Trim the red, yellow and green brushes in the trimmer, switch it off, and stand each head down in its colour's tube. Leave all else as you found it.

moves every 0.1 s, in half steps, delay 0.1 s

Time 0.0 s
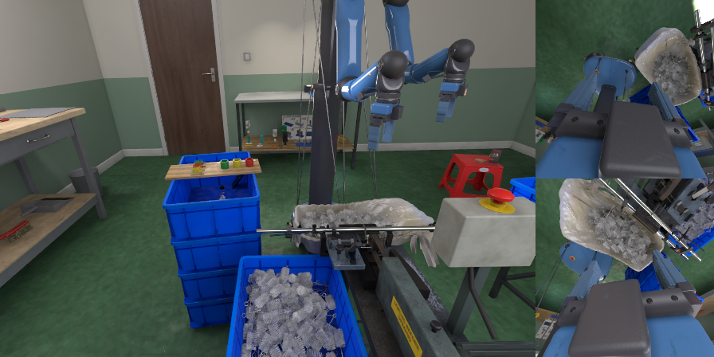C525 R586570452500600500431500428094e579536528 L666563505500600500431500428094e657527581

hold
B501500497
B502501490
B504502479
B506504469
B507505460
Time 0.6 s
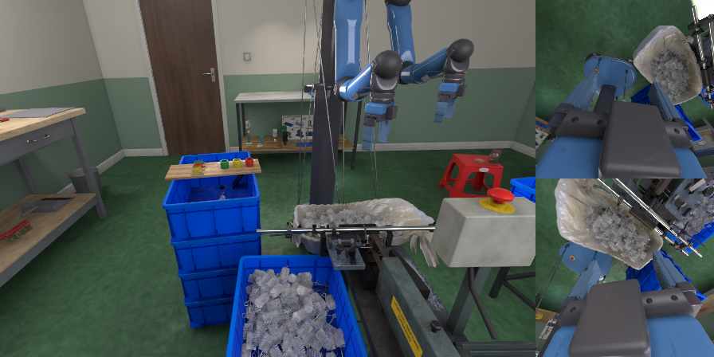C525 R579570453500600500426500432094e577536529 L662563501500600500426500432094e658527577

B509505451
B511505443
B512506436
B513507430
B514508426
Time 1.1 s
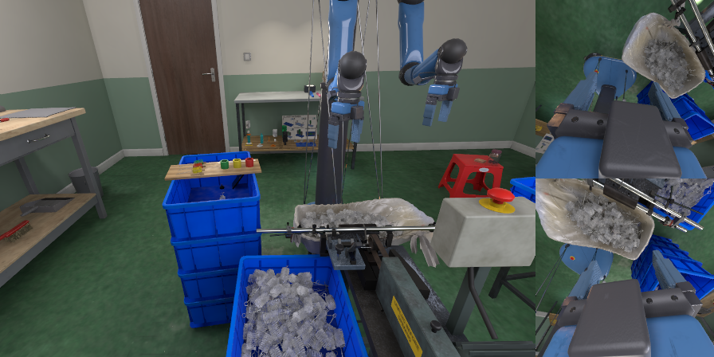C525 R553570459500600500413500451094e568536534 L644563487500600500413500451094e657527563

B515508424
B515508422
B515507422
B514507423
B514507426
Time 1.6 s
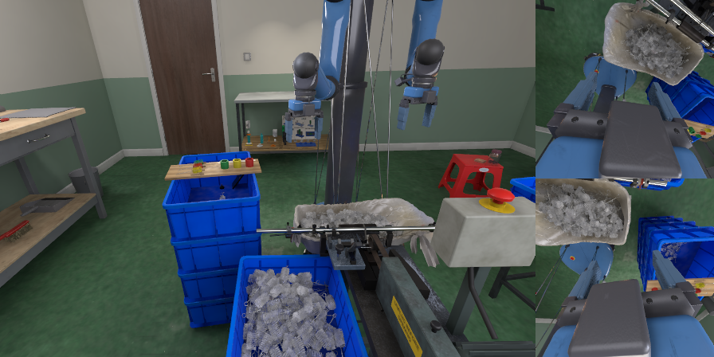C525 R523570476500600500402500478094e558536543 L618563476500600500402500478094e653527544

B513507430
B512507435
B511506442
B510505450
B508504459
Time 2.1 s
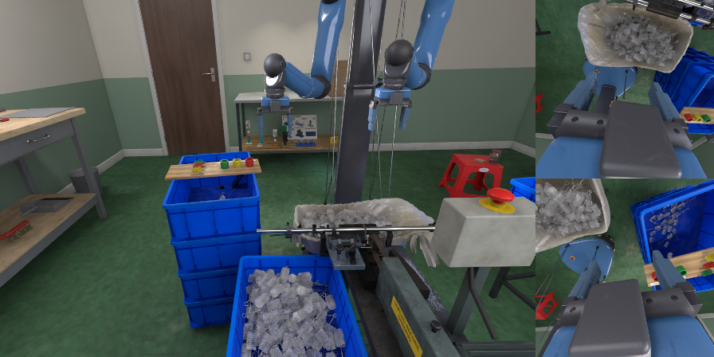C525 R503570495500600500400500502094e553536552 L595563473500600500400500502094e645527531

B505504468
B504502478
B502501488
hold
hold
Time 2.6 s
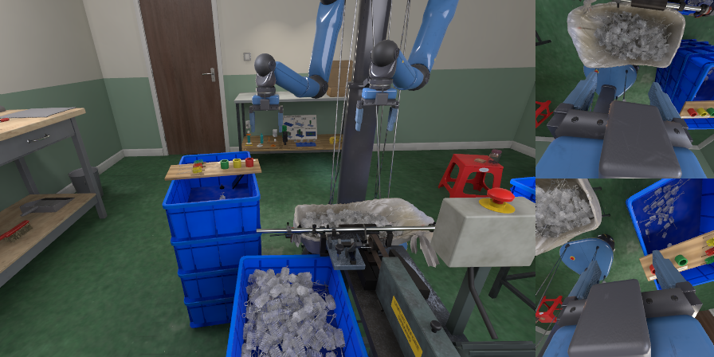C525 R497570502500600500400500509094e552536555 L588563473500600500400500509094e642527527

hold
hold
hold
R497494476498510502460 L499494482494496504460
R496486448496522502460 L499486462488490508460
R497476416492532504460 L498476436480484513460
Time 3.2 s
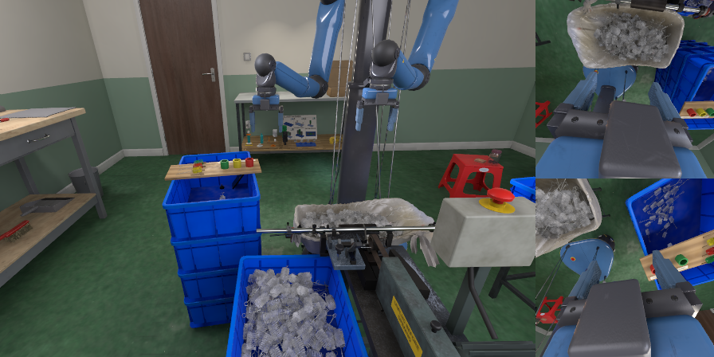C525 R497569498499600499401499515094e550535552 L588562470498600497400498507094e642527527

R500470392490542504500 L501468414473480515500
R508468380488546502500 L504464400467478517460
R517468379486546501460 L508462396465478519460
R526466381484546499472 L514458395465478521470
R532466383484546497500 L520456397463480519500
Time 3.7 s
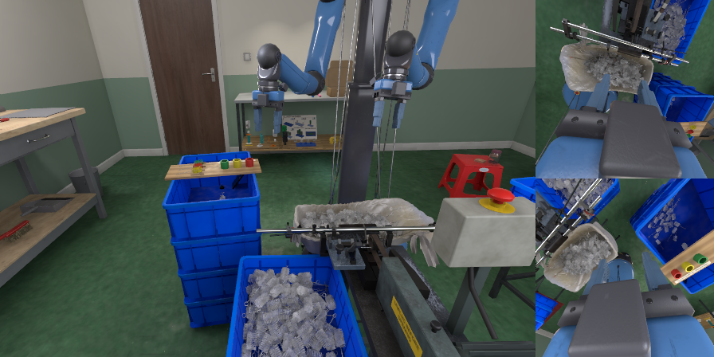C525 R499561468495599490415501553054e544529535 L589553445486594468402482490036e645525522

R540468384484544497500 L524454399461480519500
R546468386484544495500 L528454401461480519500
R554468390484544491500 L534454403461482519500
R560468394484542491500 L540452404461482519500
R568470397484542489500 L547450408459482520500
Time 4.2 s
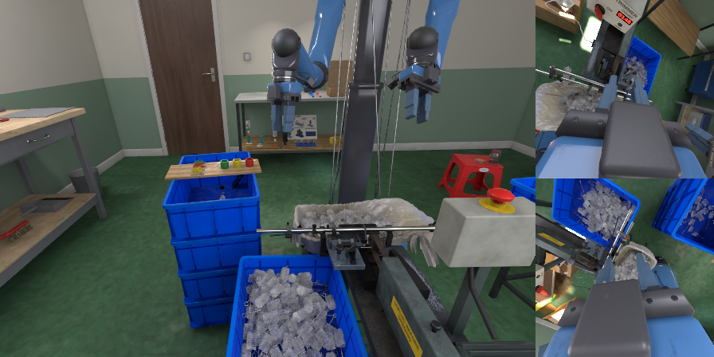C525 R512552437494598479445514582040e545520517 L597540418480573435410460483028e649526519

R574470401483542487500 L551448412455484518500
R581468407483540485500 L555444420453486518500
R583468411483538483500 L557444428455488518500
R583472421485536483500 L554450442460490513500
R578476433489532482500 L546458456464494511500
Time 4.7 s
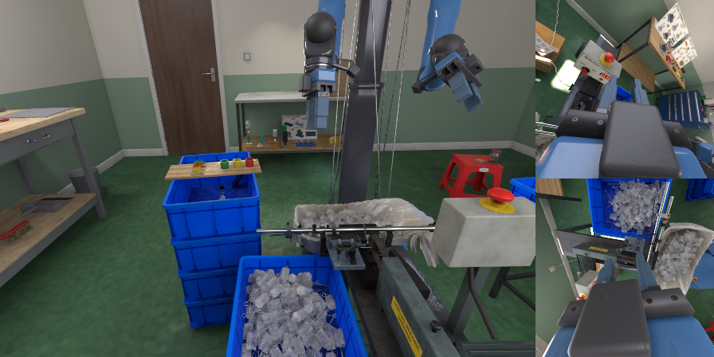C525 R534544411497594467483532593040e553510504 L612526395481537409420440492028e655527518

R558482452491524486500 L533470473474496507500
R537488471494516492500 L519480485484498505500
R518494487 L508488496490498502500
R504498498
hold
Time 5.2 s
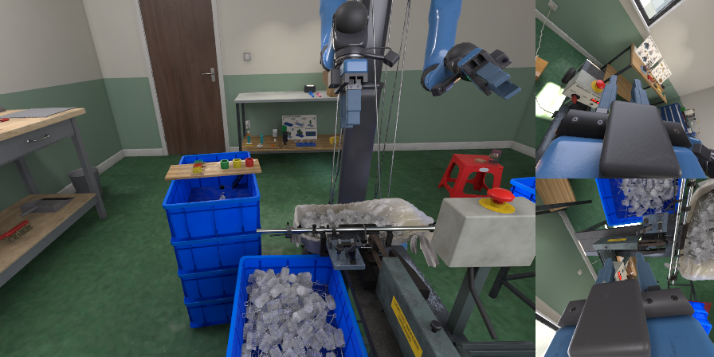C525 R546540401499593463501537593040e556506500 L618520390482520404423436501028e657527519

R500500502500500498500 L500500500
hold
hold
hold
R500504500 L500504502
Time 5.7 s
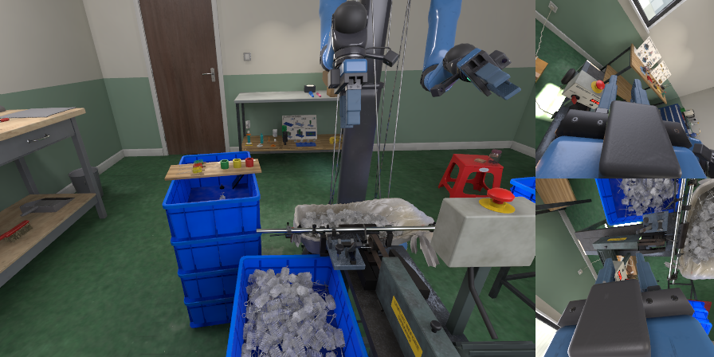C525 R546540401500593463501537593040e556506500 L618520390482520404423436501028e657527519

R500512502e500514500 L500512502e500514500
R500520502e500526500 L500522500e500524500
R500530500e500534500 L500530500e500532498
R500536498e500538500 L500536500e500538500
R500546500e500544502 L500546500e500542500
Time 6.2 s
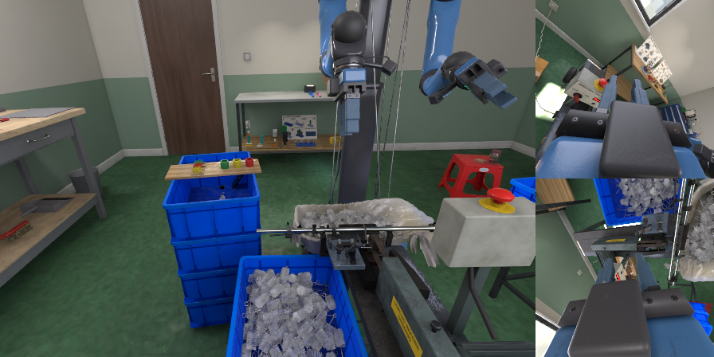C525 R546548401500593463501537593040e556513500 L618527390482520404423436501028e657534519

R500552500e500544502 L500552500e502542502
R500550502e500544502 L500548500e502542502
R500542502e500544502 L500542502e500542500
R500536500e500542500 L500538502e500542500
R500538500e500542500 L500540500e500542500
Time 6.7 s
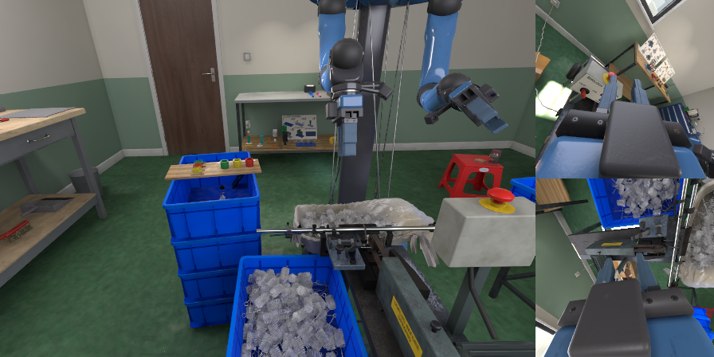C525 R546560401500593463501537593040e556525500 L618540390482520404423436501028e657546519

R500542500e500542500 L500542500e500542500
R500542500e500542500 L500542500e500542500
R500542500e500542502 L500542500e500542500
R500540500e500542500 L500540502e500542500
R500540502e500542500 L500540502e500542500
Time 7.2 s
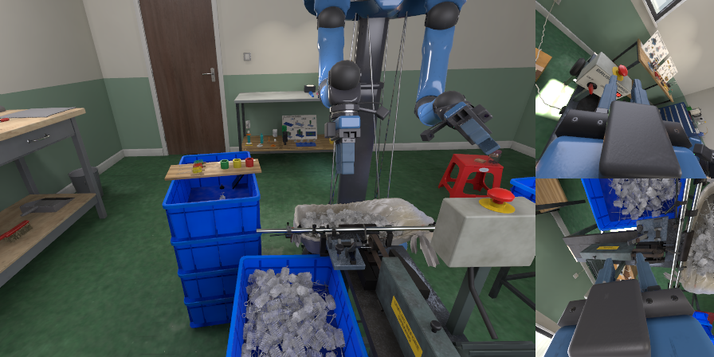C525 R546572401500593463501537593040e556537500 L618552390482520404423436501028e657558519

R500538502e500542500 L500538500e500540500
R500540500e500542500 L500540500e500540500
R500542500e500542500 L500542500e500542500
R500542500e500542500 L500542500e500542500
R500542500e500542500 L500540500e500542500
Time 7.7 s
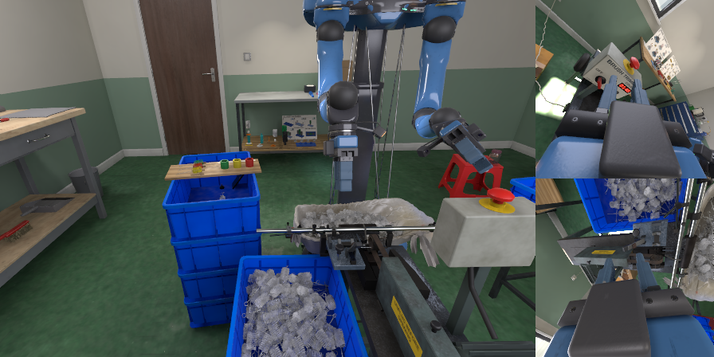C525 R546584401500593463501537593040e556548500 L618563390482520404423436501028e657569519

R500540500e500542500 L500540502e500542500
R500540500e500542500 L500540502e502542500
R500538500e500542500 L500538500e500542500
R500540502e500544500 L502540500e500542500
R500542500e500544502 L502542500e502542500
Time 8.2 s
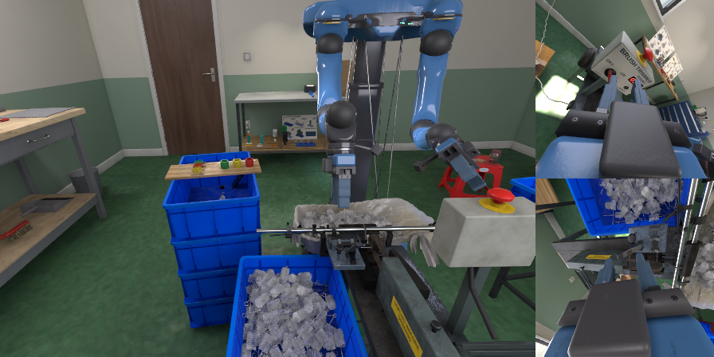C525 R546595401500593463501537593040e556560500 L618575390482520404423436501028e657581519

R500542500e500542500 L500542500e500542500
R500538500e500542500 L500538500e500542500
R500532502e500542500 L500532502e500542498
R500522502e500534498 L500524502e500534498
R500514500e500518500 L500514500e500518498
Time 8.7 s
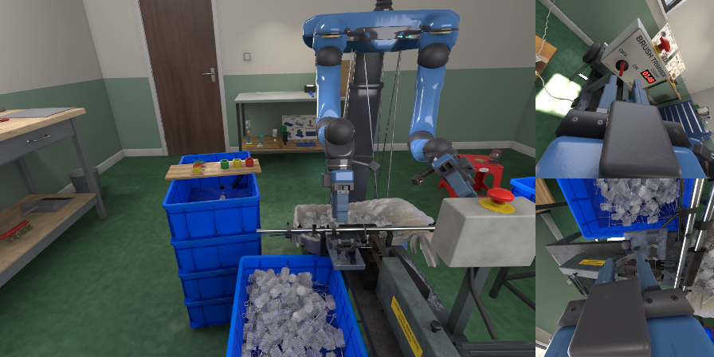C525 R546605401500593463501537593040e556571500 L618585390483520404423436501028e657592519

L500504500
hold
hold
hold
R500524494
R501550486
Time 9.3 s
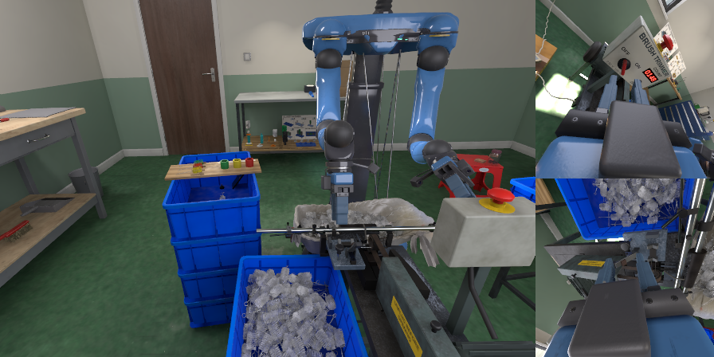C525 R546606401500593463501537593040e556571500 L618585390482520404423436501028e657593519

R501562480
R501562478498498502500
R499550480
R499534486500500500477
R500518492
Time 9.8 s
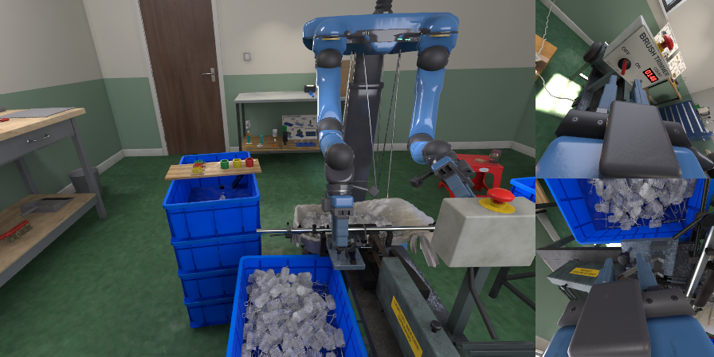C525 R546622396499593463500537593040e556568497 L618585390482520404423436501028e657593519

R500508498
R500502500498500500500
hold
hold
hold
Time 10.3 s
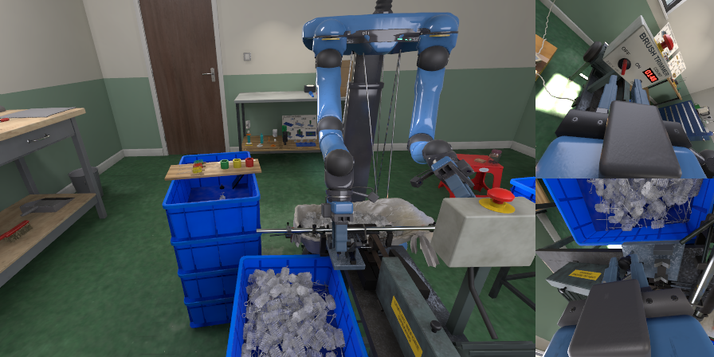C525 R546623395500593462501538593023e556567497 L618585390482520404423436501028e657593519

hold
R500500502500500500493
R500500502500500500504
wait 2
R486500503
R472500503
R466500503
R470500503
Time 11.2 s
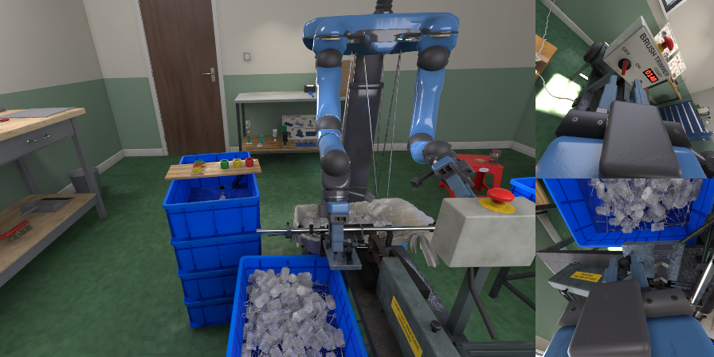C525 R542623395500593462501538593023e554567496 L619585390482520404423436501028e657593519

R480500503
R492500502500500500517
hold
R498498500
hold
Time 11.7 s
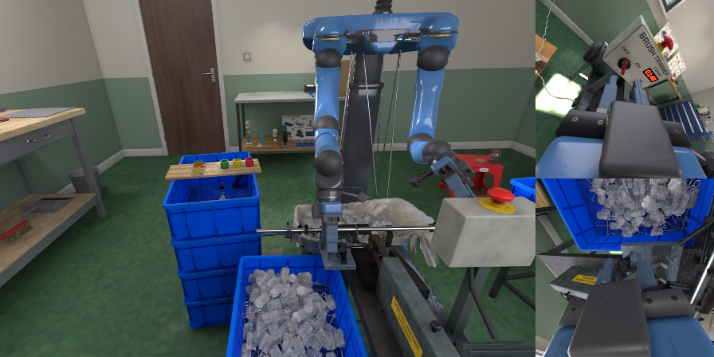C525 R539624395500593462501538593040e553566496 L618585390482520404423436501028e657593519

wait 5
R500498500
hold
hold
hold
L495506476
L492512448
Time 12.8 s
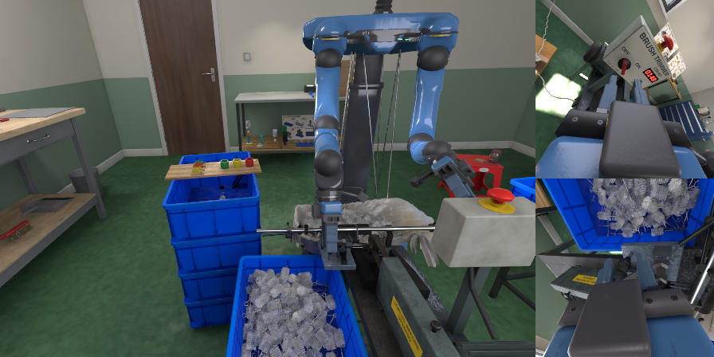C525 R539623395500593462501538593040e553566496 L618586388482520404423436501028e657592517

L490514436
L488514436
L490510448
L495506464500500500480
L497504480
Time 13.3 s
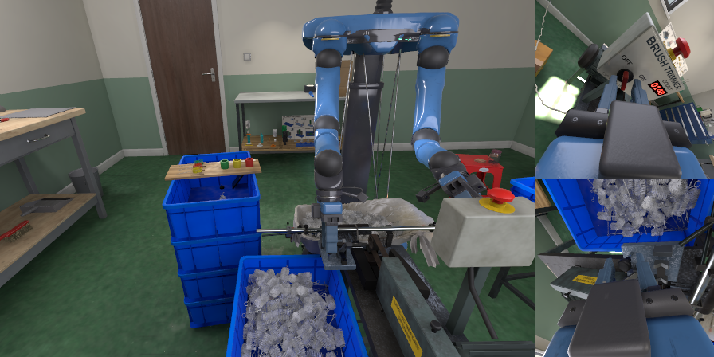C525 R539624395500593462501538593040e553566496 L615589373483520404423436501028e653583504

L498502490
hold
hold
hold
L500500500500500500497
L500500500500502500506
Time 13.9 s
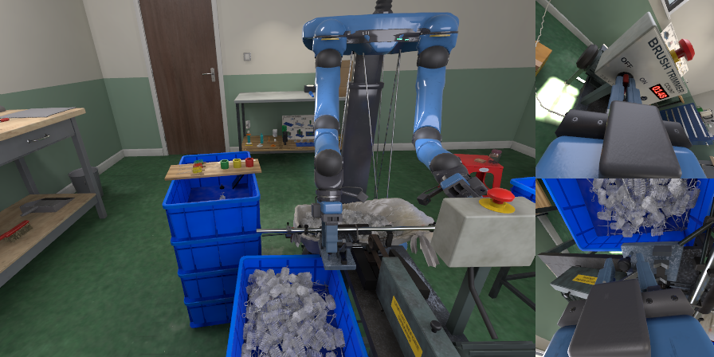C525 R539624395500593462501538593040e553566496 L615589371483520404423436501009e653582503

hold
hold
L500500500499500486500
L500500500499500468500
L500500500500500448500
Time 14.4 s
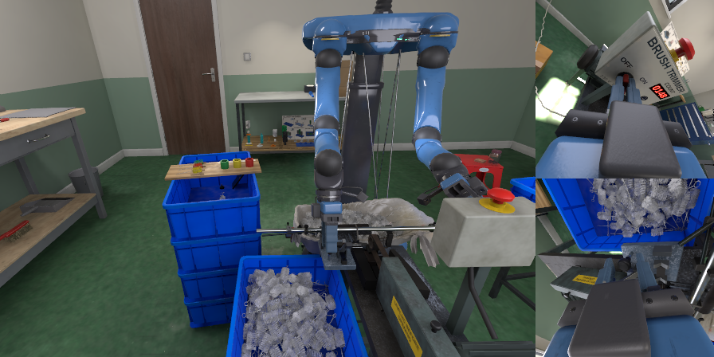C525 R539623395500593462501538593040e553566496 L615589371484521404419442501009e652581503

L500500500499500430500
L500500500499502420500
L500500500499502416500
L502500500499500416500
R502498500 L502500500499500420500
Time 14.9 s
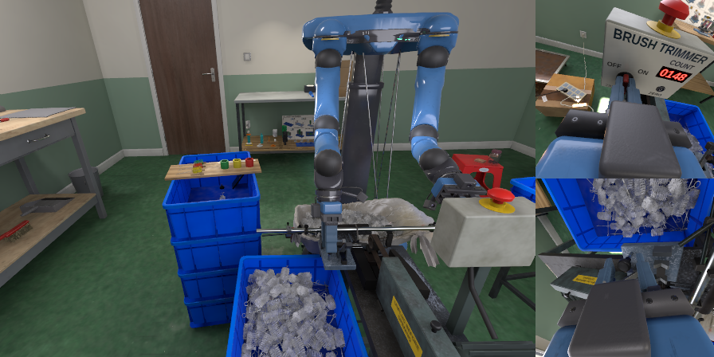C525 R539624395500593462501538593040e553566496 L615589371502526403400509501009e646578501

L502500500499500428500
L502500500500500438500
L502500500500500456500
L502500500501500472500
hold
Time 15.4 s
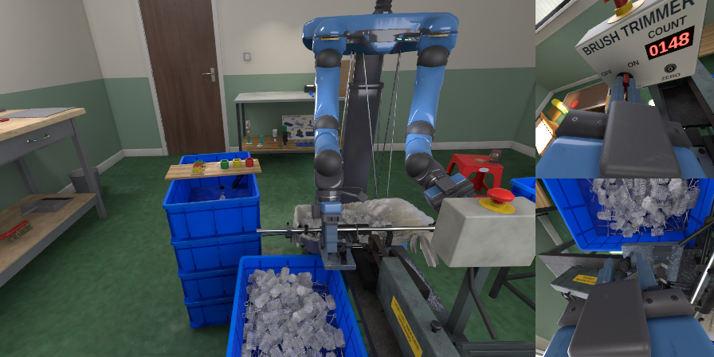C525 R539624395500593462501538593040e553566496 L615589371515520403421562501009e642574499

L504500500502500498519
hold
hold
hold
hold
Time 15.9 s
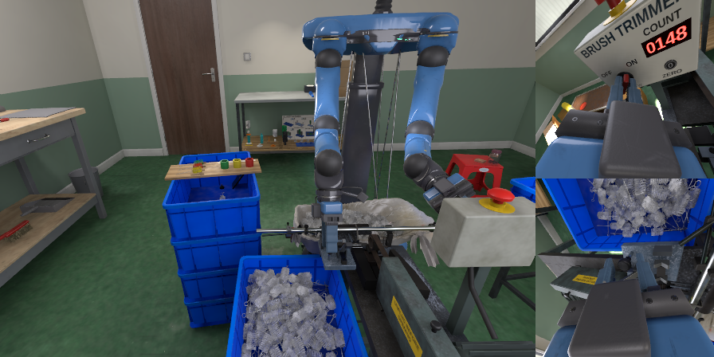C525 R539623395500593462501538593040e553566496 L616590371516520403424564501026e643574499

hold
hold
hold
hold
hold
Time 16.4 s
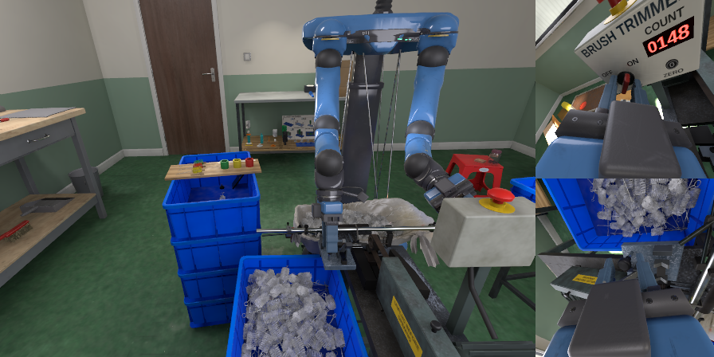C525 R539623395500593462501538593040e553566496 L615590371516520403423564501028e643574499

R500474512 L500498502
R495448522502500502500 L498498504
R471434533 L498498508
R445434540504500504500 L498496510
R416456543506500506500 L498496510
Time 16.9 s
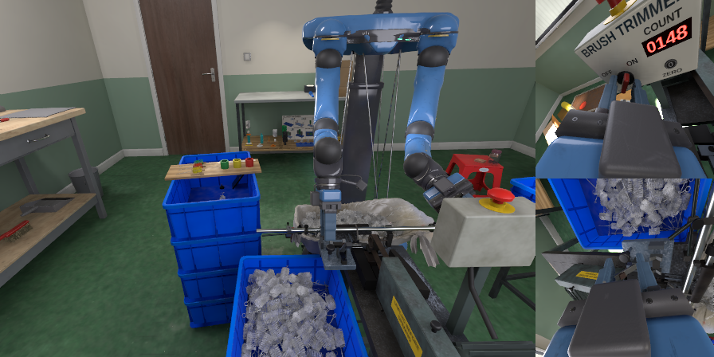C525 R535612400499593463500537593040e551571500 L615589372516520403423564501028e643576500

R395480540506500506500 L498498512
R387492540508498506500 L499498514
R388492544508498508500 L497496514498500500500
R392492550508498508500 L497494516
R394492554508500506500 L499496518
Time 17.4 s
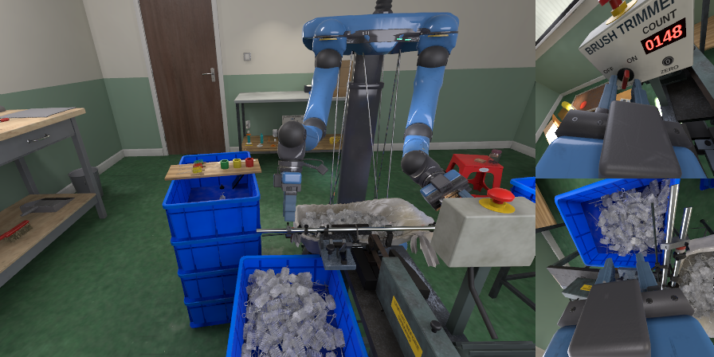C525 R506607412493595469497531595040e538569503 L614589376516520403423564501028e643579504

R396492558508500506500 L499492520500500502500
R398494562508498506500 L499490520500500504500
R400494566508498504500 L501490520500500504500
R405496570508498504500 L501488518500500506500
R409496573508498504500 L503488516500500510500
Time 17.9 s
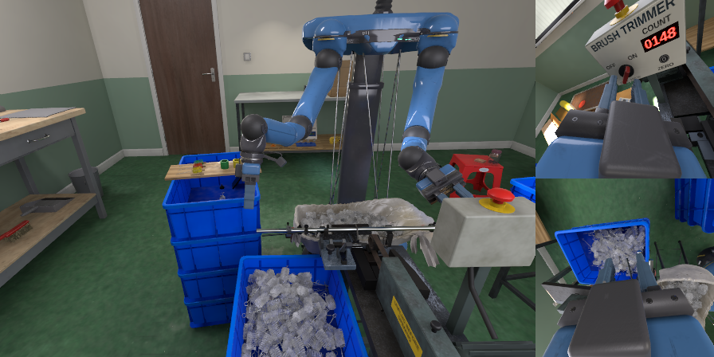C525 R477606429490597476494524597040e525568509 L614586381515520403422562501028e644582508

R411496577508500502500 L505486514498500510500
R413496581508500502500 L506484512498500510500
R415498583508498502500 L504486512500500510500
R419498587510498502500 L504486512500498510500
R425500589510498500500 L504486510500498510500
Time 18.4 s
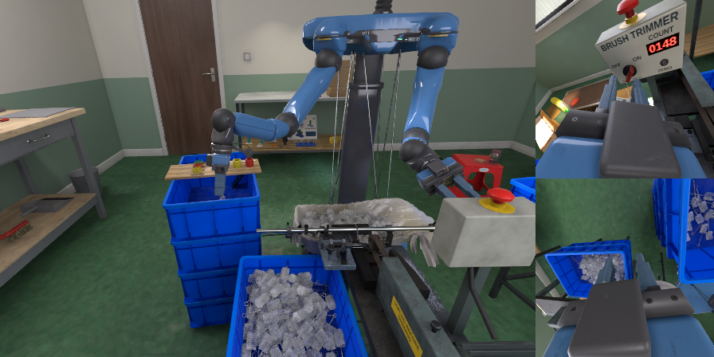C525 R453605450488598483492516598040e513566517 L615583385513522403416554501028e646585511

R429500593508498500500 L504488510500500510500
R432500597506498500500 L504490510500500510500
R436502598508498498500 L504488510500500508500
R440502600508498498500 L504488508500500508500
R444504604508498498500 L504490506500500506500
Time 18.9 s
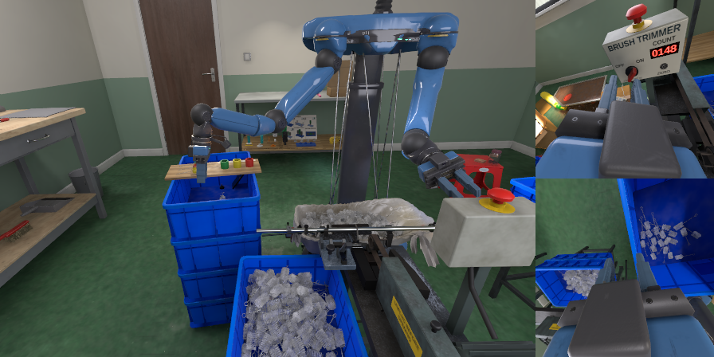C525 R434605477490599490490509599040e503565528 L616580388511523403411546501028e647586512

R448504606506498498500 L502490506498500506500
R454504608506498498500 L502492508498500506500
R458504610506498498500 L502492508500500506500
R462506611506498496500 L502494506
R466506611506498496500 L502494504500500504500
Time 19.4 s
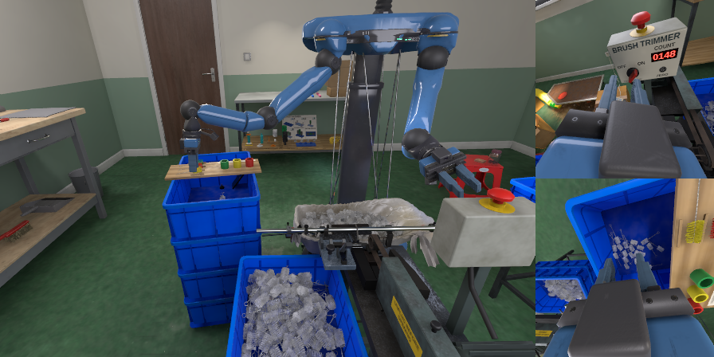C525 R420607506493600495488504599040e496564541 L617577389510523403409541501028e648587513

R472506613506498496500 L502494504500500504500
R476508615504498494500 L502494504500500504500
R482508611504498494500 L502496504
R486508601504498496500 L502496504500500502500
R491506576502498496500 L500498502500500502500
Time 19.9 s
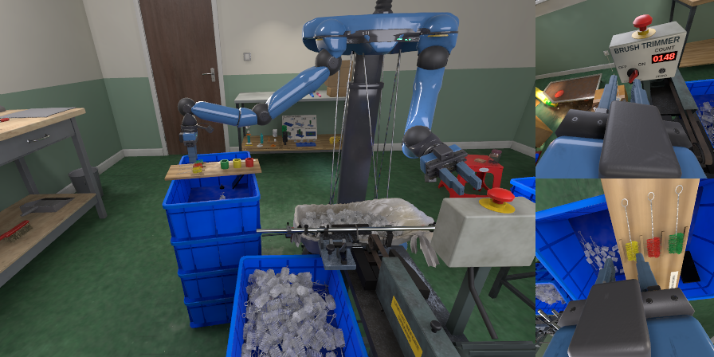C525 R413609537498600499486500599040e491563555 L617576390509524403408538501028e648588514

R496504550 L500498500500500502500
R499502526
R500500508502500500500
hold
hold
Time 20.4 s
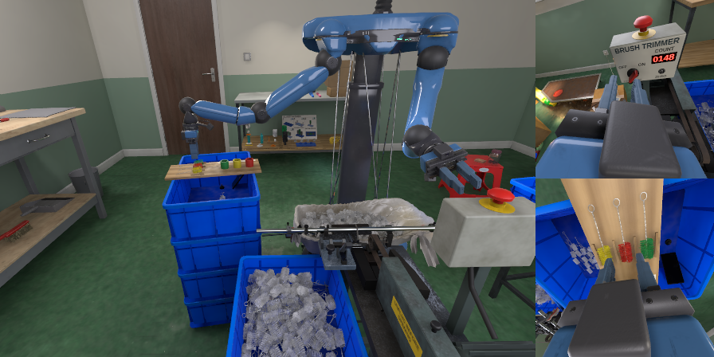C525 R412610547500600500485500599040e490563558 L617576390509524403407537501028e648588514

hold
hold
hold
R504528502500502500500
R508556504498504500500
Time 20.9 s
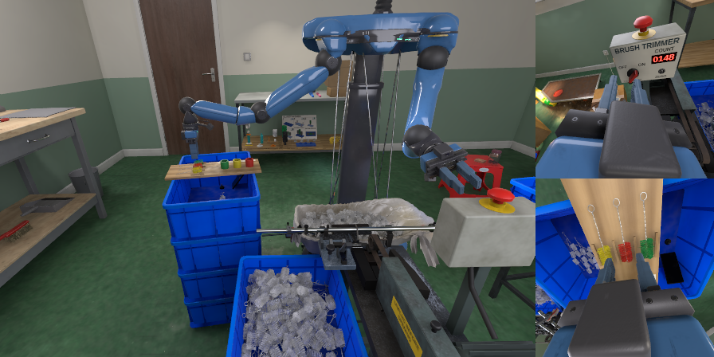C525 R412611547499600500486500599040e491563558 L617576390509524403407537501028e648588514

R508560504
R502546502500500500460
R502528500
R500510500
R500502500
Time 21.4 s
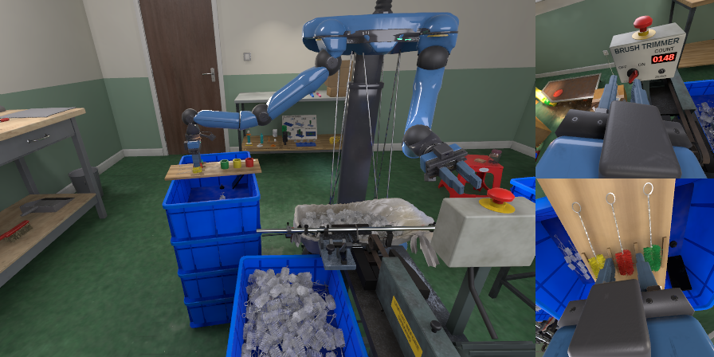C525 R413623547500600500487500599040e492565558 L617576390509524403407537501028e648588514

hold
hold
hold
hold
hold
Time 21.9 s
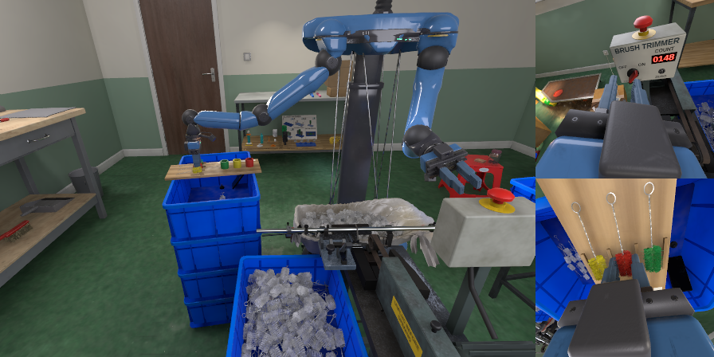C525 R413623547500600500487500599025e492565558 L617576390509524403407537501028e648588514

hold
hold
R500500502
hold
hold
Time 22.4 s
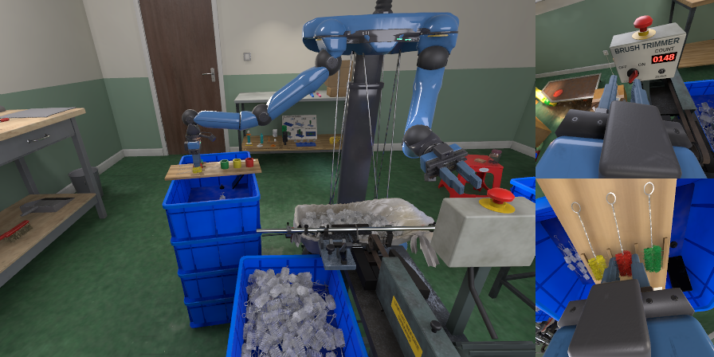C525 R413623547500600500487500599025e492565558 L617576390509524403407537501028e648588514

hold
R500472500
R502446494
R507440464500502500500
R511448428
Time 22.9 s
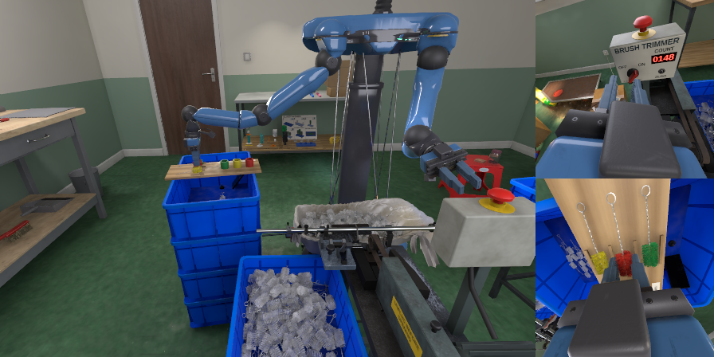C525 R413616546500600500487500599025e492565557 L617576390509524403407537501028e648588514

R516466401502502502500
R524484389502502504500
R530494385
R534496387500502502500
R538496391500504502500
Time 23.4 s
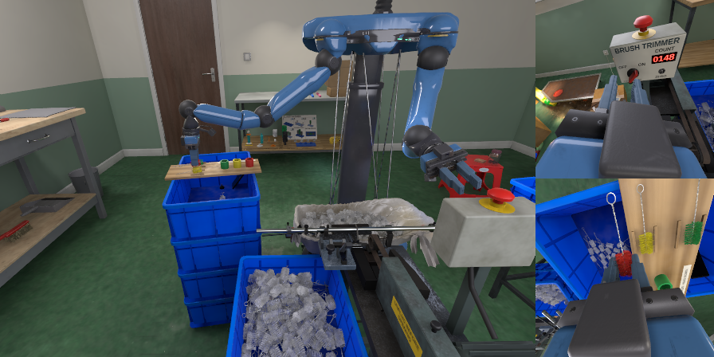C525 R420610518498600501489498599025e496565542 L617576390509524403407537501028e648588514

R542496392500504504500
R546496394
R552498394498502502500
R556500396498502504500
R560500402498502504500
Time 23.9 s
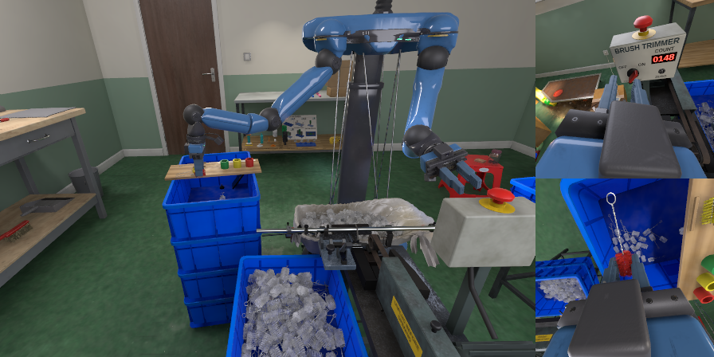C525 R433609488495600501492498600025e504565528 L617576390509524403407537501028e648588514

R564500404498502502500
R569502405498502502500
R573502409498502504500
R577504411
R581504415498502502500
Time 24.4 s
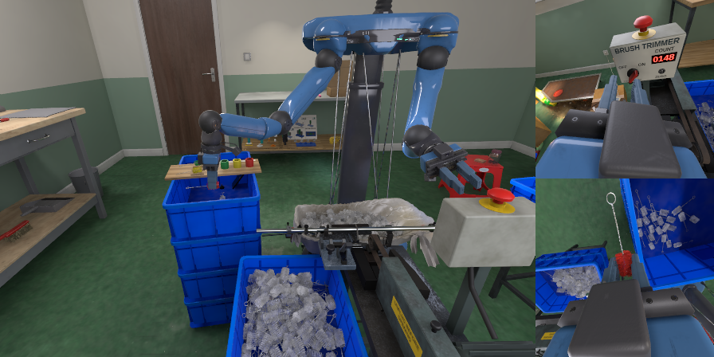C525 R452610462491600501494499600025e514566516 L617576390509524403407537501028e648588514

R583502419496502502500
R587504423496502502500
R589506425496502502500
R593508428496502502500
R596508432496502502500
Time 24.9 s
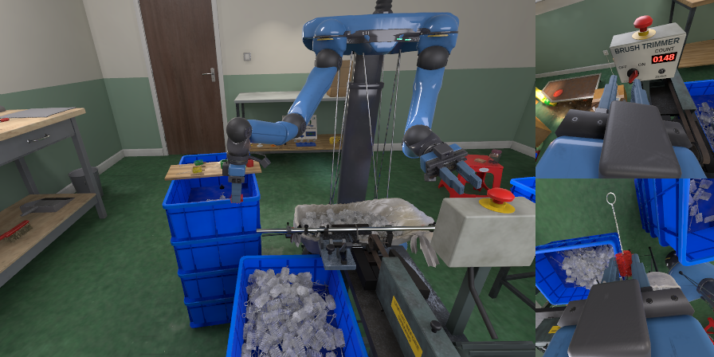C525 R476611440489599498496502600025e527567506 L617576390509524403407537501028e648588514

R598508438496502502500
R600508442496502502500
R604508446496502502500
R606510450496502500500
R606512456494502500500
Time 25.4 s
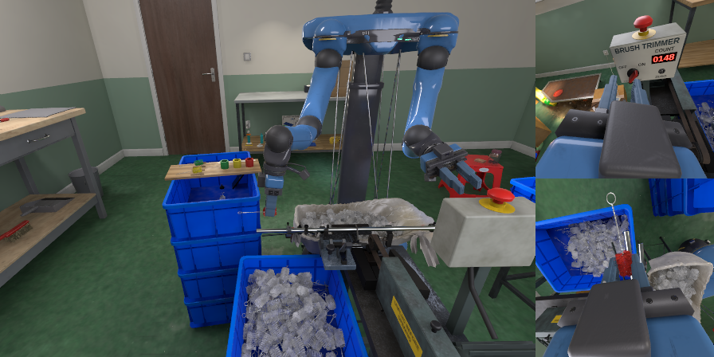C525 R504614424486599495498505600025e542568500 L617576390509524403407537501028e648588514

R609512458494502500500
R611512464494500500500
R613512468494500500500
R613514472494502500500
R613514478496502500500
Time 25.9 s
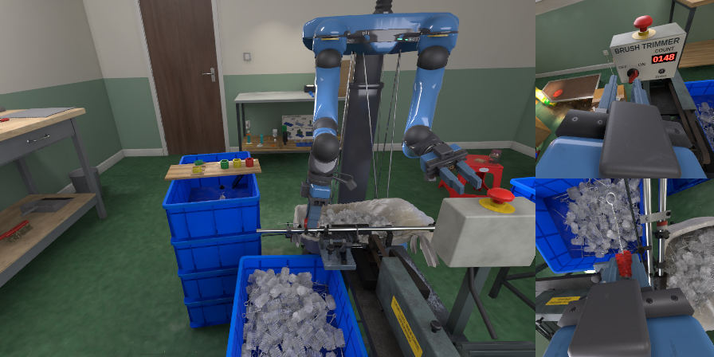C525 R535618414485598490500510599025e557569498 L617576390509524403407537501028e648588514

R609514484496502500500
R602514488494502498500
R578512493
R552508496
R524502497
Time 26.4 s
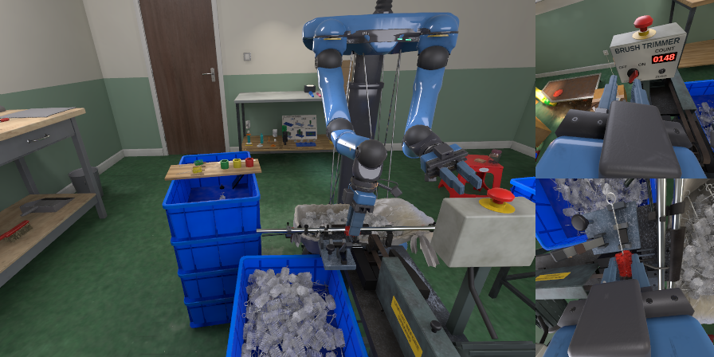C525 R561621410486598487501514599025e568569498 L617576390509524403407537501028e648588514

R508500500
hold
R500500502498500500500
hold
hold
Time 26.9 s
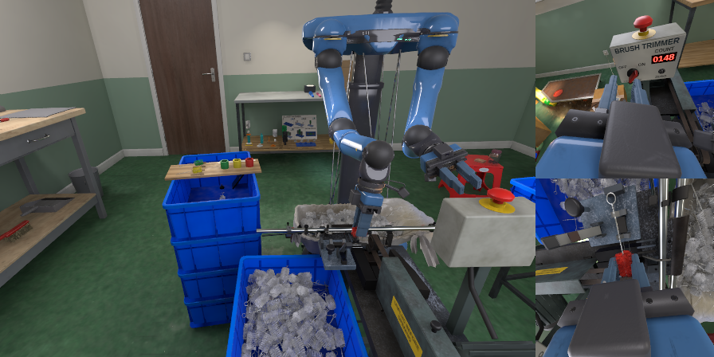C525 R563622410486598486501514599025e568570498 L617576390509524403407537501028e648588514

R498498500
hold
R498498500
R498498498
hold
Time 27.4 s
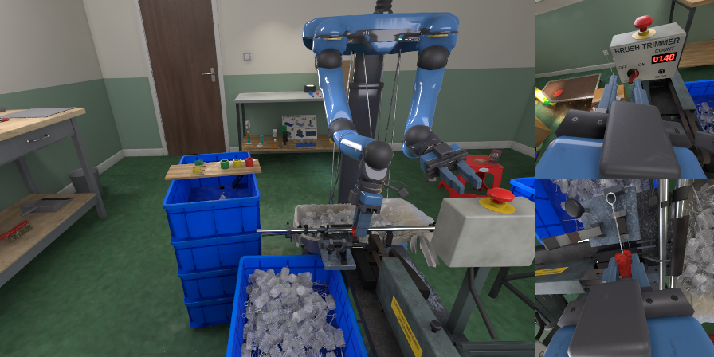C525 R563622410486598486501514599025e568570498 L617576390509524403407537501028e648588514

hold
hold
R500520502
R502540502502500500500
R502546502
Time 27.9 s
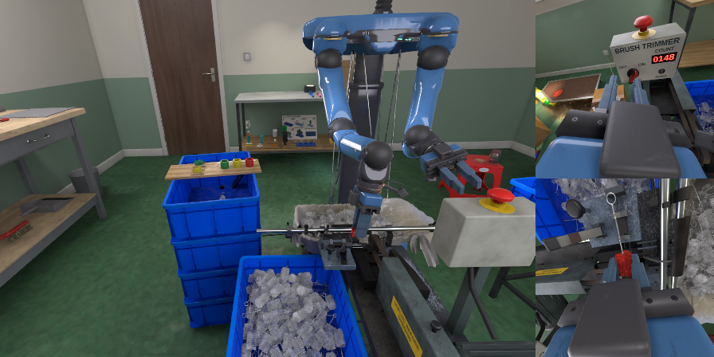C525 R563625410486598486501514599025e568570498 L617576390509524403407537501028e648588514

R502538500
R500522500
R500506500500498500511
hold
R500500502500500500500
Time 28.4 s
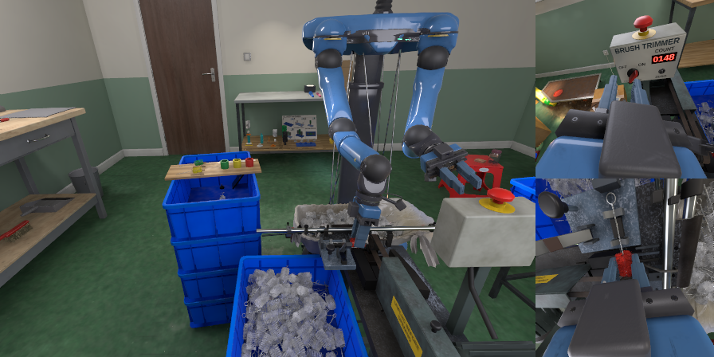C525 R563631410486598487500513599025e568569497 L617576390509524403407537501028e648588514

hold
hold
hold
hold
hold
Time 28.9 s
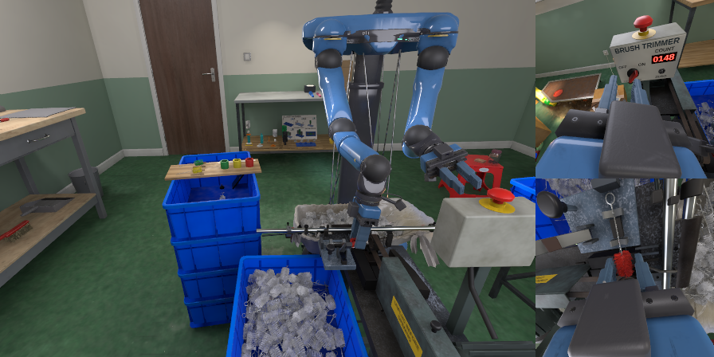C525 R563631410486598487501513599036e568570498 L617576390509524403407537501028e648588514

hold
hold
R502500500
hold
hold
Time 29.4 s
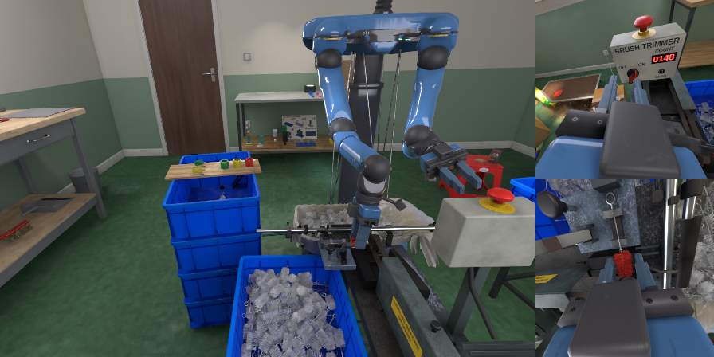C525 R563632410486598487501513599036e568569498 L617576390509524403407537501028e648588514

R500498500
hold
hold
R504470504
R506442506498498500496
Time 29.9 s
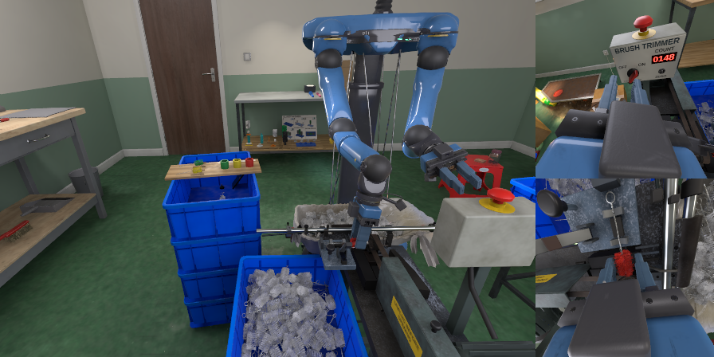C525 R563631410486598487501513599036e568570498 L617576390509524403407537501028e648588514

R498434498496478506500
R485442487494456512500
R479458477493442516500
R475474473493436518500
R473480471493436518500
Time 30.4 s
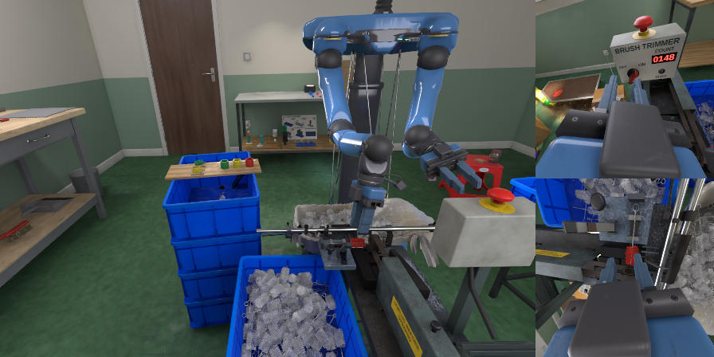C525 R561616407483596476465517592032e567572500 L617576390509524403407537501028e648588514

R475480473493436518500
R475480473493434518500
R475480471491434516500
R477480471491434516500
R477480473493434518500
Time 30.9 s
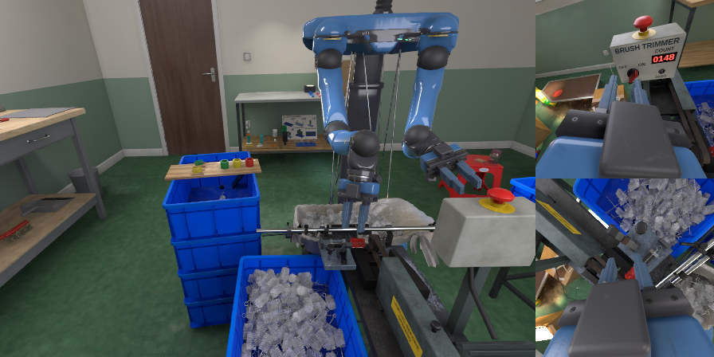C525 R554611399488591459416512552032e563573501 L617576390509524403407537501028e648588514

R479480473493436518500
R479484475493440516500
R485508473494456510500
R493530468496476506500
R497536472498490504500
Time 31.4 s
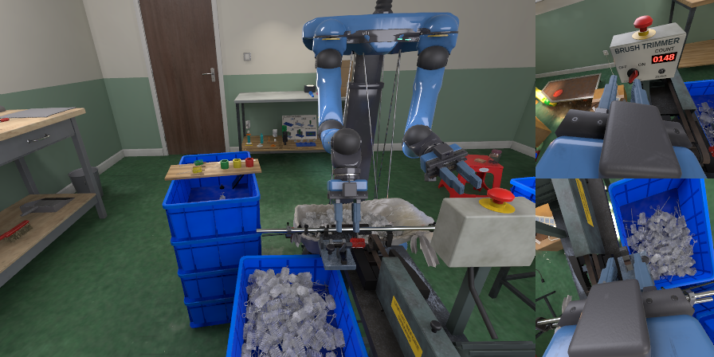C525 R549610391499587451400501504032e558569498 L617576390509524403407537501028e648588514

R499532480498498502480
R500520490
R500510496500500500500
hold
R500500500
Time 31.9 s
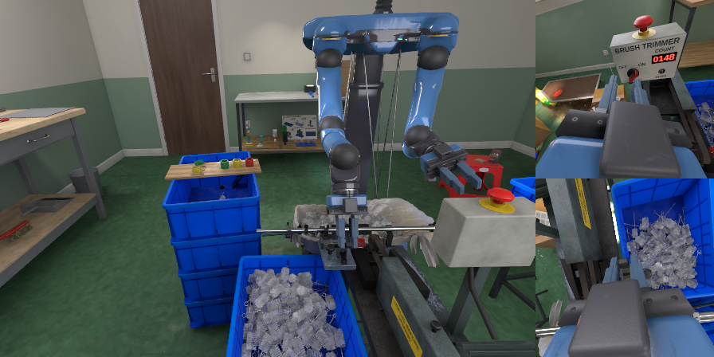C525 R548616387499587450400500501017e557567496 L617576391509524403407537501028e648588514

hold
R500500500500500500494
hold
hold
R501488520
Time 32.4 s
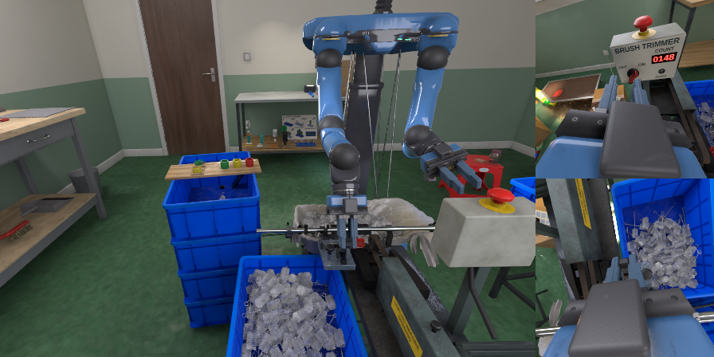C525 R548616387499587450400500501017e557567496 L617576390509524403407537501028e648588514

R502478544
R501482568
R501492582
R503514584
R503532576504502500506
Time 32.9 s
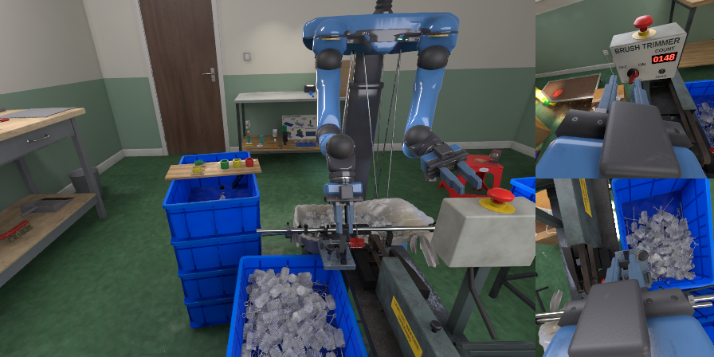C525 R548612402500586448400500501017e558583511 L617576390509524403407537501028e648588514

R502554566504500500504
R500564552
R499562532
R501550514
R502528504
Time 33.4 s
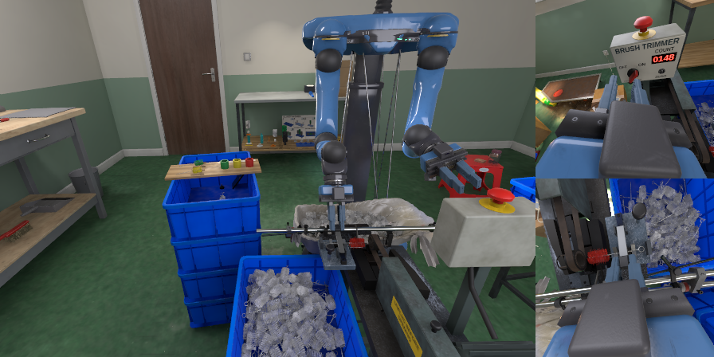C525 R548625416500586449400500501017e559591523 L617576391509524403407537501028e648588514

R500512500502502500513
hold
hold
hold
R500498498502500500500
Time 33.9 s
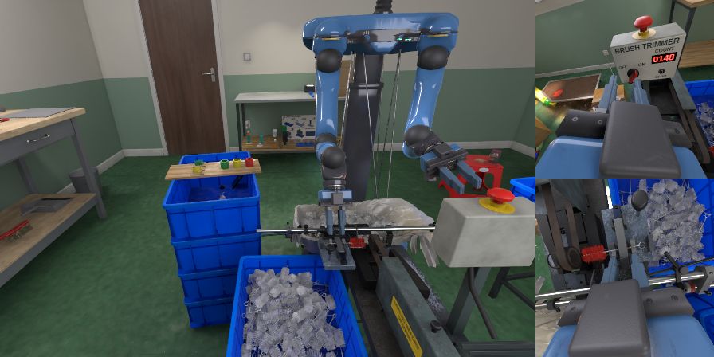C525 R549628416499586449400500501030e559591524 L617576390509524403407537501028e648588514

hold
hold
hold
hold
R500478508
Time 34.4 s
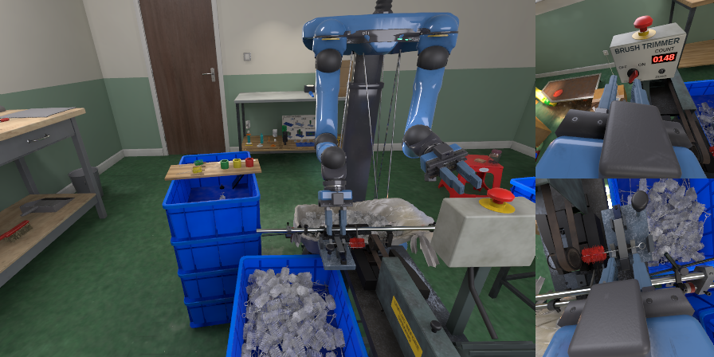C525 R549627416500587450400500501030e559591523 L617576390509524403407537501028e648588514

R498458512500500500508
R488452490506500500500
R474458457512500500500
R465474429514500499500
R463492417516500499500
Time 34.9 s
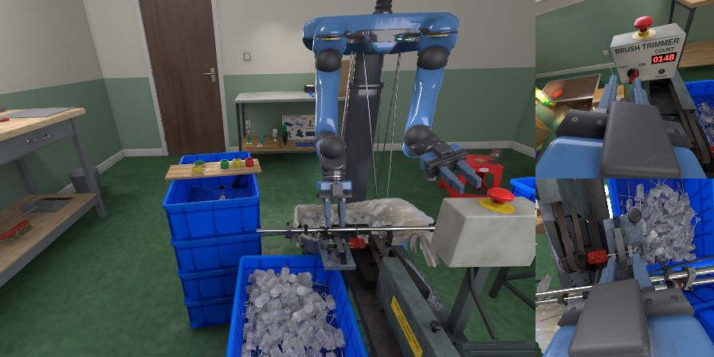C525 R545617411500589455400500501034e556582511 L617576391509524403407537501028e648588514

R471508429512500500500
R482518449506500500500
R491526470
R495524484500500502479
R500518494
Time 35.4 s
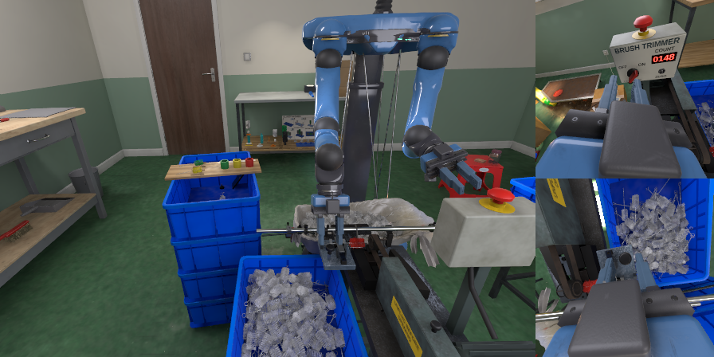C525 R539621396500593462400500501038e553567496 L617576390509524403407537501028e648588514

R502508496500500500500
R500504500
R500500500
hold
hold
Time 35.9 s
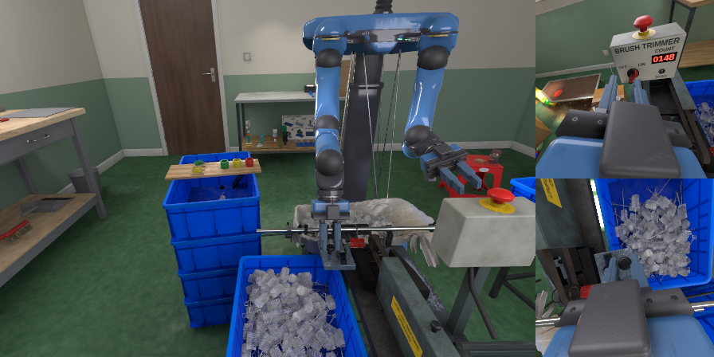C525 R539623395500593462400500501024e553566496 L617576390509524403407537501028e648588514

R500500502500500500492
hold
hold
hold
R516500501
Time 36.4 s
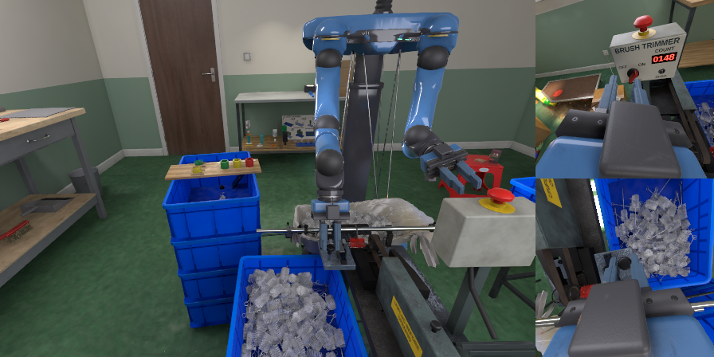C525 R539623395500593462400500501023e553566496 L617576390509524403407537501028e648588514

R532500501
R542500500
R544500500
R544500500
R542500500
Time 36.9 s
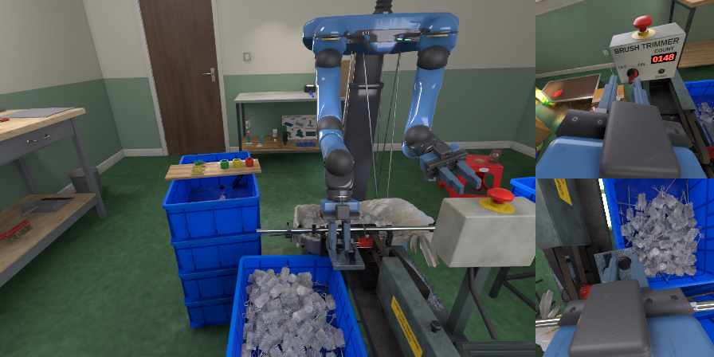C525 R548623395499593462400500501023e558568497 L617576390509524403407537501028e648588514

R538500501
R532500501
R520500501
hold
hold
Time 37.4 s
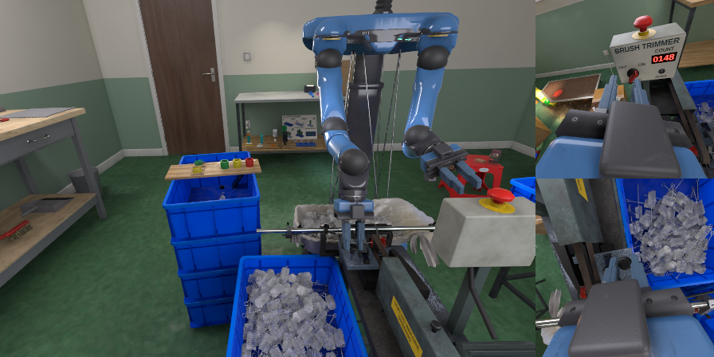C525 R555623395499593462400500501023e561569497 L617576390509524403407537501028e648588514

hold
hold
hold
hold
hold
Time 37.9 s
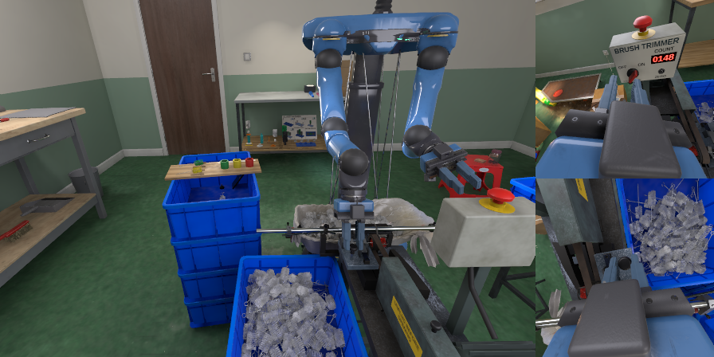C525 R555623395499593462400499501023e561569497 L617576390509524403407537501028e648588514

hold
hold
hold
hold
hold
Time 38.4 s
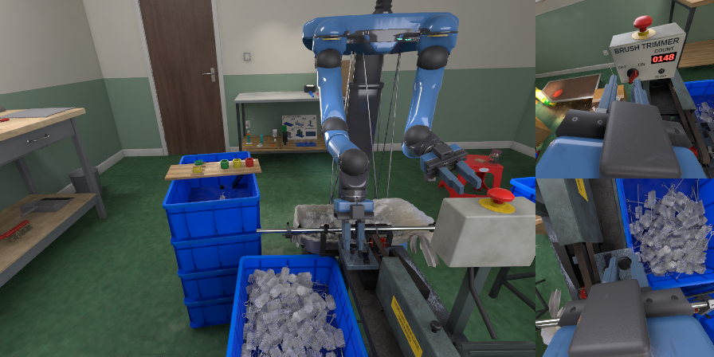C525 R555623395499593462400499501023e561569497 L617576390509524403407537501028e648588514

hold
hold
hold
hold
hold
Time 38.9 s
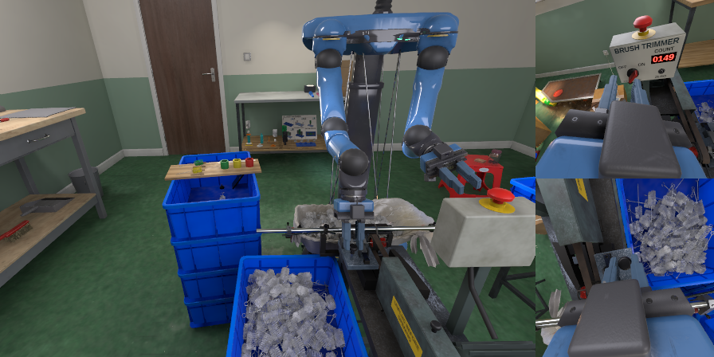C525 R555623395499593462400499501023e561569497 L617576390509524403407537501028e648588514

hold
hold
hold
hold
R484500501
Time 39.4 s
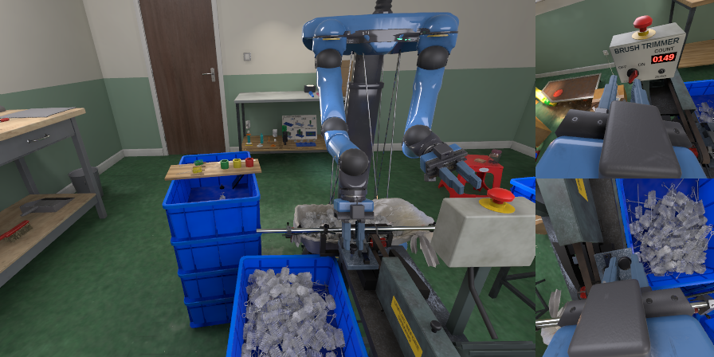C525 R555623395499593462400499501023e561569497 L617576390509524403407537501028e648588514

R462500501
R444500500
R438500500
R442500502
R452500502
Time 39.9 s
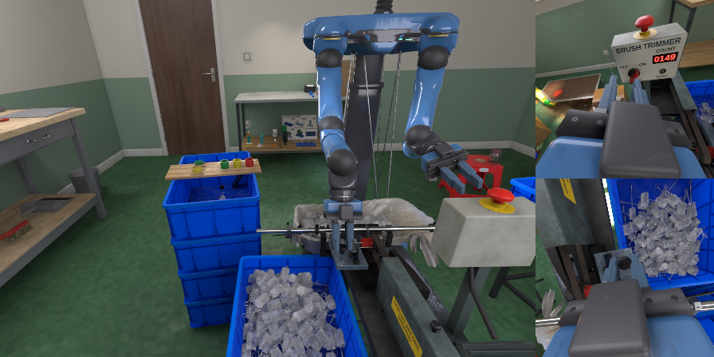C525 R544623395500593462400500501023e555567496 L618576390509524403407537501028e648588514

R470500501
R488500500500502500512
hold
hold
hold
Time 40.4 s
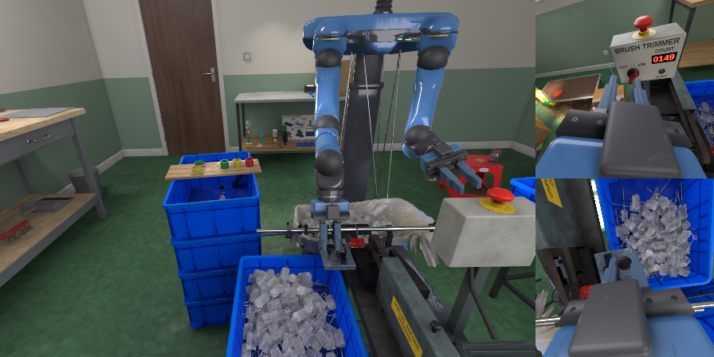C525 R539623395500593462400500501023e553566496 L617576390509524403407537501028e648588514

hold
hold
hold
hold
hold
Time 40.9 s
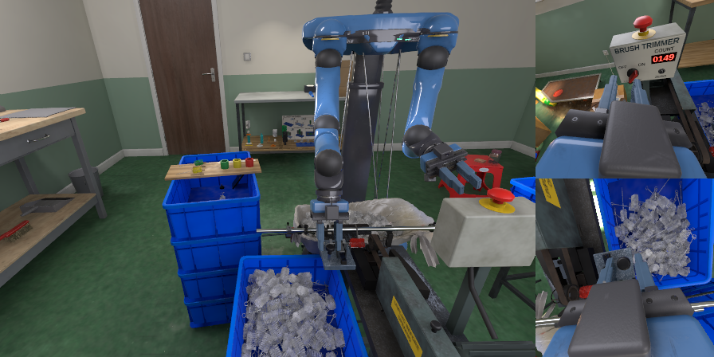C525 R539623395500593462400500501035e553566496 L617576390509524403407537501028e648588514

R503478514500500500496
R507462530498500500500
R518472553494500500500
R527490573490500500500
R533500583486498501500
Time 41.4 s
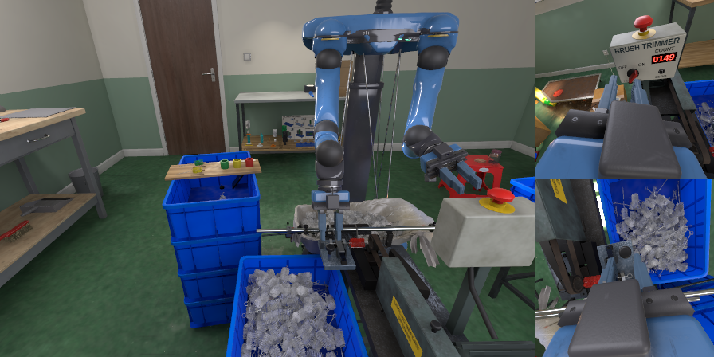C525 R541618404499591459400500502031e555580508 L617576390509524403407537501028e648588514

R537504587486498501500
R533518567490500500500
R519538525494500500500
R508546496
R503540484
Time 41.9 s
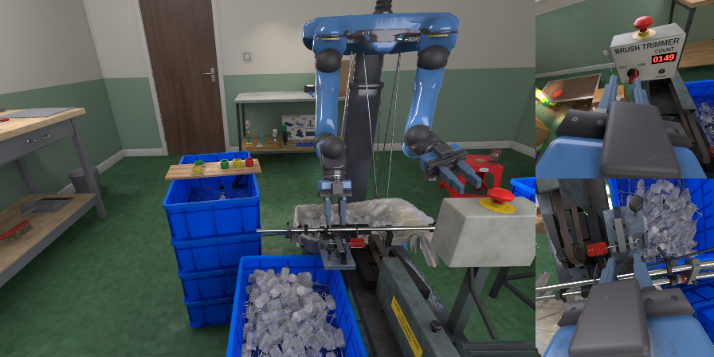C525 R548623418499587451400500501031e559592524 L617576391509524403407537501028e648588514

R501526486498500500481
R500512494
hold
R500500500
hold
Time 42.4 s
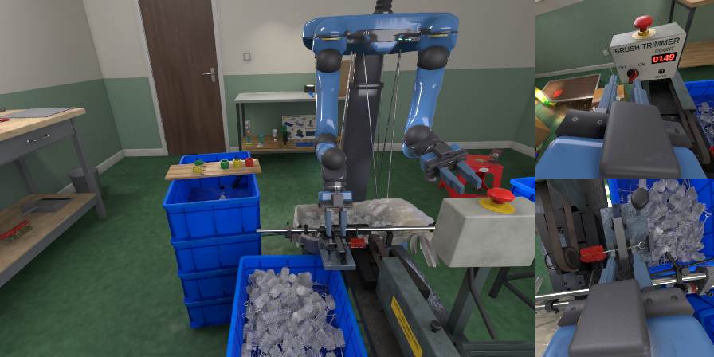C525 R549628416499586450400500501018e559591524 L617576390509524403407537501028e648588514

hold
hold
R500500500502500500494
hold
hold
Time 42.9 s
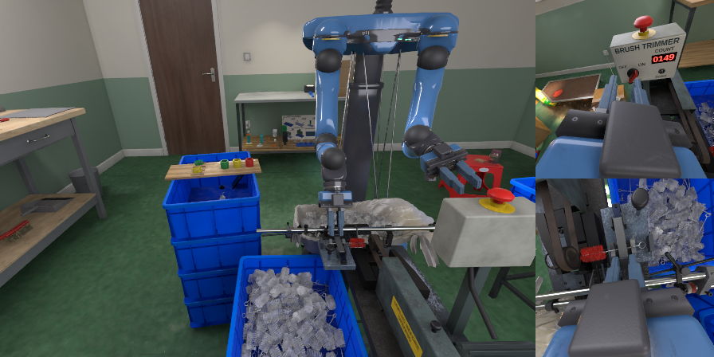C525 R549628416499587450400500501017e559591523 L617576390509524403407537501028e648588514

R500478494
R499456486
R501436468
R500432450494500500500
R499442432494500500505
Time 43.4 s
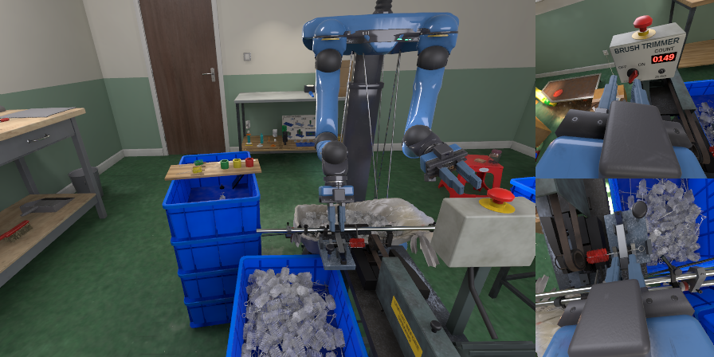C525 R548619412500588452400500501017e559586516 L617576391509524403407537501028e648588514

R499462424
R497484418496502502504
R499504422
R498516440498500500500 L500502498
R498520458
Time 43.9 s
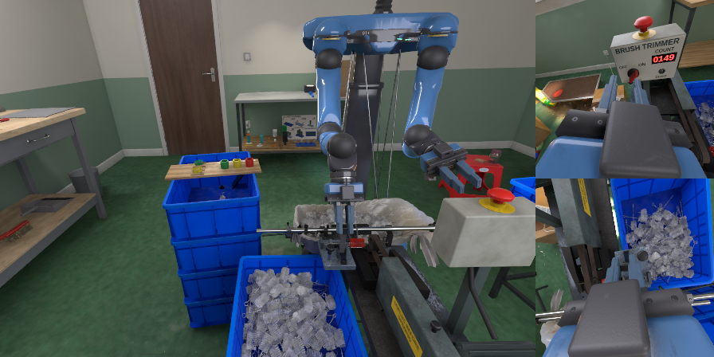C525 R549612393500587451400500500017e558571499 L617576391509524403407537501028e648588514

R499516478
R498510494498500500513
hold
hold
hold
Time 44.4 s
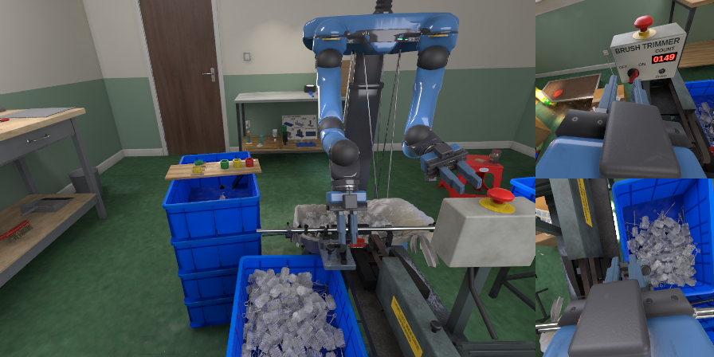C525 R549614389500587450400500500019e558569497 L617576391509524403407537501028e648588514

hold
hold
hold
hold
hold
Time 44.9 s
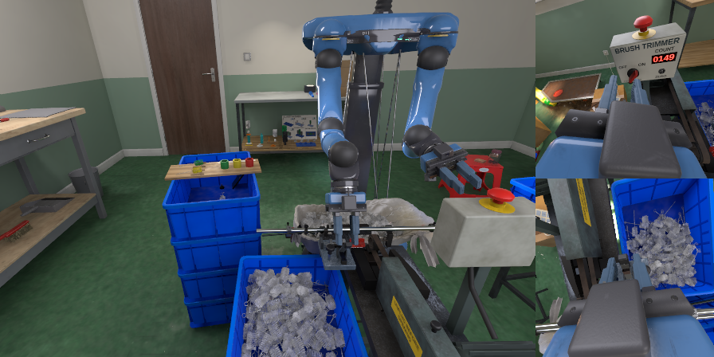C525 R548615389500587450400500501030e557569498 L617576391509524403407537501028e648588514

R501476514
R503454528500496500508
R507464534502476504500
R515486533502454510500
R517506529504442512500
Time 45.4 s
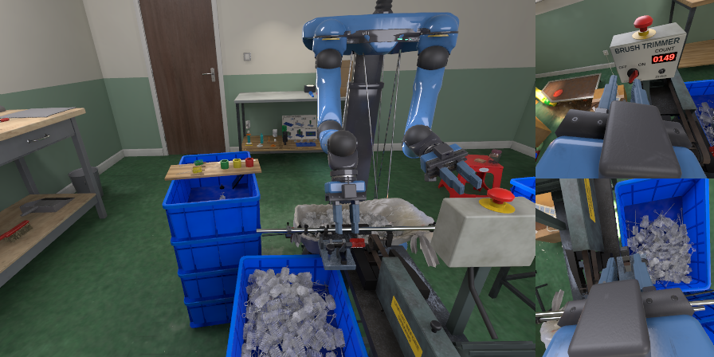C525 R549608395504587451401498488038e557574502 L617576391509524403407537501028e648588514

R519516525504436512500
R519520523504434512500
R519520525505436514500
R519518527503436514500
R517518527502436512500
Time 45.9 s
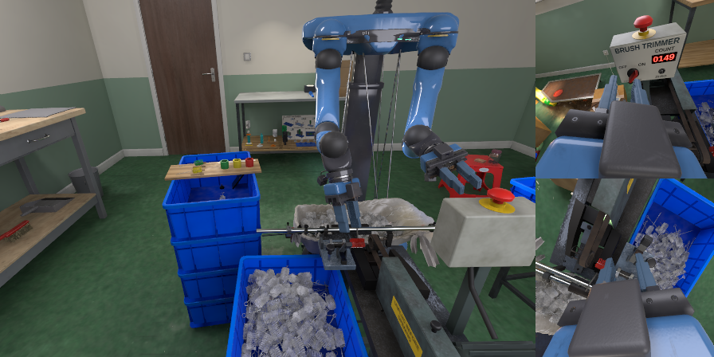C525 R554612402520590461426488433038e555574502 L617576390509524403407537501028e648588514

R515518527504434512500
R517518527504434512500
R515518525504438512500
R513516524502444512500
R511512520502456510500
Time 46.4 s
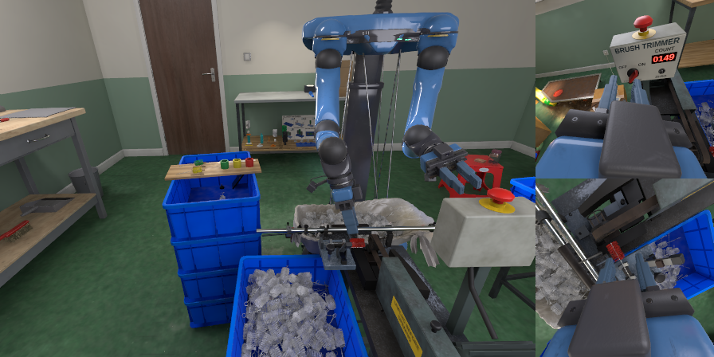C525 R559618409527594480479485403038e555571500 L617576390509524403407537501028e648588514

R507508514502470506500
hold
R500500502500496500500
hold
hold
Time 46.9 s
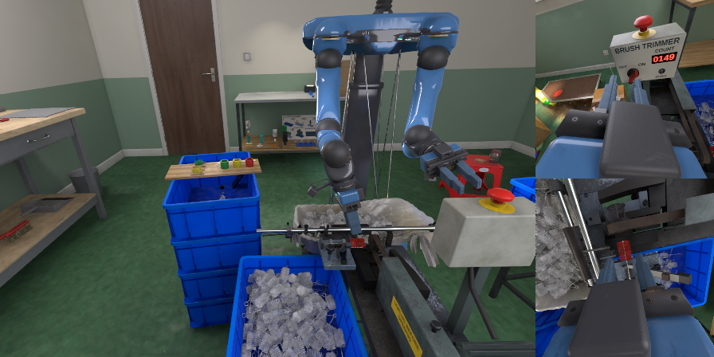C525 R560619411527595486499485401038e555570499 L617576390509524403407537501028e648588514

R500500500
hold
hold
hold
R506524498
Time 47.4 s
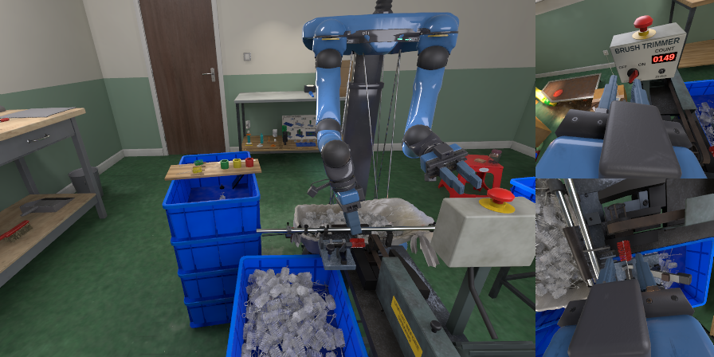C525 R560619411527595486499485401038e555570499 L617576390509524403407537501028e648588514

R512548494500500502500
R514552493
R512542496500500500462
R508526498
R504510498
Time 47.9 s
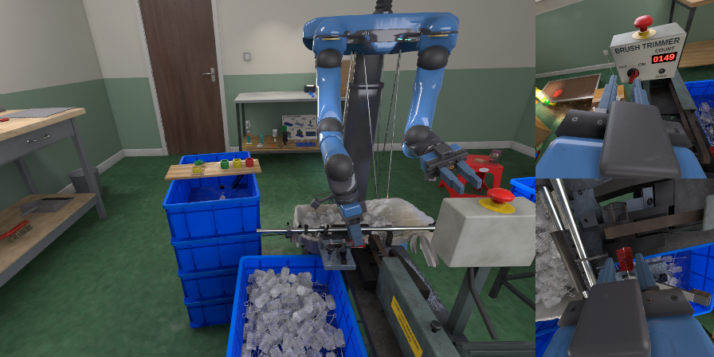C525 R563631410527595486499486401038e557569497 L617576390509524403407537501028e648588514

hold
R500500500
hold
hold
hold
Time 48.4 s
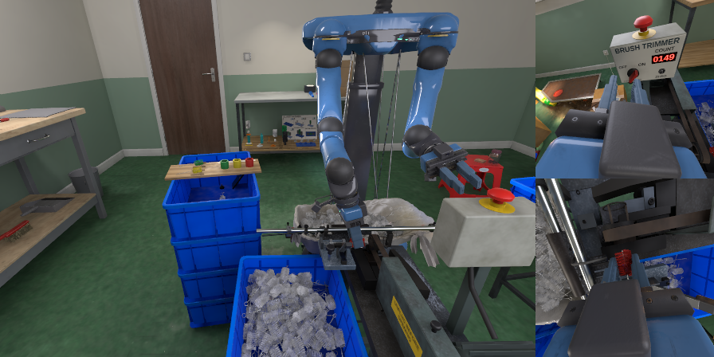C525 R563631410527595486499486401025e557568497 L617576390509524403407537501028e648588514

hold
R500470500
R494442500500502502500
R468432499502512502500
R438438500502524500500
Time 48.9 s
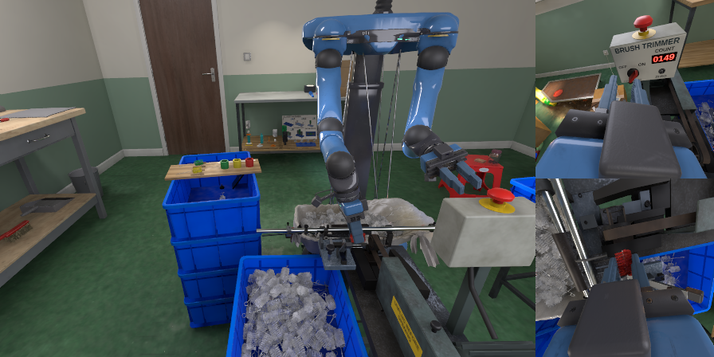C525 R562623410526595485497486401025e556569498 L617576390509524403407537501028e648588514

R408456499502536500500
R386480504504544500500
R378488509502546500500
R380490512502546500500
R383490518502544500500
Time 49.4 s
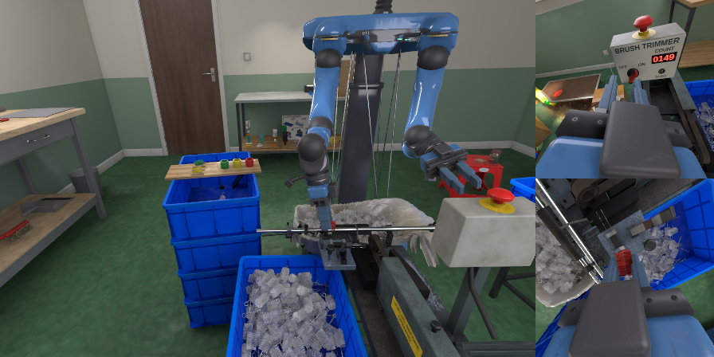C525 R533615411519596479460488409025e543567499 L617576390509524403407537501028e648588514

R381490524502544500500
R381490528500546500500
R383490532500546500500
R385492538502544500500
R388492542502544500500
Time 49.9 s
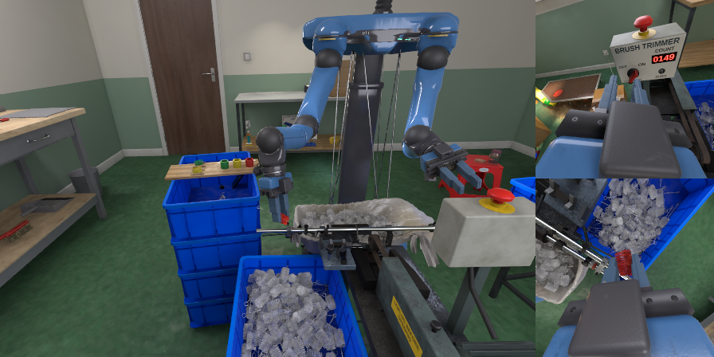C525 R500612418510596474426489434025e530566504 L617576390509524403407537501028e648588514

R390492548500546500500
R392494552498544500500
R392494556498544500500
R394494560500544500500
R398496566500544498500
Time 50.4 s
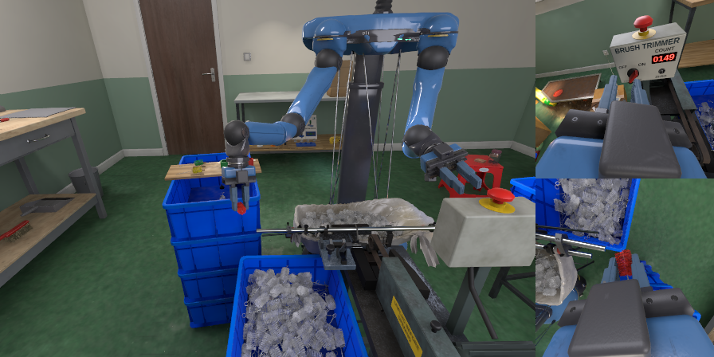C525 R470610432499596471405490471025e519566511 L617576390509524403407537501028e648588514

R401496570498544498500
R403496572498544500500
R407496576498542500500
R411496581498542500500
R413498585498544500500
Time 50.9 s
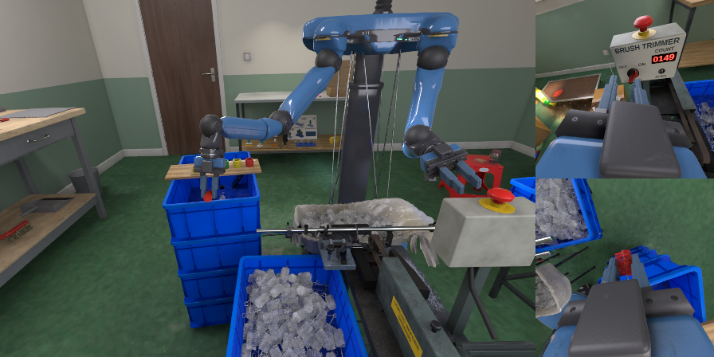C525 R443610451488595472401492512025e508565521 L617576390509524403407537501028e648588514

R415498587498544500500
R417498591496542500500
R423500595496542500500
R428500597496542500500
R432500599496542502500
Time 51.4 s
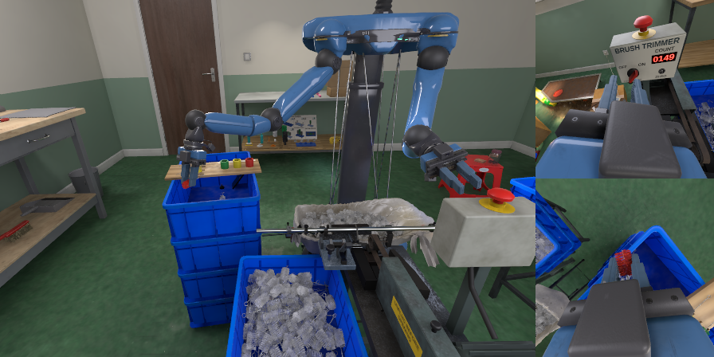C525 R420610476478595476415493552025e500564532 L617576390509524403407537501028e648588514

R434500603496542502500
R438502606496542500500
R442502608496542500500
R448502610496542502500
R452502610496542502500
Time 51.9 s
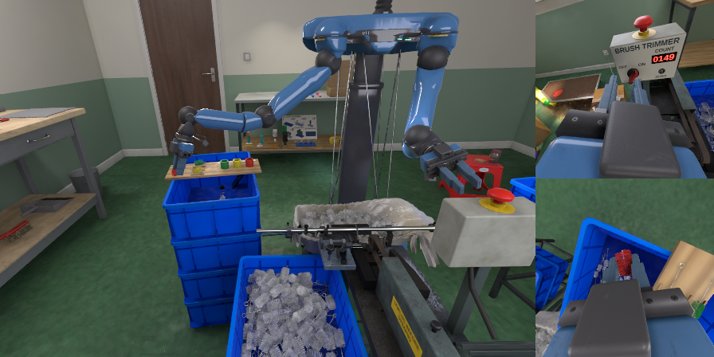C525 R402610505469594483442496581025e495564544 L617576390509524403407537501028e648588514

R456504612496542502500
R460504614494540504500
R468504609494538504500
R474504597496532502500
R481502571498524502500
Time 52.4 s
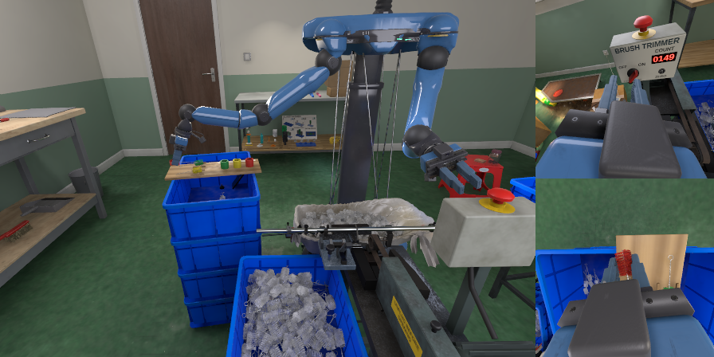C525 R391612536462592491476500597025e491564556 L617576391509524403407537501028e648588514

R490500546498516502500
R497500522500508500500
hold
hold
hold
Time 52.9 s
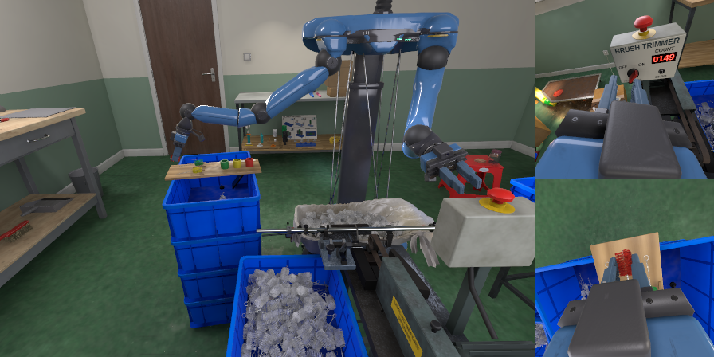C525 R389612544461592494487500599025e491563558 L617576390509524403407537501028e648588514

hold
hold
hold
R502524500
R502546500500500502500
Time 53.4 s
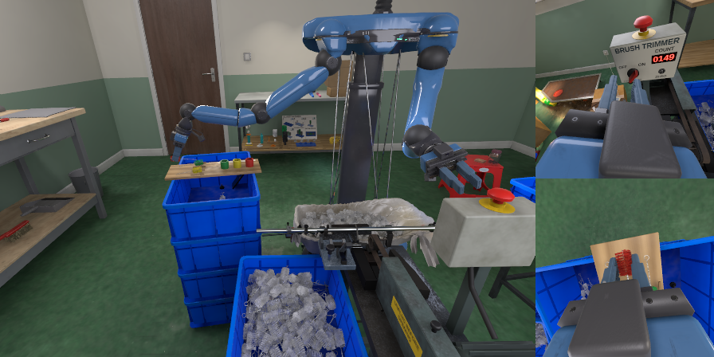C525 R389612544461592494486500599025e491563558 L617576391509524403407537501028e648588514

R504552502
R504544502
R502526500
R500508500500500500510
R500500500
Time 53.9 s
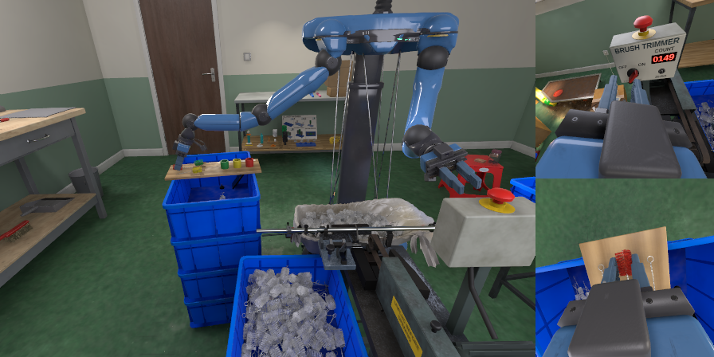C525 R389623544460592495486500599025e492565558 L617576391509524403407537501028e648588514

hold
hold
hold
hold
hold
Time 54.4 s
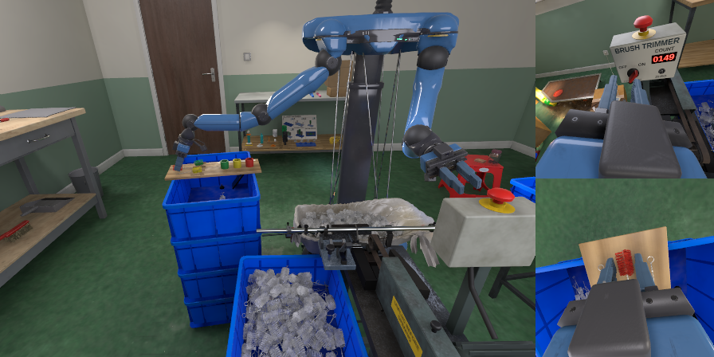C525 R389623544460592495486500599035e492565558 L617576391509524403407537501028e648588514

hold
R510474502
R526452501500500498505
R556448488503502482500
R581454473505502464500
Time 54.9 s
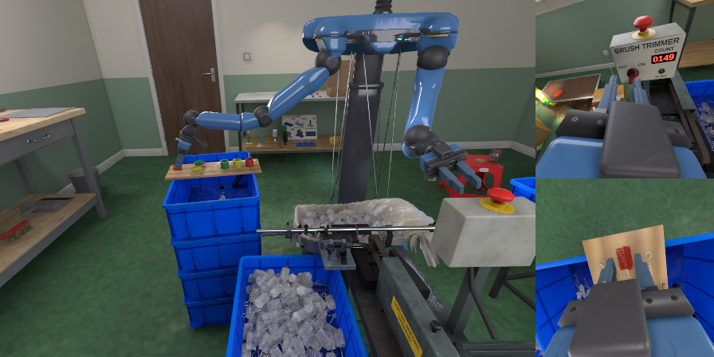C525 R394617544462593495487500599035e495569558 L617576391509524403407537501028e648588514

R587466465506500456500
R579482465506500456500
R559490474505500464500
R539494483503500476500
R522496493502500488500
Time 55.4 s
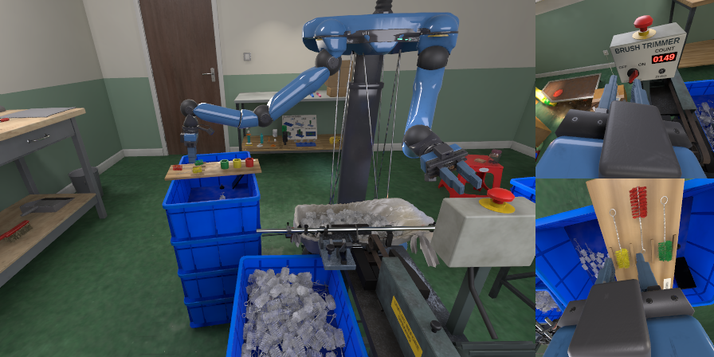C525 R413611536496600500487499599040e493565553 L617576390509524403407537501028e648588514

hold
hold
hold
hold
hold
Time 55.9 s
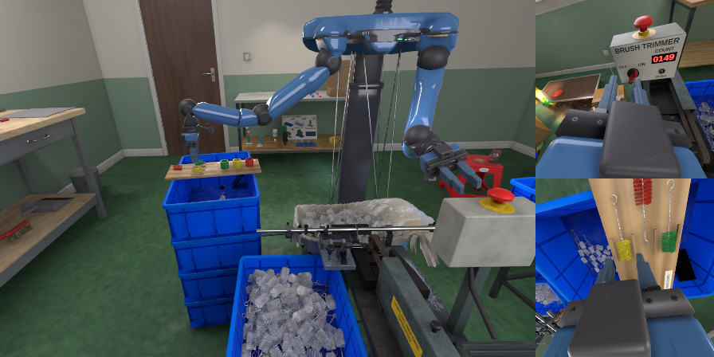C525 R415611536499600501487499599040e493564552 L617576391509524403407537501028e648588514

hold
R500526500498500498500
R498552500
R498556500
R498546500500500500460
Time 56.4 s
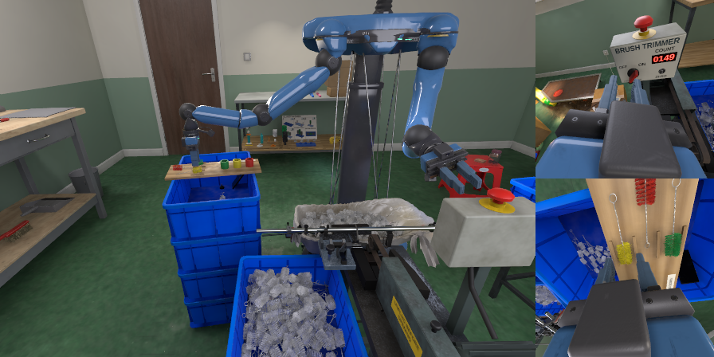C525 R415618536501600500487500599040e492564553 L617576391509524403407537501028e648588514

R500528500
R500510500
hold
hold
hold
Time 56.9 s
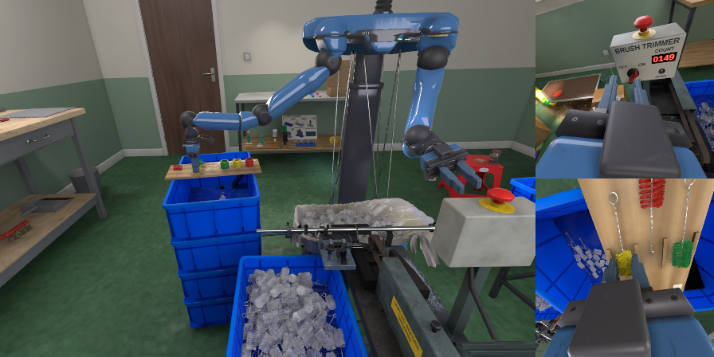C525 R415623536500600500487500599025e492564553 L617576391509524403407537501028e648588514

hold
hold
R500472500
R502446494
R509438464
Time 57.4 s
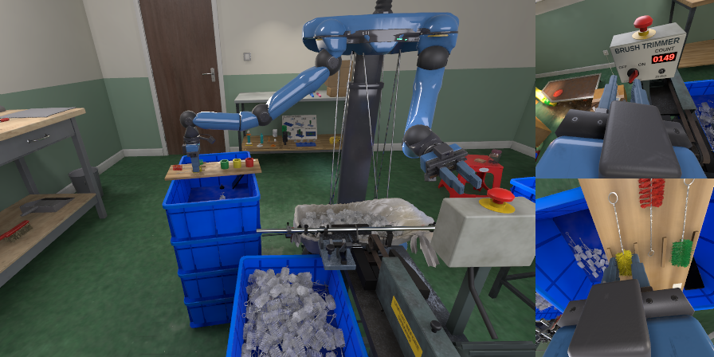C525 R414619536500600500487500599025e492564553 L617576390509524403407537501028e648588514

R517444429500502500500
R524464403502502502500
R530484391502502502500
R538496389500502502500
R542496390500502504500
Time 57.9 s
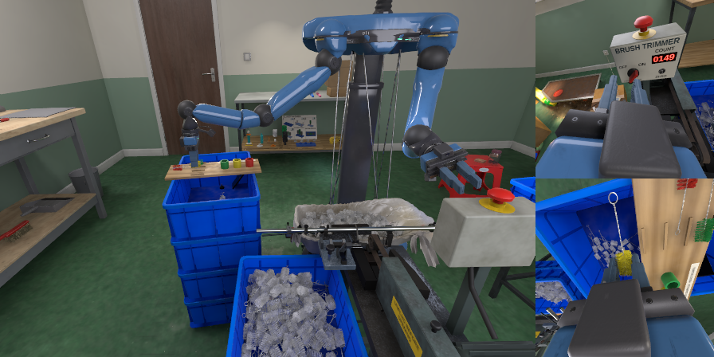C525 R421609513499600501489499599025e496563539 L617576390509524403407537501028e648588514

R548496392500504504500
R552496394
R556498396498502502500
R560498398498502504500
R564500402498502504500
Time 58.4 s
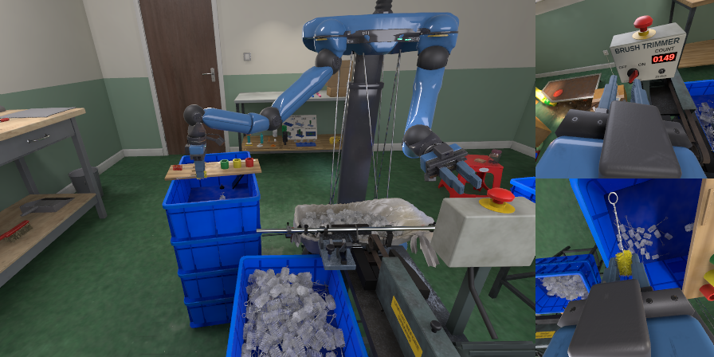C525 R435608483495600501491499600025e504564525 L617576390509524403407537501028e648588514

R569500405498502504500
R573500407
R575502411498502502500
R579502415498504502500
R585504417498504504500
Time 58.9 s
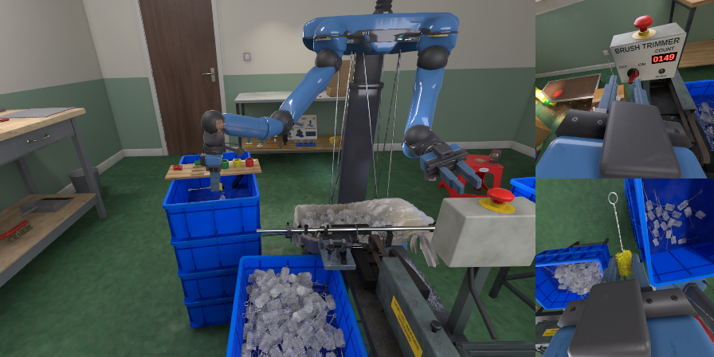C525 R455609457492600500494500600025e515565513 L617576390509524403407537501028e648588514

R587504421496502504500
R591506425496502502500
R593506428496502502500
R596508432496502502500
R598508436496502502500
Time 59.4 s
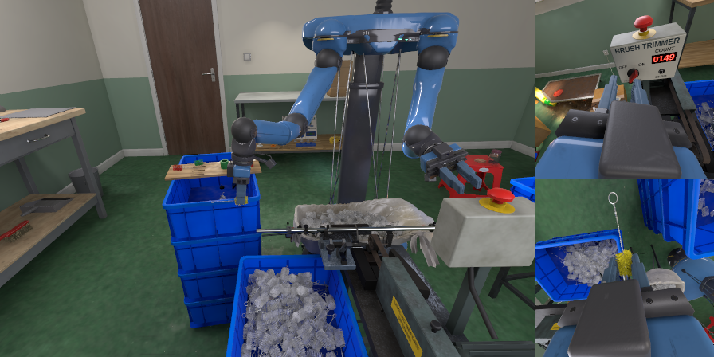C525 R481611436489599497496502600025e529566505 L617576390509524403407537501028e648588514

R602508440496502502500
R606510446496502500500
R606510450496502500500
R606510454494502502500
R610512458
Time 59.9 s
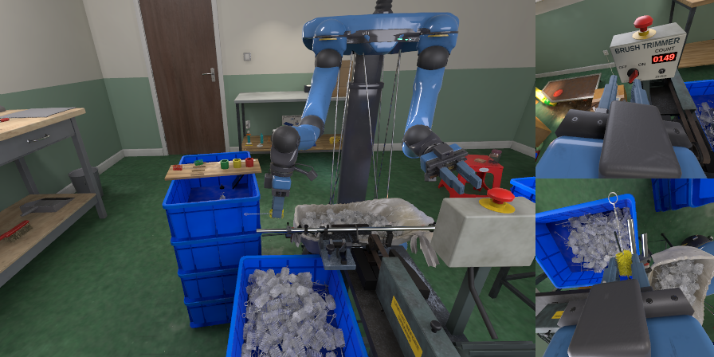C525 R509613421487599494498506600025e544567499 L617576390509524403407537501028e648588514

R611514464494500500500
R613514468494502500500
R615516474494502500500
R615514476494502500500
R609514482494502498500
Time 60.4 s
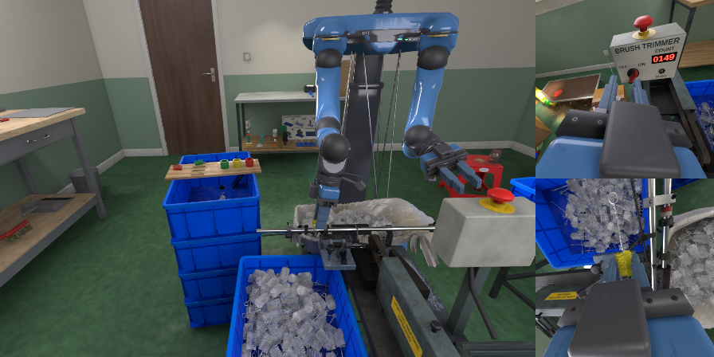C525 R541618412486598489500511599025e559569497 L617576390509524403407537501028e648588514

R602514486
R578512493496500498500
R552508496
R526504499
hold
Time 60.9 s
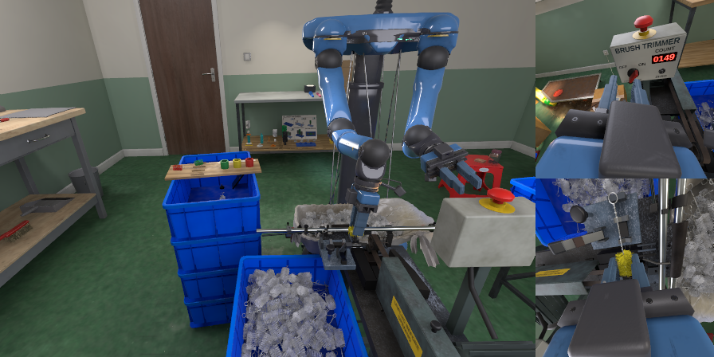C525 R562621410487598486501514599025e568570498 L617576390509524403407537501028e648588514

hold
hold
R500520502
R500542502
R502548502
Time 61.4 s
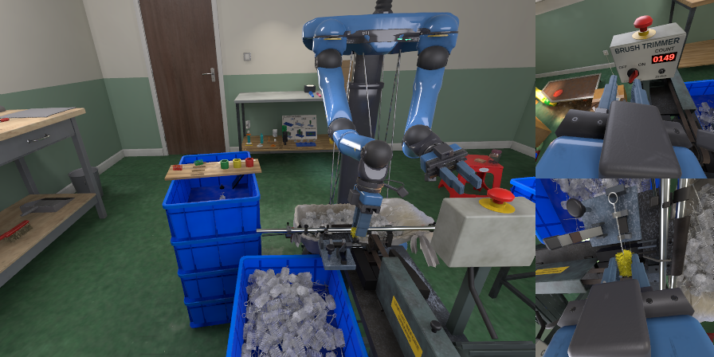C525 R563624410487598486501514599025e568570498 L617576391509524403407537501028e648588514

R502538500
R500522500
R500506502500500502511
hold
hold
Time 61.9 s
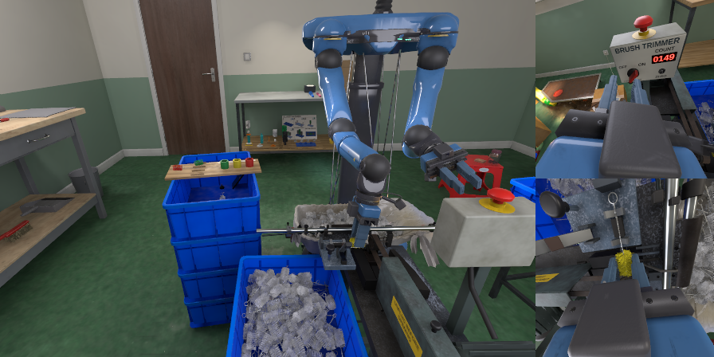C525 R563631410486598486500514599025e568570498 L617576390509524403407537501028e648588514

hold
hold
hold
hold
hold
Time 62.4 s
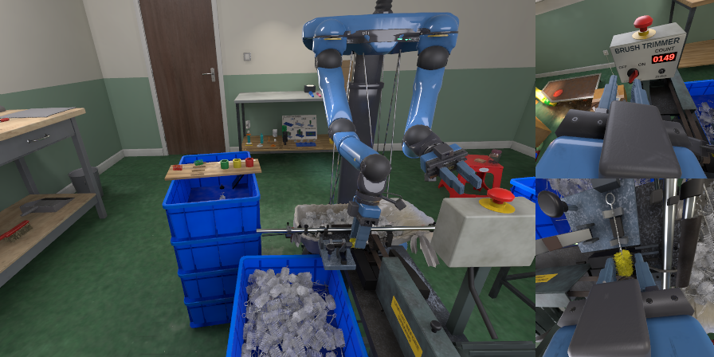C525 R563631410486598486501514599036e568570498 L617576390509524403407537501028e648588514

R504470502
R506442504500498500496
R498434496498478504500
R487442486494456510500
R479458479493442516500
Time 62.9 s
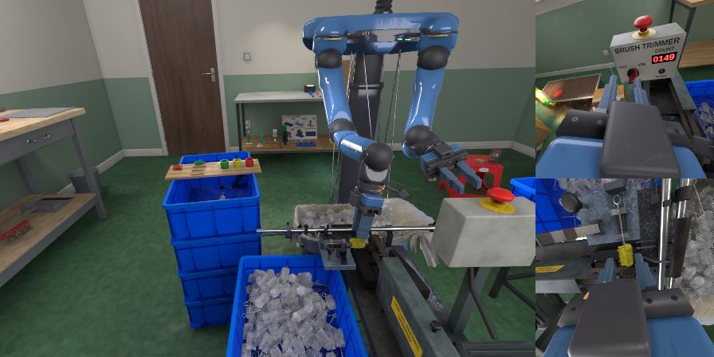C525 R563620409486597483489515598032e568571499 L617576391509524403407537501028e648588514

R475474473493436518500
R473480471493436518500
R473482471493436518500
R475480471491434518500
R477480473491434518500
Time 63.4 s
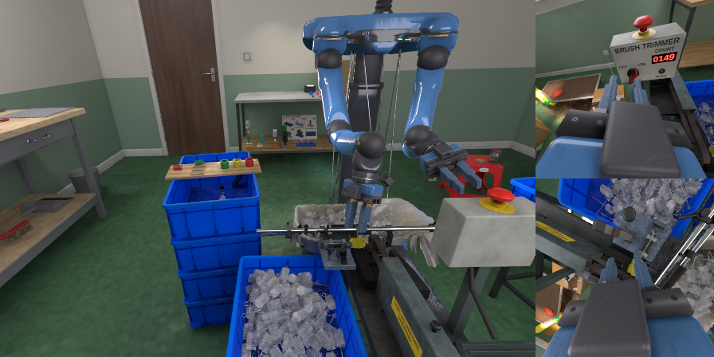C525 R556613402485593467432515572032e565573500 L617576390509524403407537501028e648588514

R477480473493434518500
R477480471493434516500
R477482473493436516500
R479486475493440516500
R485506473492456512500
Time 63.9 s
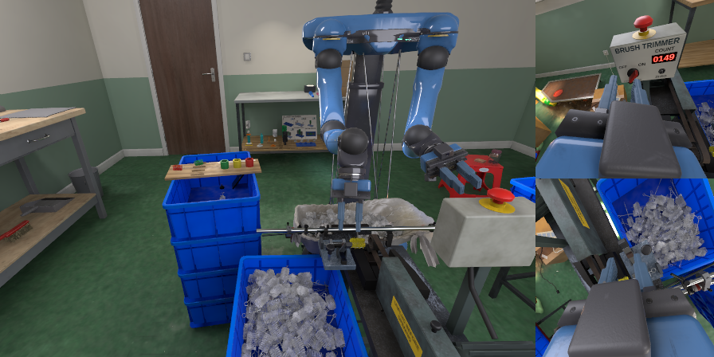C525 R550608394495588453402504518032e559571499 L617576390509524403407537501028e648588514

R493530470496476506500
R497538472498490502500
R499532480498498502480
R500520488
R500508496
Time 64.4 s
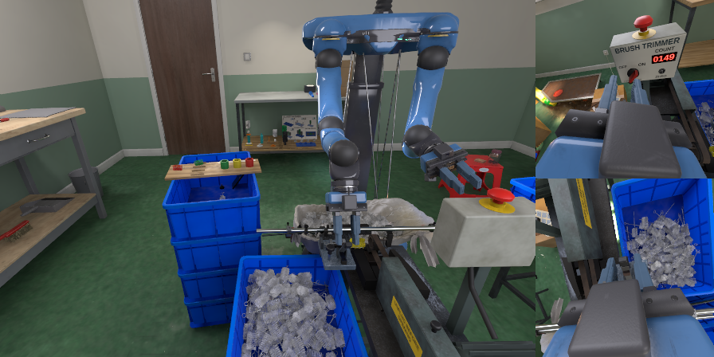C525 R548615387499587450400500501032e557567496 L617576390509524403407537501028e648588514

hold
R500500500
R500500500
R500500500500500500494
hold
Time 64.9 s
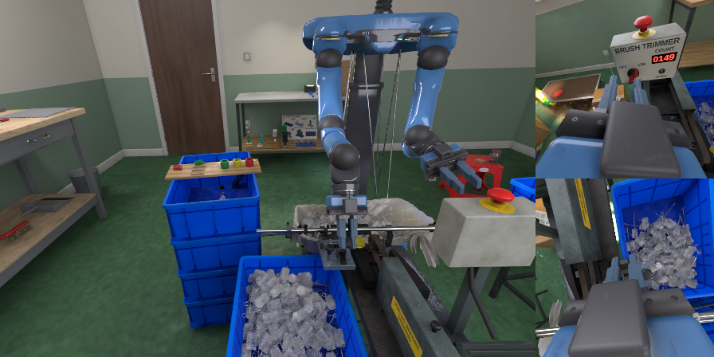C525 R548616387499587450400500501017e557566496 L617576391509524403407537501028e648588514

hold
R499488520
R500478544
R501480568
R501492582
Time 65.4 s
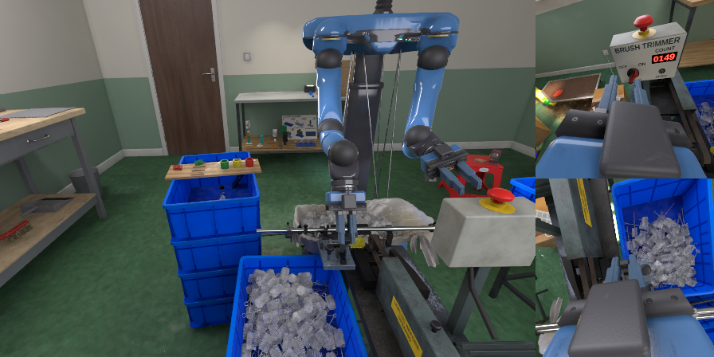C525 R548613392499586449400500501017e558576503 L617576390509524403407537501028e648588514

R501514584
R503532578
R502554566
R502564550504502500505
R501564534
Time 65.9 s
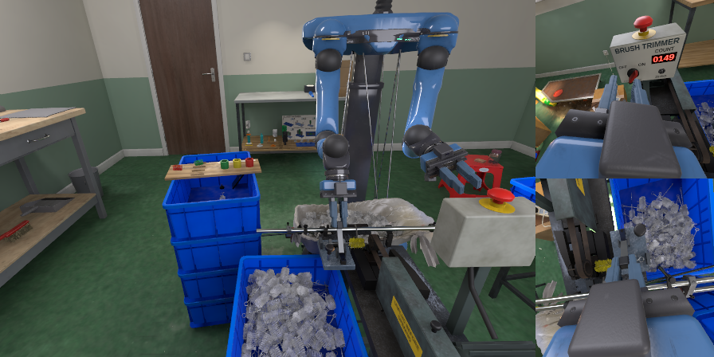C525 R548619412500586448400500501017e559589521 L617576391509524403407537501028e648588514

R501552516506502500500
R500530504
R500514500502502500513
hold
hold
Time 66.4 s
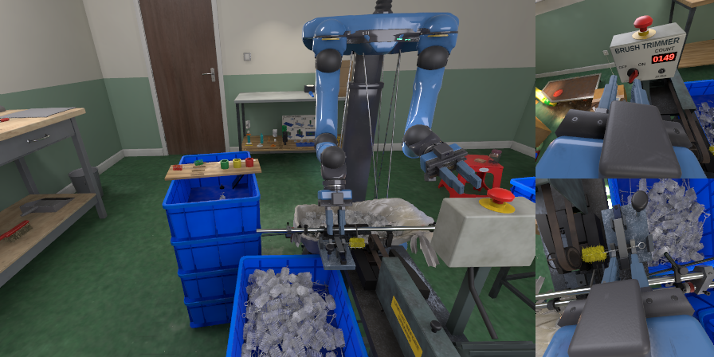C525 R548628416500587450400500501030e559591523 L617576390509524403407537501028e648588514

hold
R500498500
hold
hold
R500478508
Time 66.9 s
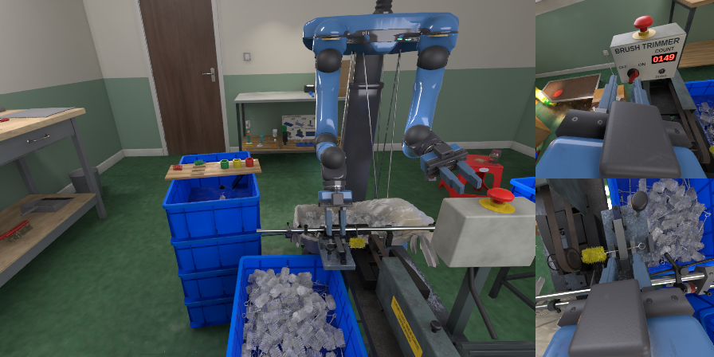C525 R548627416500587450400500502030e559591523 L617576390509524403407537501028e648588514

R498456512502500500508
R488452490506500502500
R474458459510498502500
R465474431516498499500
R463492417516500499500
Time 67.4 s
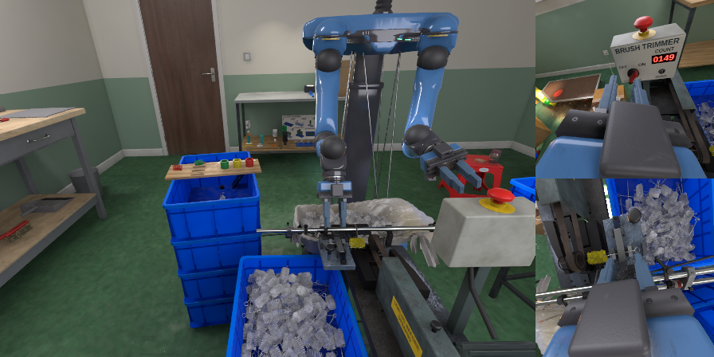C525 R545617411499589455400500501038e556582511 L617576391509524403407537501028e648588514

R471508429512500500500
R482520449508500500500
R491524468
R497524484500500500479
R500518494
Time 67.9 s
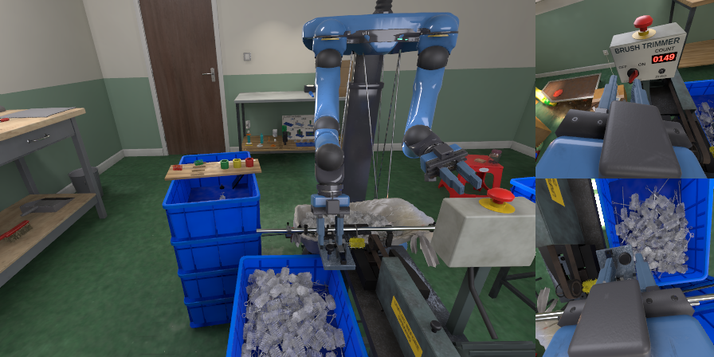C525 R539621396500593463400500501038e553566496 L617576390509524403407537501028e648588514

R500508498
R500504500
hold
hold
R500502500500500500492
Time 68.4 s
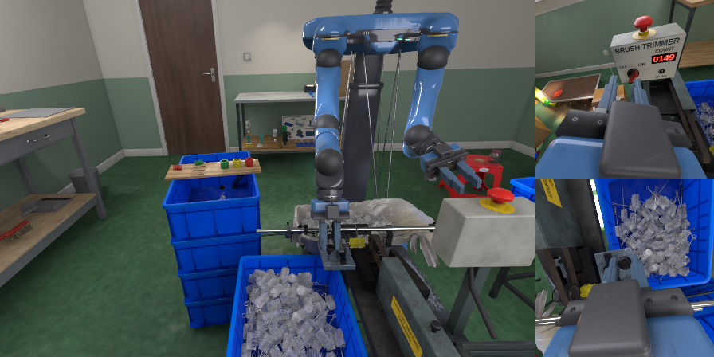C525 R539623395500593463400500501023e553565496 L617576391509524403407537501028e648588514

hold
hold
hold
R516502501
R530502501
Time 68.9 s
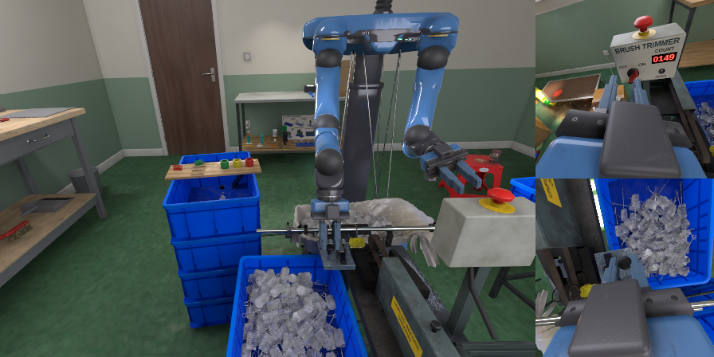C525 R539623395500593463400500501023e553566496 L617576391509524403407537501028e648588514

R542502500
R544502500
R544502500
R542502500
R540502501
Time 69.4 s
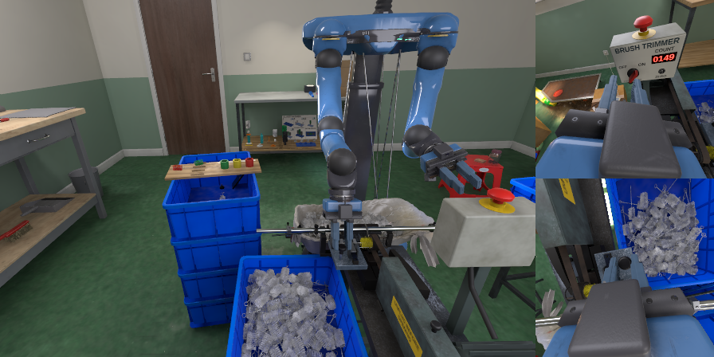C525 R549623395499593463400500501023e559568497 L617576390509524403407537501028e648588514

R534502499
R522502499
hold
hold
hold
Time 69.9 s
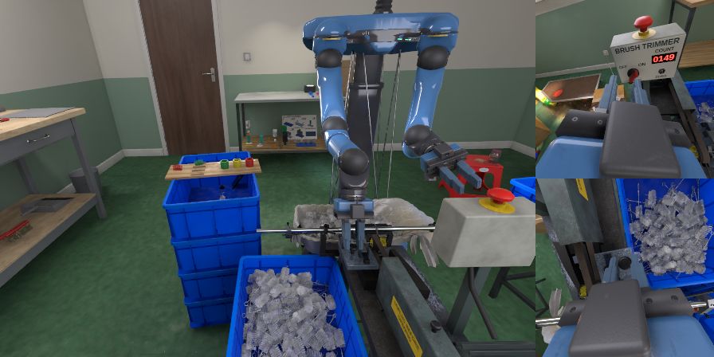C525 R555623395499593463400500501023e561568497 L617576391509524403407537501028e648588514

hold
hold
hold
hold
hold
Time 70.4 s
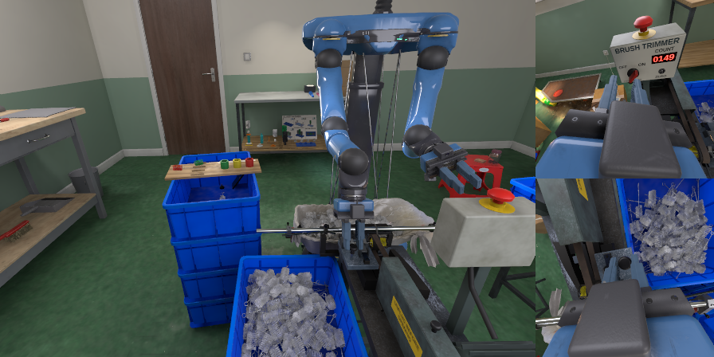C525 R555623395499593463400500501023e561568497 L617576391509524403407537501028e648588514

hold
hold
hold
hold
hold
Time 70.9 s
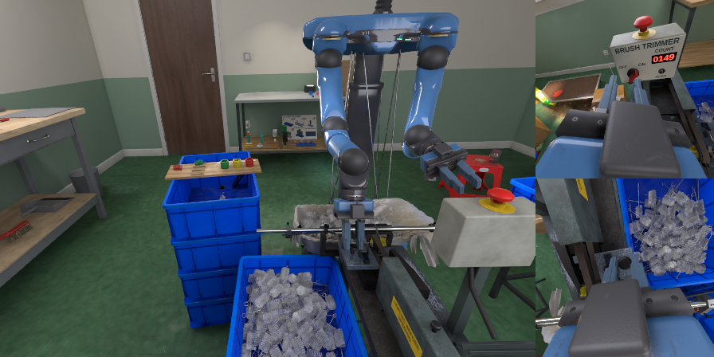C525 R555623395499593463400500501023e561568497 L617576391509524403407537501028e648588514

hold
hold
hold
hold
hold
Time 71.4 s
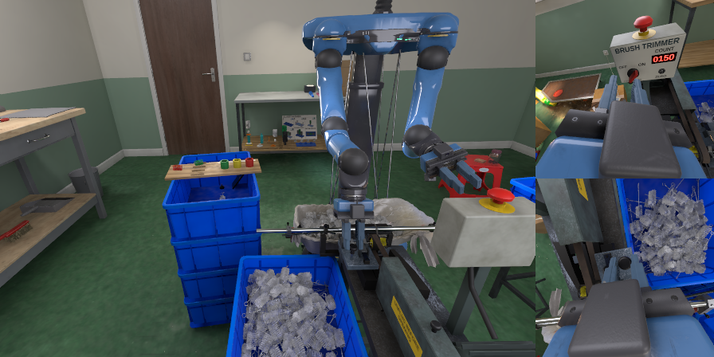C525 R555623395499593463400500501023e561568497 L617576391509524403407537501028e648588514

hold
hold
hold
R482502501
R460502501
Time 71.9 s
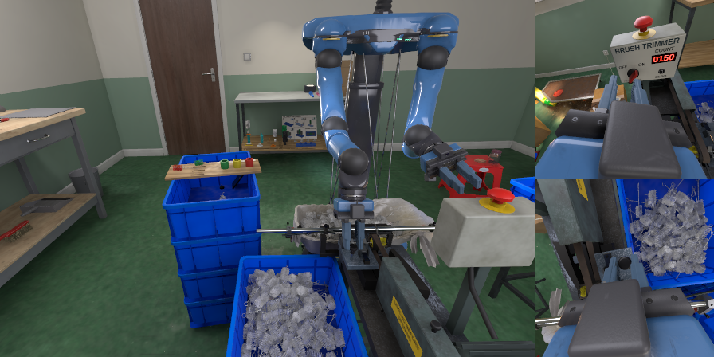C525 R555623395500593463400500501023e560568497 L617576391509524403407537501028e648588514

R444502500
R442502500
R444502502
R454502502
R474502501
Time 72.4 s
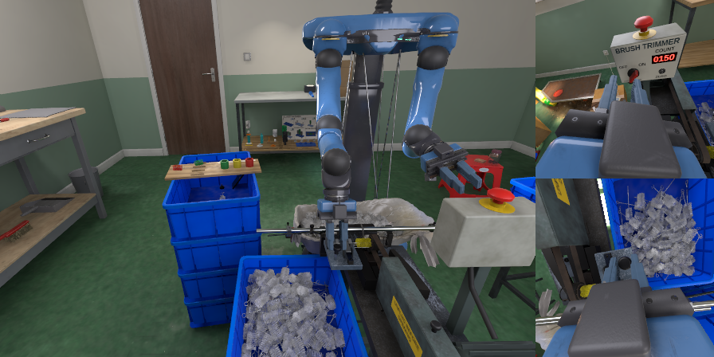C525 R541623395500593463400500500023e553566496 L617576391509524403407537501028e648588514

R490502500500502502512
hold
hold
hold
hold
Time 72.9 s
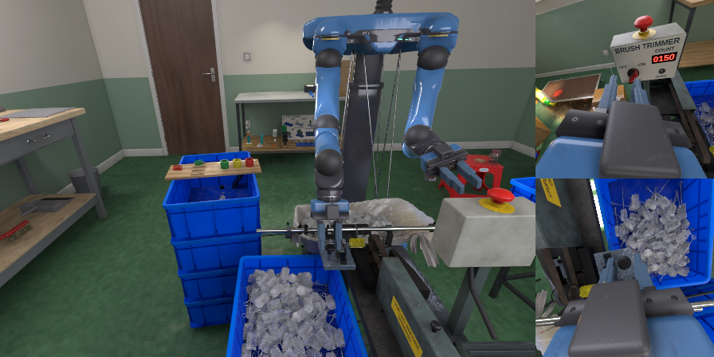C525 R539623395500593463400500501035e553566496 L617576390509524403407537501028e648588514

R502498500500500500500
hold
hold
hold
R500496504500500500496
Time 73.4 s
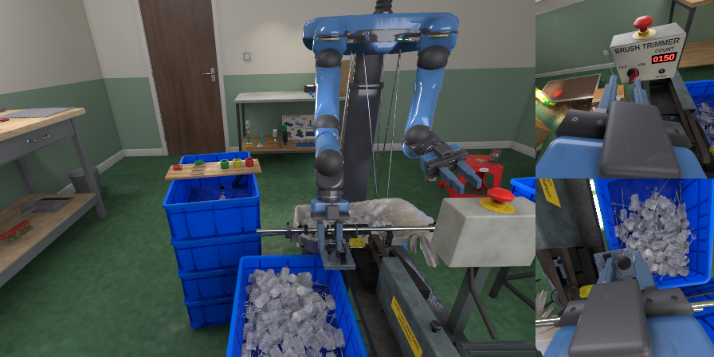C525 R539623395499593463400500501035e553566496 L617576390509524403407537501028e648588514

R503478514
R505464530498500500500
R516472551494500500500
R527490571490500500500
R533500583486500501500
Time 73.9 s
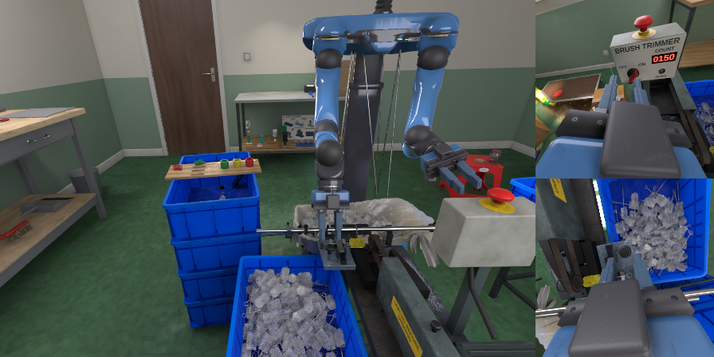C525 R541618404499592460400500501031e555579508 L617576390509524403407537501028e648588514

R537506589484500501500
R533520567488500498500
R519538523494498498500
R508544494498498500500
R501540484
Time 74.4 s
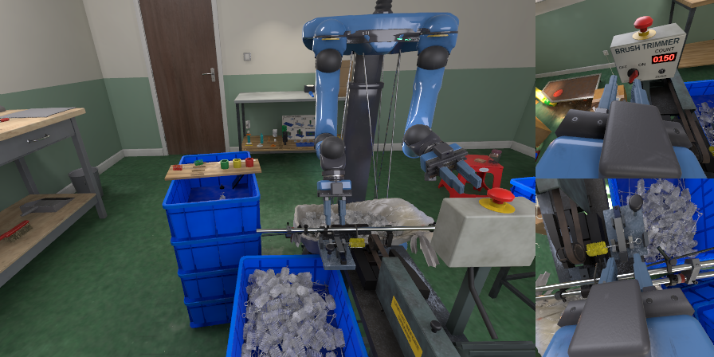C525 R548623419500587450400500500031e559592524 L617576391509524403407537501028e648588514

R499526486500500500481
R502512494
R502502498
R500500500
hold
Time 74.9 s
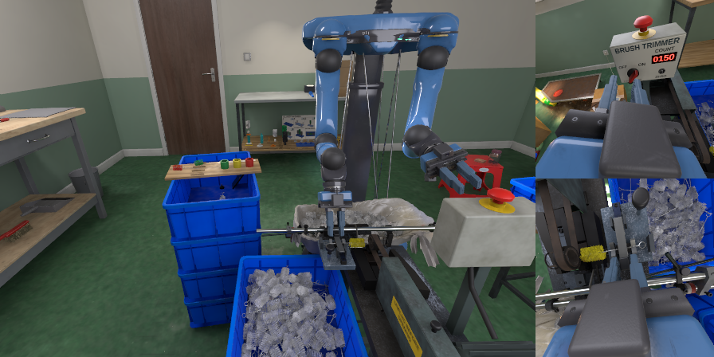C525 R548628416500587450400500500017e559591523 L617576391509524403407537501028e648588514

hold
R500500500500500500494
hold
hold
R500478494
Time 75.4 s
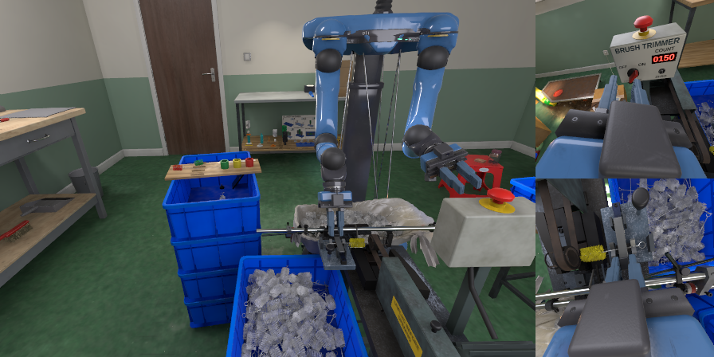C525 R548628416500587450400500500017e559591523 L617576391509524403407537501028e648588514

R499454486
R499434468
R500434452
R500444434
R499462424
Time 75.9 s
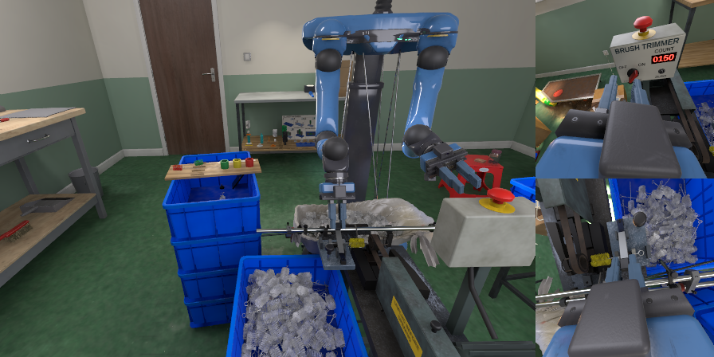C525 R548616409500587451400500500017e558583512 L617576391509524403407537501028e648588514

R499484420
R499502422
R500516440
R500520458
R499516480
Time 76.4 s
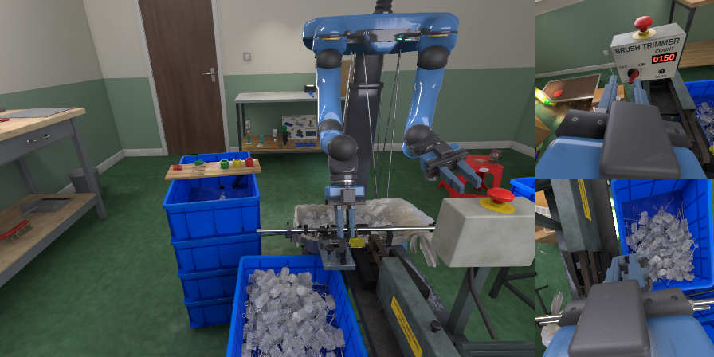C525 R548613390500587451400500501017e557569497 L617576391509524403407537501028e648588514

R500510496498500500513
hold
hold
hold
hold
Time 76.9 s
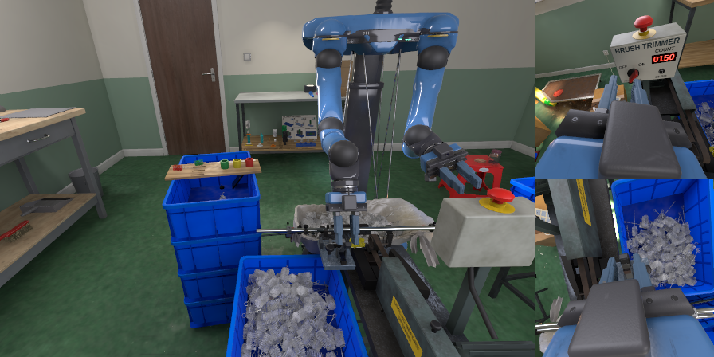C525 R548615389500587450400500500030e557569497 L617576390509524403407537501028e648588514

hold
R501474514
R501454526500496502508
R507466532502476506500
R513488534502454508500
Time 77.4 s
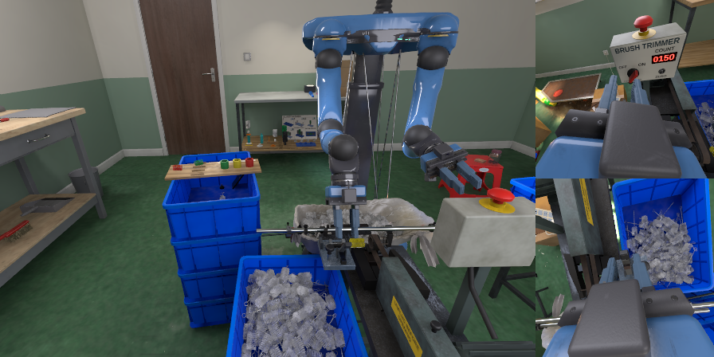C525 R549609392500587450400499497030e557572500 L617576390509524403407537501028e648588514

R517506531502442510500
R519514527504436512500
R519518525505434514500
R519520525505434514500
R519520527504436512500
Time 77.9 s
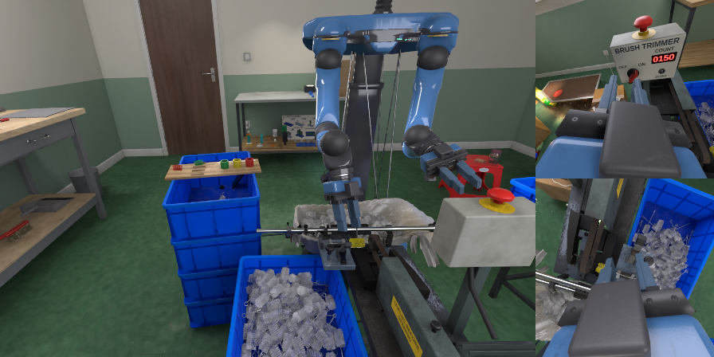C525 R553611400517589458419489443038e555574502 L617576390509524403407537501028e648588514

R517518527502436512500
R515518527502434512500
R515518527504434512500
R515518525504438512500
R515516523502442512500
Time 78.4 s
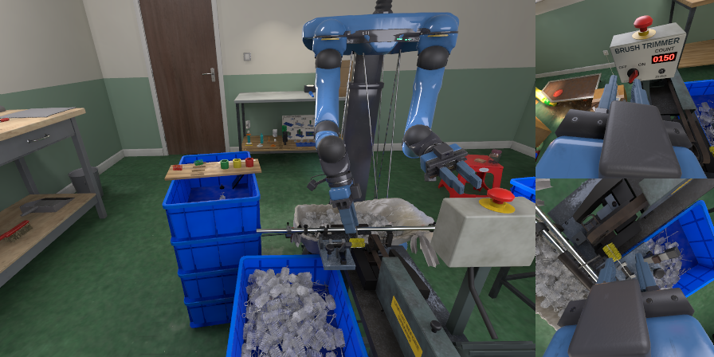C525 R558617408527593476469485406038e555571500 L617576390509524403407537501028e648588514

R511512520502456510500
R507508514502472506500
R502504506500486502500
R500500502
hold
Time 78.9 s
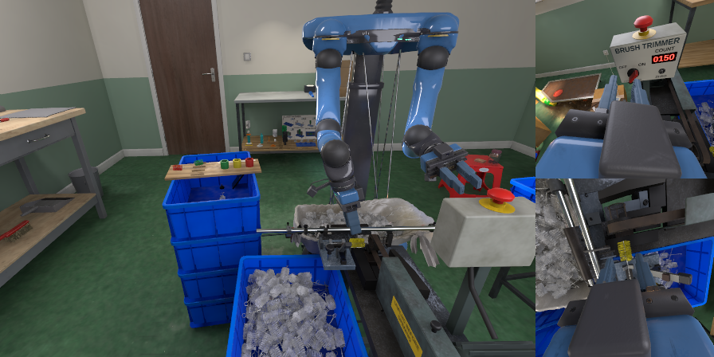C525 R560619412528595485499485401038e555570499 L617576390509524403407537501028e648588514

hold
hold
hold
hold
R506526496
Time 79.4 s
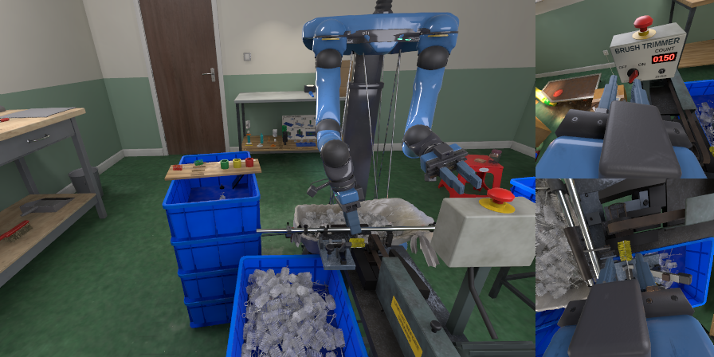C525 R560619412528595485499485401038e555570499 L617576390509524403407537501028e648588514

R512550494502500502500
R514552493
R512542494500500502462
R508526496
R502510498
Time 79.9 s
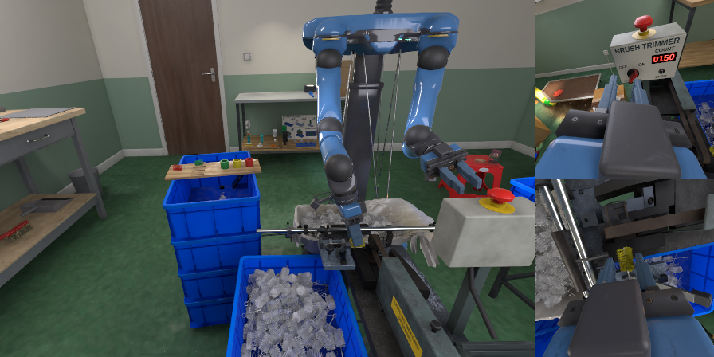C525 R563631410527595487499486401038e557568497 L617576390509524403407537501028e648588514

hold
hold
hold
hold
hold
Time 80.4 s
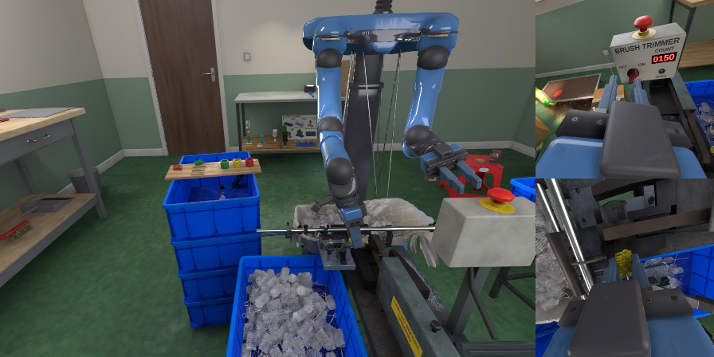C525 R562631410526595486499486401025e557568497 L617576390509524403407537501028e648588514

R500470500
R496442500500502500500
R468432499502512500500
R434438498504526500500
R404456500504538502500
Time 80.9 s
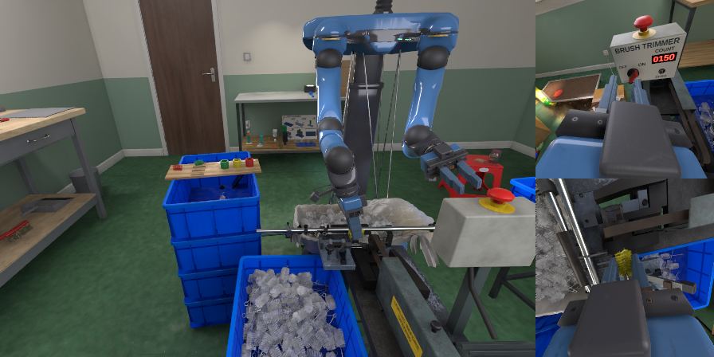C525 R558620410525596485492486401025e554568497 L617576391509524403407537501028e648588514

R386478504502546502500
R378488509502548500500
R378490515502548500500
R381488518502548500500
R381490524502548500500
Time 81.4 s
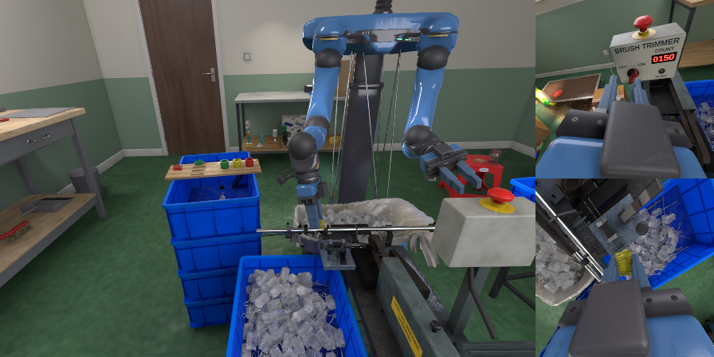C525 R526614412517596478451489414025e540567500 L617576390509524403407537501028e648588514

R381490528502548500500
R383490532500548500500
R385490538500548500500
R386492544502548500500
R388492548500546500500
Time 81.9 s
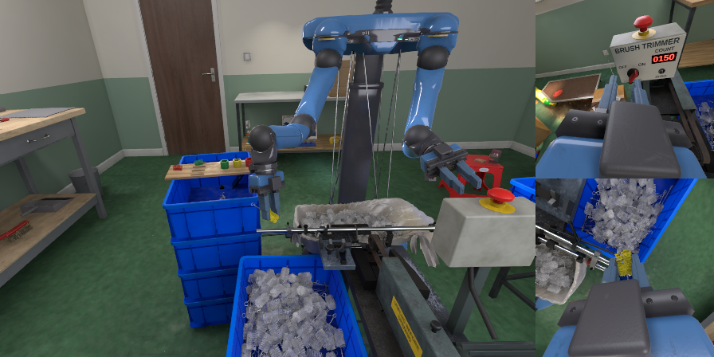C525 R493612420507596474417490445025e528566505 L617576390509524403407537501028e648588514

R390494552500546500500
R392496558500548500500
R394494562498548500500
R398496566498546500500
R401496570498546500500
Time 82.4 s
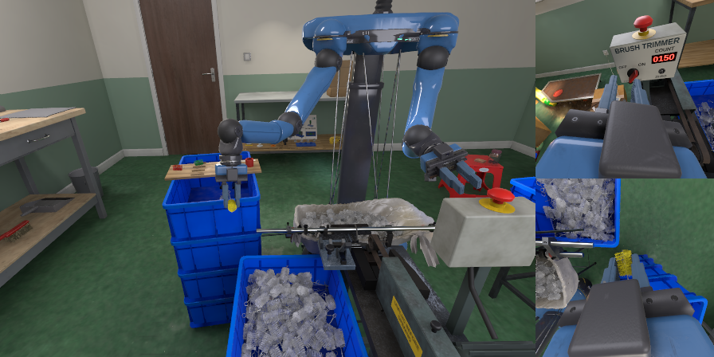C525 R463610436495596472401491487025e516565513 L617576390509524403407537501028e648588514

R403496574498546500500
R405498578498546500500
R409498581498544500500
R411498585496544500500
R415498589496546500500
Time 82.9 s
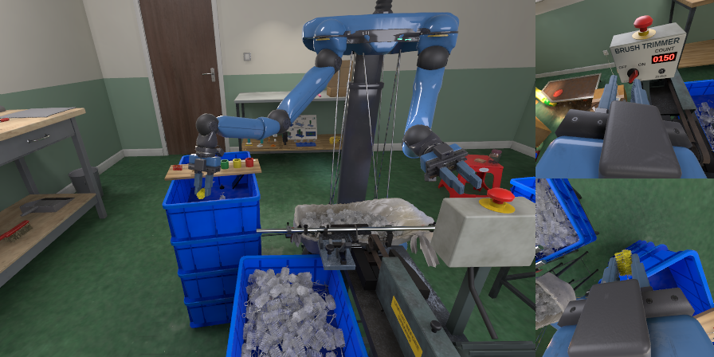C525 R436610457484595475405492530025e506564522 L617576390509524403407537501028e648588514

R419500593496546500500
R423500595496546502500
R428500599496544502500
R432500601496544502500
R434502605496544502500
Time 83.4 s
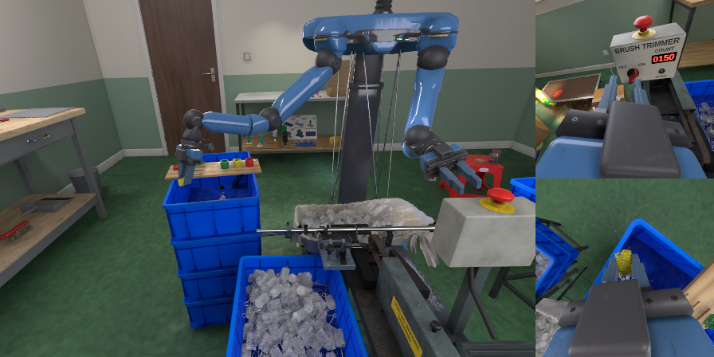C525 R414610483474594480427494568025e499564534 L617576390509524403407537501028e648588514

R440502606496544502500
R444502608494544502500
R448504610494544502500
R452504612494542502500
R458504606494540502500
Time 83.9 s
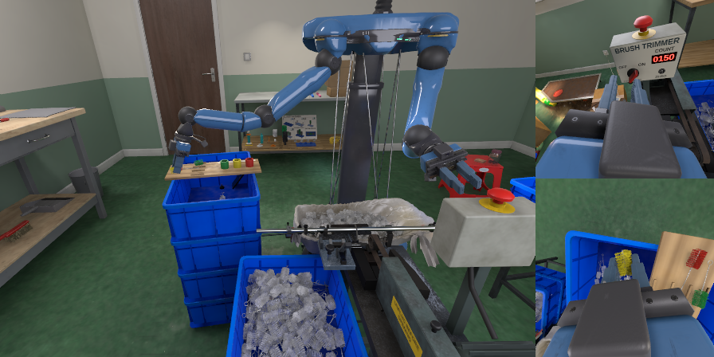C525 R398611513465593488461497592025e494564546 L617576390509524403407537501028e648588514

R468504595496536502500
R477504571498526504500
R486502545498516502500
R495500522
R500498506500502500500
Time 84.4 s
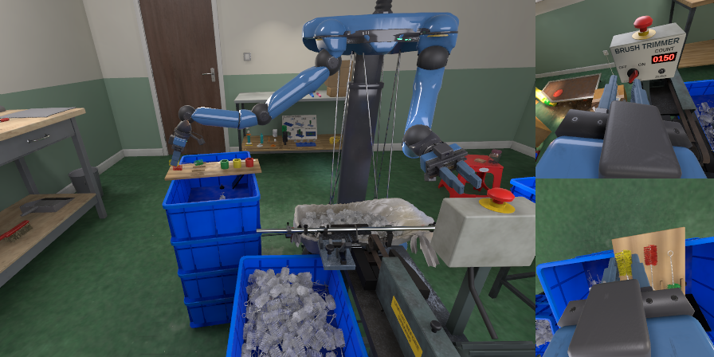C525 R391612532461592494486501599025e492563553 L617576391509524403407537501028e648588514

hold
hold
hold
hold
hold
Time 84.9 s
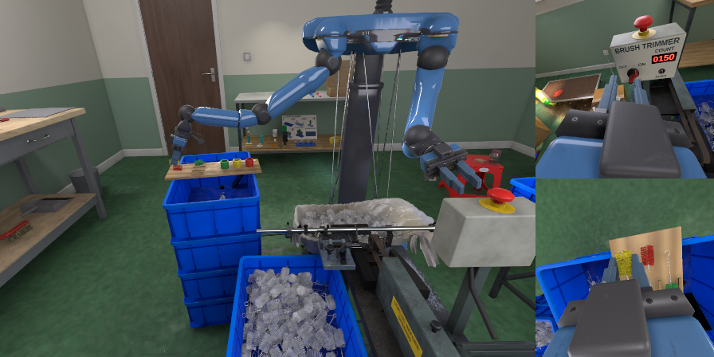C525 R391612533462592494486500599025e492563553 L617576391509524403407537501028e648588514

R500522500500500502500
R500544500
R502552500
R500544498
R500526498500502502500
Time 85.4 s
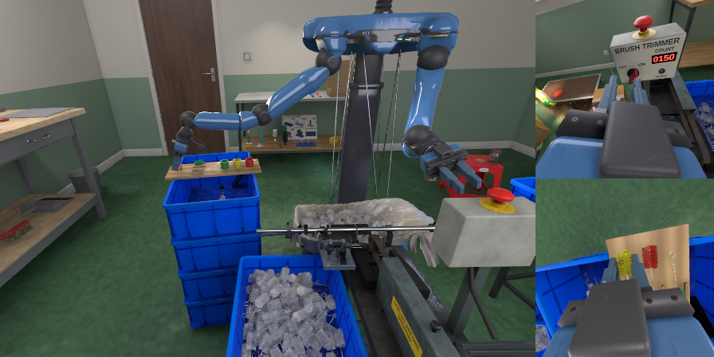C525 R391621533461592494486500599025e492564553 L617576390509524403407537501028e648588514

R500506500500502502510
R500500500500500500500
R500500500
hold
hold
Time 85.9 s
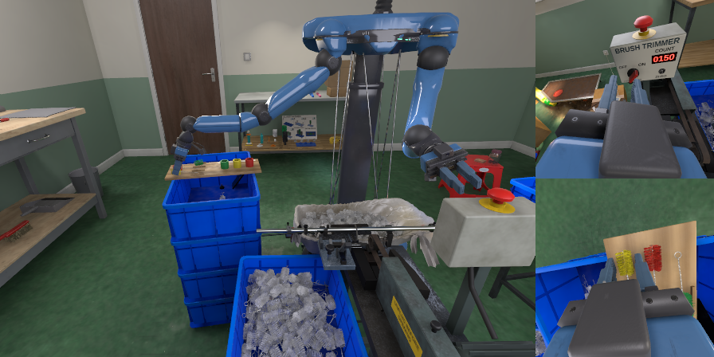C525 R391623532461592495487500599035e492564552 L617576390509524403407537501028e648588514

hold
hold
hold
R512470504
R528442511500500496505
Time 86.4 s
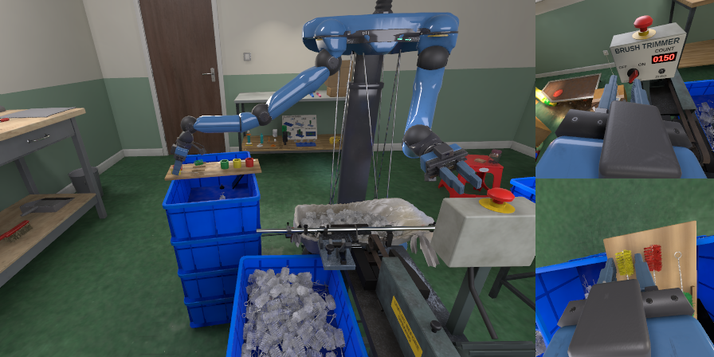C525 R391623532461592495487500599035e493566553 L617576390509524403407537501028e648588514

R550444546501500480500
R565460582505500464500
R568476600506500456500
R562486596504500456500
R547492574505500466500
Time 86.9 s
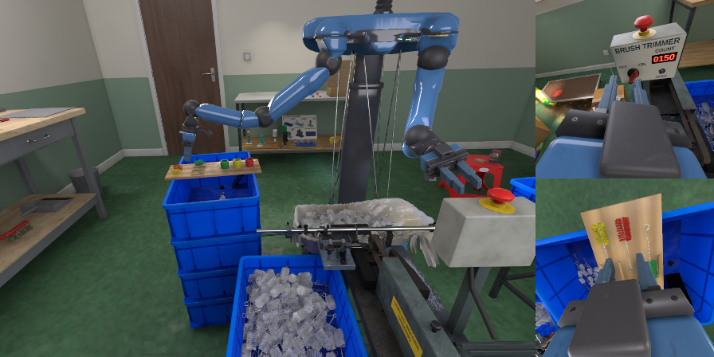C525 R406611550485599498487500599040e492566561 L617576391509524403407537501028e648588514

R532494549503500478500
R517496523502500488500
hold
hold
hold
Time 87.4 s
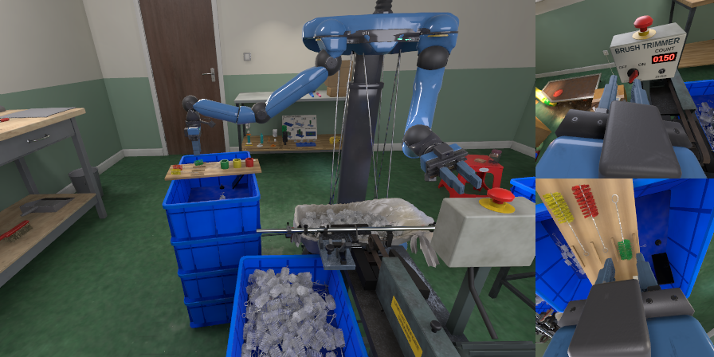C525 R412610559499600500487500599040e491564564 L617576390509524403407537501028e648588514

hold
hold
hold
R500526502500500498500
R500552504
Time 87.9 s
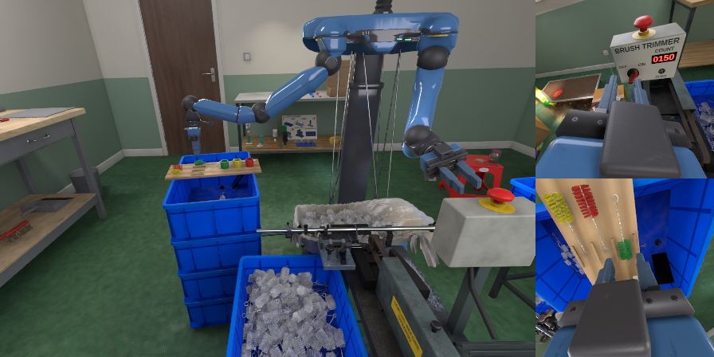C525 R412611559500600500487500599040e491564564 L617576391509524403407537501028e648588514

R500558502
R498548502502500500460
R500530500
R500510500
R500502500
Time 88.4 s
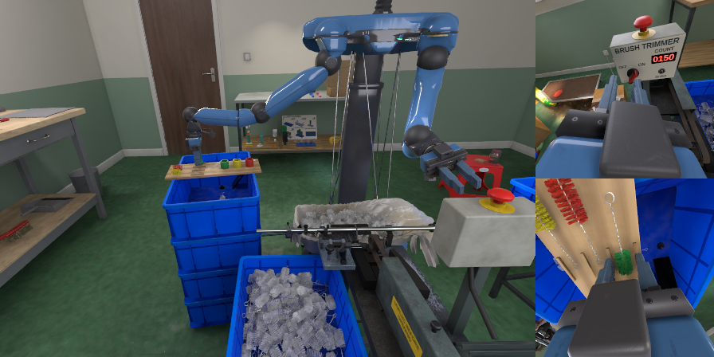C525 R411623559501600501487500599032e491564564 L617576391509524403407537501028e648588514

hold
hold
hold
hold
hold
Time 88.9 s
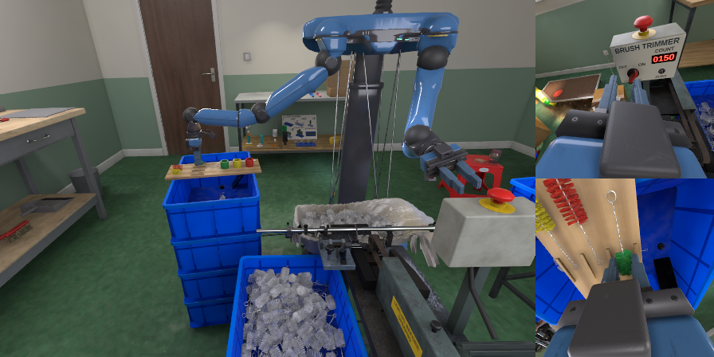C525 R411623559501600501487500599025e491564564 L617576391509524403407537501028e648588514

hold
R502498502
hold
hold
R500500500
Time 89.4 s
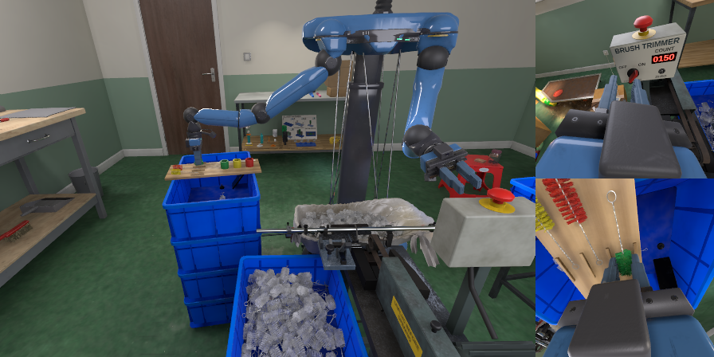C525 R412623560501600501487500599025e491565564 L617576391509524403407537501028e648588514

hold
hold
R500472500
R502444496
R505438466
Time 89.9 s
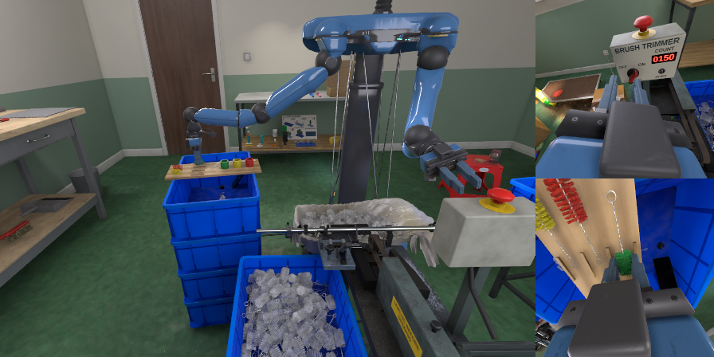C525 R411619559500600501487500599025e491564564 L617576391509524403407537501028e648588514

R507446430502502500500
R510466402
R514486389502502502500
R520496385500504502500
R526496387500504502500
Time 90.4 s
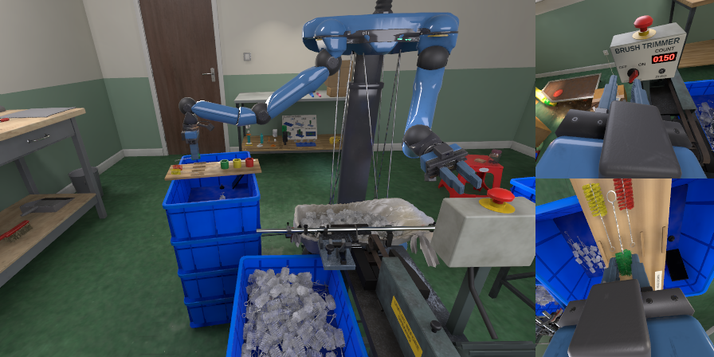C525 R415609536499600502488498599025e492564551 L617576390509524403407537501028e648588514

R530494387500502502500
R534496389500502504500
R538498391
R544498390500502502500
R548498392498502504500
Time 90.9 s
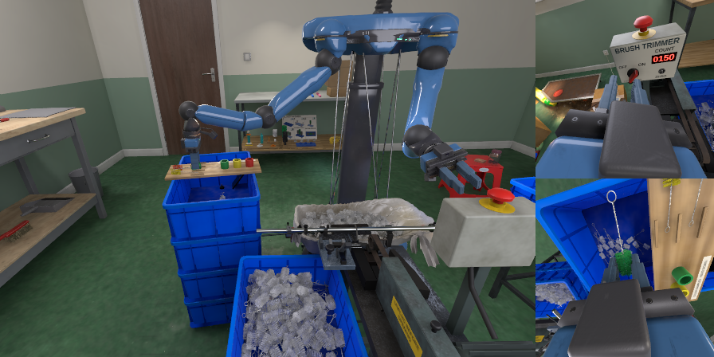C525 R424609505497600503491497600025e498564535 L617576390509524403407537501028e648588514

R552500396498502504500
R556500400498502502500
R560500400498502502500
R564502404498502504500
R569502405498502504500
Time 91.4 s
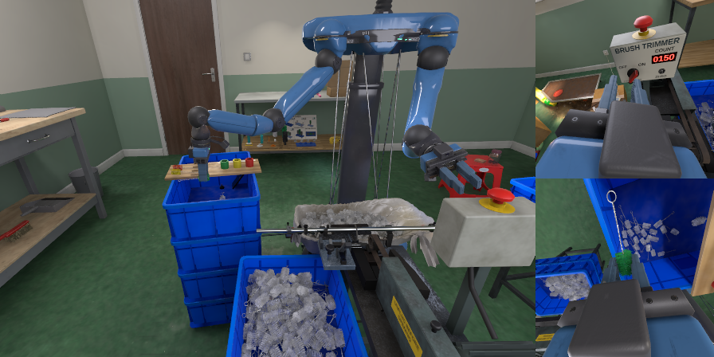C525 R440609477494600502493498600025e507565522 L617576391509524403407537501028e648588514

R573502409498502502500
R577504413498502502500
R581504415496502502500
R585504417496502502500
R587506423496502502500
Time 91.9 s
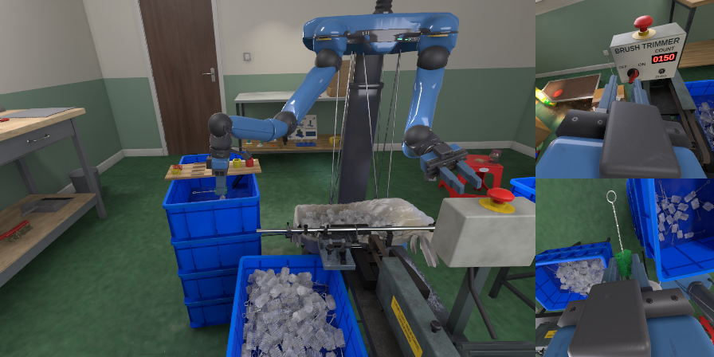C525 R461610452491600500495500600025e519566511 L617576390509524403407537501028e648588514

R591506427496502502500
R593506430496502502500
R596506434496502502500
R598508438496502502500
R602510442496502500500
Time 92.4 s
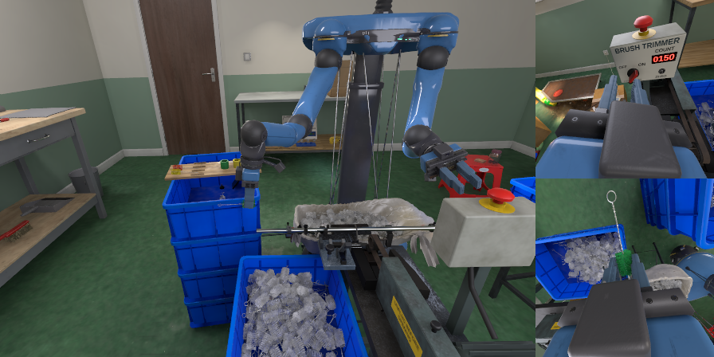C525 R487612433488599497498503600025e533567503 L617576390509524403407537501028e648588514

R604510446496502500500
R606510450494500500500
R606510456494500500500
R609512460496502500500
R611512464496502500500
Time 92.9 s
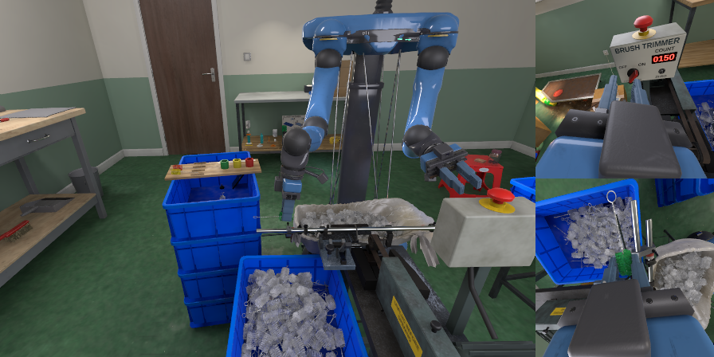C525 R517615419487599493499507600025e547568499 L617576390509524403407537501028e648588514

R611512468494502500500
R613514474494502500500
R615514478494502500500
R611514484494500498500
R602512488496500498500
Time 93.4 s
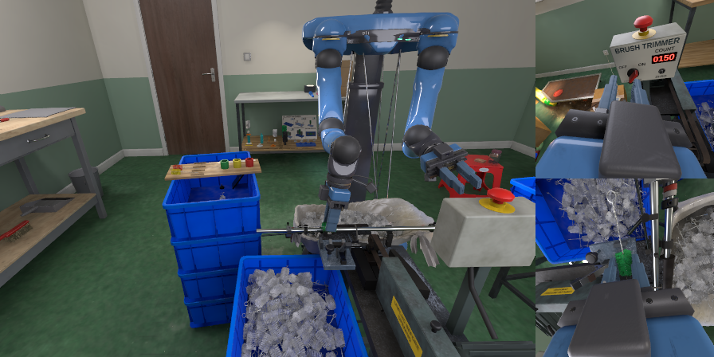C525 R548619412487598489501511599025e562570498 L617576390509524403407537501028e648588514

R578510493
R552506496498500498500
R524502499
R506500500
R500500500
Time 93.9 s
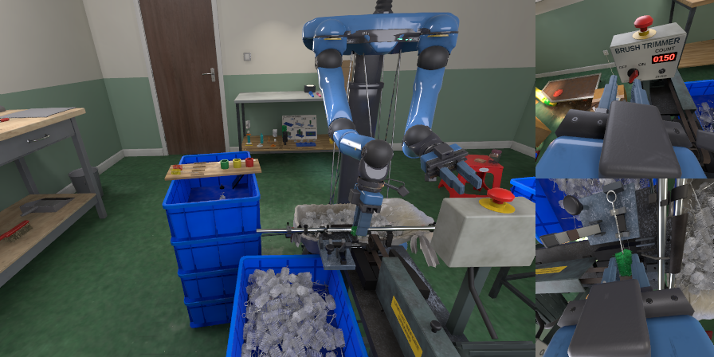C525 R563621410488598487501513599025e568570498 L617576390509524403407537501028e648588514

hold
hold
R500520500
R500540500498500502500
R498546498
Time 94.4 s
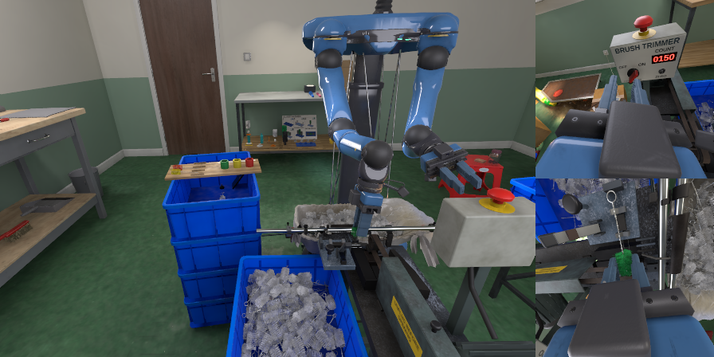C525 R563624410488598487501513599025e568570498 L617576391509524403407537501028e648588514

R500540498
R500522500
R500506502500500500511
hold
hold
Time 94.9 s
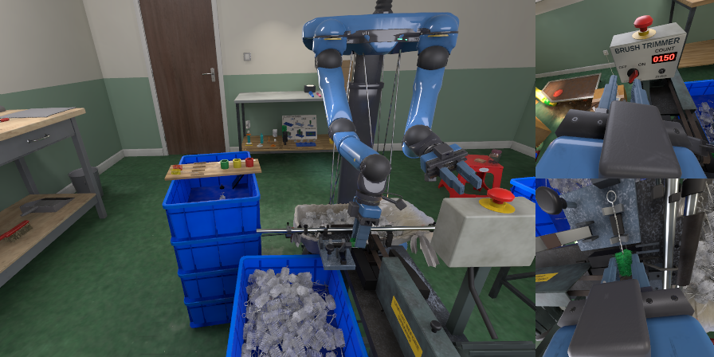C525 R563631410487598486501514599025e568570498 L617576390509524403407537501028e648588514

hold
R500500500
hold
hold
hold
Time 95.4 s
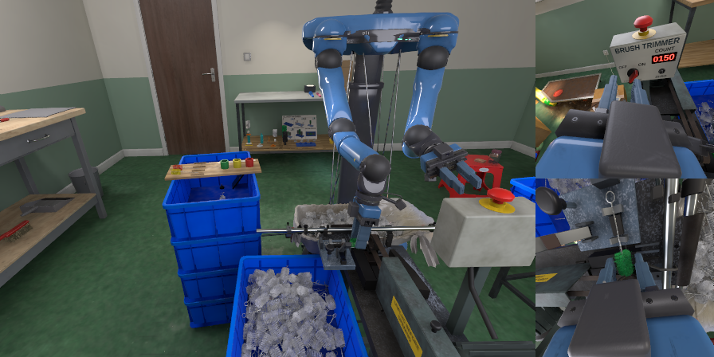C525 R563631410487598486501514599036e568570498 L617576390509524403407537501028e648588514

R504470504
R506442506500498502496
R498434498496478508500
R485440487494456512500
R477458479495442516500
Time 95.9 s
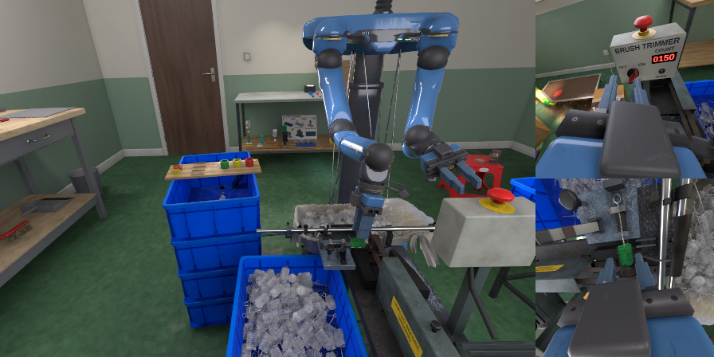C525 R563620410485597482489516598032e568572499 L617576391509524403407537501028e648588514

R475474473493436518500
R475482471493436518500
R473480471493436518500
R473480471491434518500
R475480473491434518500
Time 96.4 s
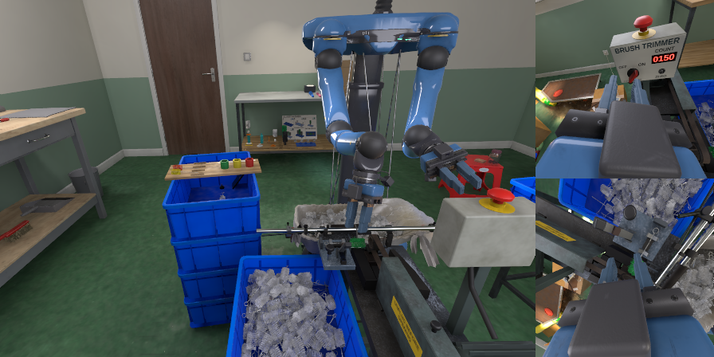C525 R556613402484593466432515572032e565573501 L617576390509524403407537501028e648588514

R477480473491434516500
R477480471491434516500
R479480473493436518500
R479484473493440518500
R485508471494456512500
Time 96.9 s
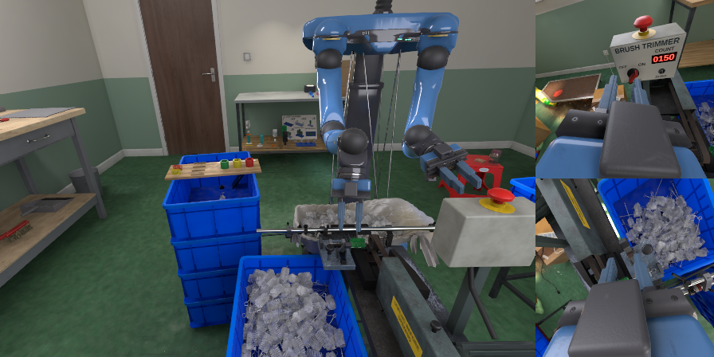C525 R550607394495588452402504518032e559572500 L617576390509524403407537501028e648588514

R491530470496476506500
R497536474498490502500
R499534480500498500480
R500520488
R502508496
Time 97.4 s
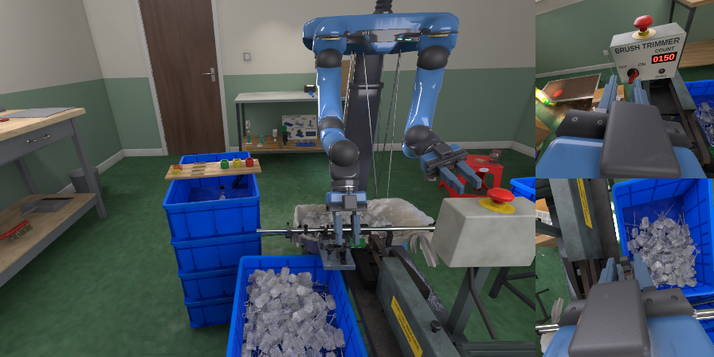C525 R548615387500587450400500501032e557567496 L617576390509524403407537501028e648588514

hold
R500500500
hold
hold
hold
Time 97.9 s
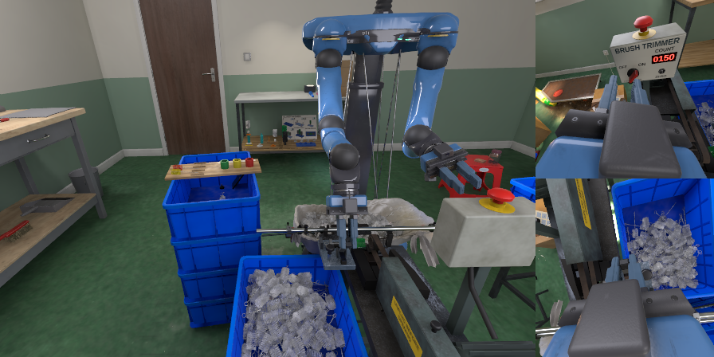C525 R548616387500587450400500501017e557566496 L617576391509524403407537501028e648588514

R500500500500500500494
hold
hold
hold
hold
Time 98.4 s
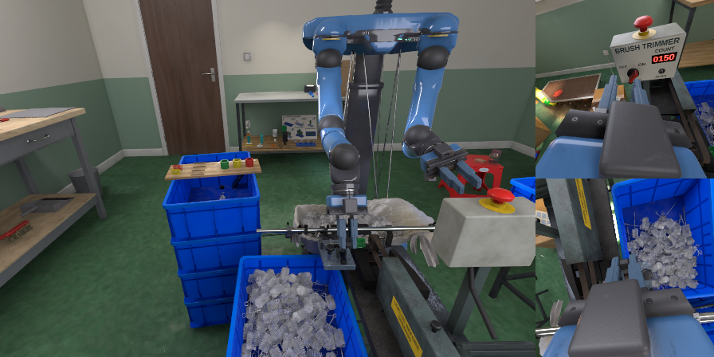C525 R548616387500587450400500501017e557566496 L617576391509524403407537501028e648588514

R498500500
hold
hold
R499490520
R500480544
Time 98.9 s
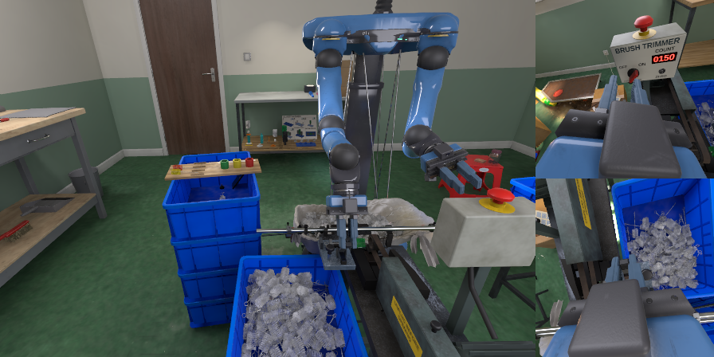C525 R548615387500586450400500501017e557569497 L617576390509524403407537501028e648588514

R501482568
R501492582
R501514586504502500505
R503532578
R502554566504500500504
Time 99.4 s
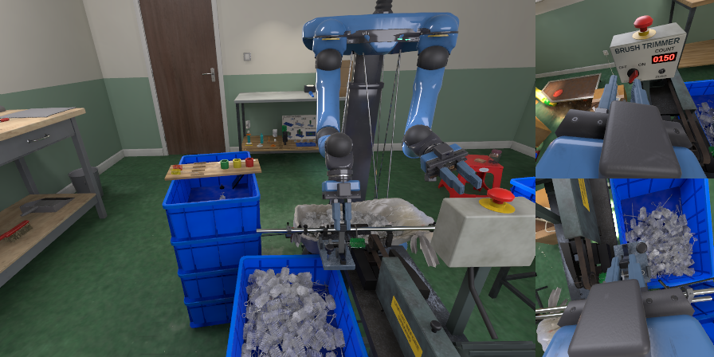C525 R548614406500585448400500501017e558585515 L617576391509524403407537501028e648588514

R502566552
R501564534
R501552516
R500530506
R500514500504502500513
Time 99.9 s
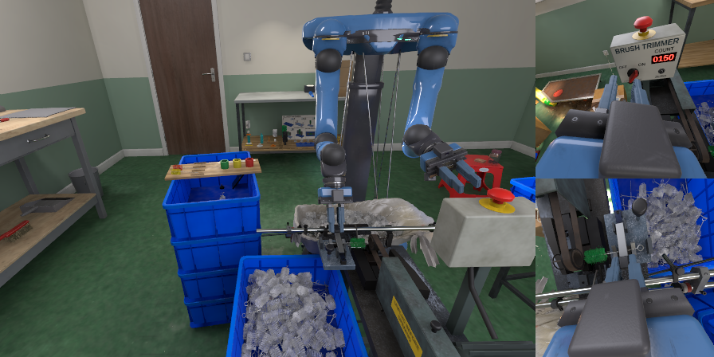C525 R548626416500586448400500501016e559591524 L617576391509524403407537501028e648588514

hold
hold
hold
hold
R502498500500500500500
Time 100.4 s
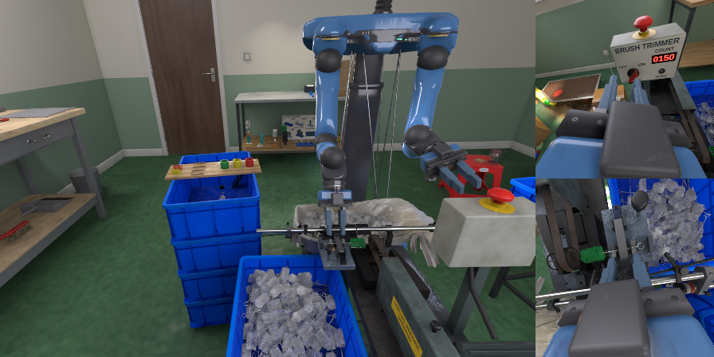C525 R548628416499586450400500501030e559591523 L617576390509524403407537501028e648588514

hold
hold
R500500500
hold
hold
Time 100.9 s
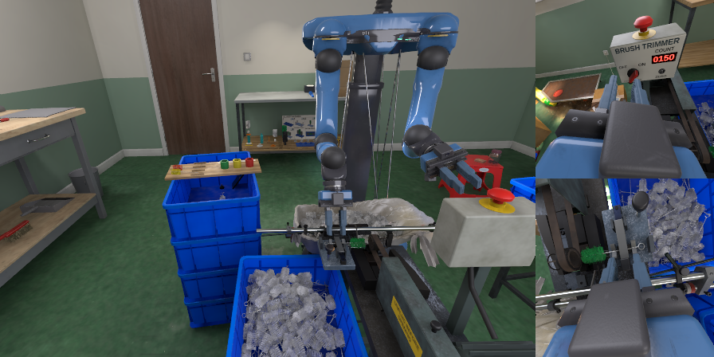C525 R548627416500586450400500501030e559591523 L617576390509524403407537501028e648588514

R500478510
R498456512500500500508
R486452489506500500500
R474458459512500500500
R465472431516500499500
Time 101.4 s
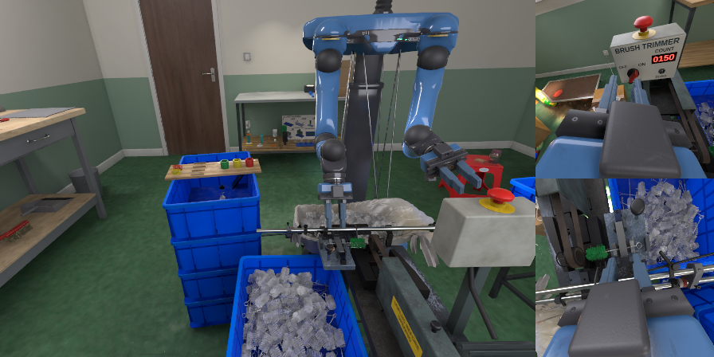C525 R546619414500588452400500501032e558587516 L617576391509524403407537501028e648588514

R463492417516500499500
R469508429512500500500
R480518449508500500500
R491524470
R497524486500500502479
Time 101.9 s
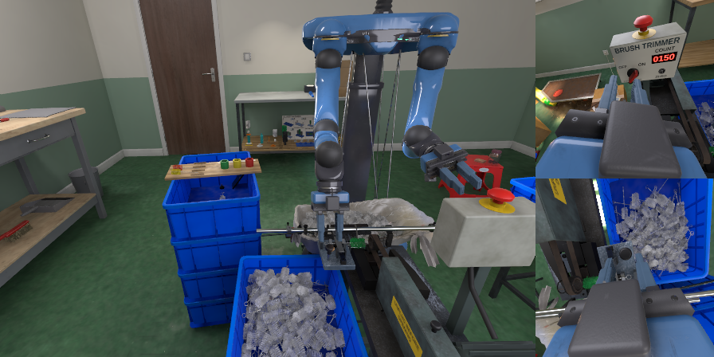C525 R539620396500593463400501501038e553567497 L617576390509524403407537501028e648588514

R500520494
R500508496
R500502498
hold
hold
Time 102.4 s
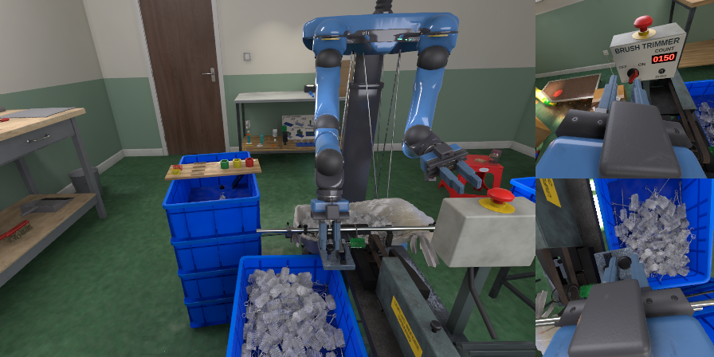C525 R539623395499593463400500501023e553566496 L617576391509524403407537501028e648588514

R500502500500500500492
hold
hold
hold
R516502499
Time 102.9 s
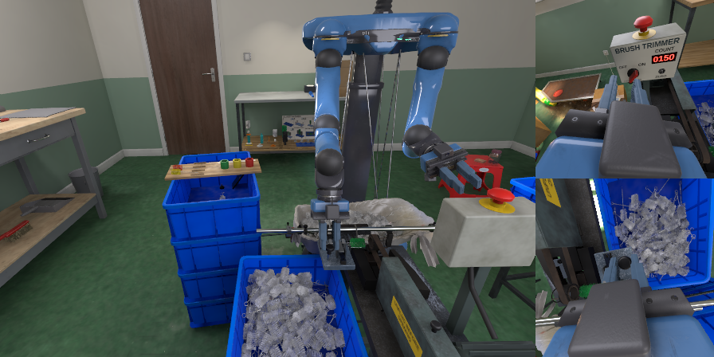C525 R539623395499593463400500501023e553566496 L617576391509524403407537501028e648588514

R532502499
R542502498
R544502498
R542502498
R542502498
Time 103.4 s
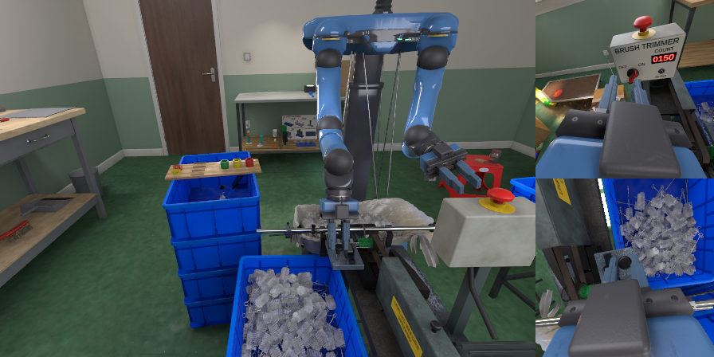C525 R547623395499593463400500501023e558568496 L617576391509524403407537501028e648588514

R540502499
R536500499
R522500499
hold
hold
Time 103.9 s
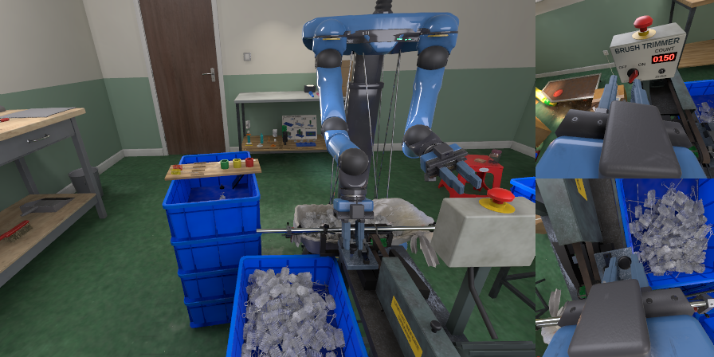C525 R555623395499593463400499502023e561568497 L617576391509524403407537501028e648588514

hold
hold
hold
hold
hold
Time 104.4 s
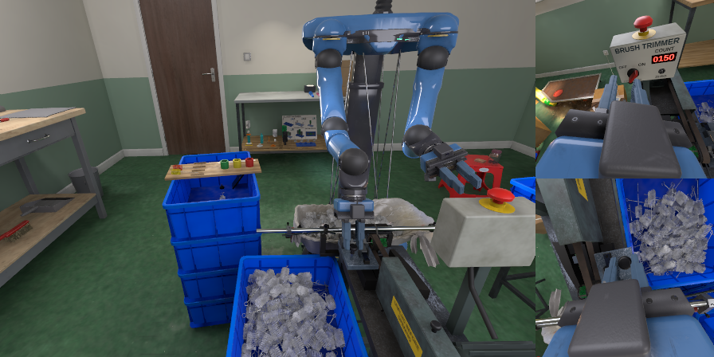C525 R555623395499593463400499502023e561568497 L617576391509524403407537501028e648588514

hold
hold
hold
hold
hold
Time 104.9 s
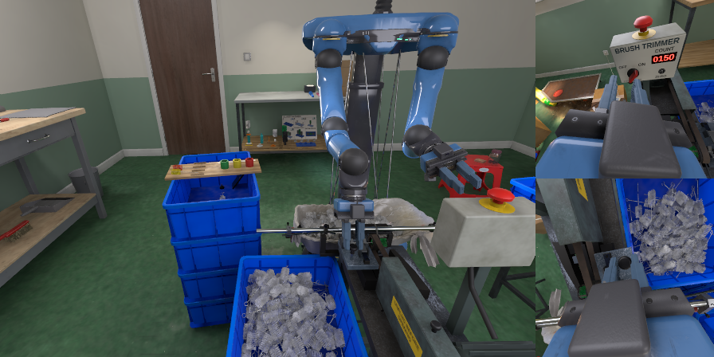C525 R555623395499593463400499502023e561568497 L617576391509524403407537501028e648588514

hold
hold
hold
hold
hold
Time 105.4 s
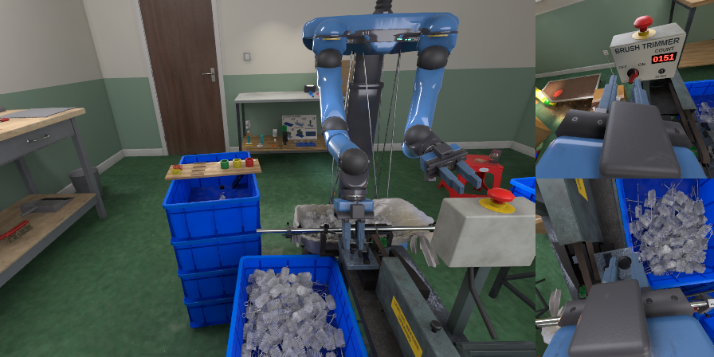C525 R555623395499593463400499502023e561568497 L617576391509524403407537501028e648588514

hold
hold
hold
R498500500
R482500499
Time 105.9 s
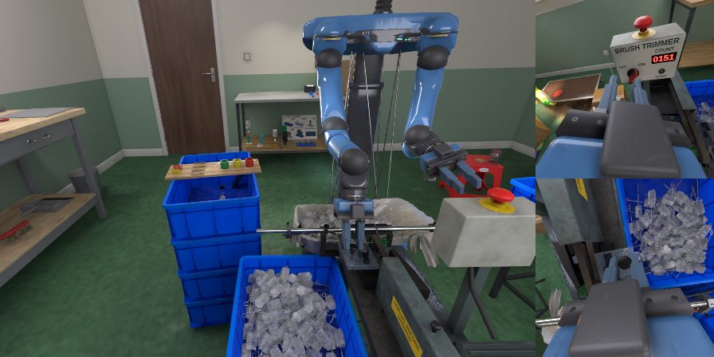C525 R555623395499593463400499501023e561568497 L617576391509524403407537501028e648588514

R462500499
R452500500
R454500500
R472500499
R488500500498500500512
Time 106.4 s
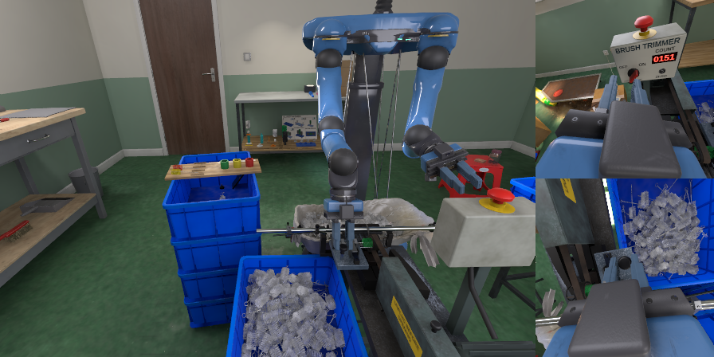C525 R546623395500593463400500501023e556567496 L617576391509524403407537501028e648588514

hold
hold
hold
hold
R500500500
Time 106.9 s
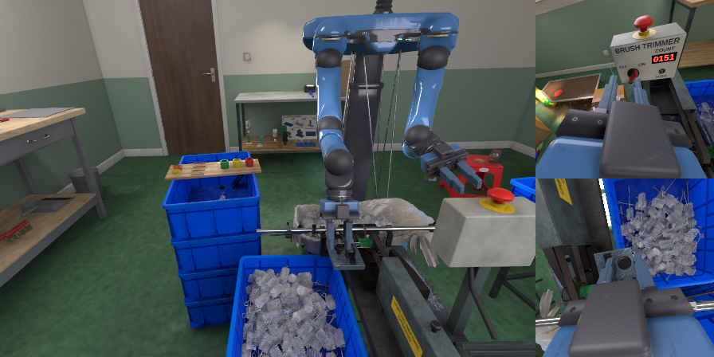C525 R545623395500593462400500501035e556568497 L617576390509524403407537501028e648588514

hold
hold
hold
hold
L496512488500500490500
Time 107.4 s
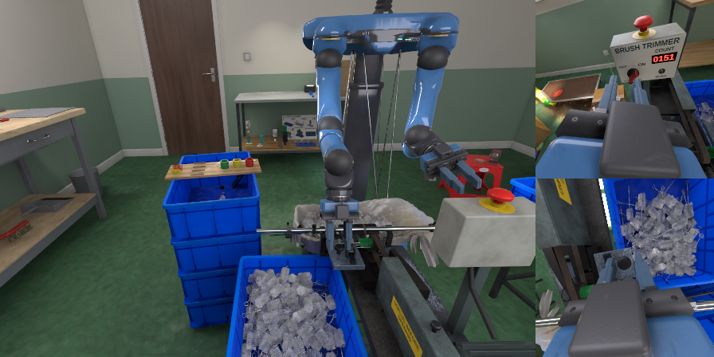C525 R545623395500593462400500501035e556567497 L617576390509524403407537501028e648588514

L493528474499500478500
L487542462499500468500
L486550452499500462500
L490544448501500470500
L498530448501500482500
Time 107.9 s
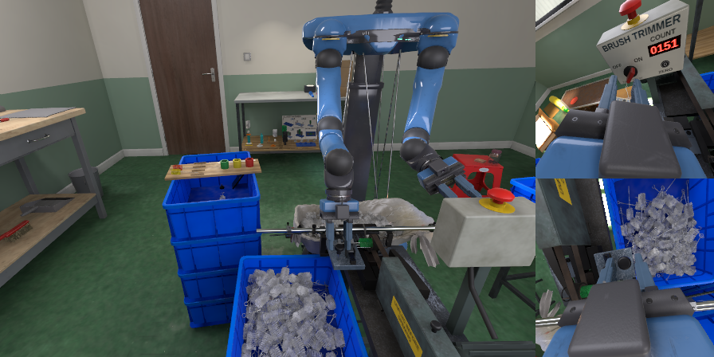C525 R545623395499593462400500501035e556568497 L615586381515520403420560501028e644581506

L504516456500500492500
L505508468500500498480
L503504480
L502502490
hold
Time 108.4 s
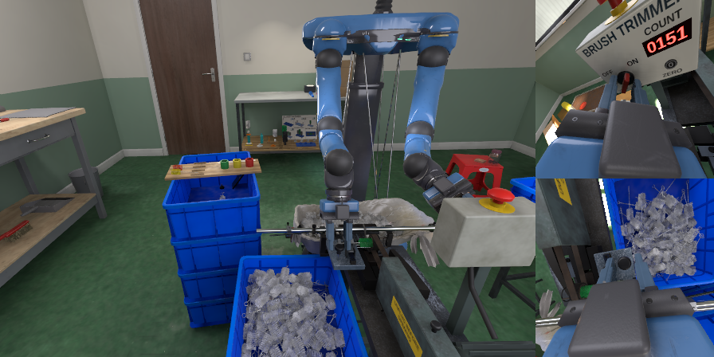C525 R545623395499593462400500501035e556568497 L615590371516520403423564500024e642574499

hold
hold
hold
hold
L502498500501500514500
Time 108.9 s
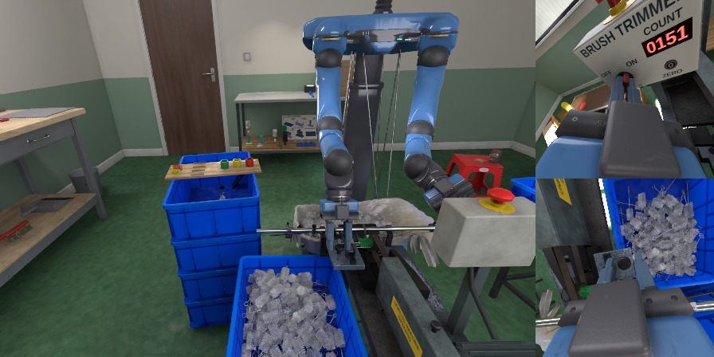C525 R545623395500593462400500501035e556568497 L615590371516520403423564501009e642574499

L502498500501500532500
L502498500500500552500
L502498500501500570500
L502498500501500580500
L502498500501500584500
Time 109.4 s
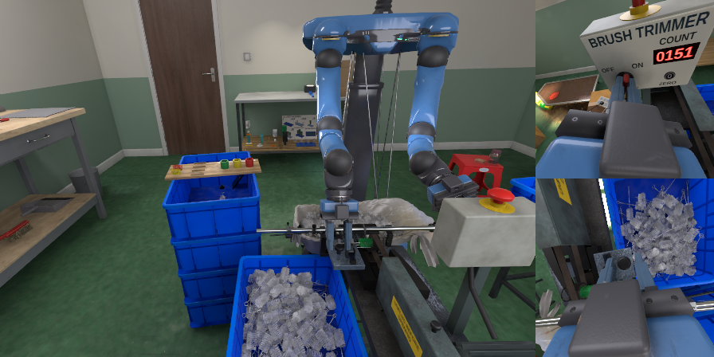C525 R545623395500593462400500501035e556567497 L615590371505525403403524501009e646577501

L502498500501500586500
L502498500501500584500
L502498500501500574500
L502498500500500562500
L502498500500500546500
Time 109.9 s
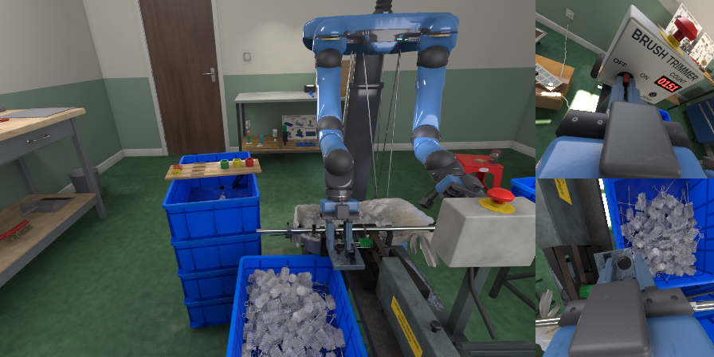C525 R545623395500593462400500501035e556568497 L615590371487523404412452501009e652581503

L502498500501500530500
L502498500501500514500
L502498500498500504519
hold
hold
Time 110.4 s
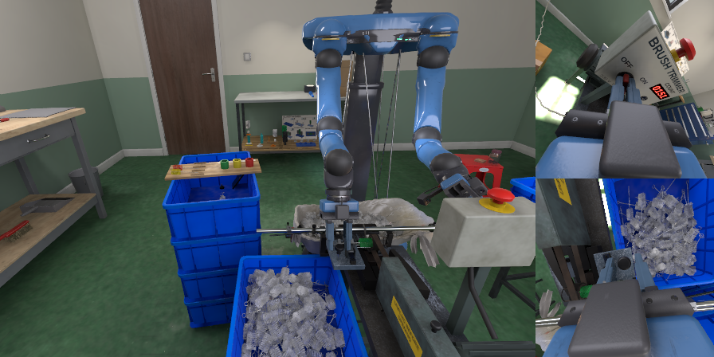C525 R545623395500593462400500501035e556568497 L615590371482520404423436501009e653582503

hold
hold
hold
L500500502
hold
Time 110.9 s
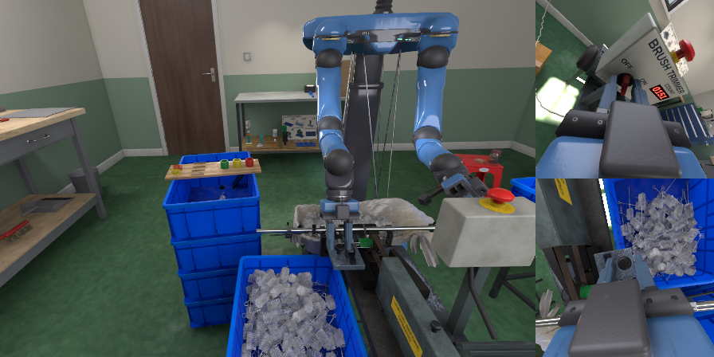C525 R545623395500593462400500501035e556568497 L615589371482520404423436501028e653582503

hold
hold
hold
hold
hold
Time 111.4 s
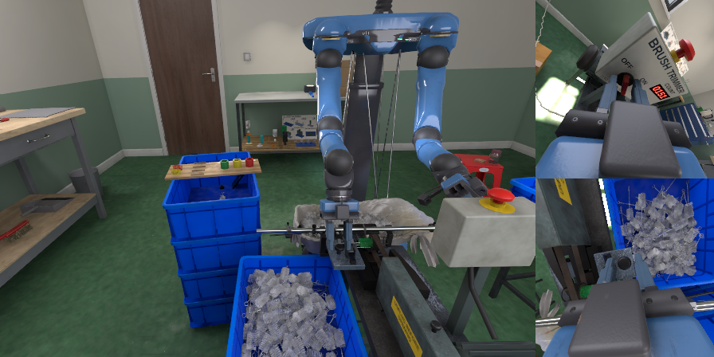C525 R545623395500593462400500501035e556568497 L615590371482520404423436501028e653582503

L498498502
hold
hold
hold
R503478514500500500496 L502496510
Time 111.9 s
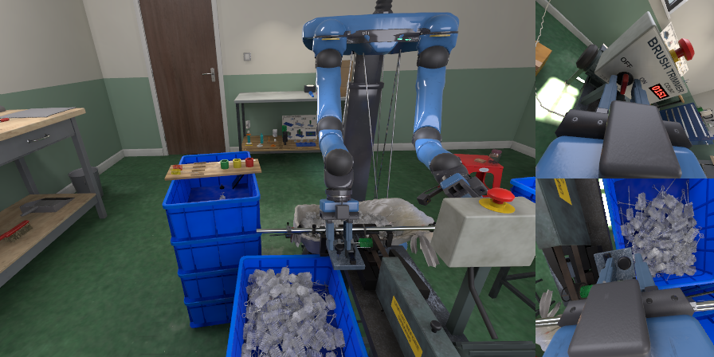C525 R545623395500593462400500501035e556568497 L615589371482520404423436501028e653582503

R507462530498500500500 L505494522
R518472553494500500500 L507492536
R529490575490500498500 L510490544500500502500
R535500587486500499500 L510488550
R537506589486500501500 L512486556
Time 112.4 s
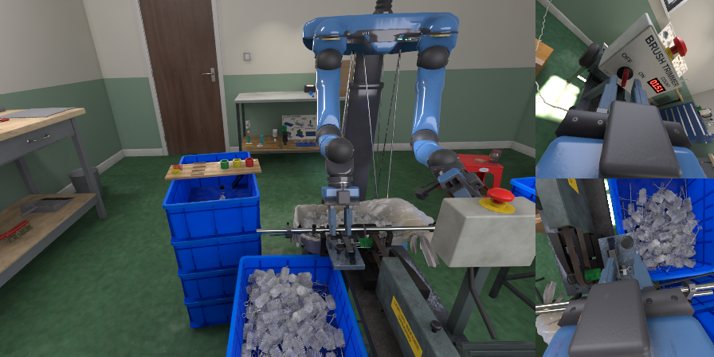C525 R550618408500590457400500501031e559585514 L617588380482520404424435501028e655588512

R528520563490500500500 L512488552
R517538519494500500500 L510490544
R508546492 L505494532
R503540484500500500481 L503498520
R499524486 L502498512
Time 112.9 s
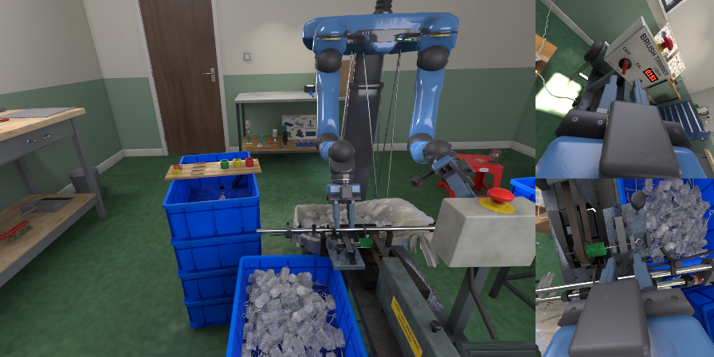C525 R555626417500587451400500501031e562592524 L619585392482520404424435501028e658594521

R500512494
hold
hold
hold
R500500500500500500494
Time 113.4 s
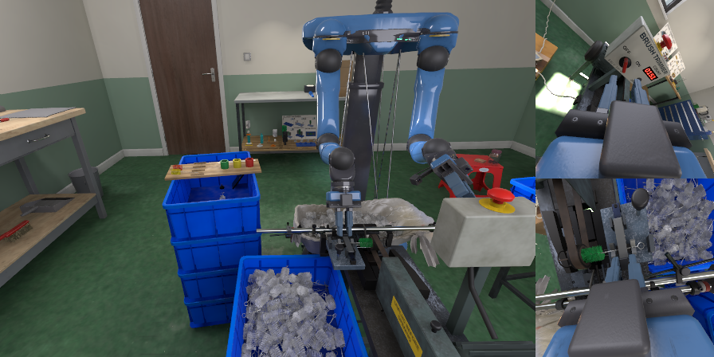C525 R555628416499587450400500501017e562591523 L619585393482520404424435501028e658594521

hold
hold
R500478494
R499454486
R501434468
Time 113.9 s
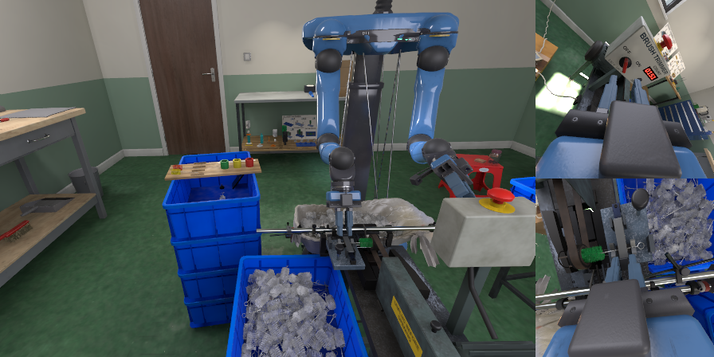C525 R555626416500588452400500500017e562590521 L619585393482520404424435501028e658594521

R500432452
R500444436
R499460424
R497484418
R497502422
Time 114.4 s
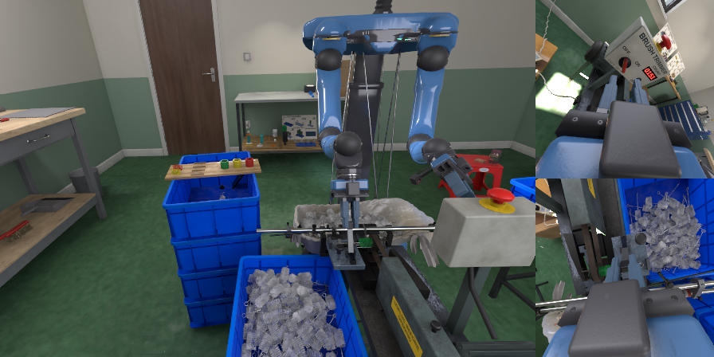C525 R555612401499587452400500501017e561577505 L620585393482520404424435501028e658594521

R498516440
R500518458
R499514480
R500506494498500500513
hold
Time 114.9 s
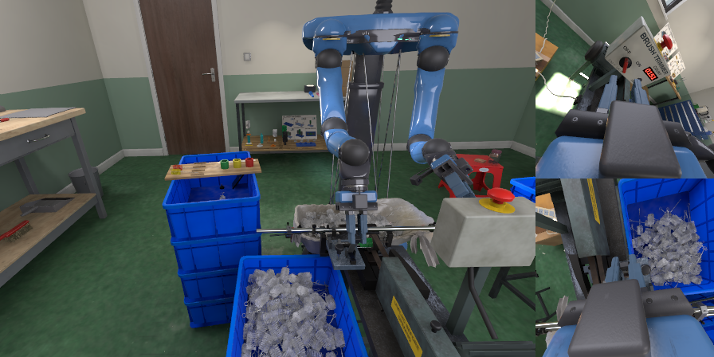C525 R555614389500587451400500501017e561569497 L620585393482520404424435501028e658594521

R500504500
hold
hold
hold
hold
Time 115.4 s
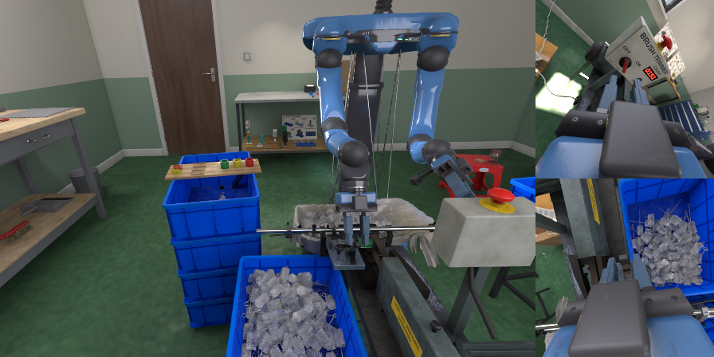C525 R555615389500587451400500501030e561569497 L619585393482520404424435501028e658594521

hold
hold
R501476514
R501454528500496500504
R507464534500476504500
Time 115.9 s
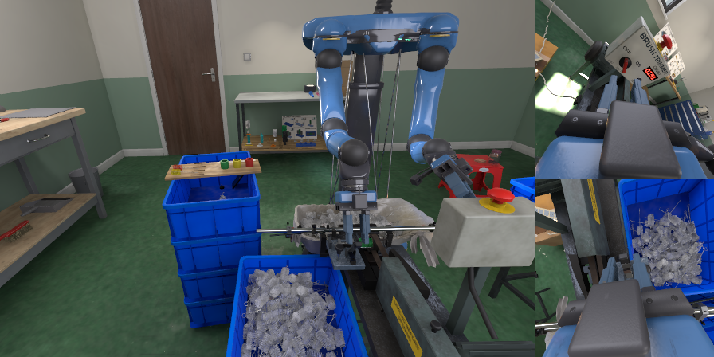C525 R555611391500587450400500500030e561572500 L619585393482520404424435501028e658594521

R511486534502454508500
R513506530504442512500
R515514525504436512500
R517520525504434512500
R517520525502436512500
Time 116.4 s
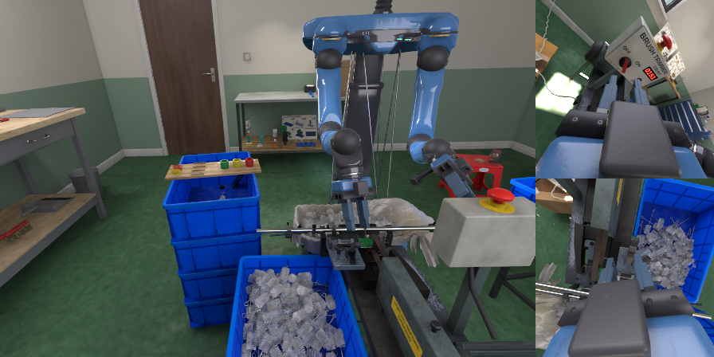C525 R558610399515589456412492454034e558575502 L619585393482520404424435501028e658594521

R515520527502436512500
R513518528504434512500
R513518528505434514500
R515518527504436512500
R513518528504438512500
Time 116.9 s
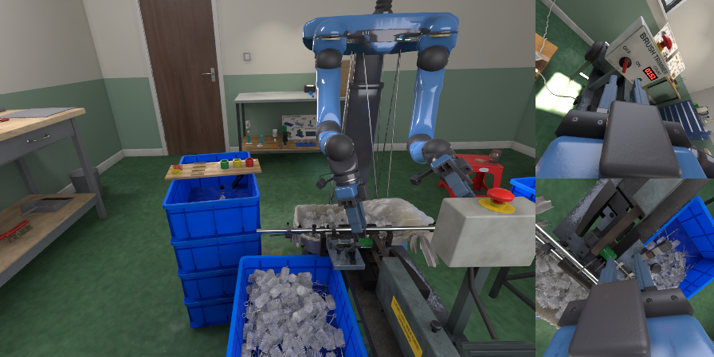C525 R562616406526593473457486411034e557573501 L619585393482520404424435501028e658594521

R511516524502442512500
R509514520502456508500
R504508512502470506500
R502502506
R500500502500496500500
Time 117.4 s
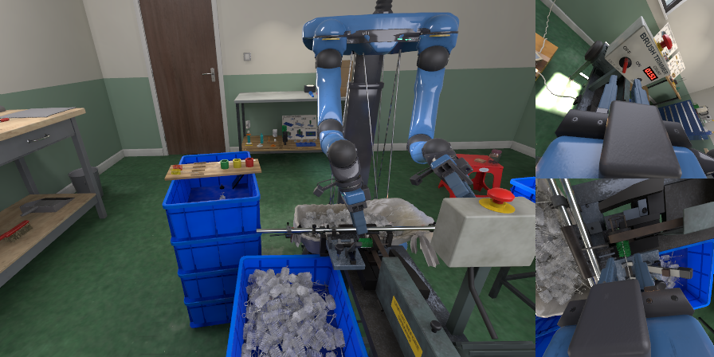C525 R564619411527595486498486401034e558570499 L619585393482520404424435501028e658594521

hold
hold
hold
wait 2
R508524498
R516548493498500502500
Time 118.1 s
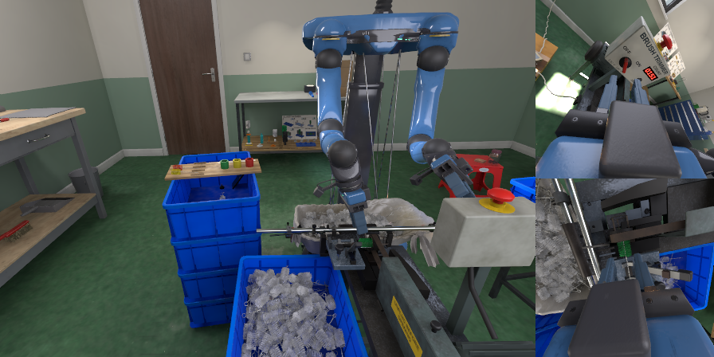C525 R565620411528595486499486401034e558570498 L619585393482520404424435501028e658594521

R516552493
R514542495500500500466
R508526496500500500500
R504510498
hold
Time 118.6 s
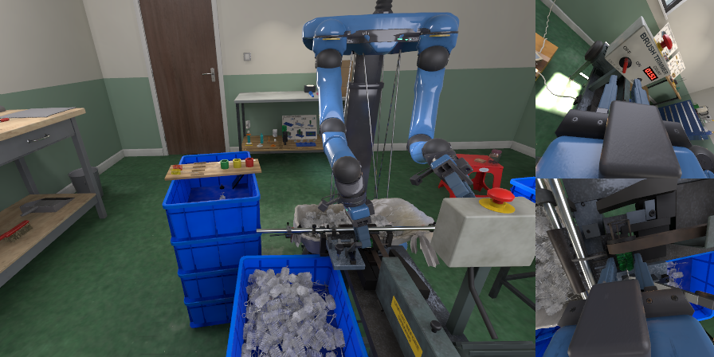C525 R568631410527595486499486401027e559569497 L619585393482520404424435501028e658594521

hold
hold
hold
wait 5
R498494502500500512500
R496490502499500522500
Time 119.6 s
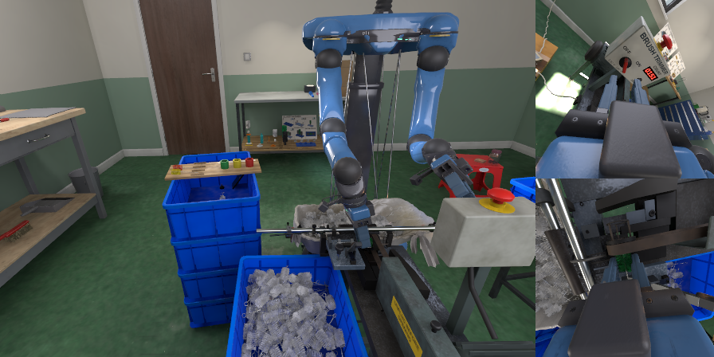C525 R568631410524596486499486401025e560570498 L619585393482520404424435501028e658594521

R494488502499500522500
R490484502501500516500
R488470500500500510500
R486454501500502504500
R472444499500508500500
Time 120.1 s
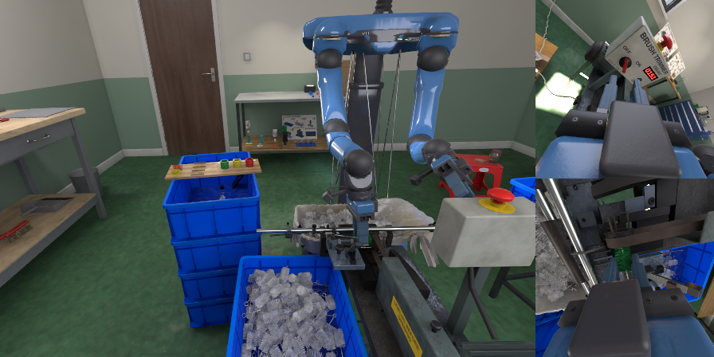C525 R565625410510598485500485401025e562571498 L619585393482520404424435501028e658594521

R448446500500516500500
R416460499500530500500
R390480502500540498500
R380490506498542498500
R378490513498544498500
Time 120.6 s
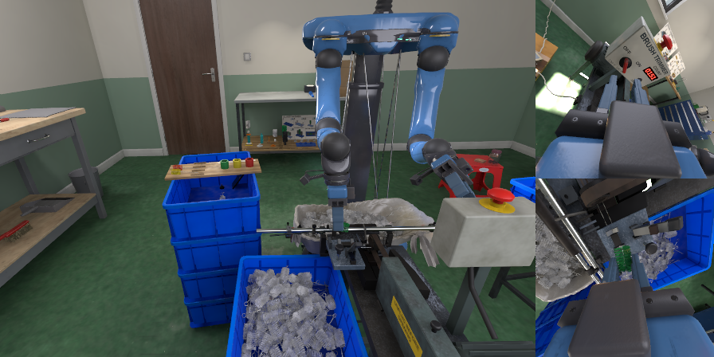C525 R541616410507598482472485405025e552569498 L619585393482520404424435501028e658594521

R381488516498544498500
R383488520496544498500
R383490526496542498500
R383492532498542498500
R383490536498544498500
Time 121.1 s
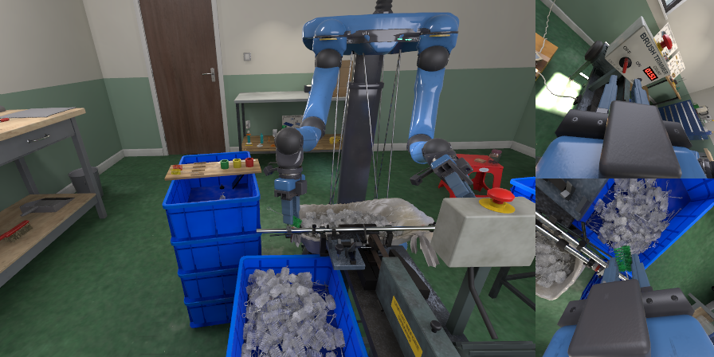C525 R508613416501598478435484425025e538568502 L619585393482520404424435501028e658594521

R385490540496544498500
R388492546496542500500
R390494552496542500500
R392494556496542498500
R394494560496542498500
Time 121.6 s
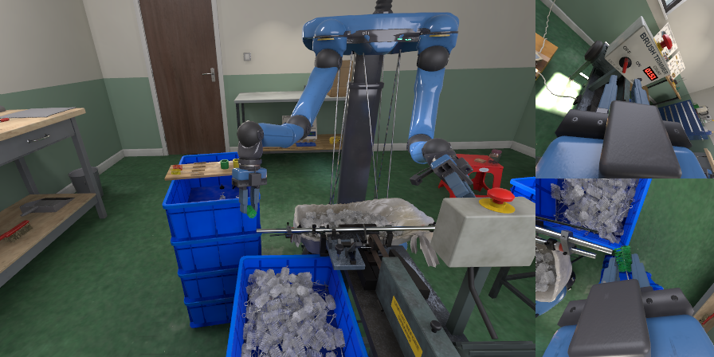C525 R476611429493597475411483458025e525568509 L619585393482520404424435501028e658594521

R396494564496542498500
R400494568496542498500
R403496572496542498500
R405496576496542498500
R409496579496540500500
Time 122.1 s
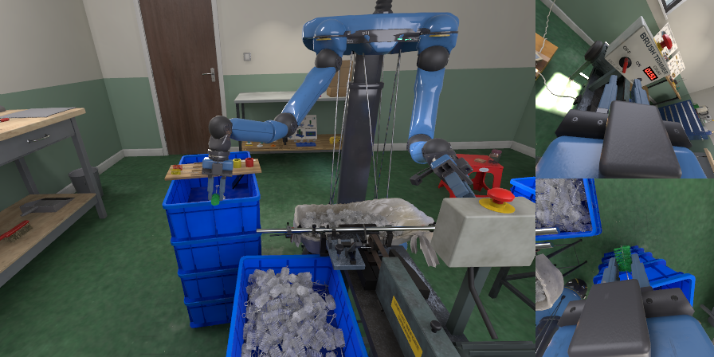C525 R448610448486596476401485498025e513567517 L619585393482520404424435501028e658594521

R413496583496540500500
R415498587494542498500
R417498589494542498500
R421498593494540500500
R426498597494540500500
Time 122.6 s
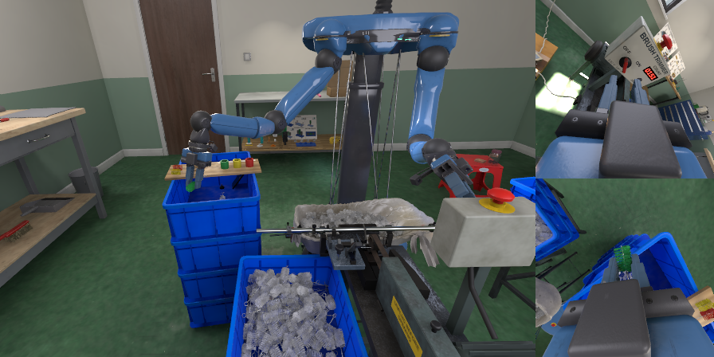C525 R425610472477595478408487537025e504566528 L619585393482520404424435501028e658594521

R432500599494540500500
R434500603494540500500
R438500606494540500500
R442500608494540500500
R446502610494540500500
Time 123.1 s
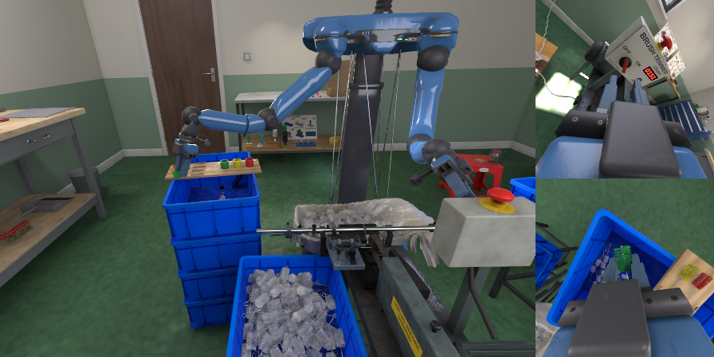C525 R407610501470594482429491570025e498566541 L619585393482520404424435501028e658594521

R450502612494540500500
R456502614494540502500
R460502616494540502500
R464504615494540502500
R468504615494538502500
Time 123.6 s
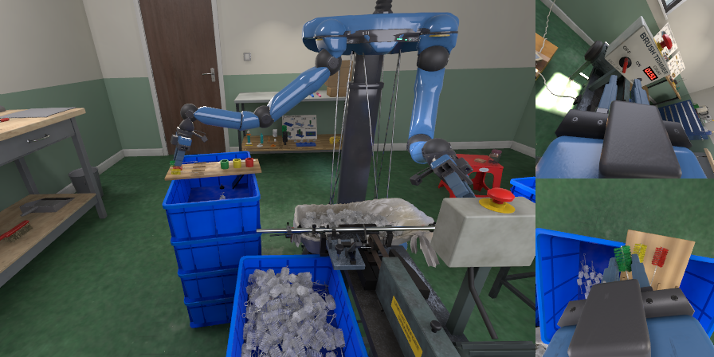C525 R394611532464593489460495592025e493566554 L619585393482520404424435501028e658594521

R474504611494536502500
R482502601494532502500
R489502574496524502500
R494502546498516500500
R497500522
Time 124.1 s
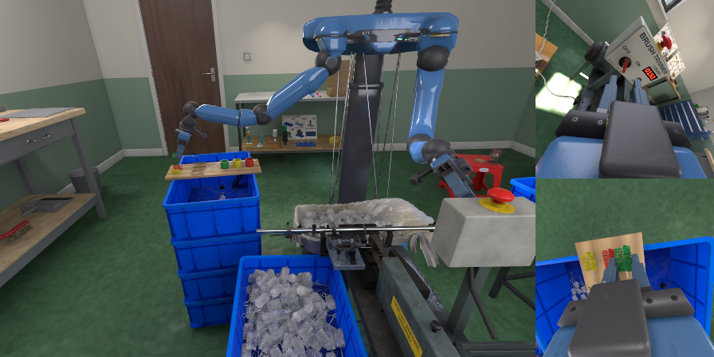C525 R389612556461592495486500599025e492566564 L619585393482520404424435501028e658594521

R498498506500502500500
R500500500
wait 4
R502500500
hold
hold
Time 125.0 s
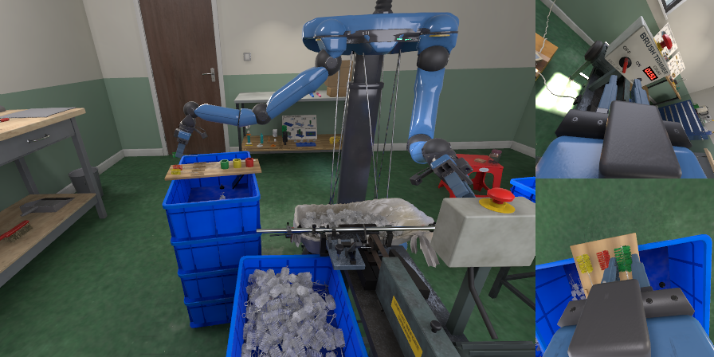C525 R389612556461592495487500599025e492566564 L619585393482520404424435501028e658594521

R500500500
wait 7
R500522500
R502546500
R502552500498500502500
R500544498
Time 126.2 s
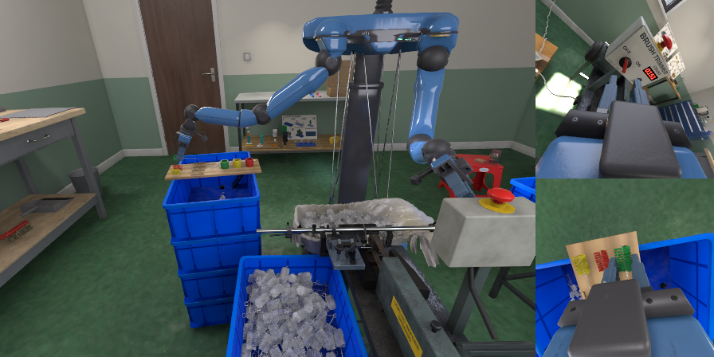C525 R390619556461592495487500599025e493567564 L619585393482520404424435501028e658594521

R500526500
R500506500500500500510
hold
R500500500
hold
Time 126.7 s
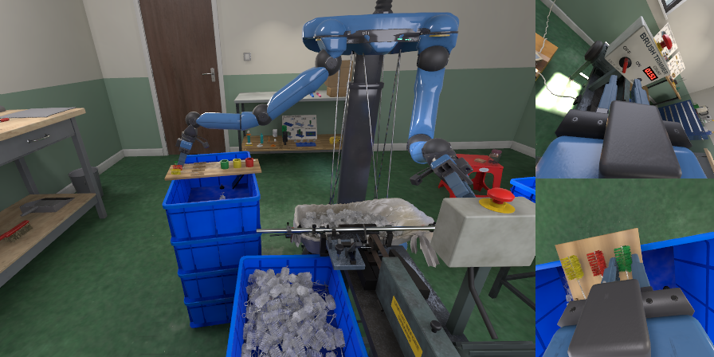C525 R389623556460592494487500599029e493567564 L619585393482520404424435501028e658594521

hold
hold
hold
hold
R512470502
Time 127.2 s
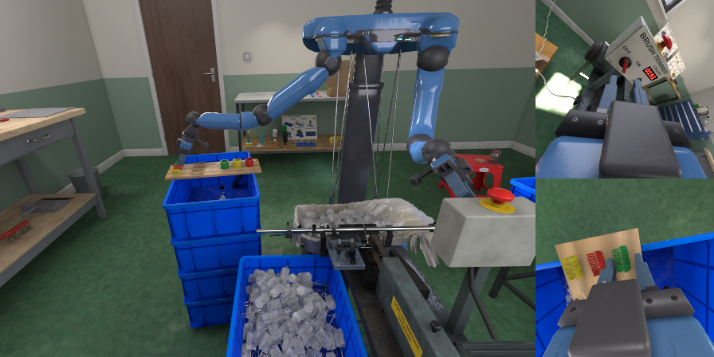C525 R389624556460591494487500599035e493567564 L619585393482520404424435501028e658594521

R530444499500500500487
R555448478500500502500
R574464453
R566482451500500502500
R547494464
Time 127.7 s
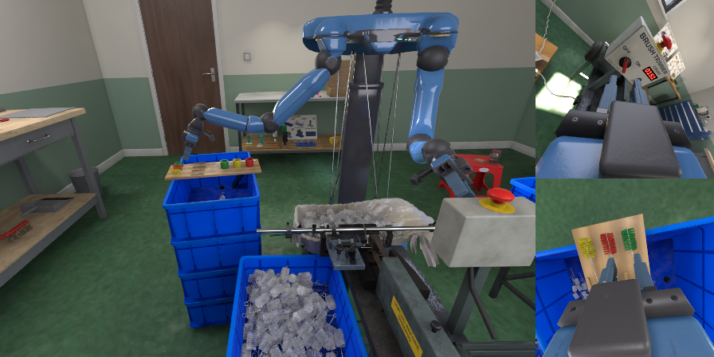C525 R402613550458591494487500599022e505580561 L620585393482520404424435501028e658594521

R523500483
R508500496500500500500
hold
hold
hold
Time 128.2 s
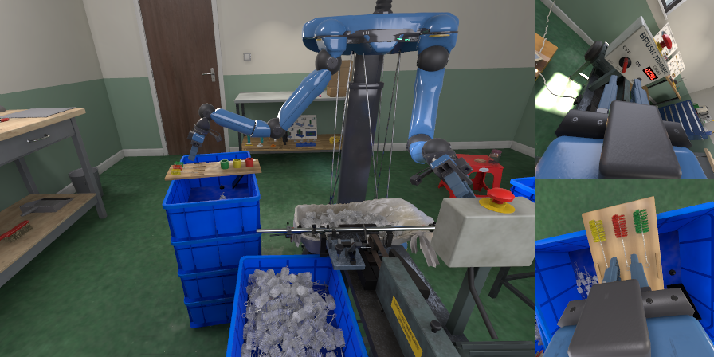C525 R407612547458590494487500599022e508582560 L619585393482520404424435501028e658594521

hold
R500500500
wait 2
R488524498
R476548497500498500500
R474552497500496500500
R478542499500496500478
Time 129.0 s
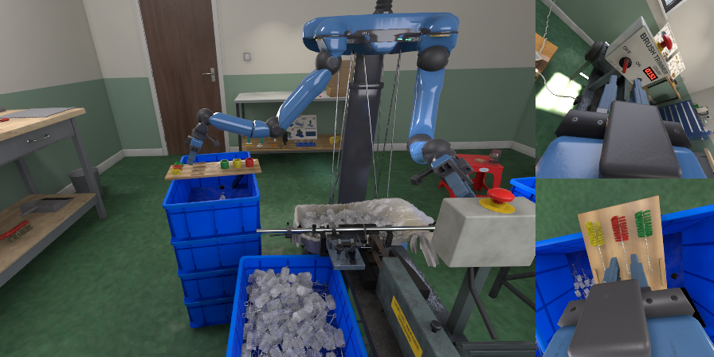C525 R403621546458591494485500599022e505580560 L619585393482520404424435501028e658594521

R488526498
R496510500
hold
R500500500
hold
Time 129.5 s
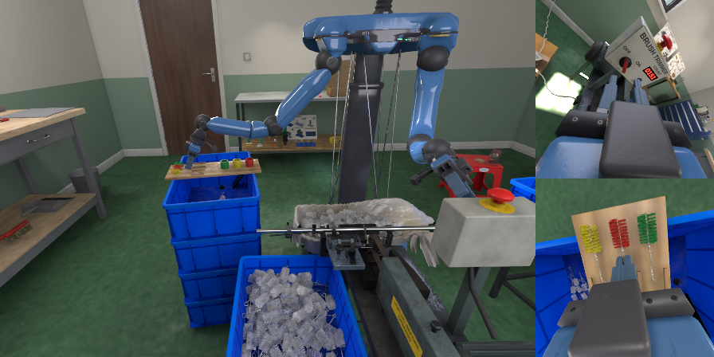C525 R401624546458591494484500599001e504579560 L620585393482520404424435501028e658594521

hold
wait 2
R500470500
R502438500502498500500
R514420493514488501500
R530420487526474501500
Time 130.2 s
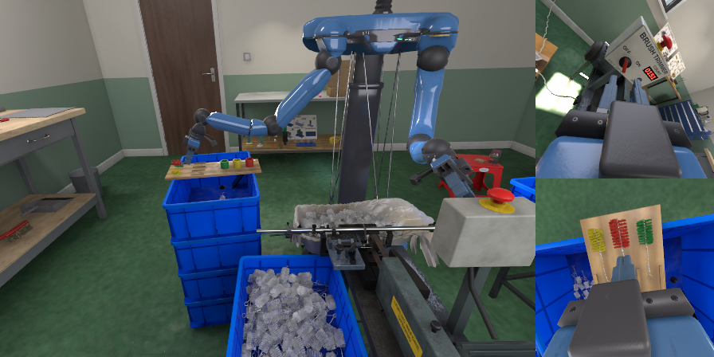C525 R402613545458591496481495598001e504579559 L619585393482520404424435501028e658594521

R545440484538464501500
R555462484548456500500
R562474486552452498500
R562476488552452498500
R564478492552454496500
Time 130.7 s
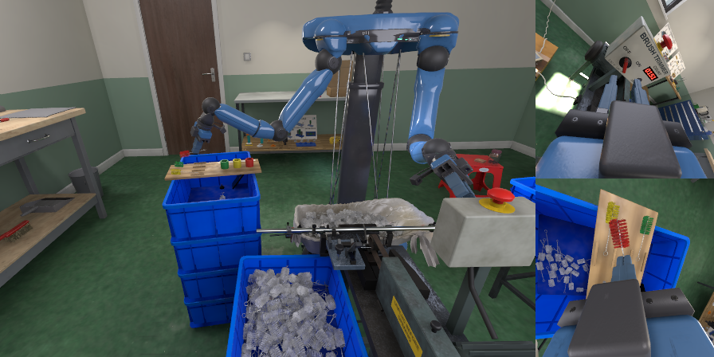C525 R417601542454587516445458572001e513585553 L619585393482520404424435501028e658594521

R566480496554454494500
R566482500556454492500
R566484502556456492500
R568486505556458492500
R570488509556458490500
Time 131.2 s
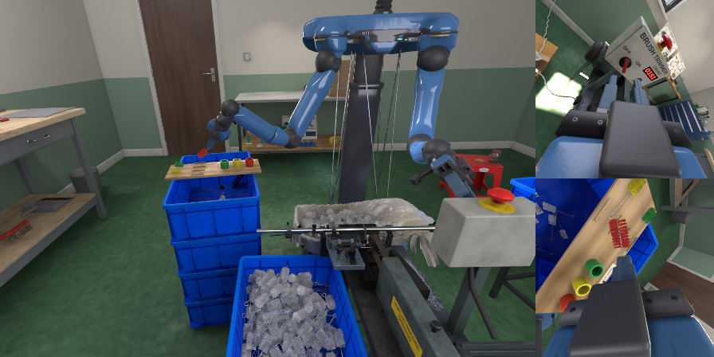C525 R435596542447576538423439515001e528593550 L619585393482520404424435501028e658594521

R570490511558460490500
R571492513560462490500
R573496517560466488500
R575498521562468486500
R575500523562470486500
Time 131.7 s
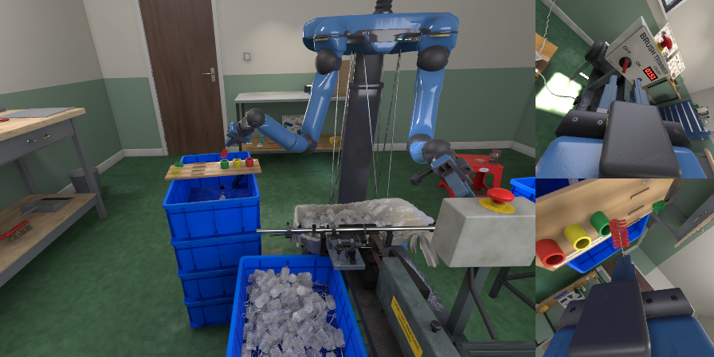C525 R455594546438556555422456456001e548601555 L619585393482520404424435501028e658594521

R573502527562472488500
R569504527560476488500
R563506526554480488500
R547506520540488491500
R531506515526494495500
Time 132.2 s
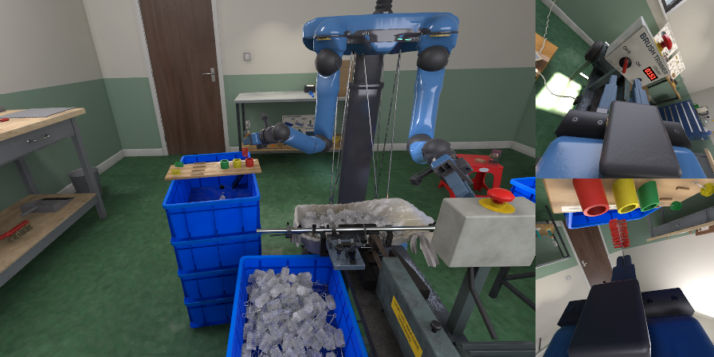C525 R473595553430532563432495427001e567603569 L620585393482520404424435501028e658594521

R514504507512498498500
hold
hold
hold
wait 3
R500516500
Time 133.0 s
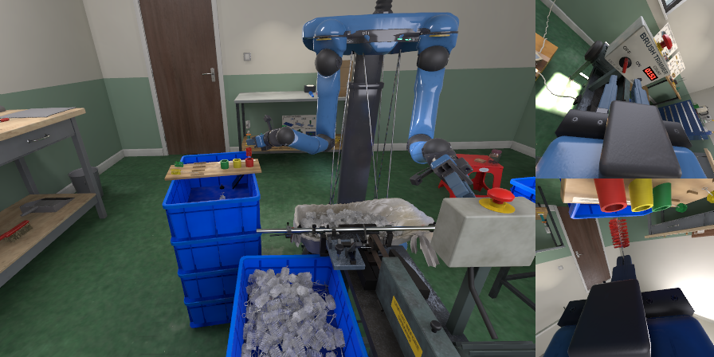C525 R475596554429529564433500426001e568603571 L619585393482520404424435501028e658594521

R500532500500498500500
R500538502
R500538502
R500536500500498498500
R500530500
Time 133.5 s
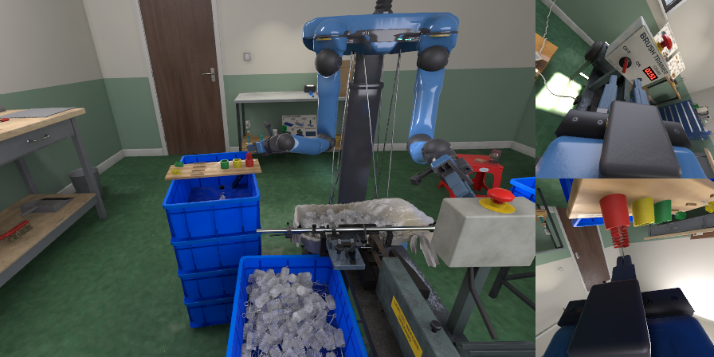C525 R475605554429529564433500426001e570603573 L619585393482520404424435501028e658594521

R500518500
R500506500500500500521
hold
hold
hold
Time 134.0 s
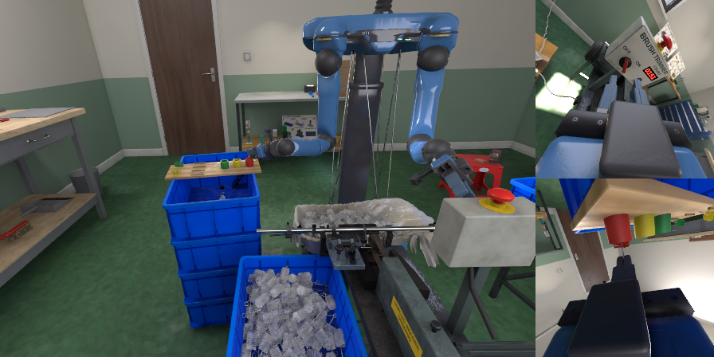C525 R474608554429530563434500425003e571603574 L619585393482520404424435501028e658594521

hold
hold
hold
hold
R516478487
R529454475498500502500
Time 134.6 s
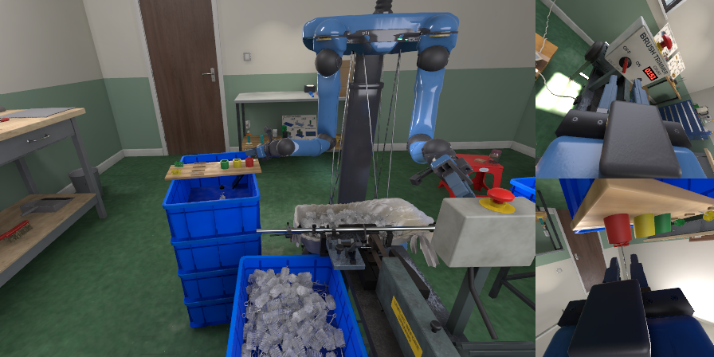C525 R476606553429530563434500425022e570603574 L619585393482520404424435501028e658594521

R527420475
R513398479494502502500
R479412473476508507500
R447444464456512512500
R428478461444516514500
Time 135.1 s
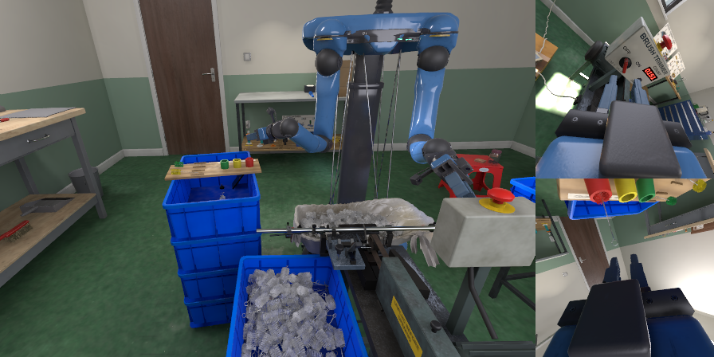C525 R474586545430538560431483430022e560603562 L620585393482520404424435501028e658594521

R421500463438520514500
R423510467438526514500
R425514473438528514500
R427518477438530512500
R429522479440532510500
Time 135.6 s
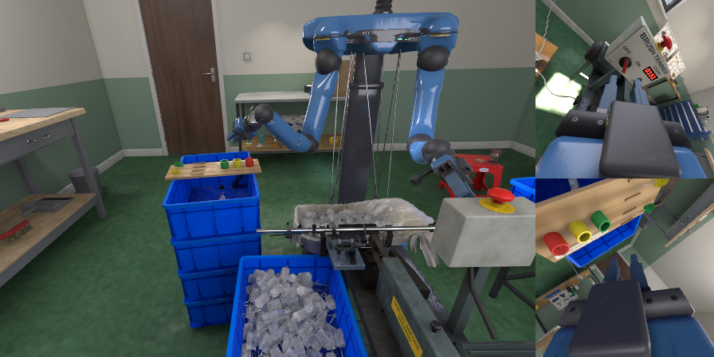C525 R453588536437561548423443471022e541598549 L619585393482520404424435501028e658594521

R431524481442534510500
R433524484442536508500
R436526490442538508500
R438528492444540506500
R440532494446542504500
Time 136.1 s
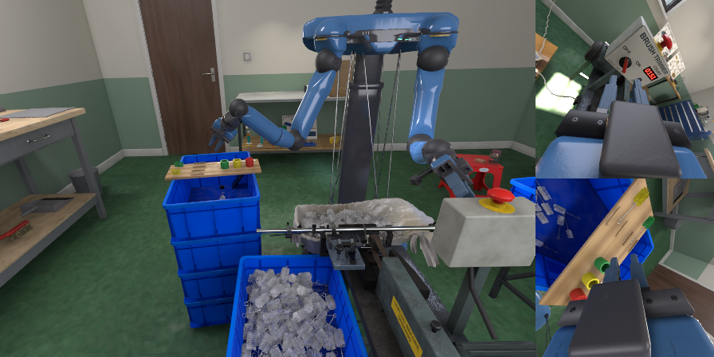C525 R434595532446578531428438532022e525591546 L619585393482520404424435501028e658594521

R442532498446542504500
R444534500448544502500
R446536504448546500500
R446536506448546500500
R448538508450546500500
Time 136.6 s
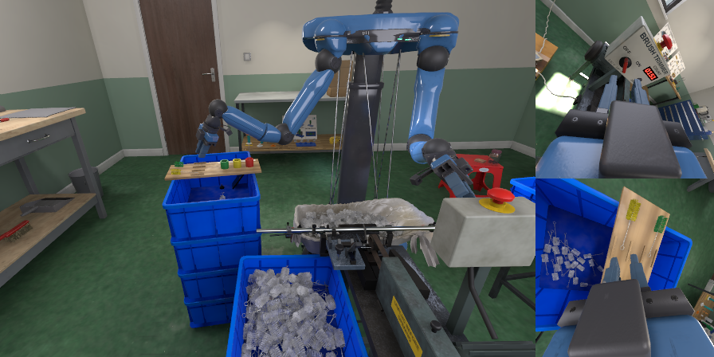C525 R419604532455589511454467583022e514585550 L619585393482520404424435501028e658594521

R452538510454544498500
R458534512458540498500
R470526509468532497500
R482518507480520497500
R492510502490510498500
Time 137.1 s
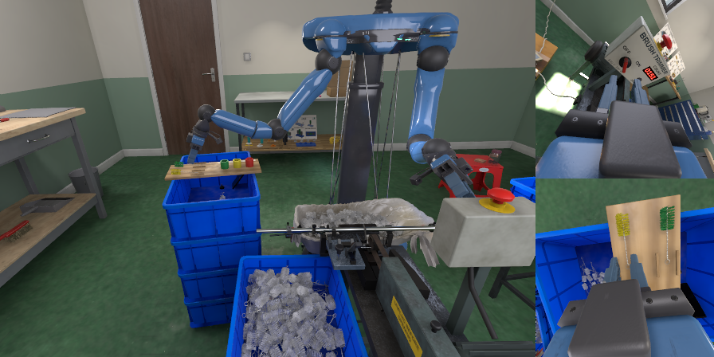C525 R408612534459591495484499599022e508581555 L619585393482520404424435501028e658594521

hold
R500500500
hold
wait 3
R488524502500498502500
R478548503498494502500
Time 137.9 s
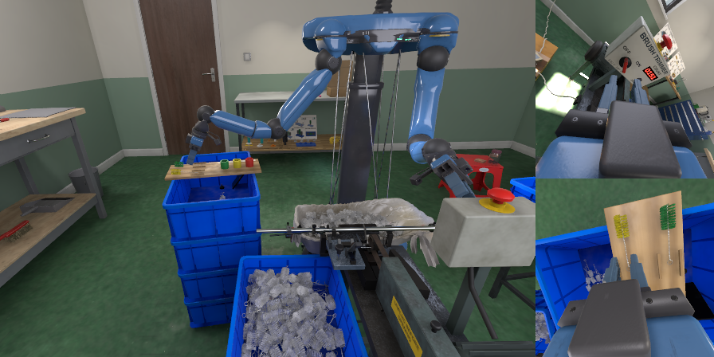C525 R408613534458591494486500599022e507581555 L619585393482520404424435501028e658594521

R478552501
R480542499500498500478
R488526498
R496510498
hold
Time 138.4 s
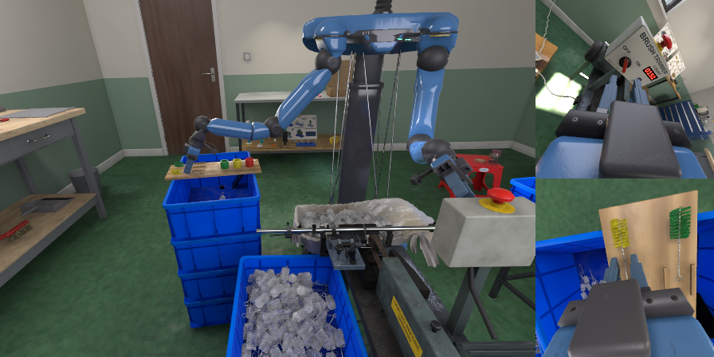C525 R403624534458591493483500599022e505579555 L619585393482520404424435501028e658594521

hold
hold
hold
hold
hold
R500470500
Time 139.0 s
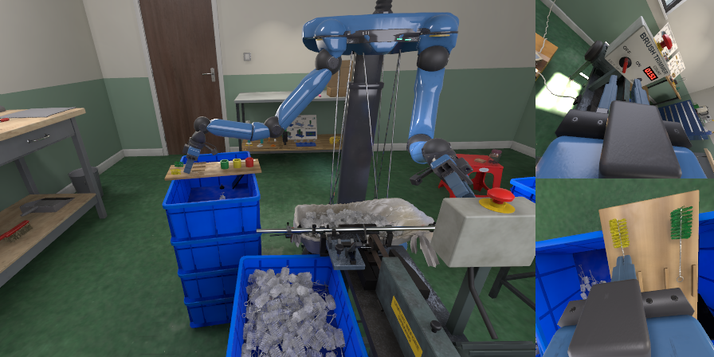C525 R403624534458590493483500599001e505579555 L619585393482520404424435501028e658594521

R502438500502498502500
R512420502512488504500
R524420501526474503500
R534438501538462505500
R540460503548456504500
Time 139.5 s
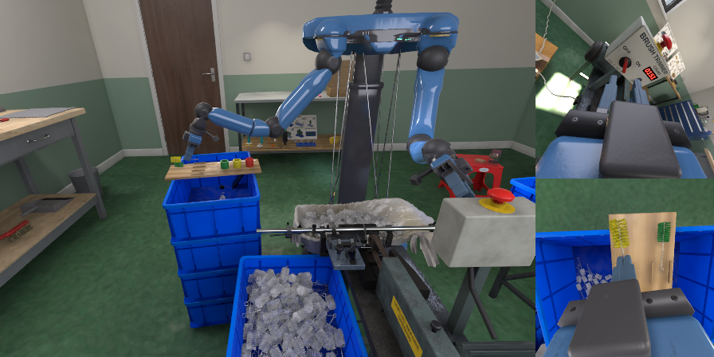C525 R407606534455589501466482592001e507580553 L619585393482520404424435501028e658594521

R544474506552454504500
R546476508554452502500
R548478510554454500500
R550480510554456498500
R550482512556456496500
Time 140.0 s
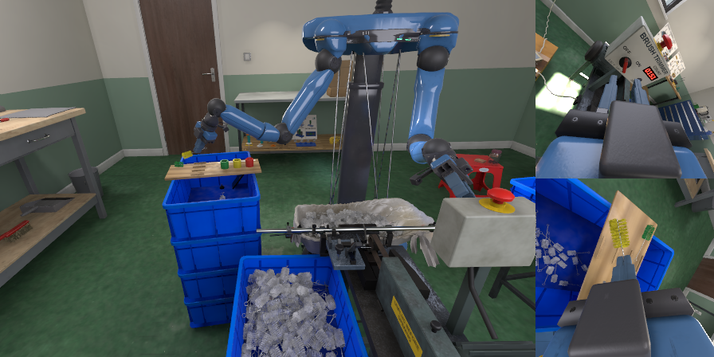C525 R420599537448582523434444551001e517587549 L619585393482520404424435501028e658594521

R551484514556458496500
R551486516558460494500
R553488518558460492500
R555490520558462490500
R555492520560464490500
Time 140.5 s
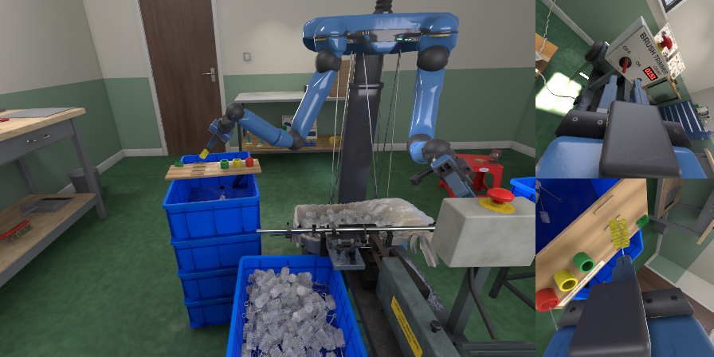C525 R435595541440568542422438488001e531595550 L619585393482520404424435501028e658594521

R555496522562466490500
R557498522562470488500
R557500524562472488500
R559502524562474486500
R557504524560478486500
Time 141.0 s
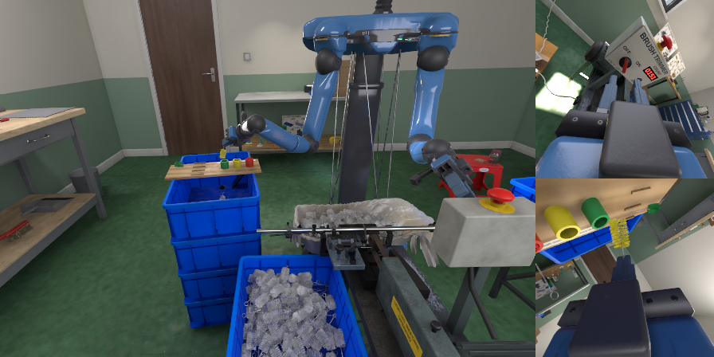C525 R451594547431545557428470437001e550601557 L619585393482520404424435501028e658594521

R553506522556482488500
R541506518542488490500
R527506513528494493500
R512504506514496495500
hold
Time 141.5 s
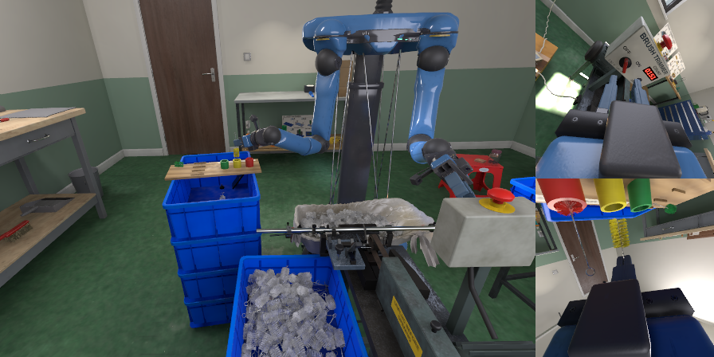C525 R460596552428530562435500424001e561603564 L619585393482520404424435501028e658594521

hold
hold
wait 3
R498516500
R498532500500500502500
R498538502
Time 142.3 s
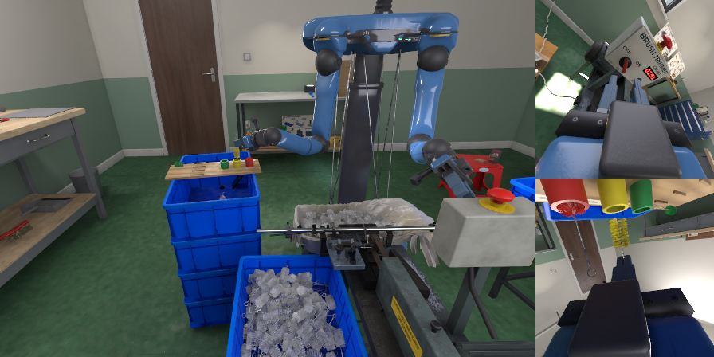C525 R460598552428531562435500424001e561603565 L619585393482520404424435501028e658594521

R498538500
R498536500500498500500
R498532500
R500518500
R500506500500500500521
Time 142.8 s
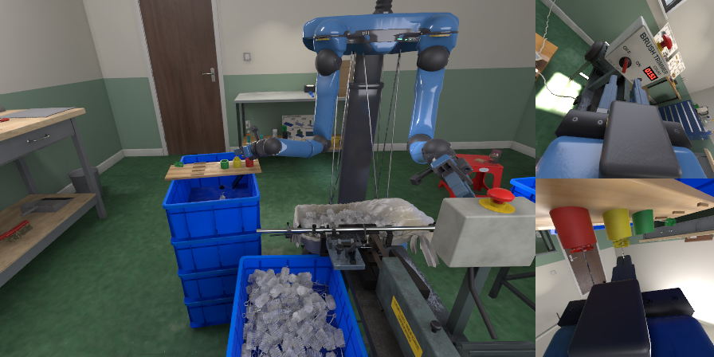C525 R459608552427530561436500424001e563603566 L619585393482520404424435501028e658594521

hold
hold
hold
hold
hold
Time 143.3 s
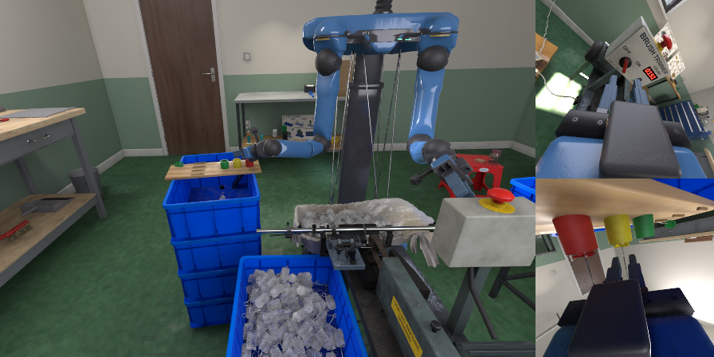C525 R459608552427530561436500424022e563603566 L619585393482520404424435501028e658594521

hold
hold
R516478487
R529452477500498500500
R527420477
R515398483494502502500
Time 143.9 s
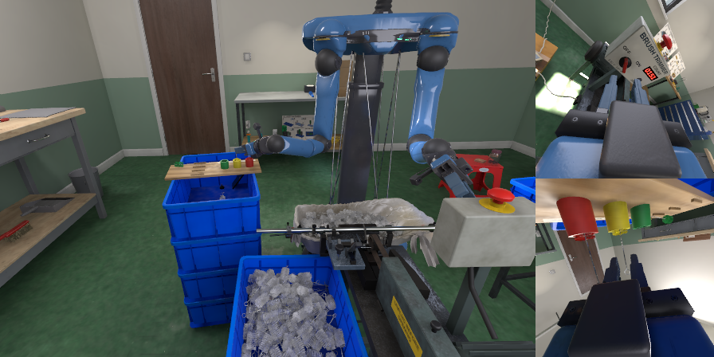C525 R464598548426530561436500423022e563603565 L619585393482520404424435501028e658594521

R483412485474508505500
R451444484454514510500
R434476488444520512500
R430500493440524512500
R432510497438528512500
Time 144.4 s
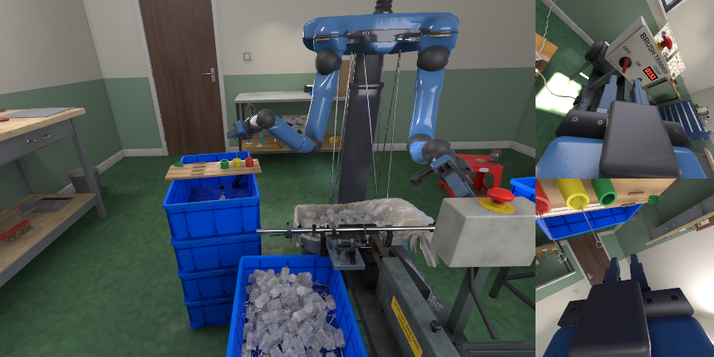C525 R452586544432548555428465441022e546600553 L619585393482520404424435501028e658594521

R436514498440530512500
R438516502440532510500
R440518504442534510500
R442520506442536508500
R444524508444538508500
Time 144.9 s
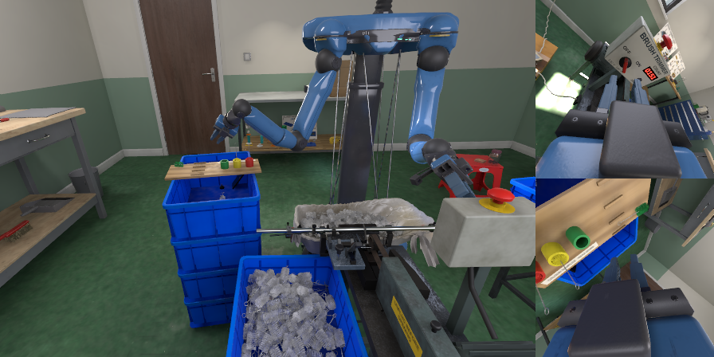C525 R434591545442570542421438494022e528593550 L619585393482520404424435501028e658594521

R446524512446540508500
R448526514446540506500
R451528516446542506500
R453530518448544504500
R457532520448546502500
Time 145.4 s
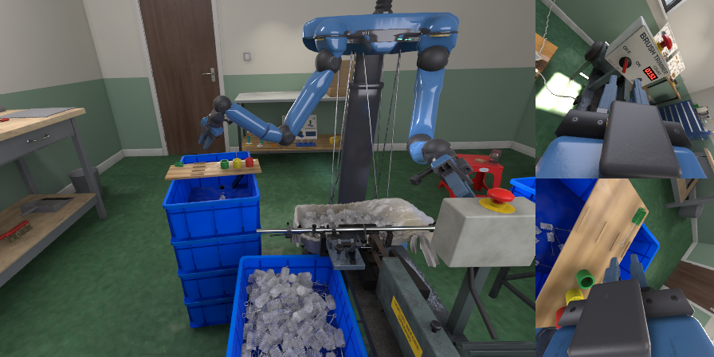C525 R420599548452584523435447555022e516587554 L619585393482520404424435501028e658594521

R457532520450546502500
R459534524450546502500
R459536526452546502500
R463534525454544500500
R469532525458540498500
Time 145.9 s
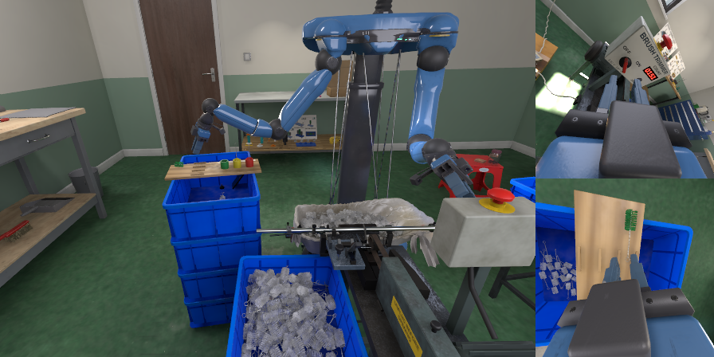C525 R408608555457590502469483594022e508583562 L619585393482520404424435501028e658594521

R477524519470532499500
R484516513480520499500
R492508506490510500500
hold
hold
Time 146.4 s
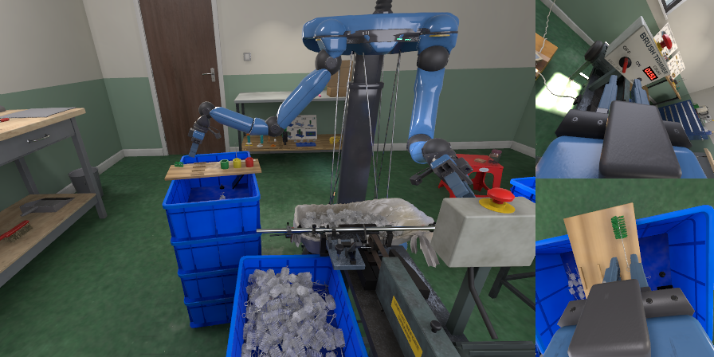C525 R404612558458591494486500599022e506581565 L619585393482520404424435501028e658594521

hold
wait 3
R490524498500496500500
R480548497500494498500
R478552499500494498500
R482542499500494500478
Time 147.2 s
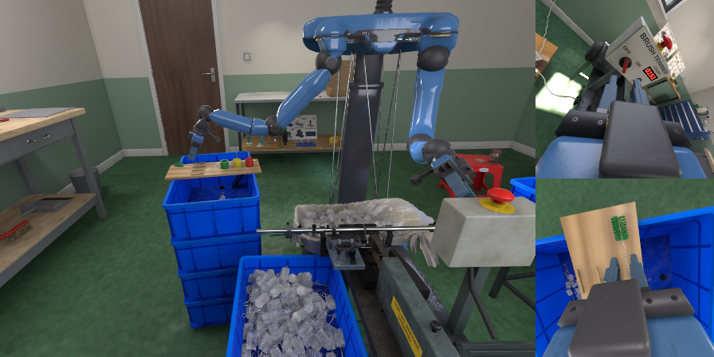C525 R402619557459591493483500599022e504579565 L620585393482520404424435501028e658594521

R490526498
R496510500
hold
hold
hold
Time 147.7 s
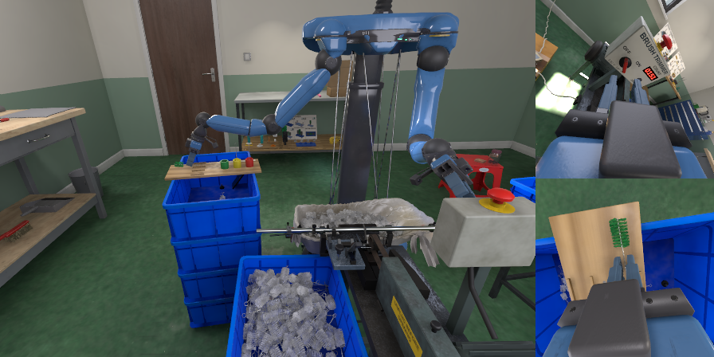C525 R400624557459591492481500598001e503579565 L619585393482520404424435501028e658594521

hold
hold
hold
R500470500
R502438500502498500500
R508420496512488502500
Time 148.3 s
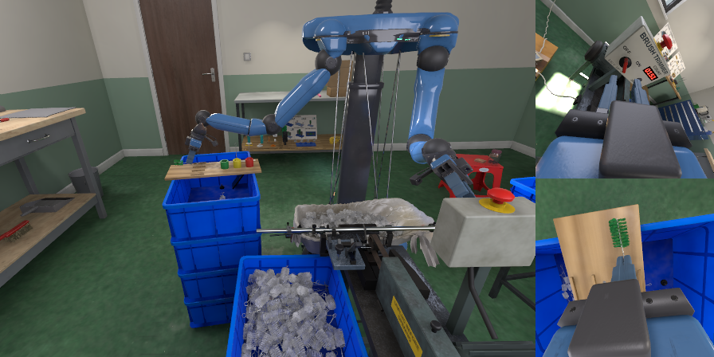C525 R400618557459591493481499598001e503578565 L619585393482520404424435501028e658594521

R518420491526474501500
R526438489538464503500
R532460487548456502500
R534474487552454500500
R534476489552454500500
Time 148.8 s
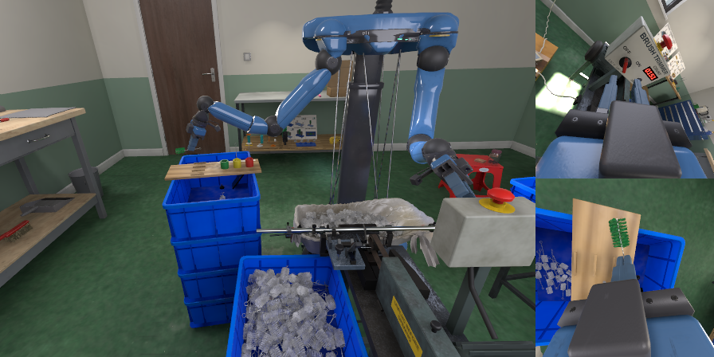C525 R407602554456589511450465579001e506580559 L619585393482520404424435501028e658594521

R538478491552454498500
R538478493554454496500
R538480493554456496500
R538484493554458496500
R540486495556460494500
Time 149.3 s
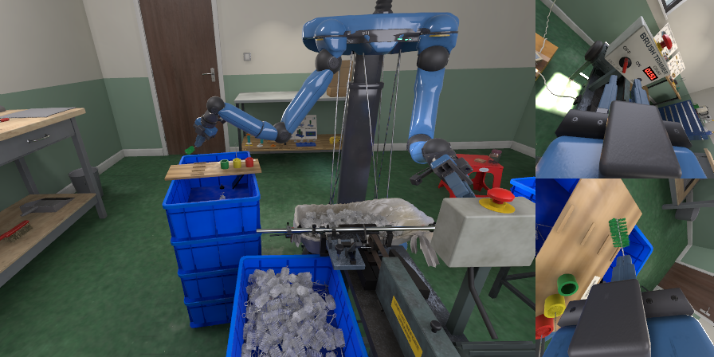C525 R417597552448579534425439526001e516587553 L619585393482520404424435501028e658594521

R540488495556460492500
R540490495556462490500
R542492496558464490500
R544494496560466490500
R546496496560466490500
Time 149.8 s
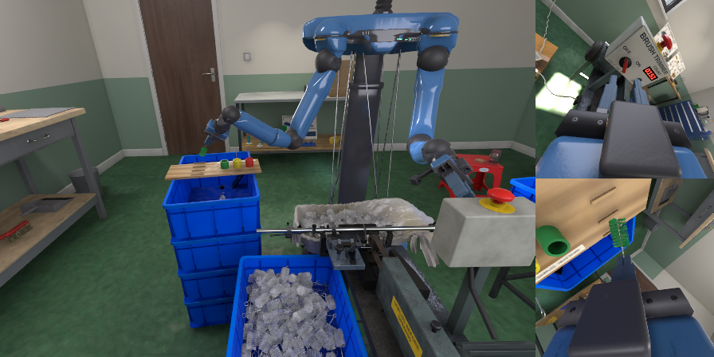C525 R429594551438560552421449465001e530594551 L619585393482520404424435501028e658594521

R548500496560468488500
R548502496562472488500
R548504498560476488500
R544506498554480488500
R534506499542486492500
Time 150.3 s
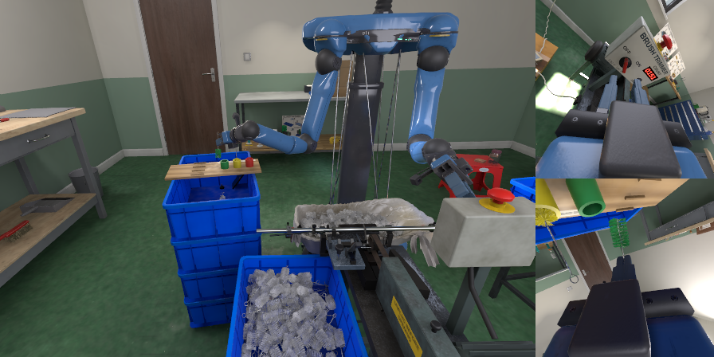C525 R442595550429535561432489427001e547601556 L619585393482520404424435501028e658594521

R524504499528492495500
R512502500514496497500
hold
hold
hold
R500500500
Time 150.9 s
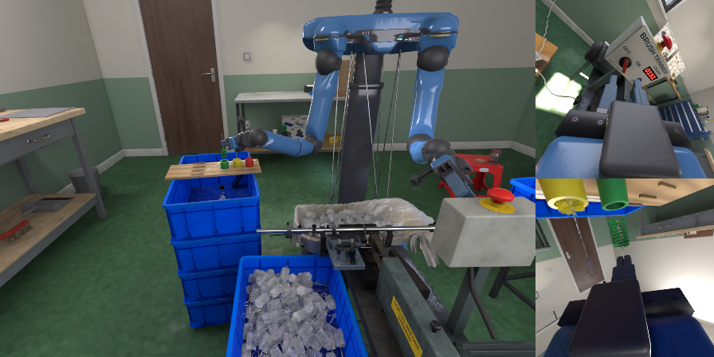C525 R445596550427528562435500424001e550601558 L619585393482520404424435501028e658594521

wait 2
R500516500
R498532500
R498540500500498498500
R500542500
R500538500
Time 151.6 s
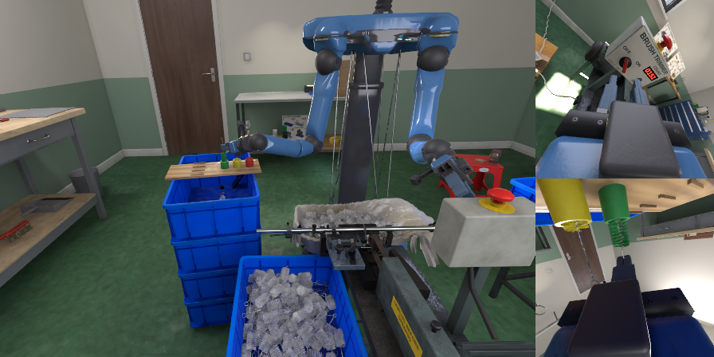C525 R445603550427529562436501423001e552602559 L619585393482520404424435501028e658594521

R500530500498498500500
R500518500
R500506500500500500521
hold
hold
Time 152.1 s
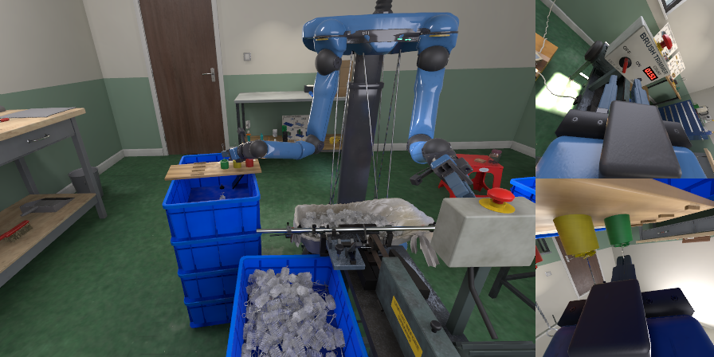C525 R445608550427529561436500423001e553602559 L619585393482520404424435501028e658594521

hold
hold
hold
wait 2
R517478485
R531450473500498502500
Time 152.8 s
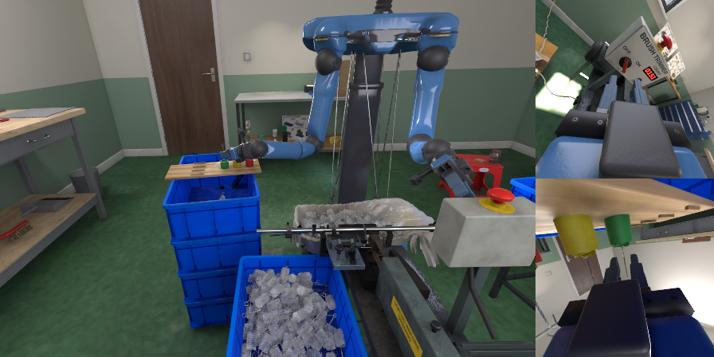C525 R445608549427529561436500423022e553602559 L619585393482520404424435501028e658594521

R529418475
R519400485
R512414492
R506442496
R502470498
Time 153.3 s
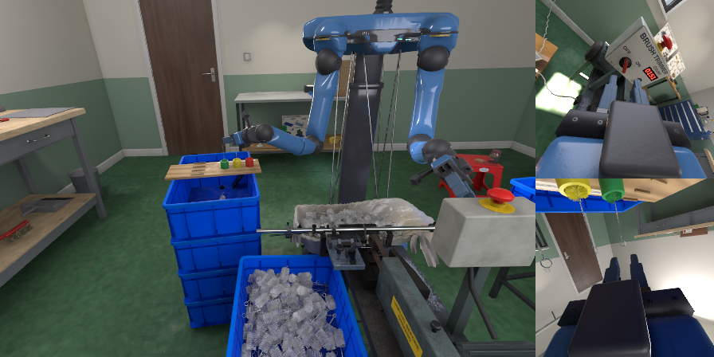C525 R451587544426529560437500422022e551601556 L620585393482520404424435501028e658594521

hold
hold
hold
hold
hold
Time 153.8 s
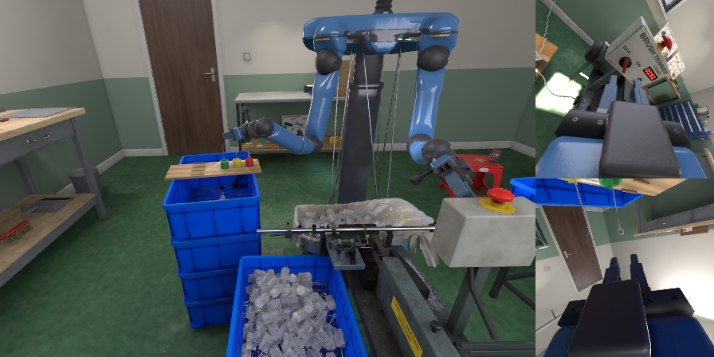C525 R451584544426529561437500423022e550601555 L619585393482520404424435501028e658594521

hold
hold
hold
hold
hold
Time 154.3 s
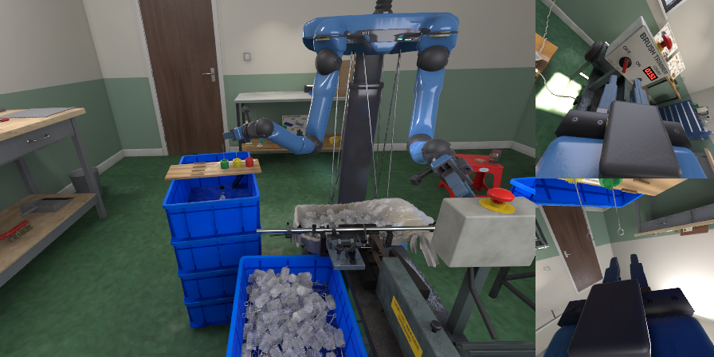C525 R451584544426529561437500423022e550601555 L619585393482520404424435501028e658594521

done
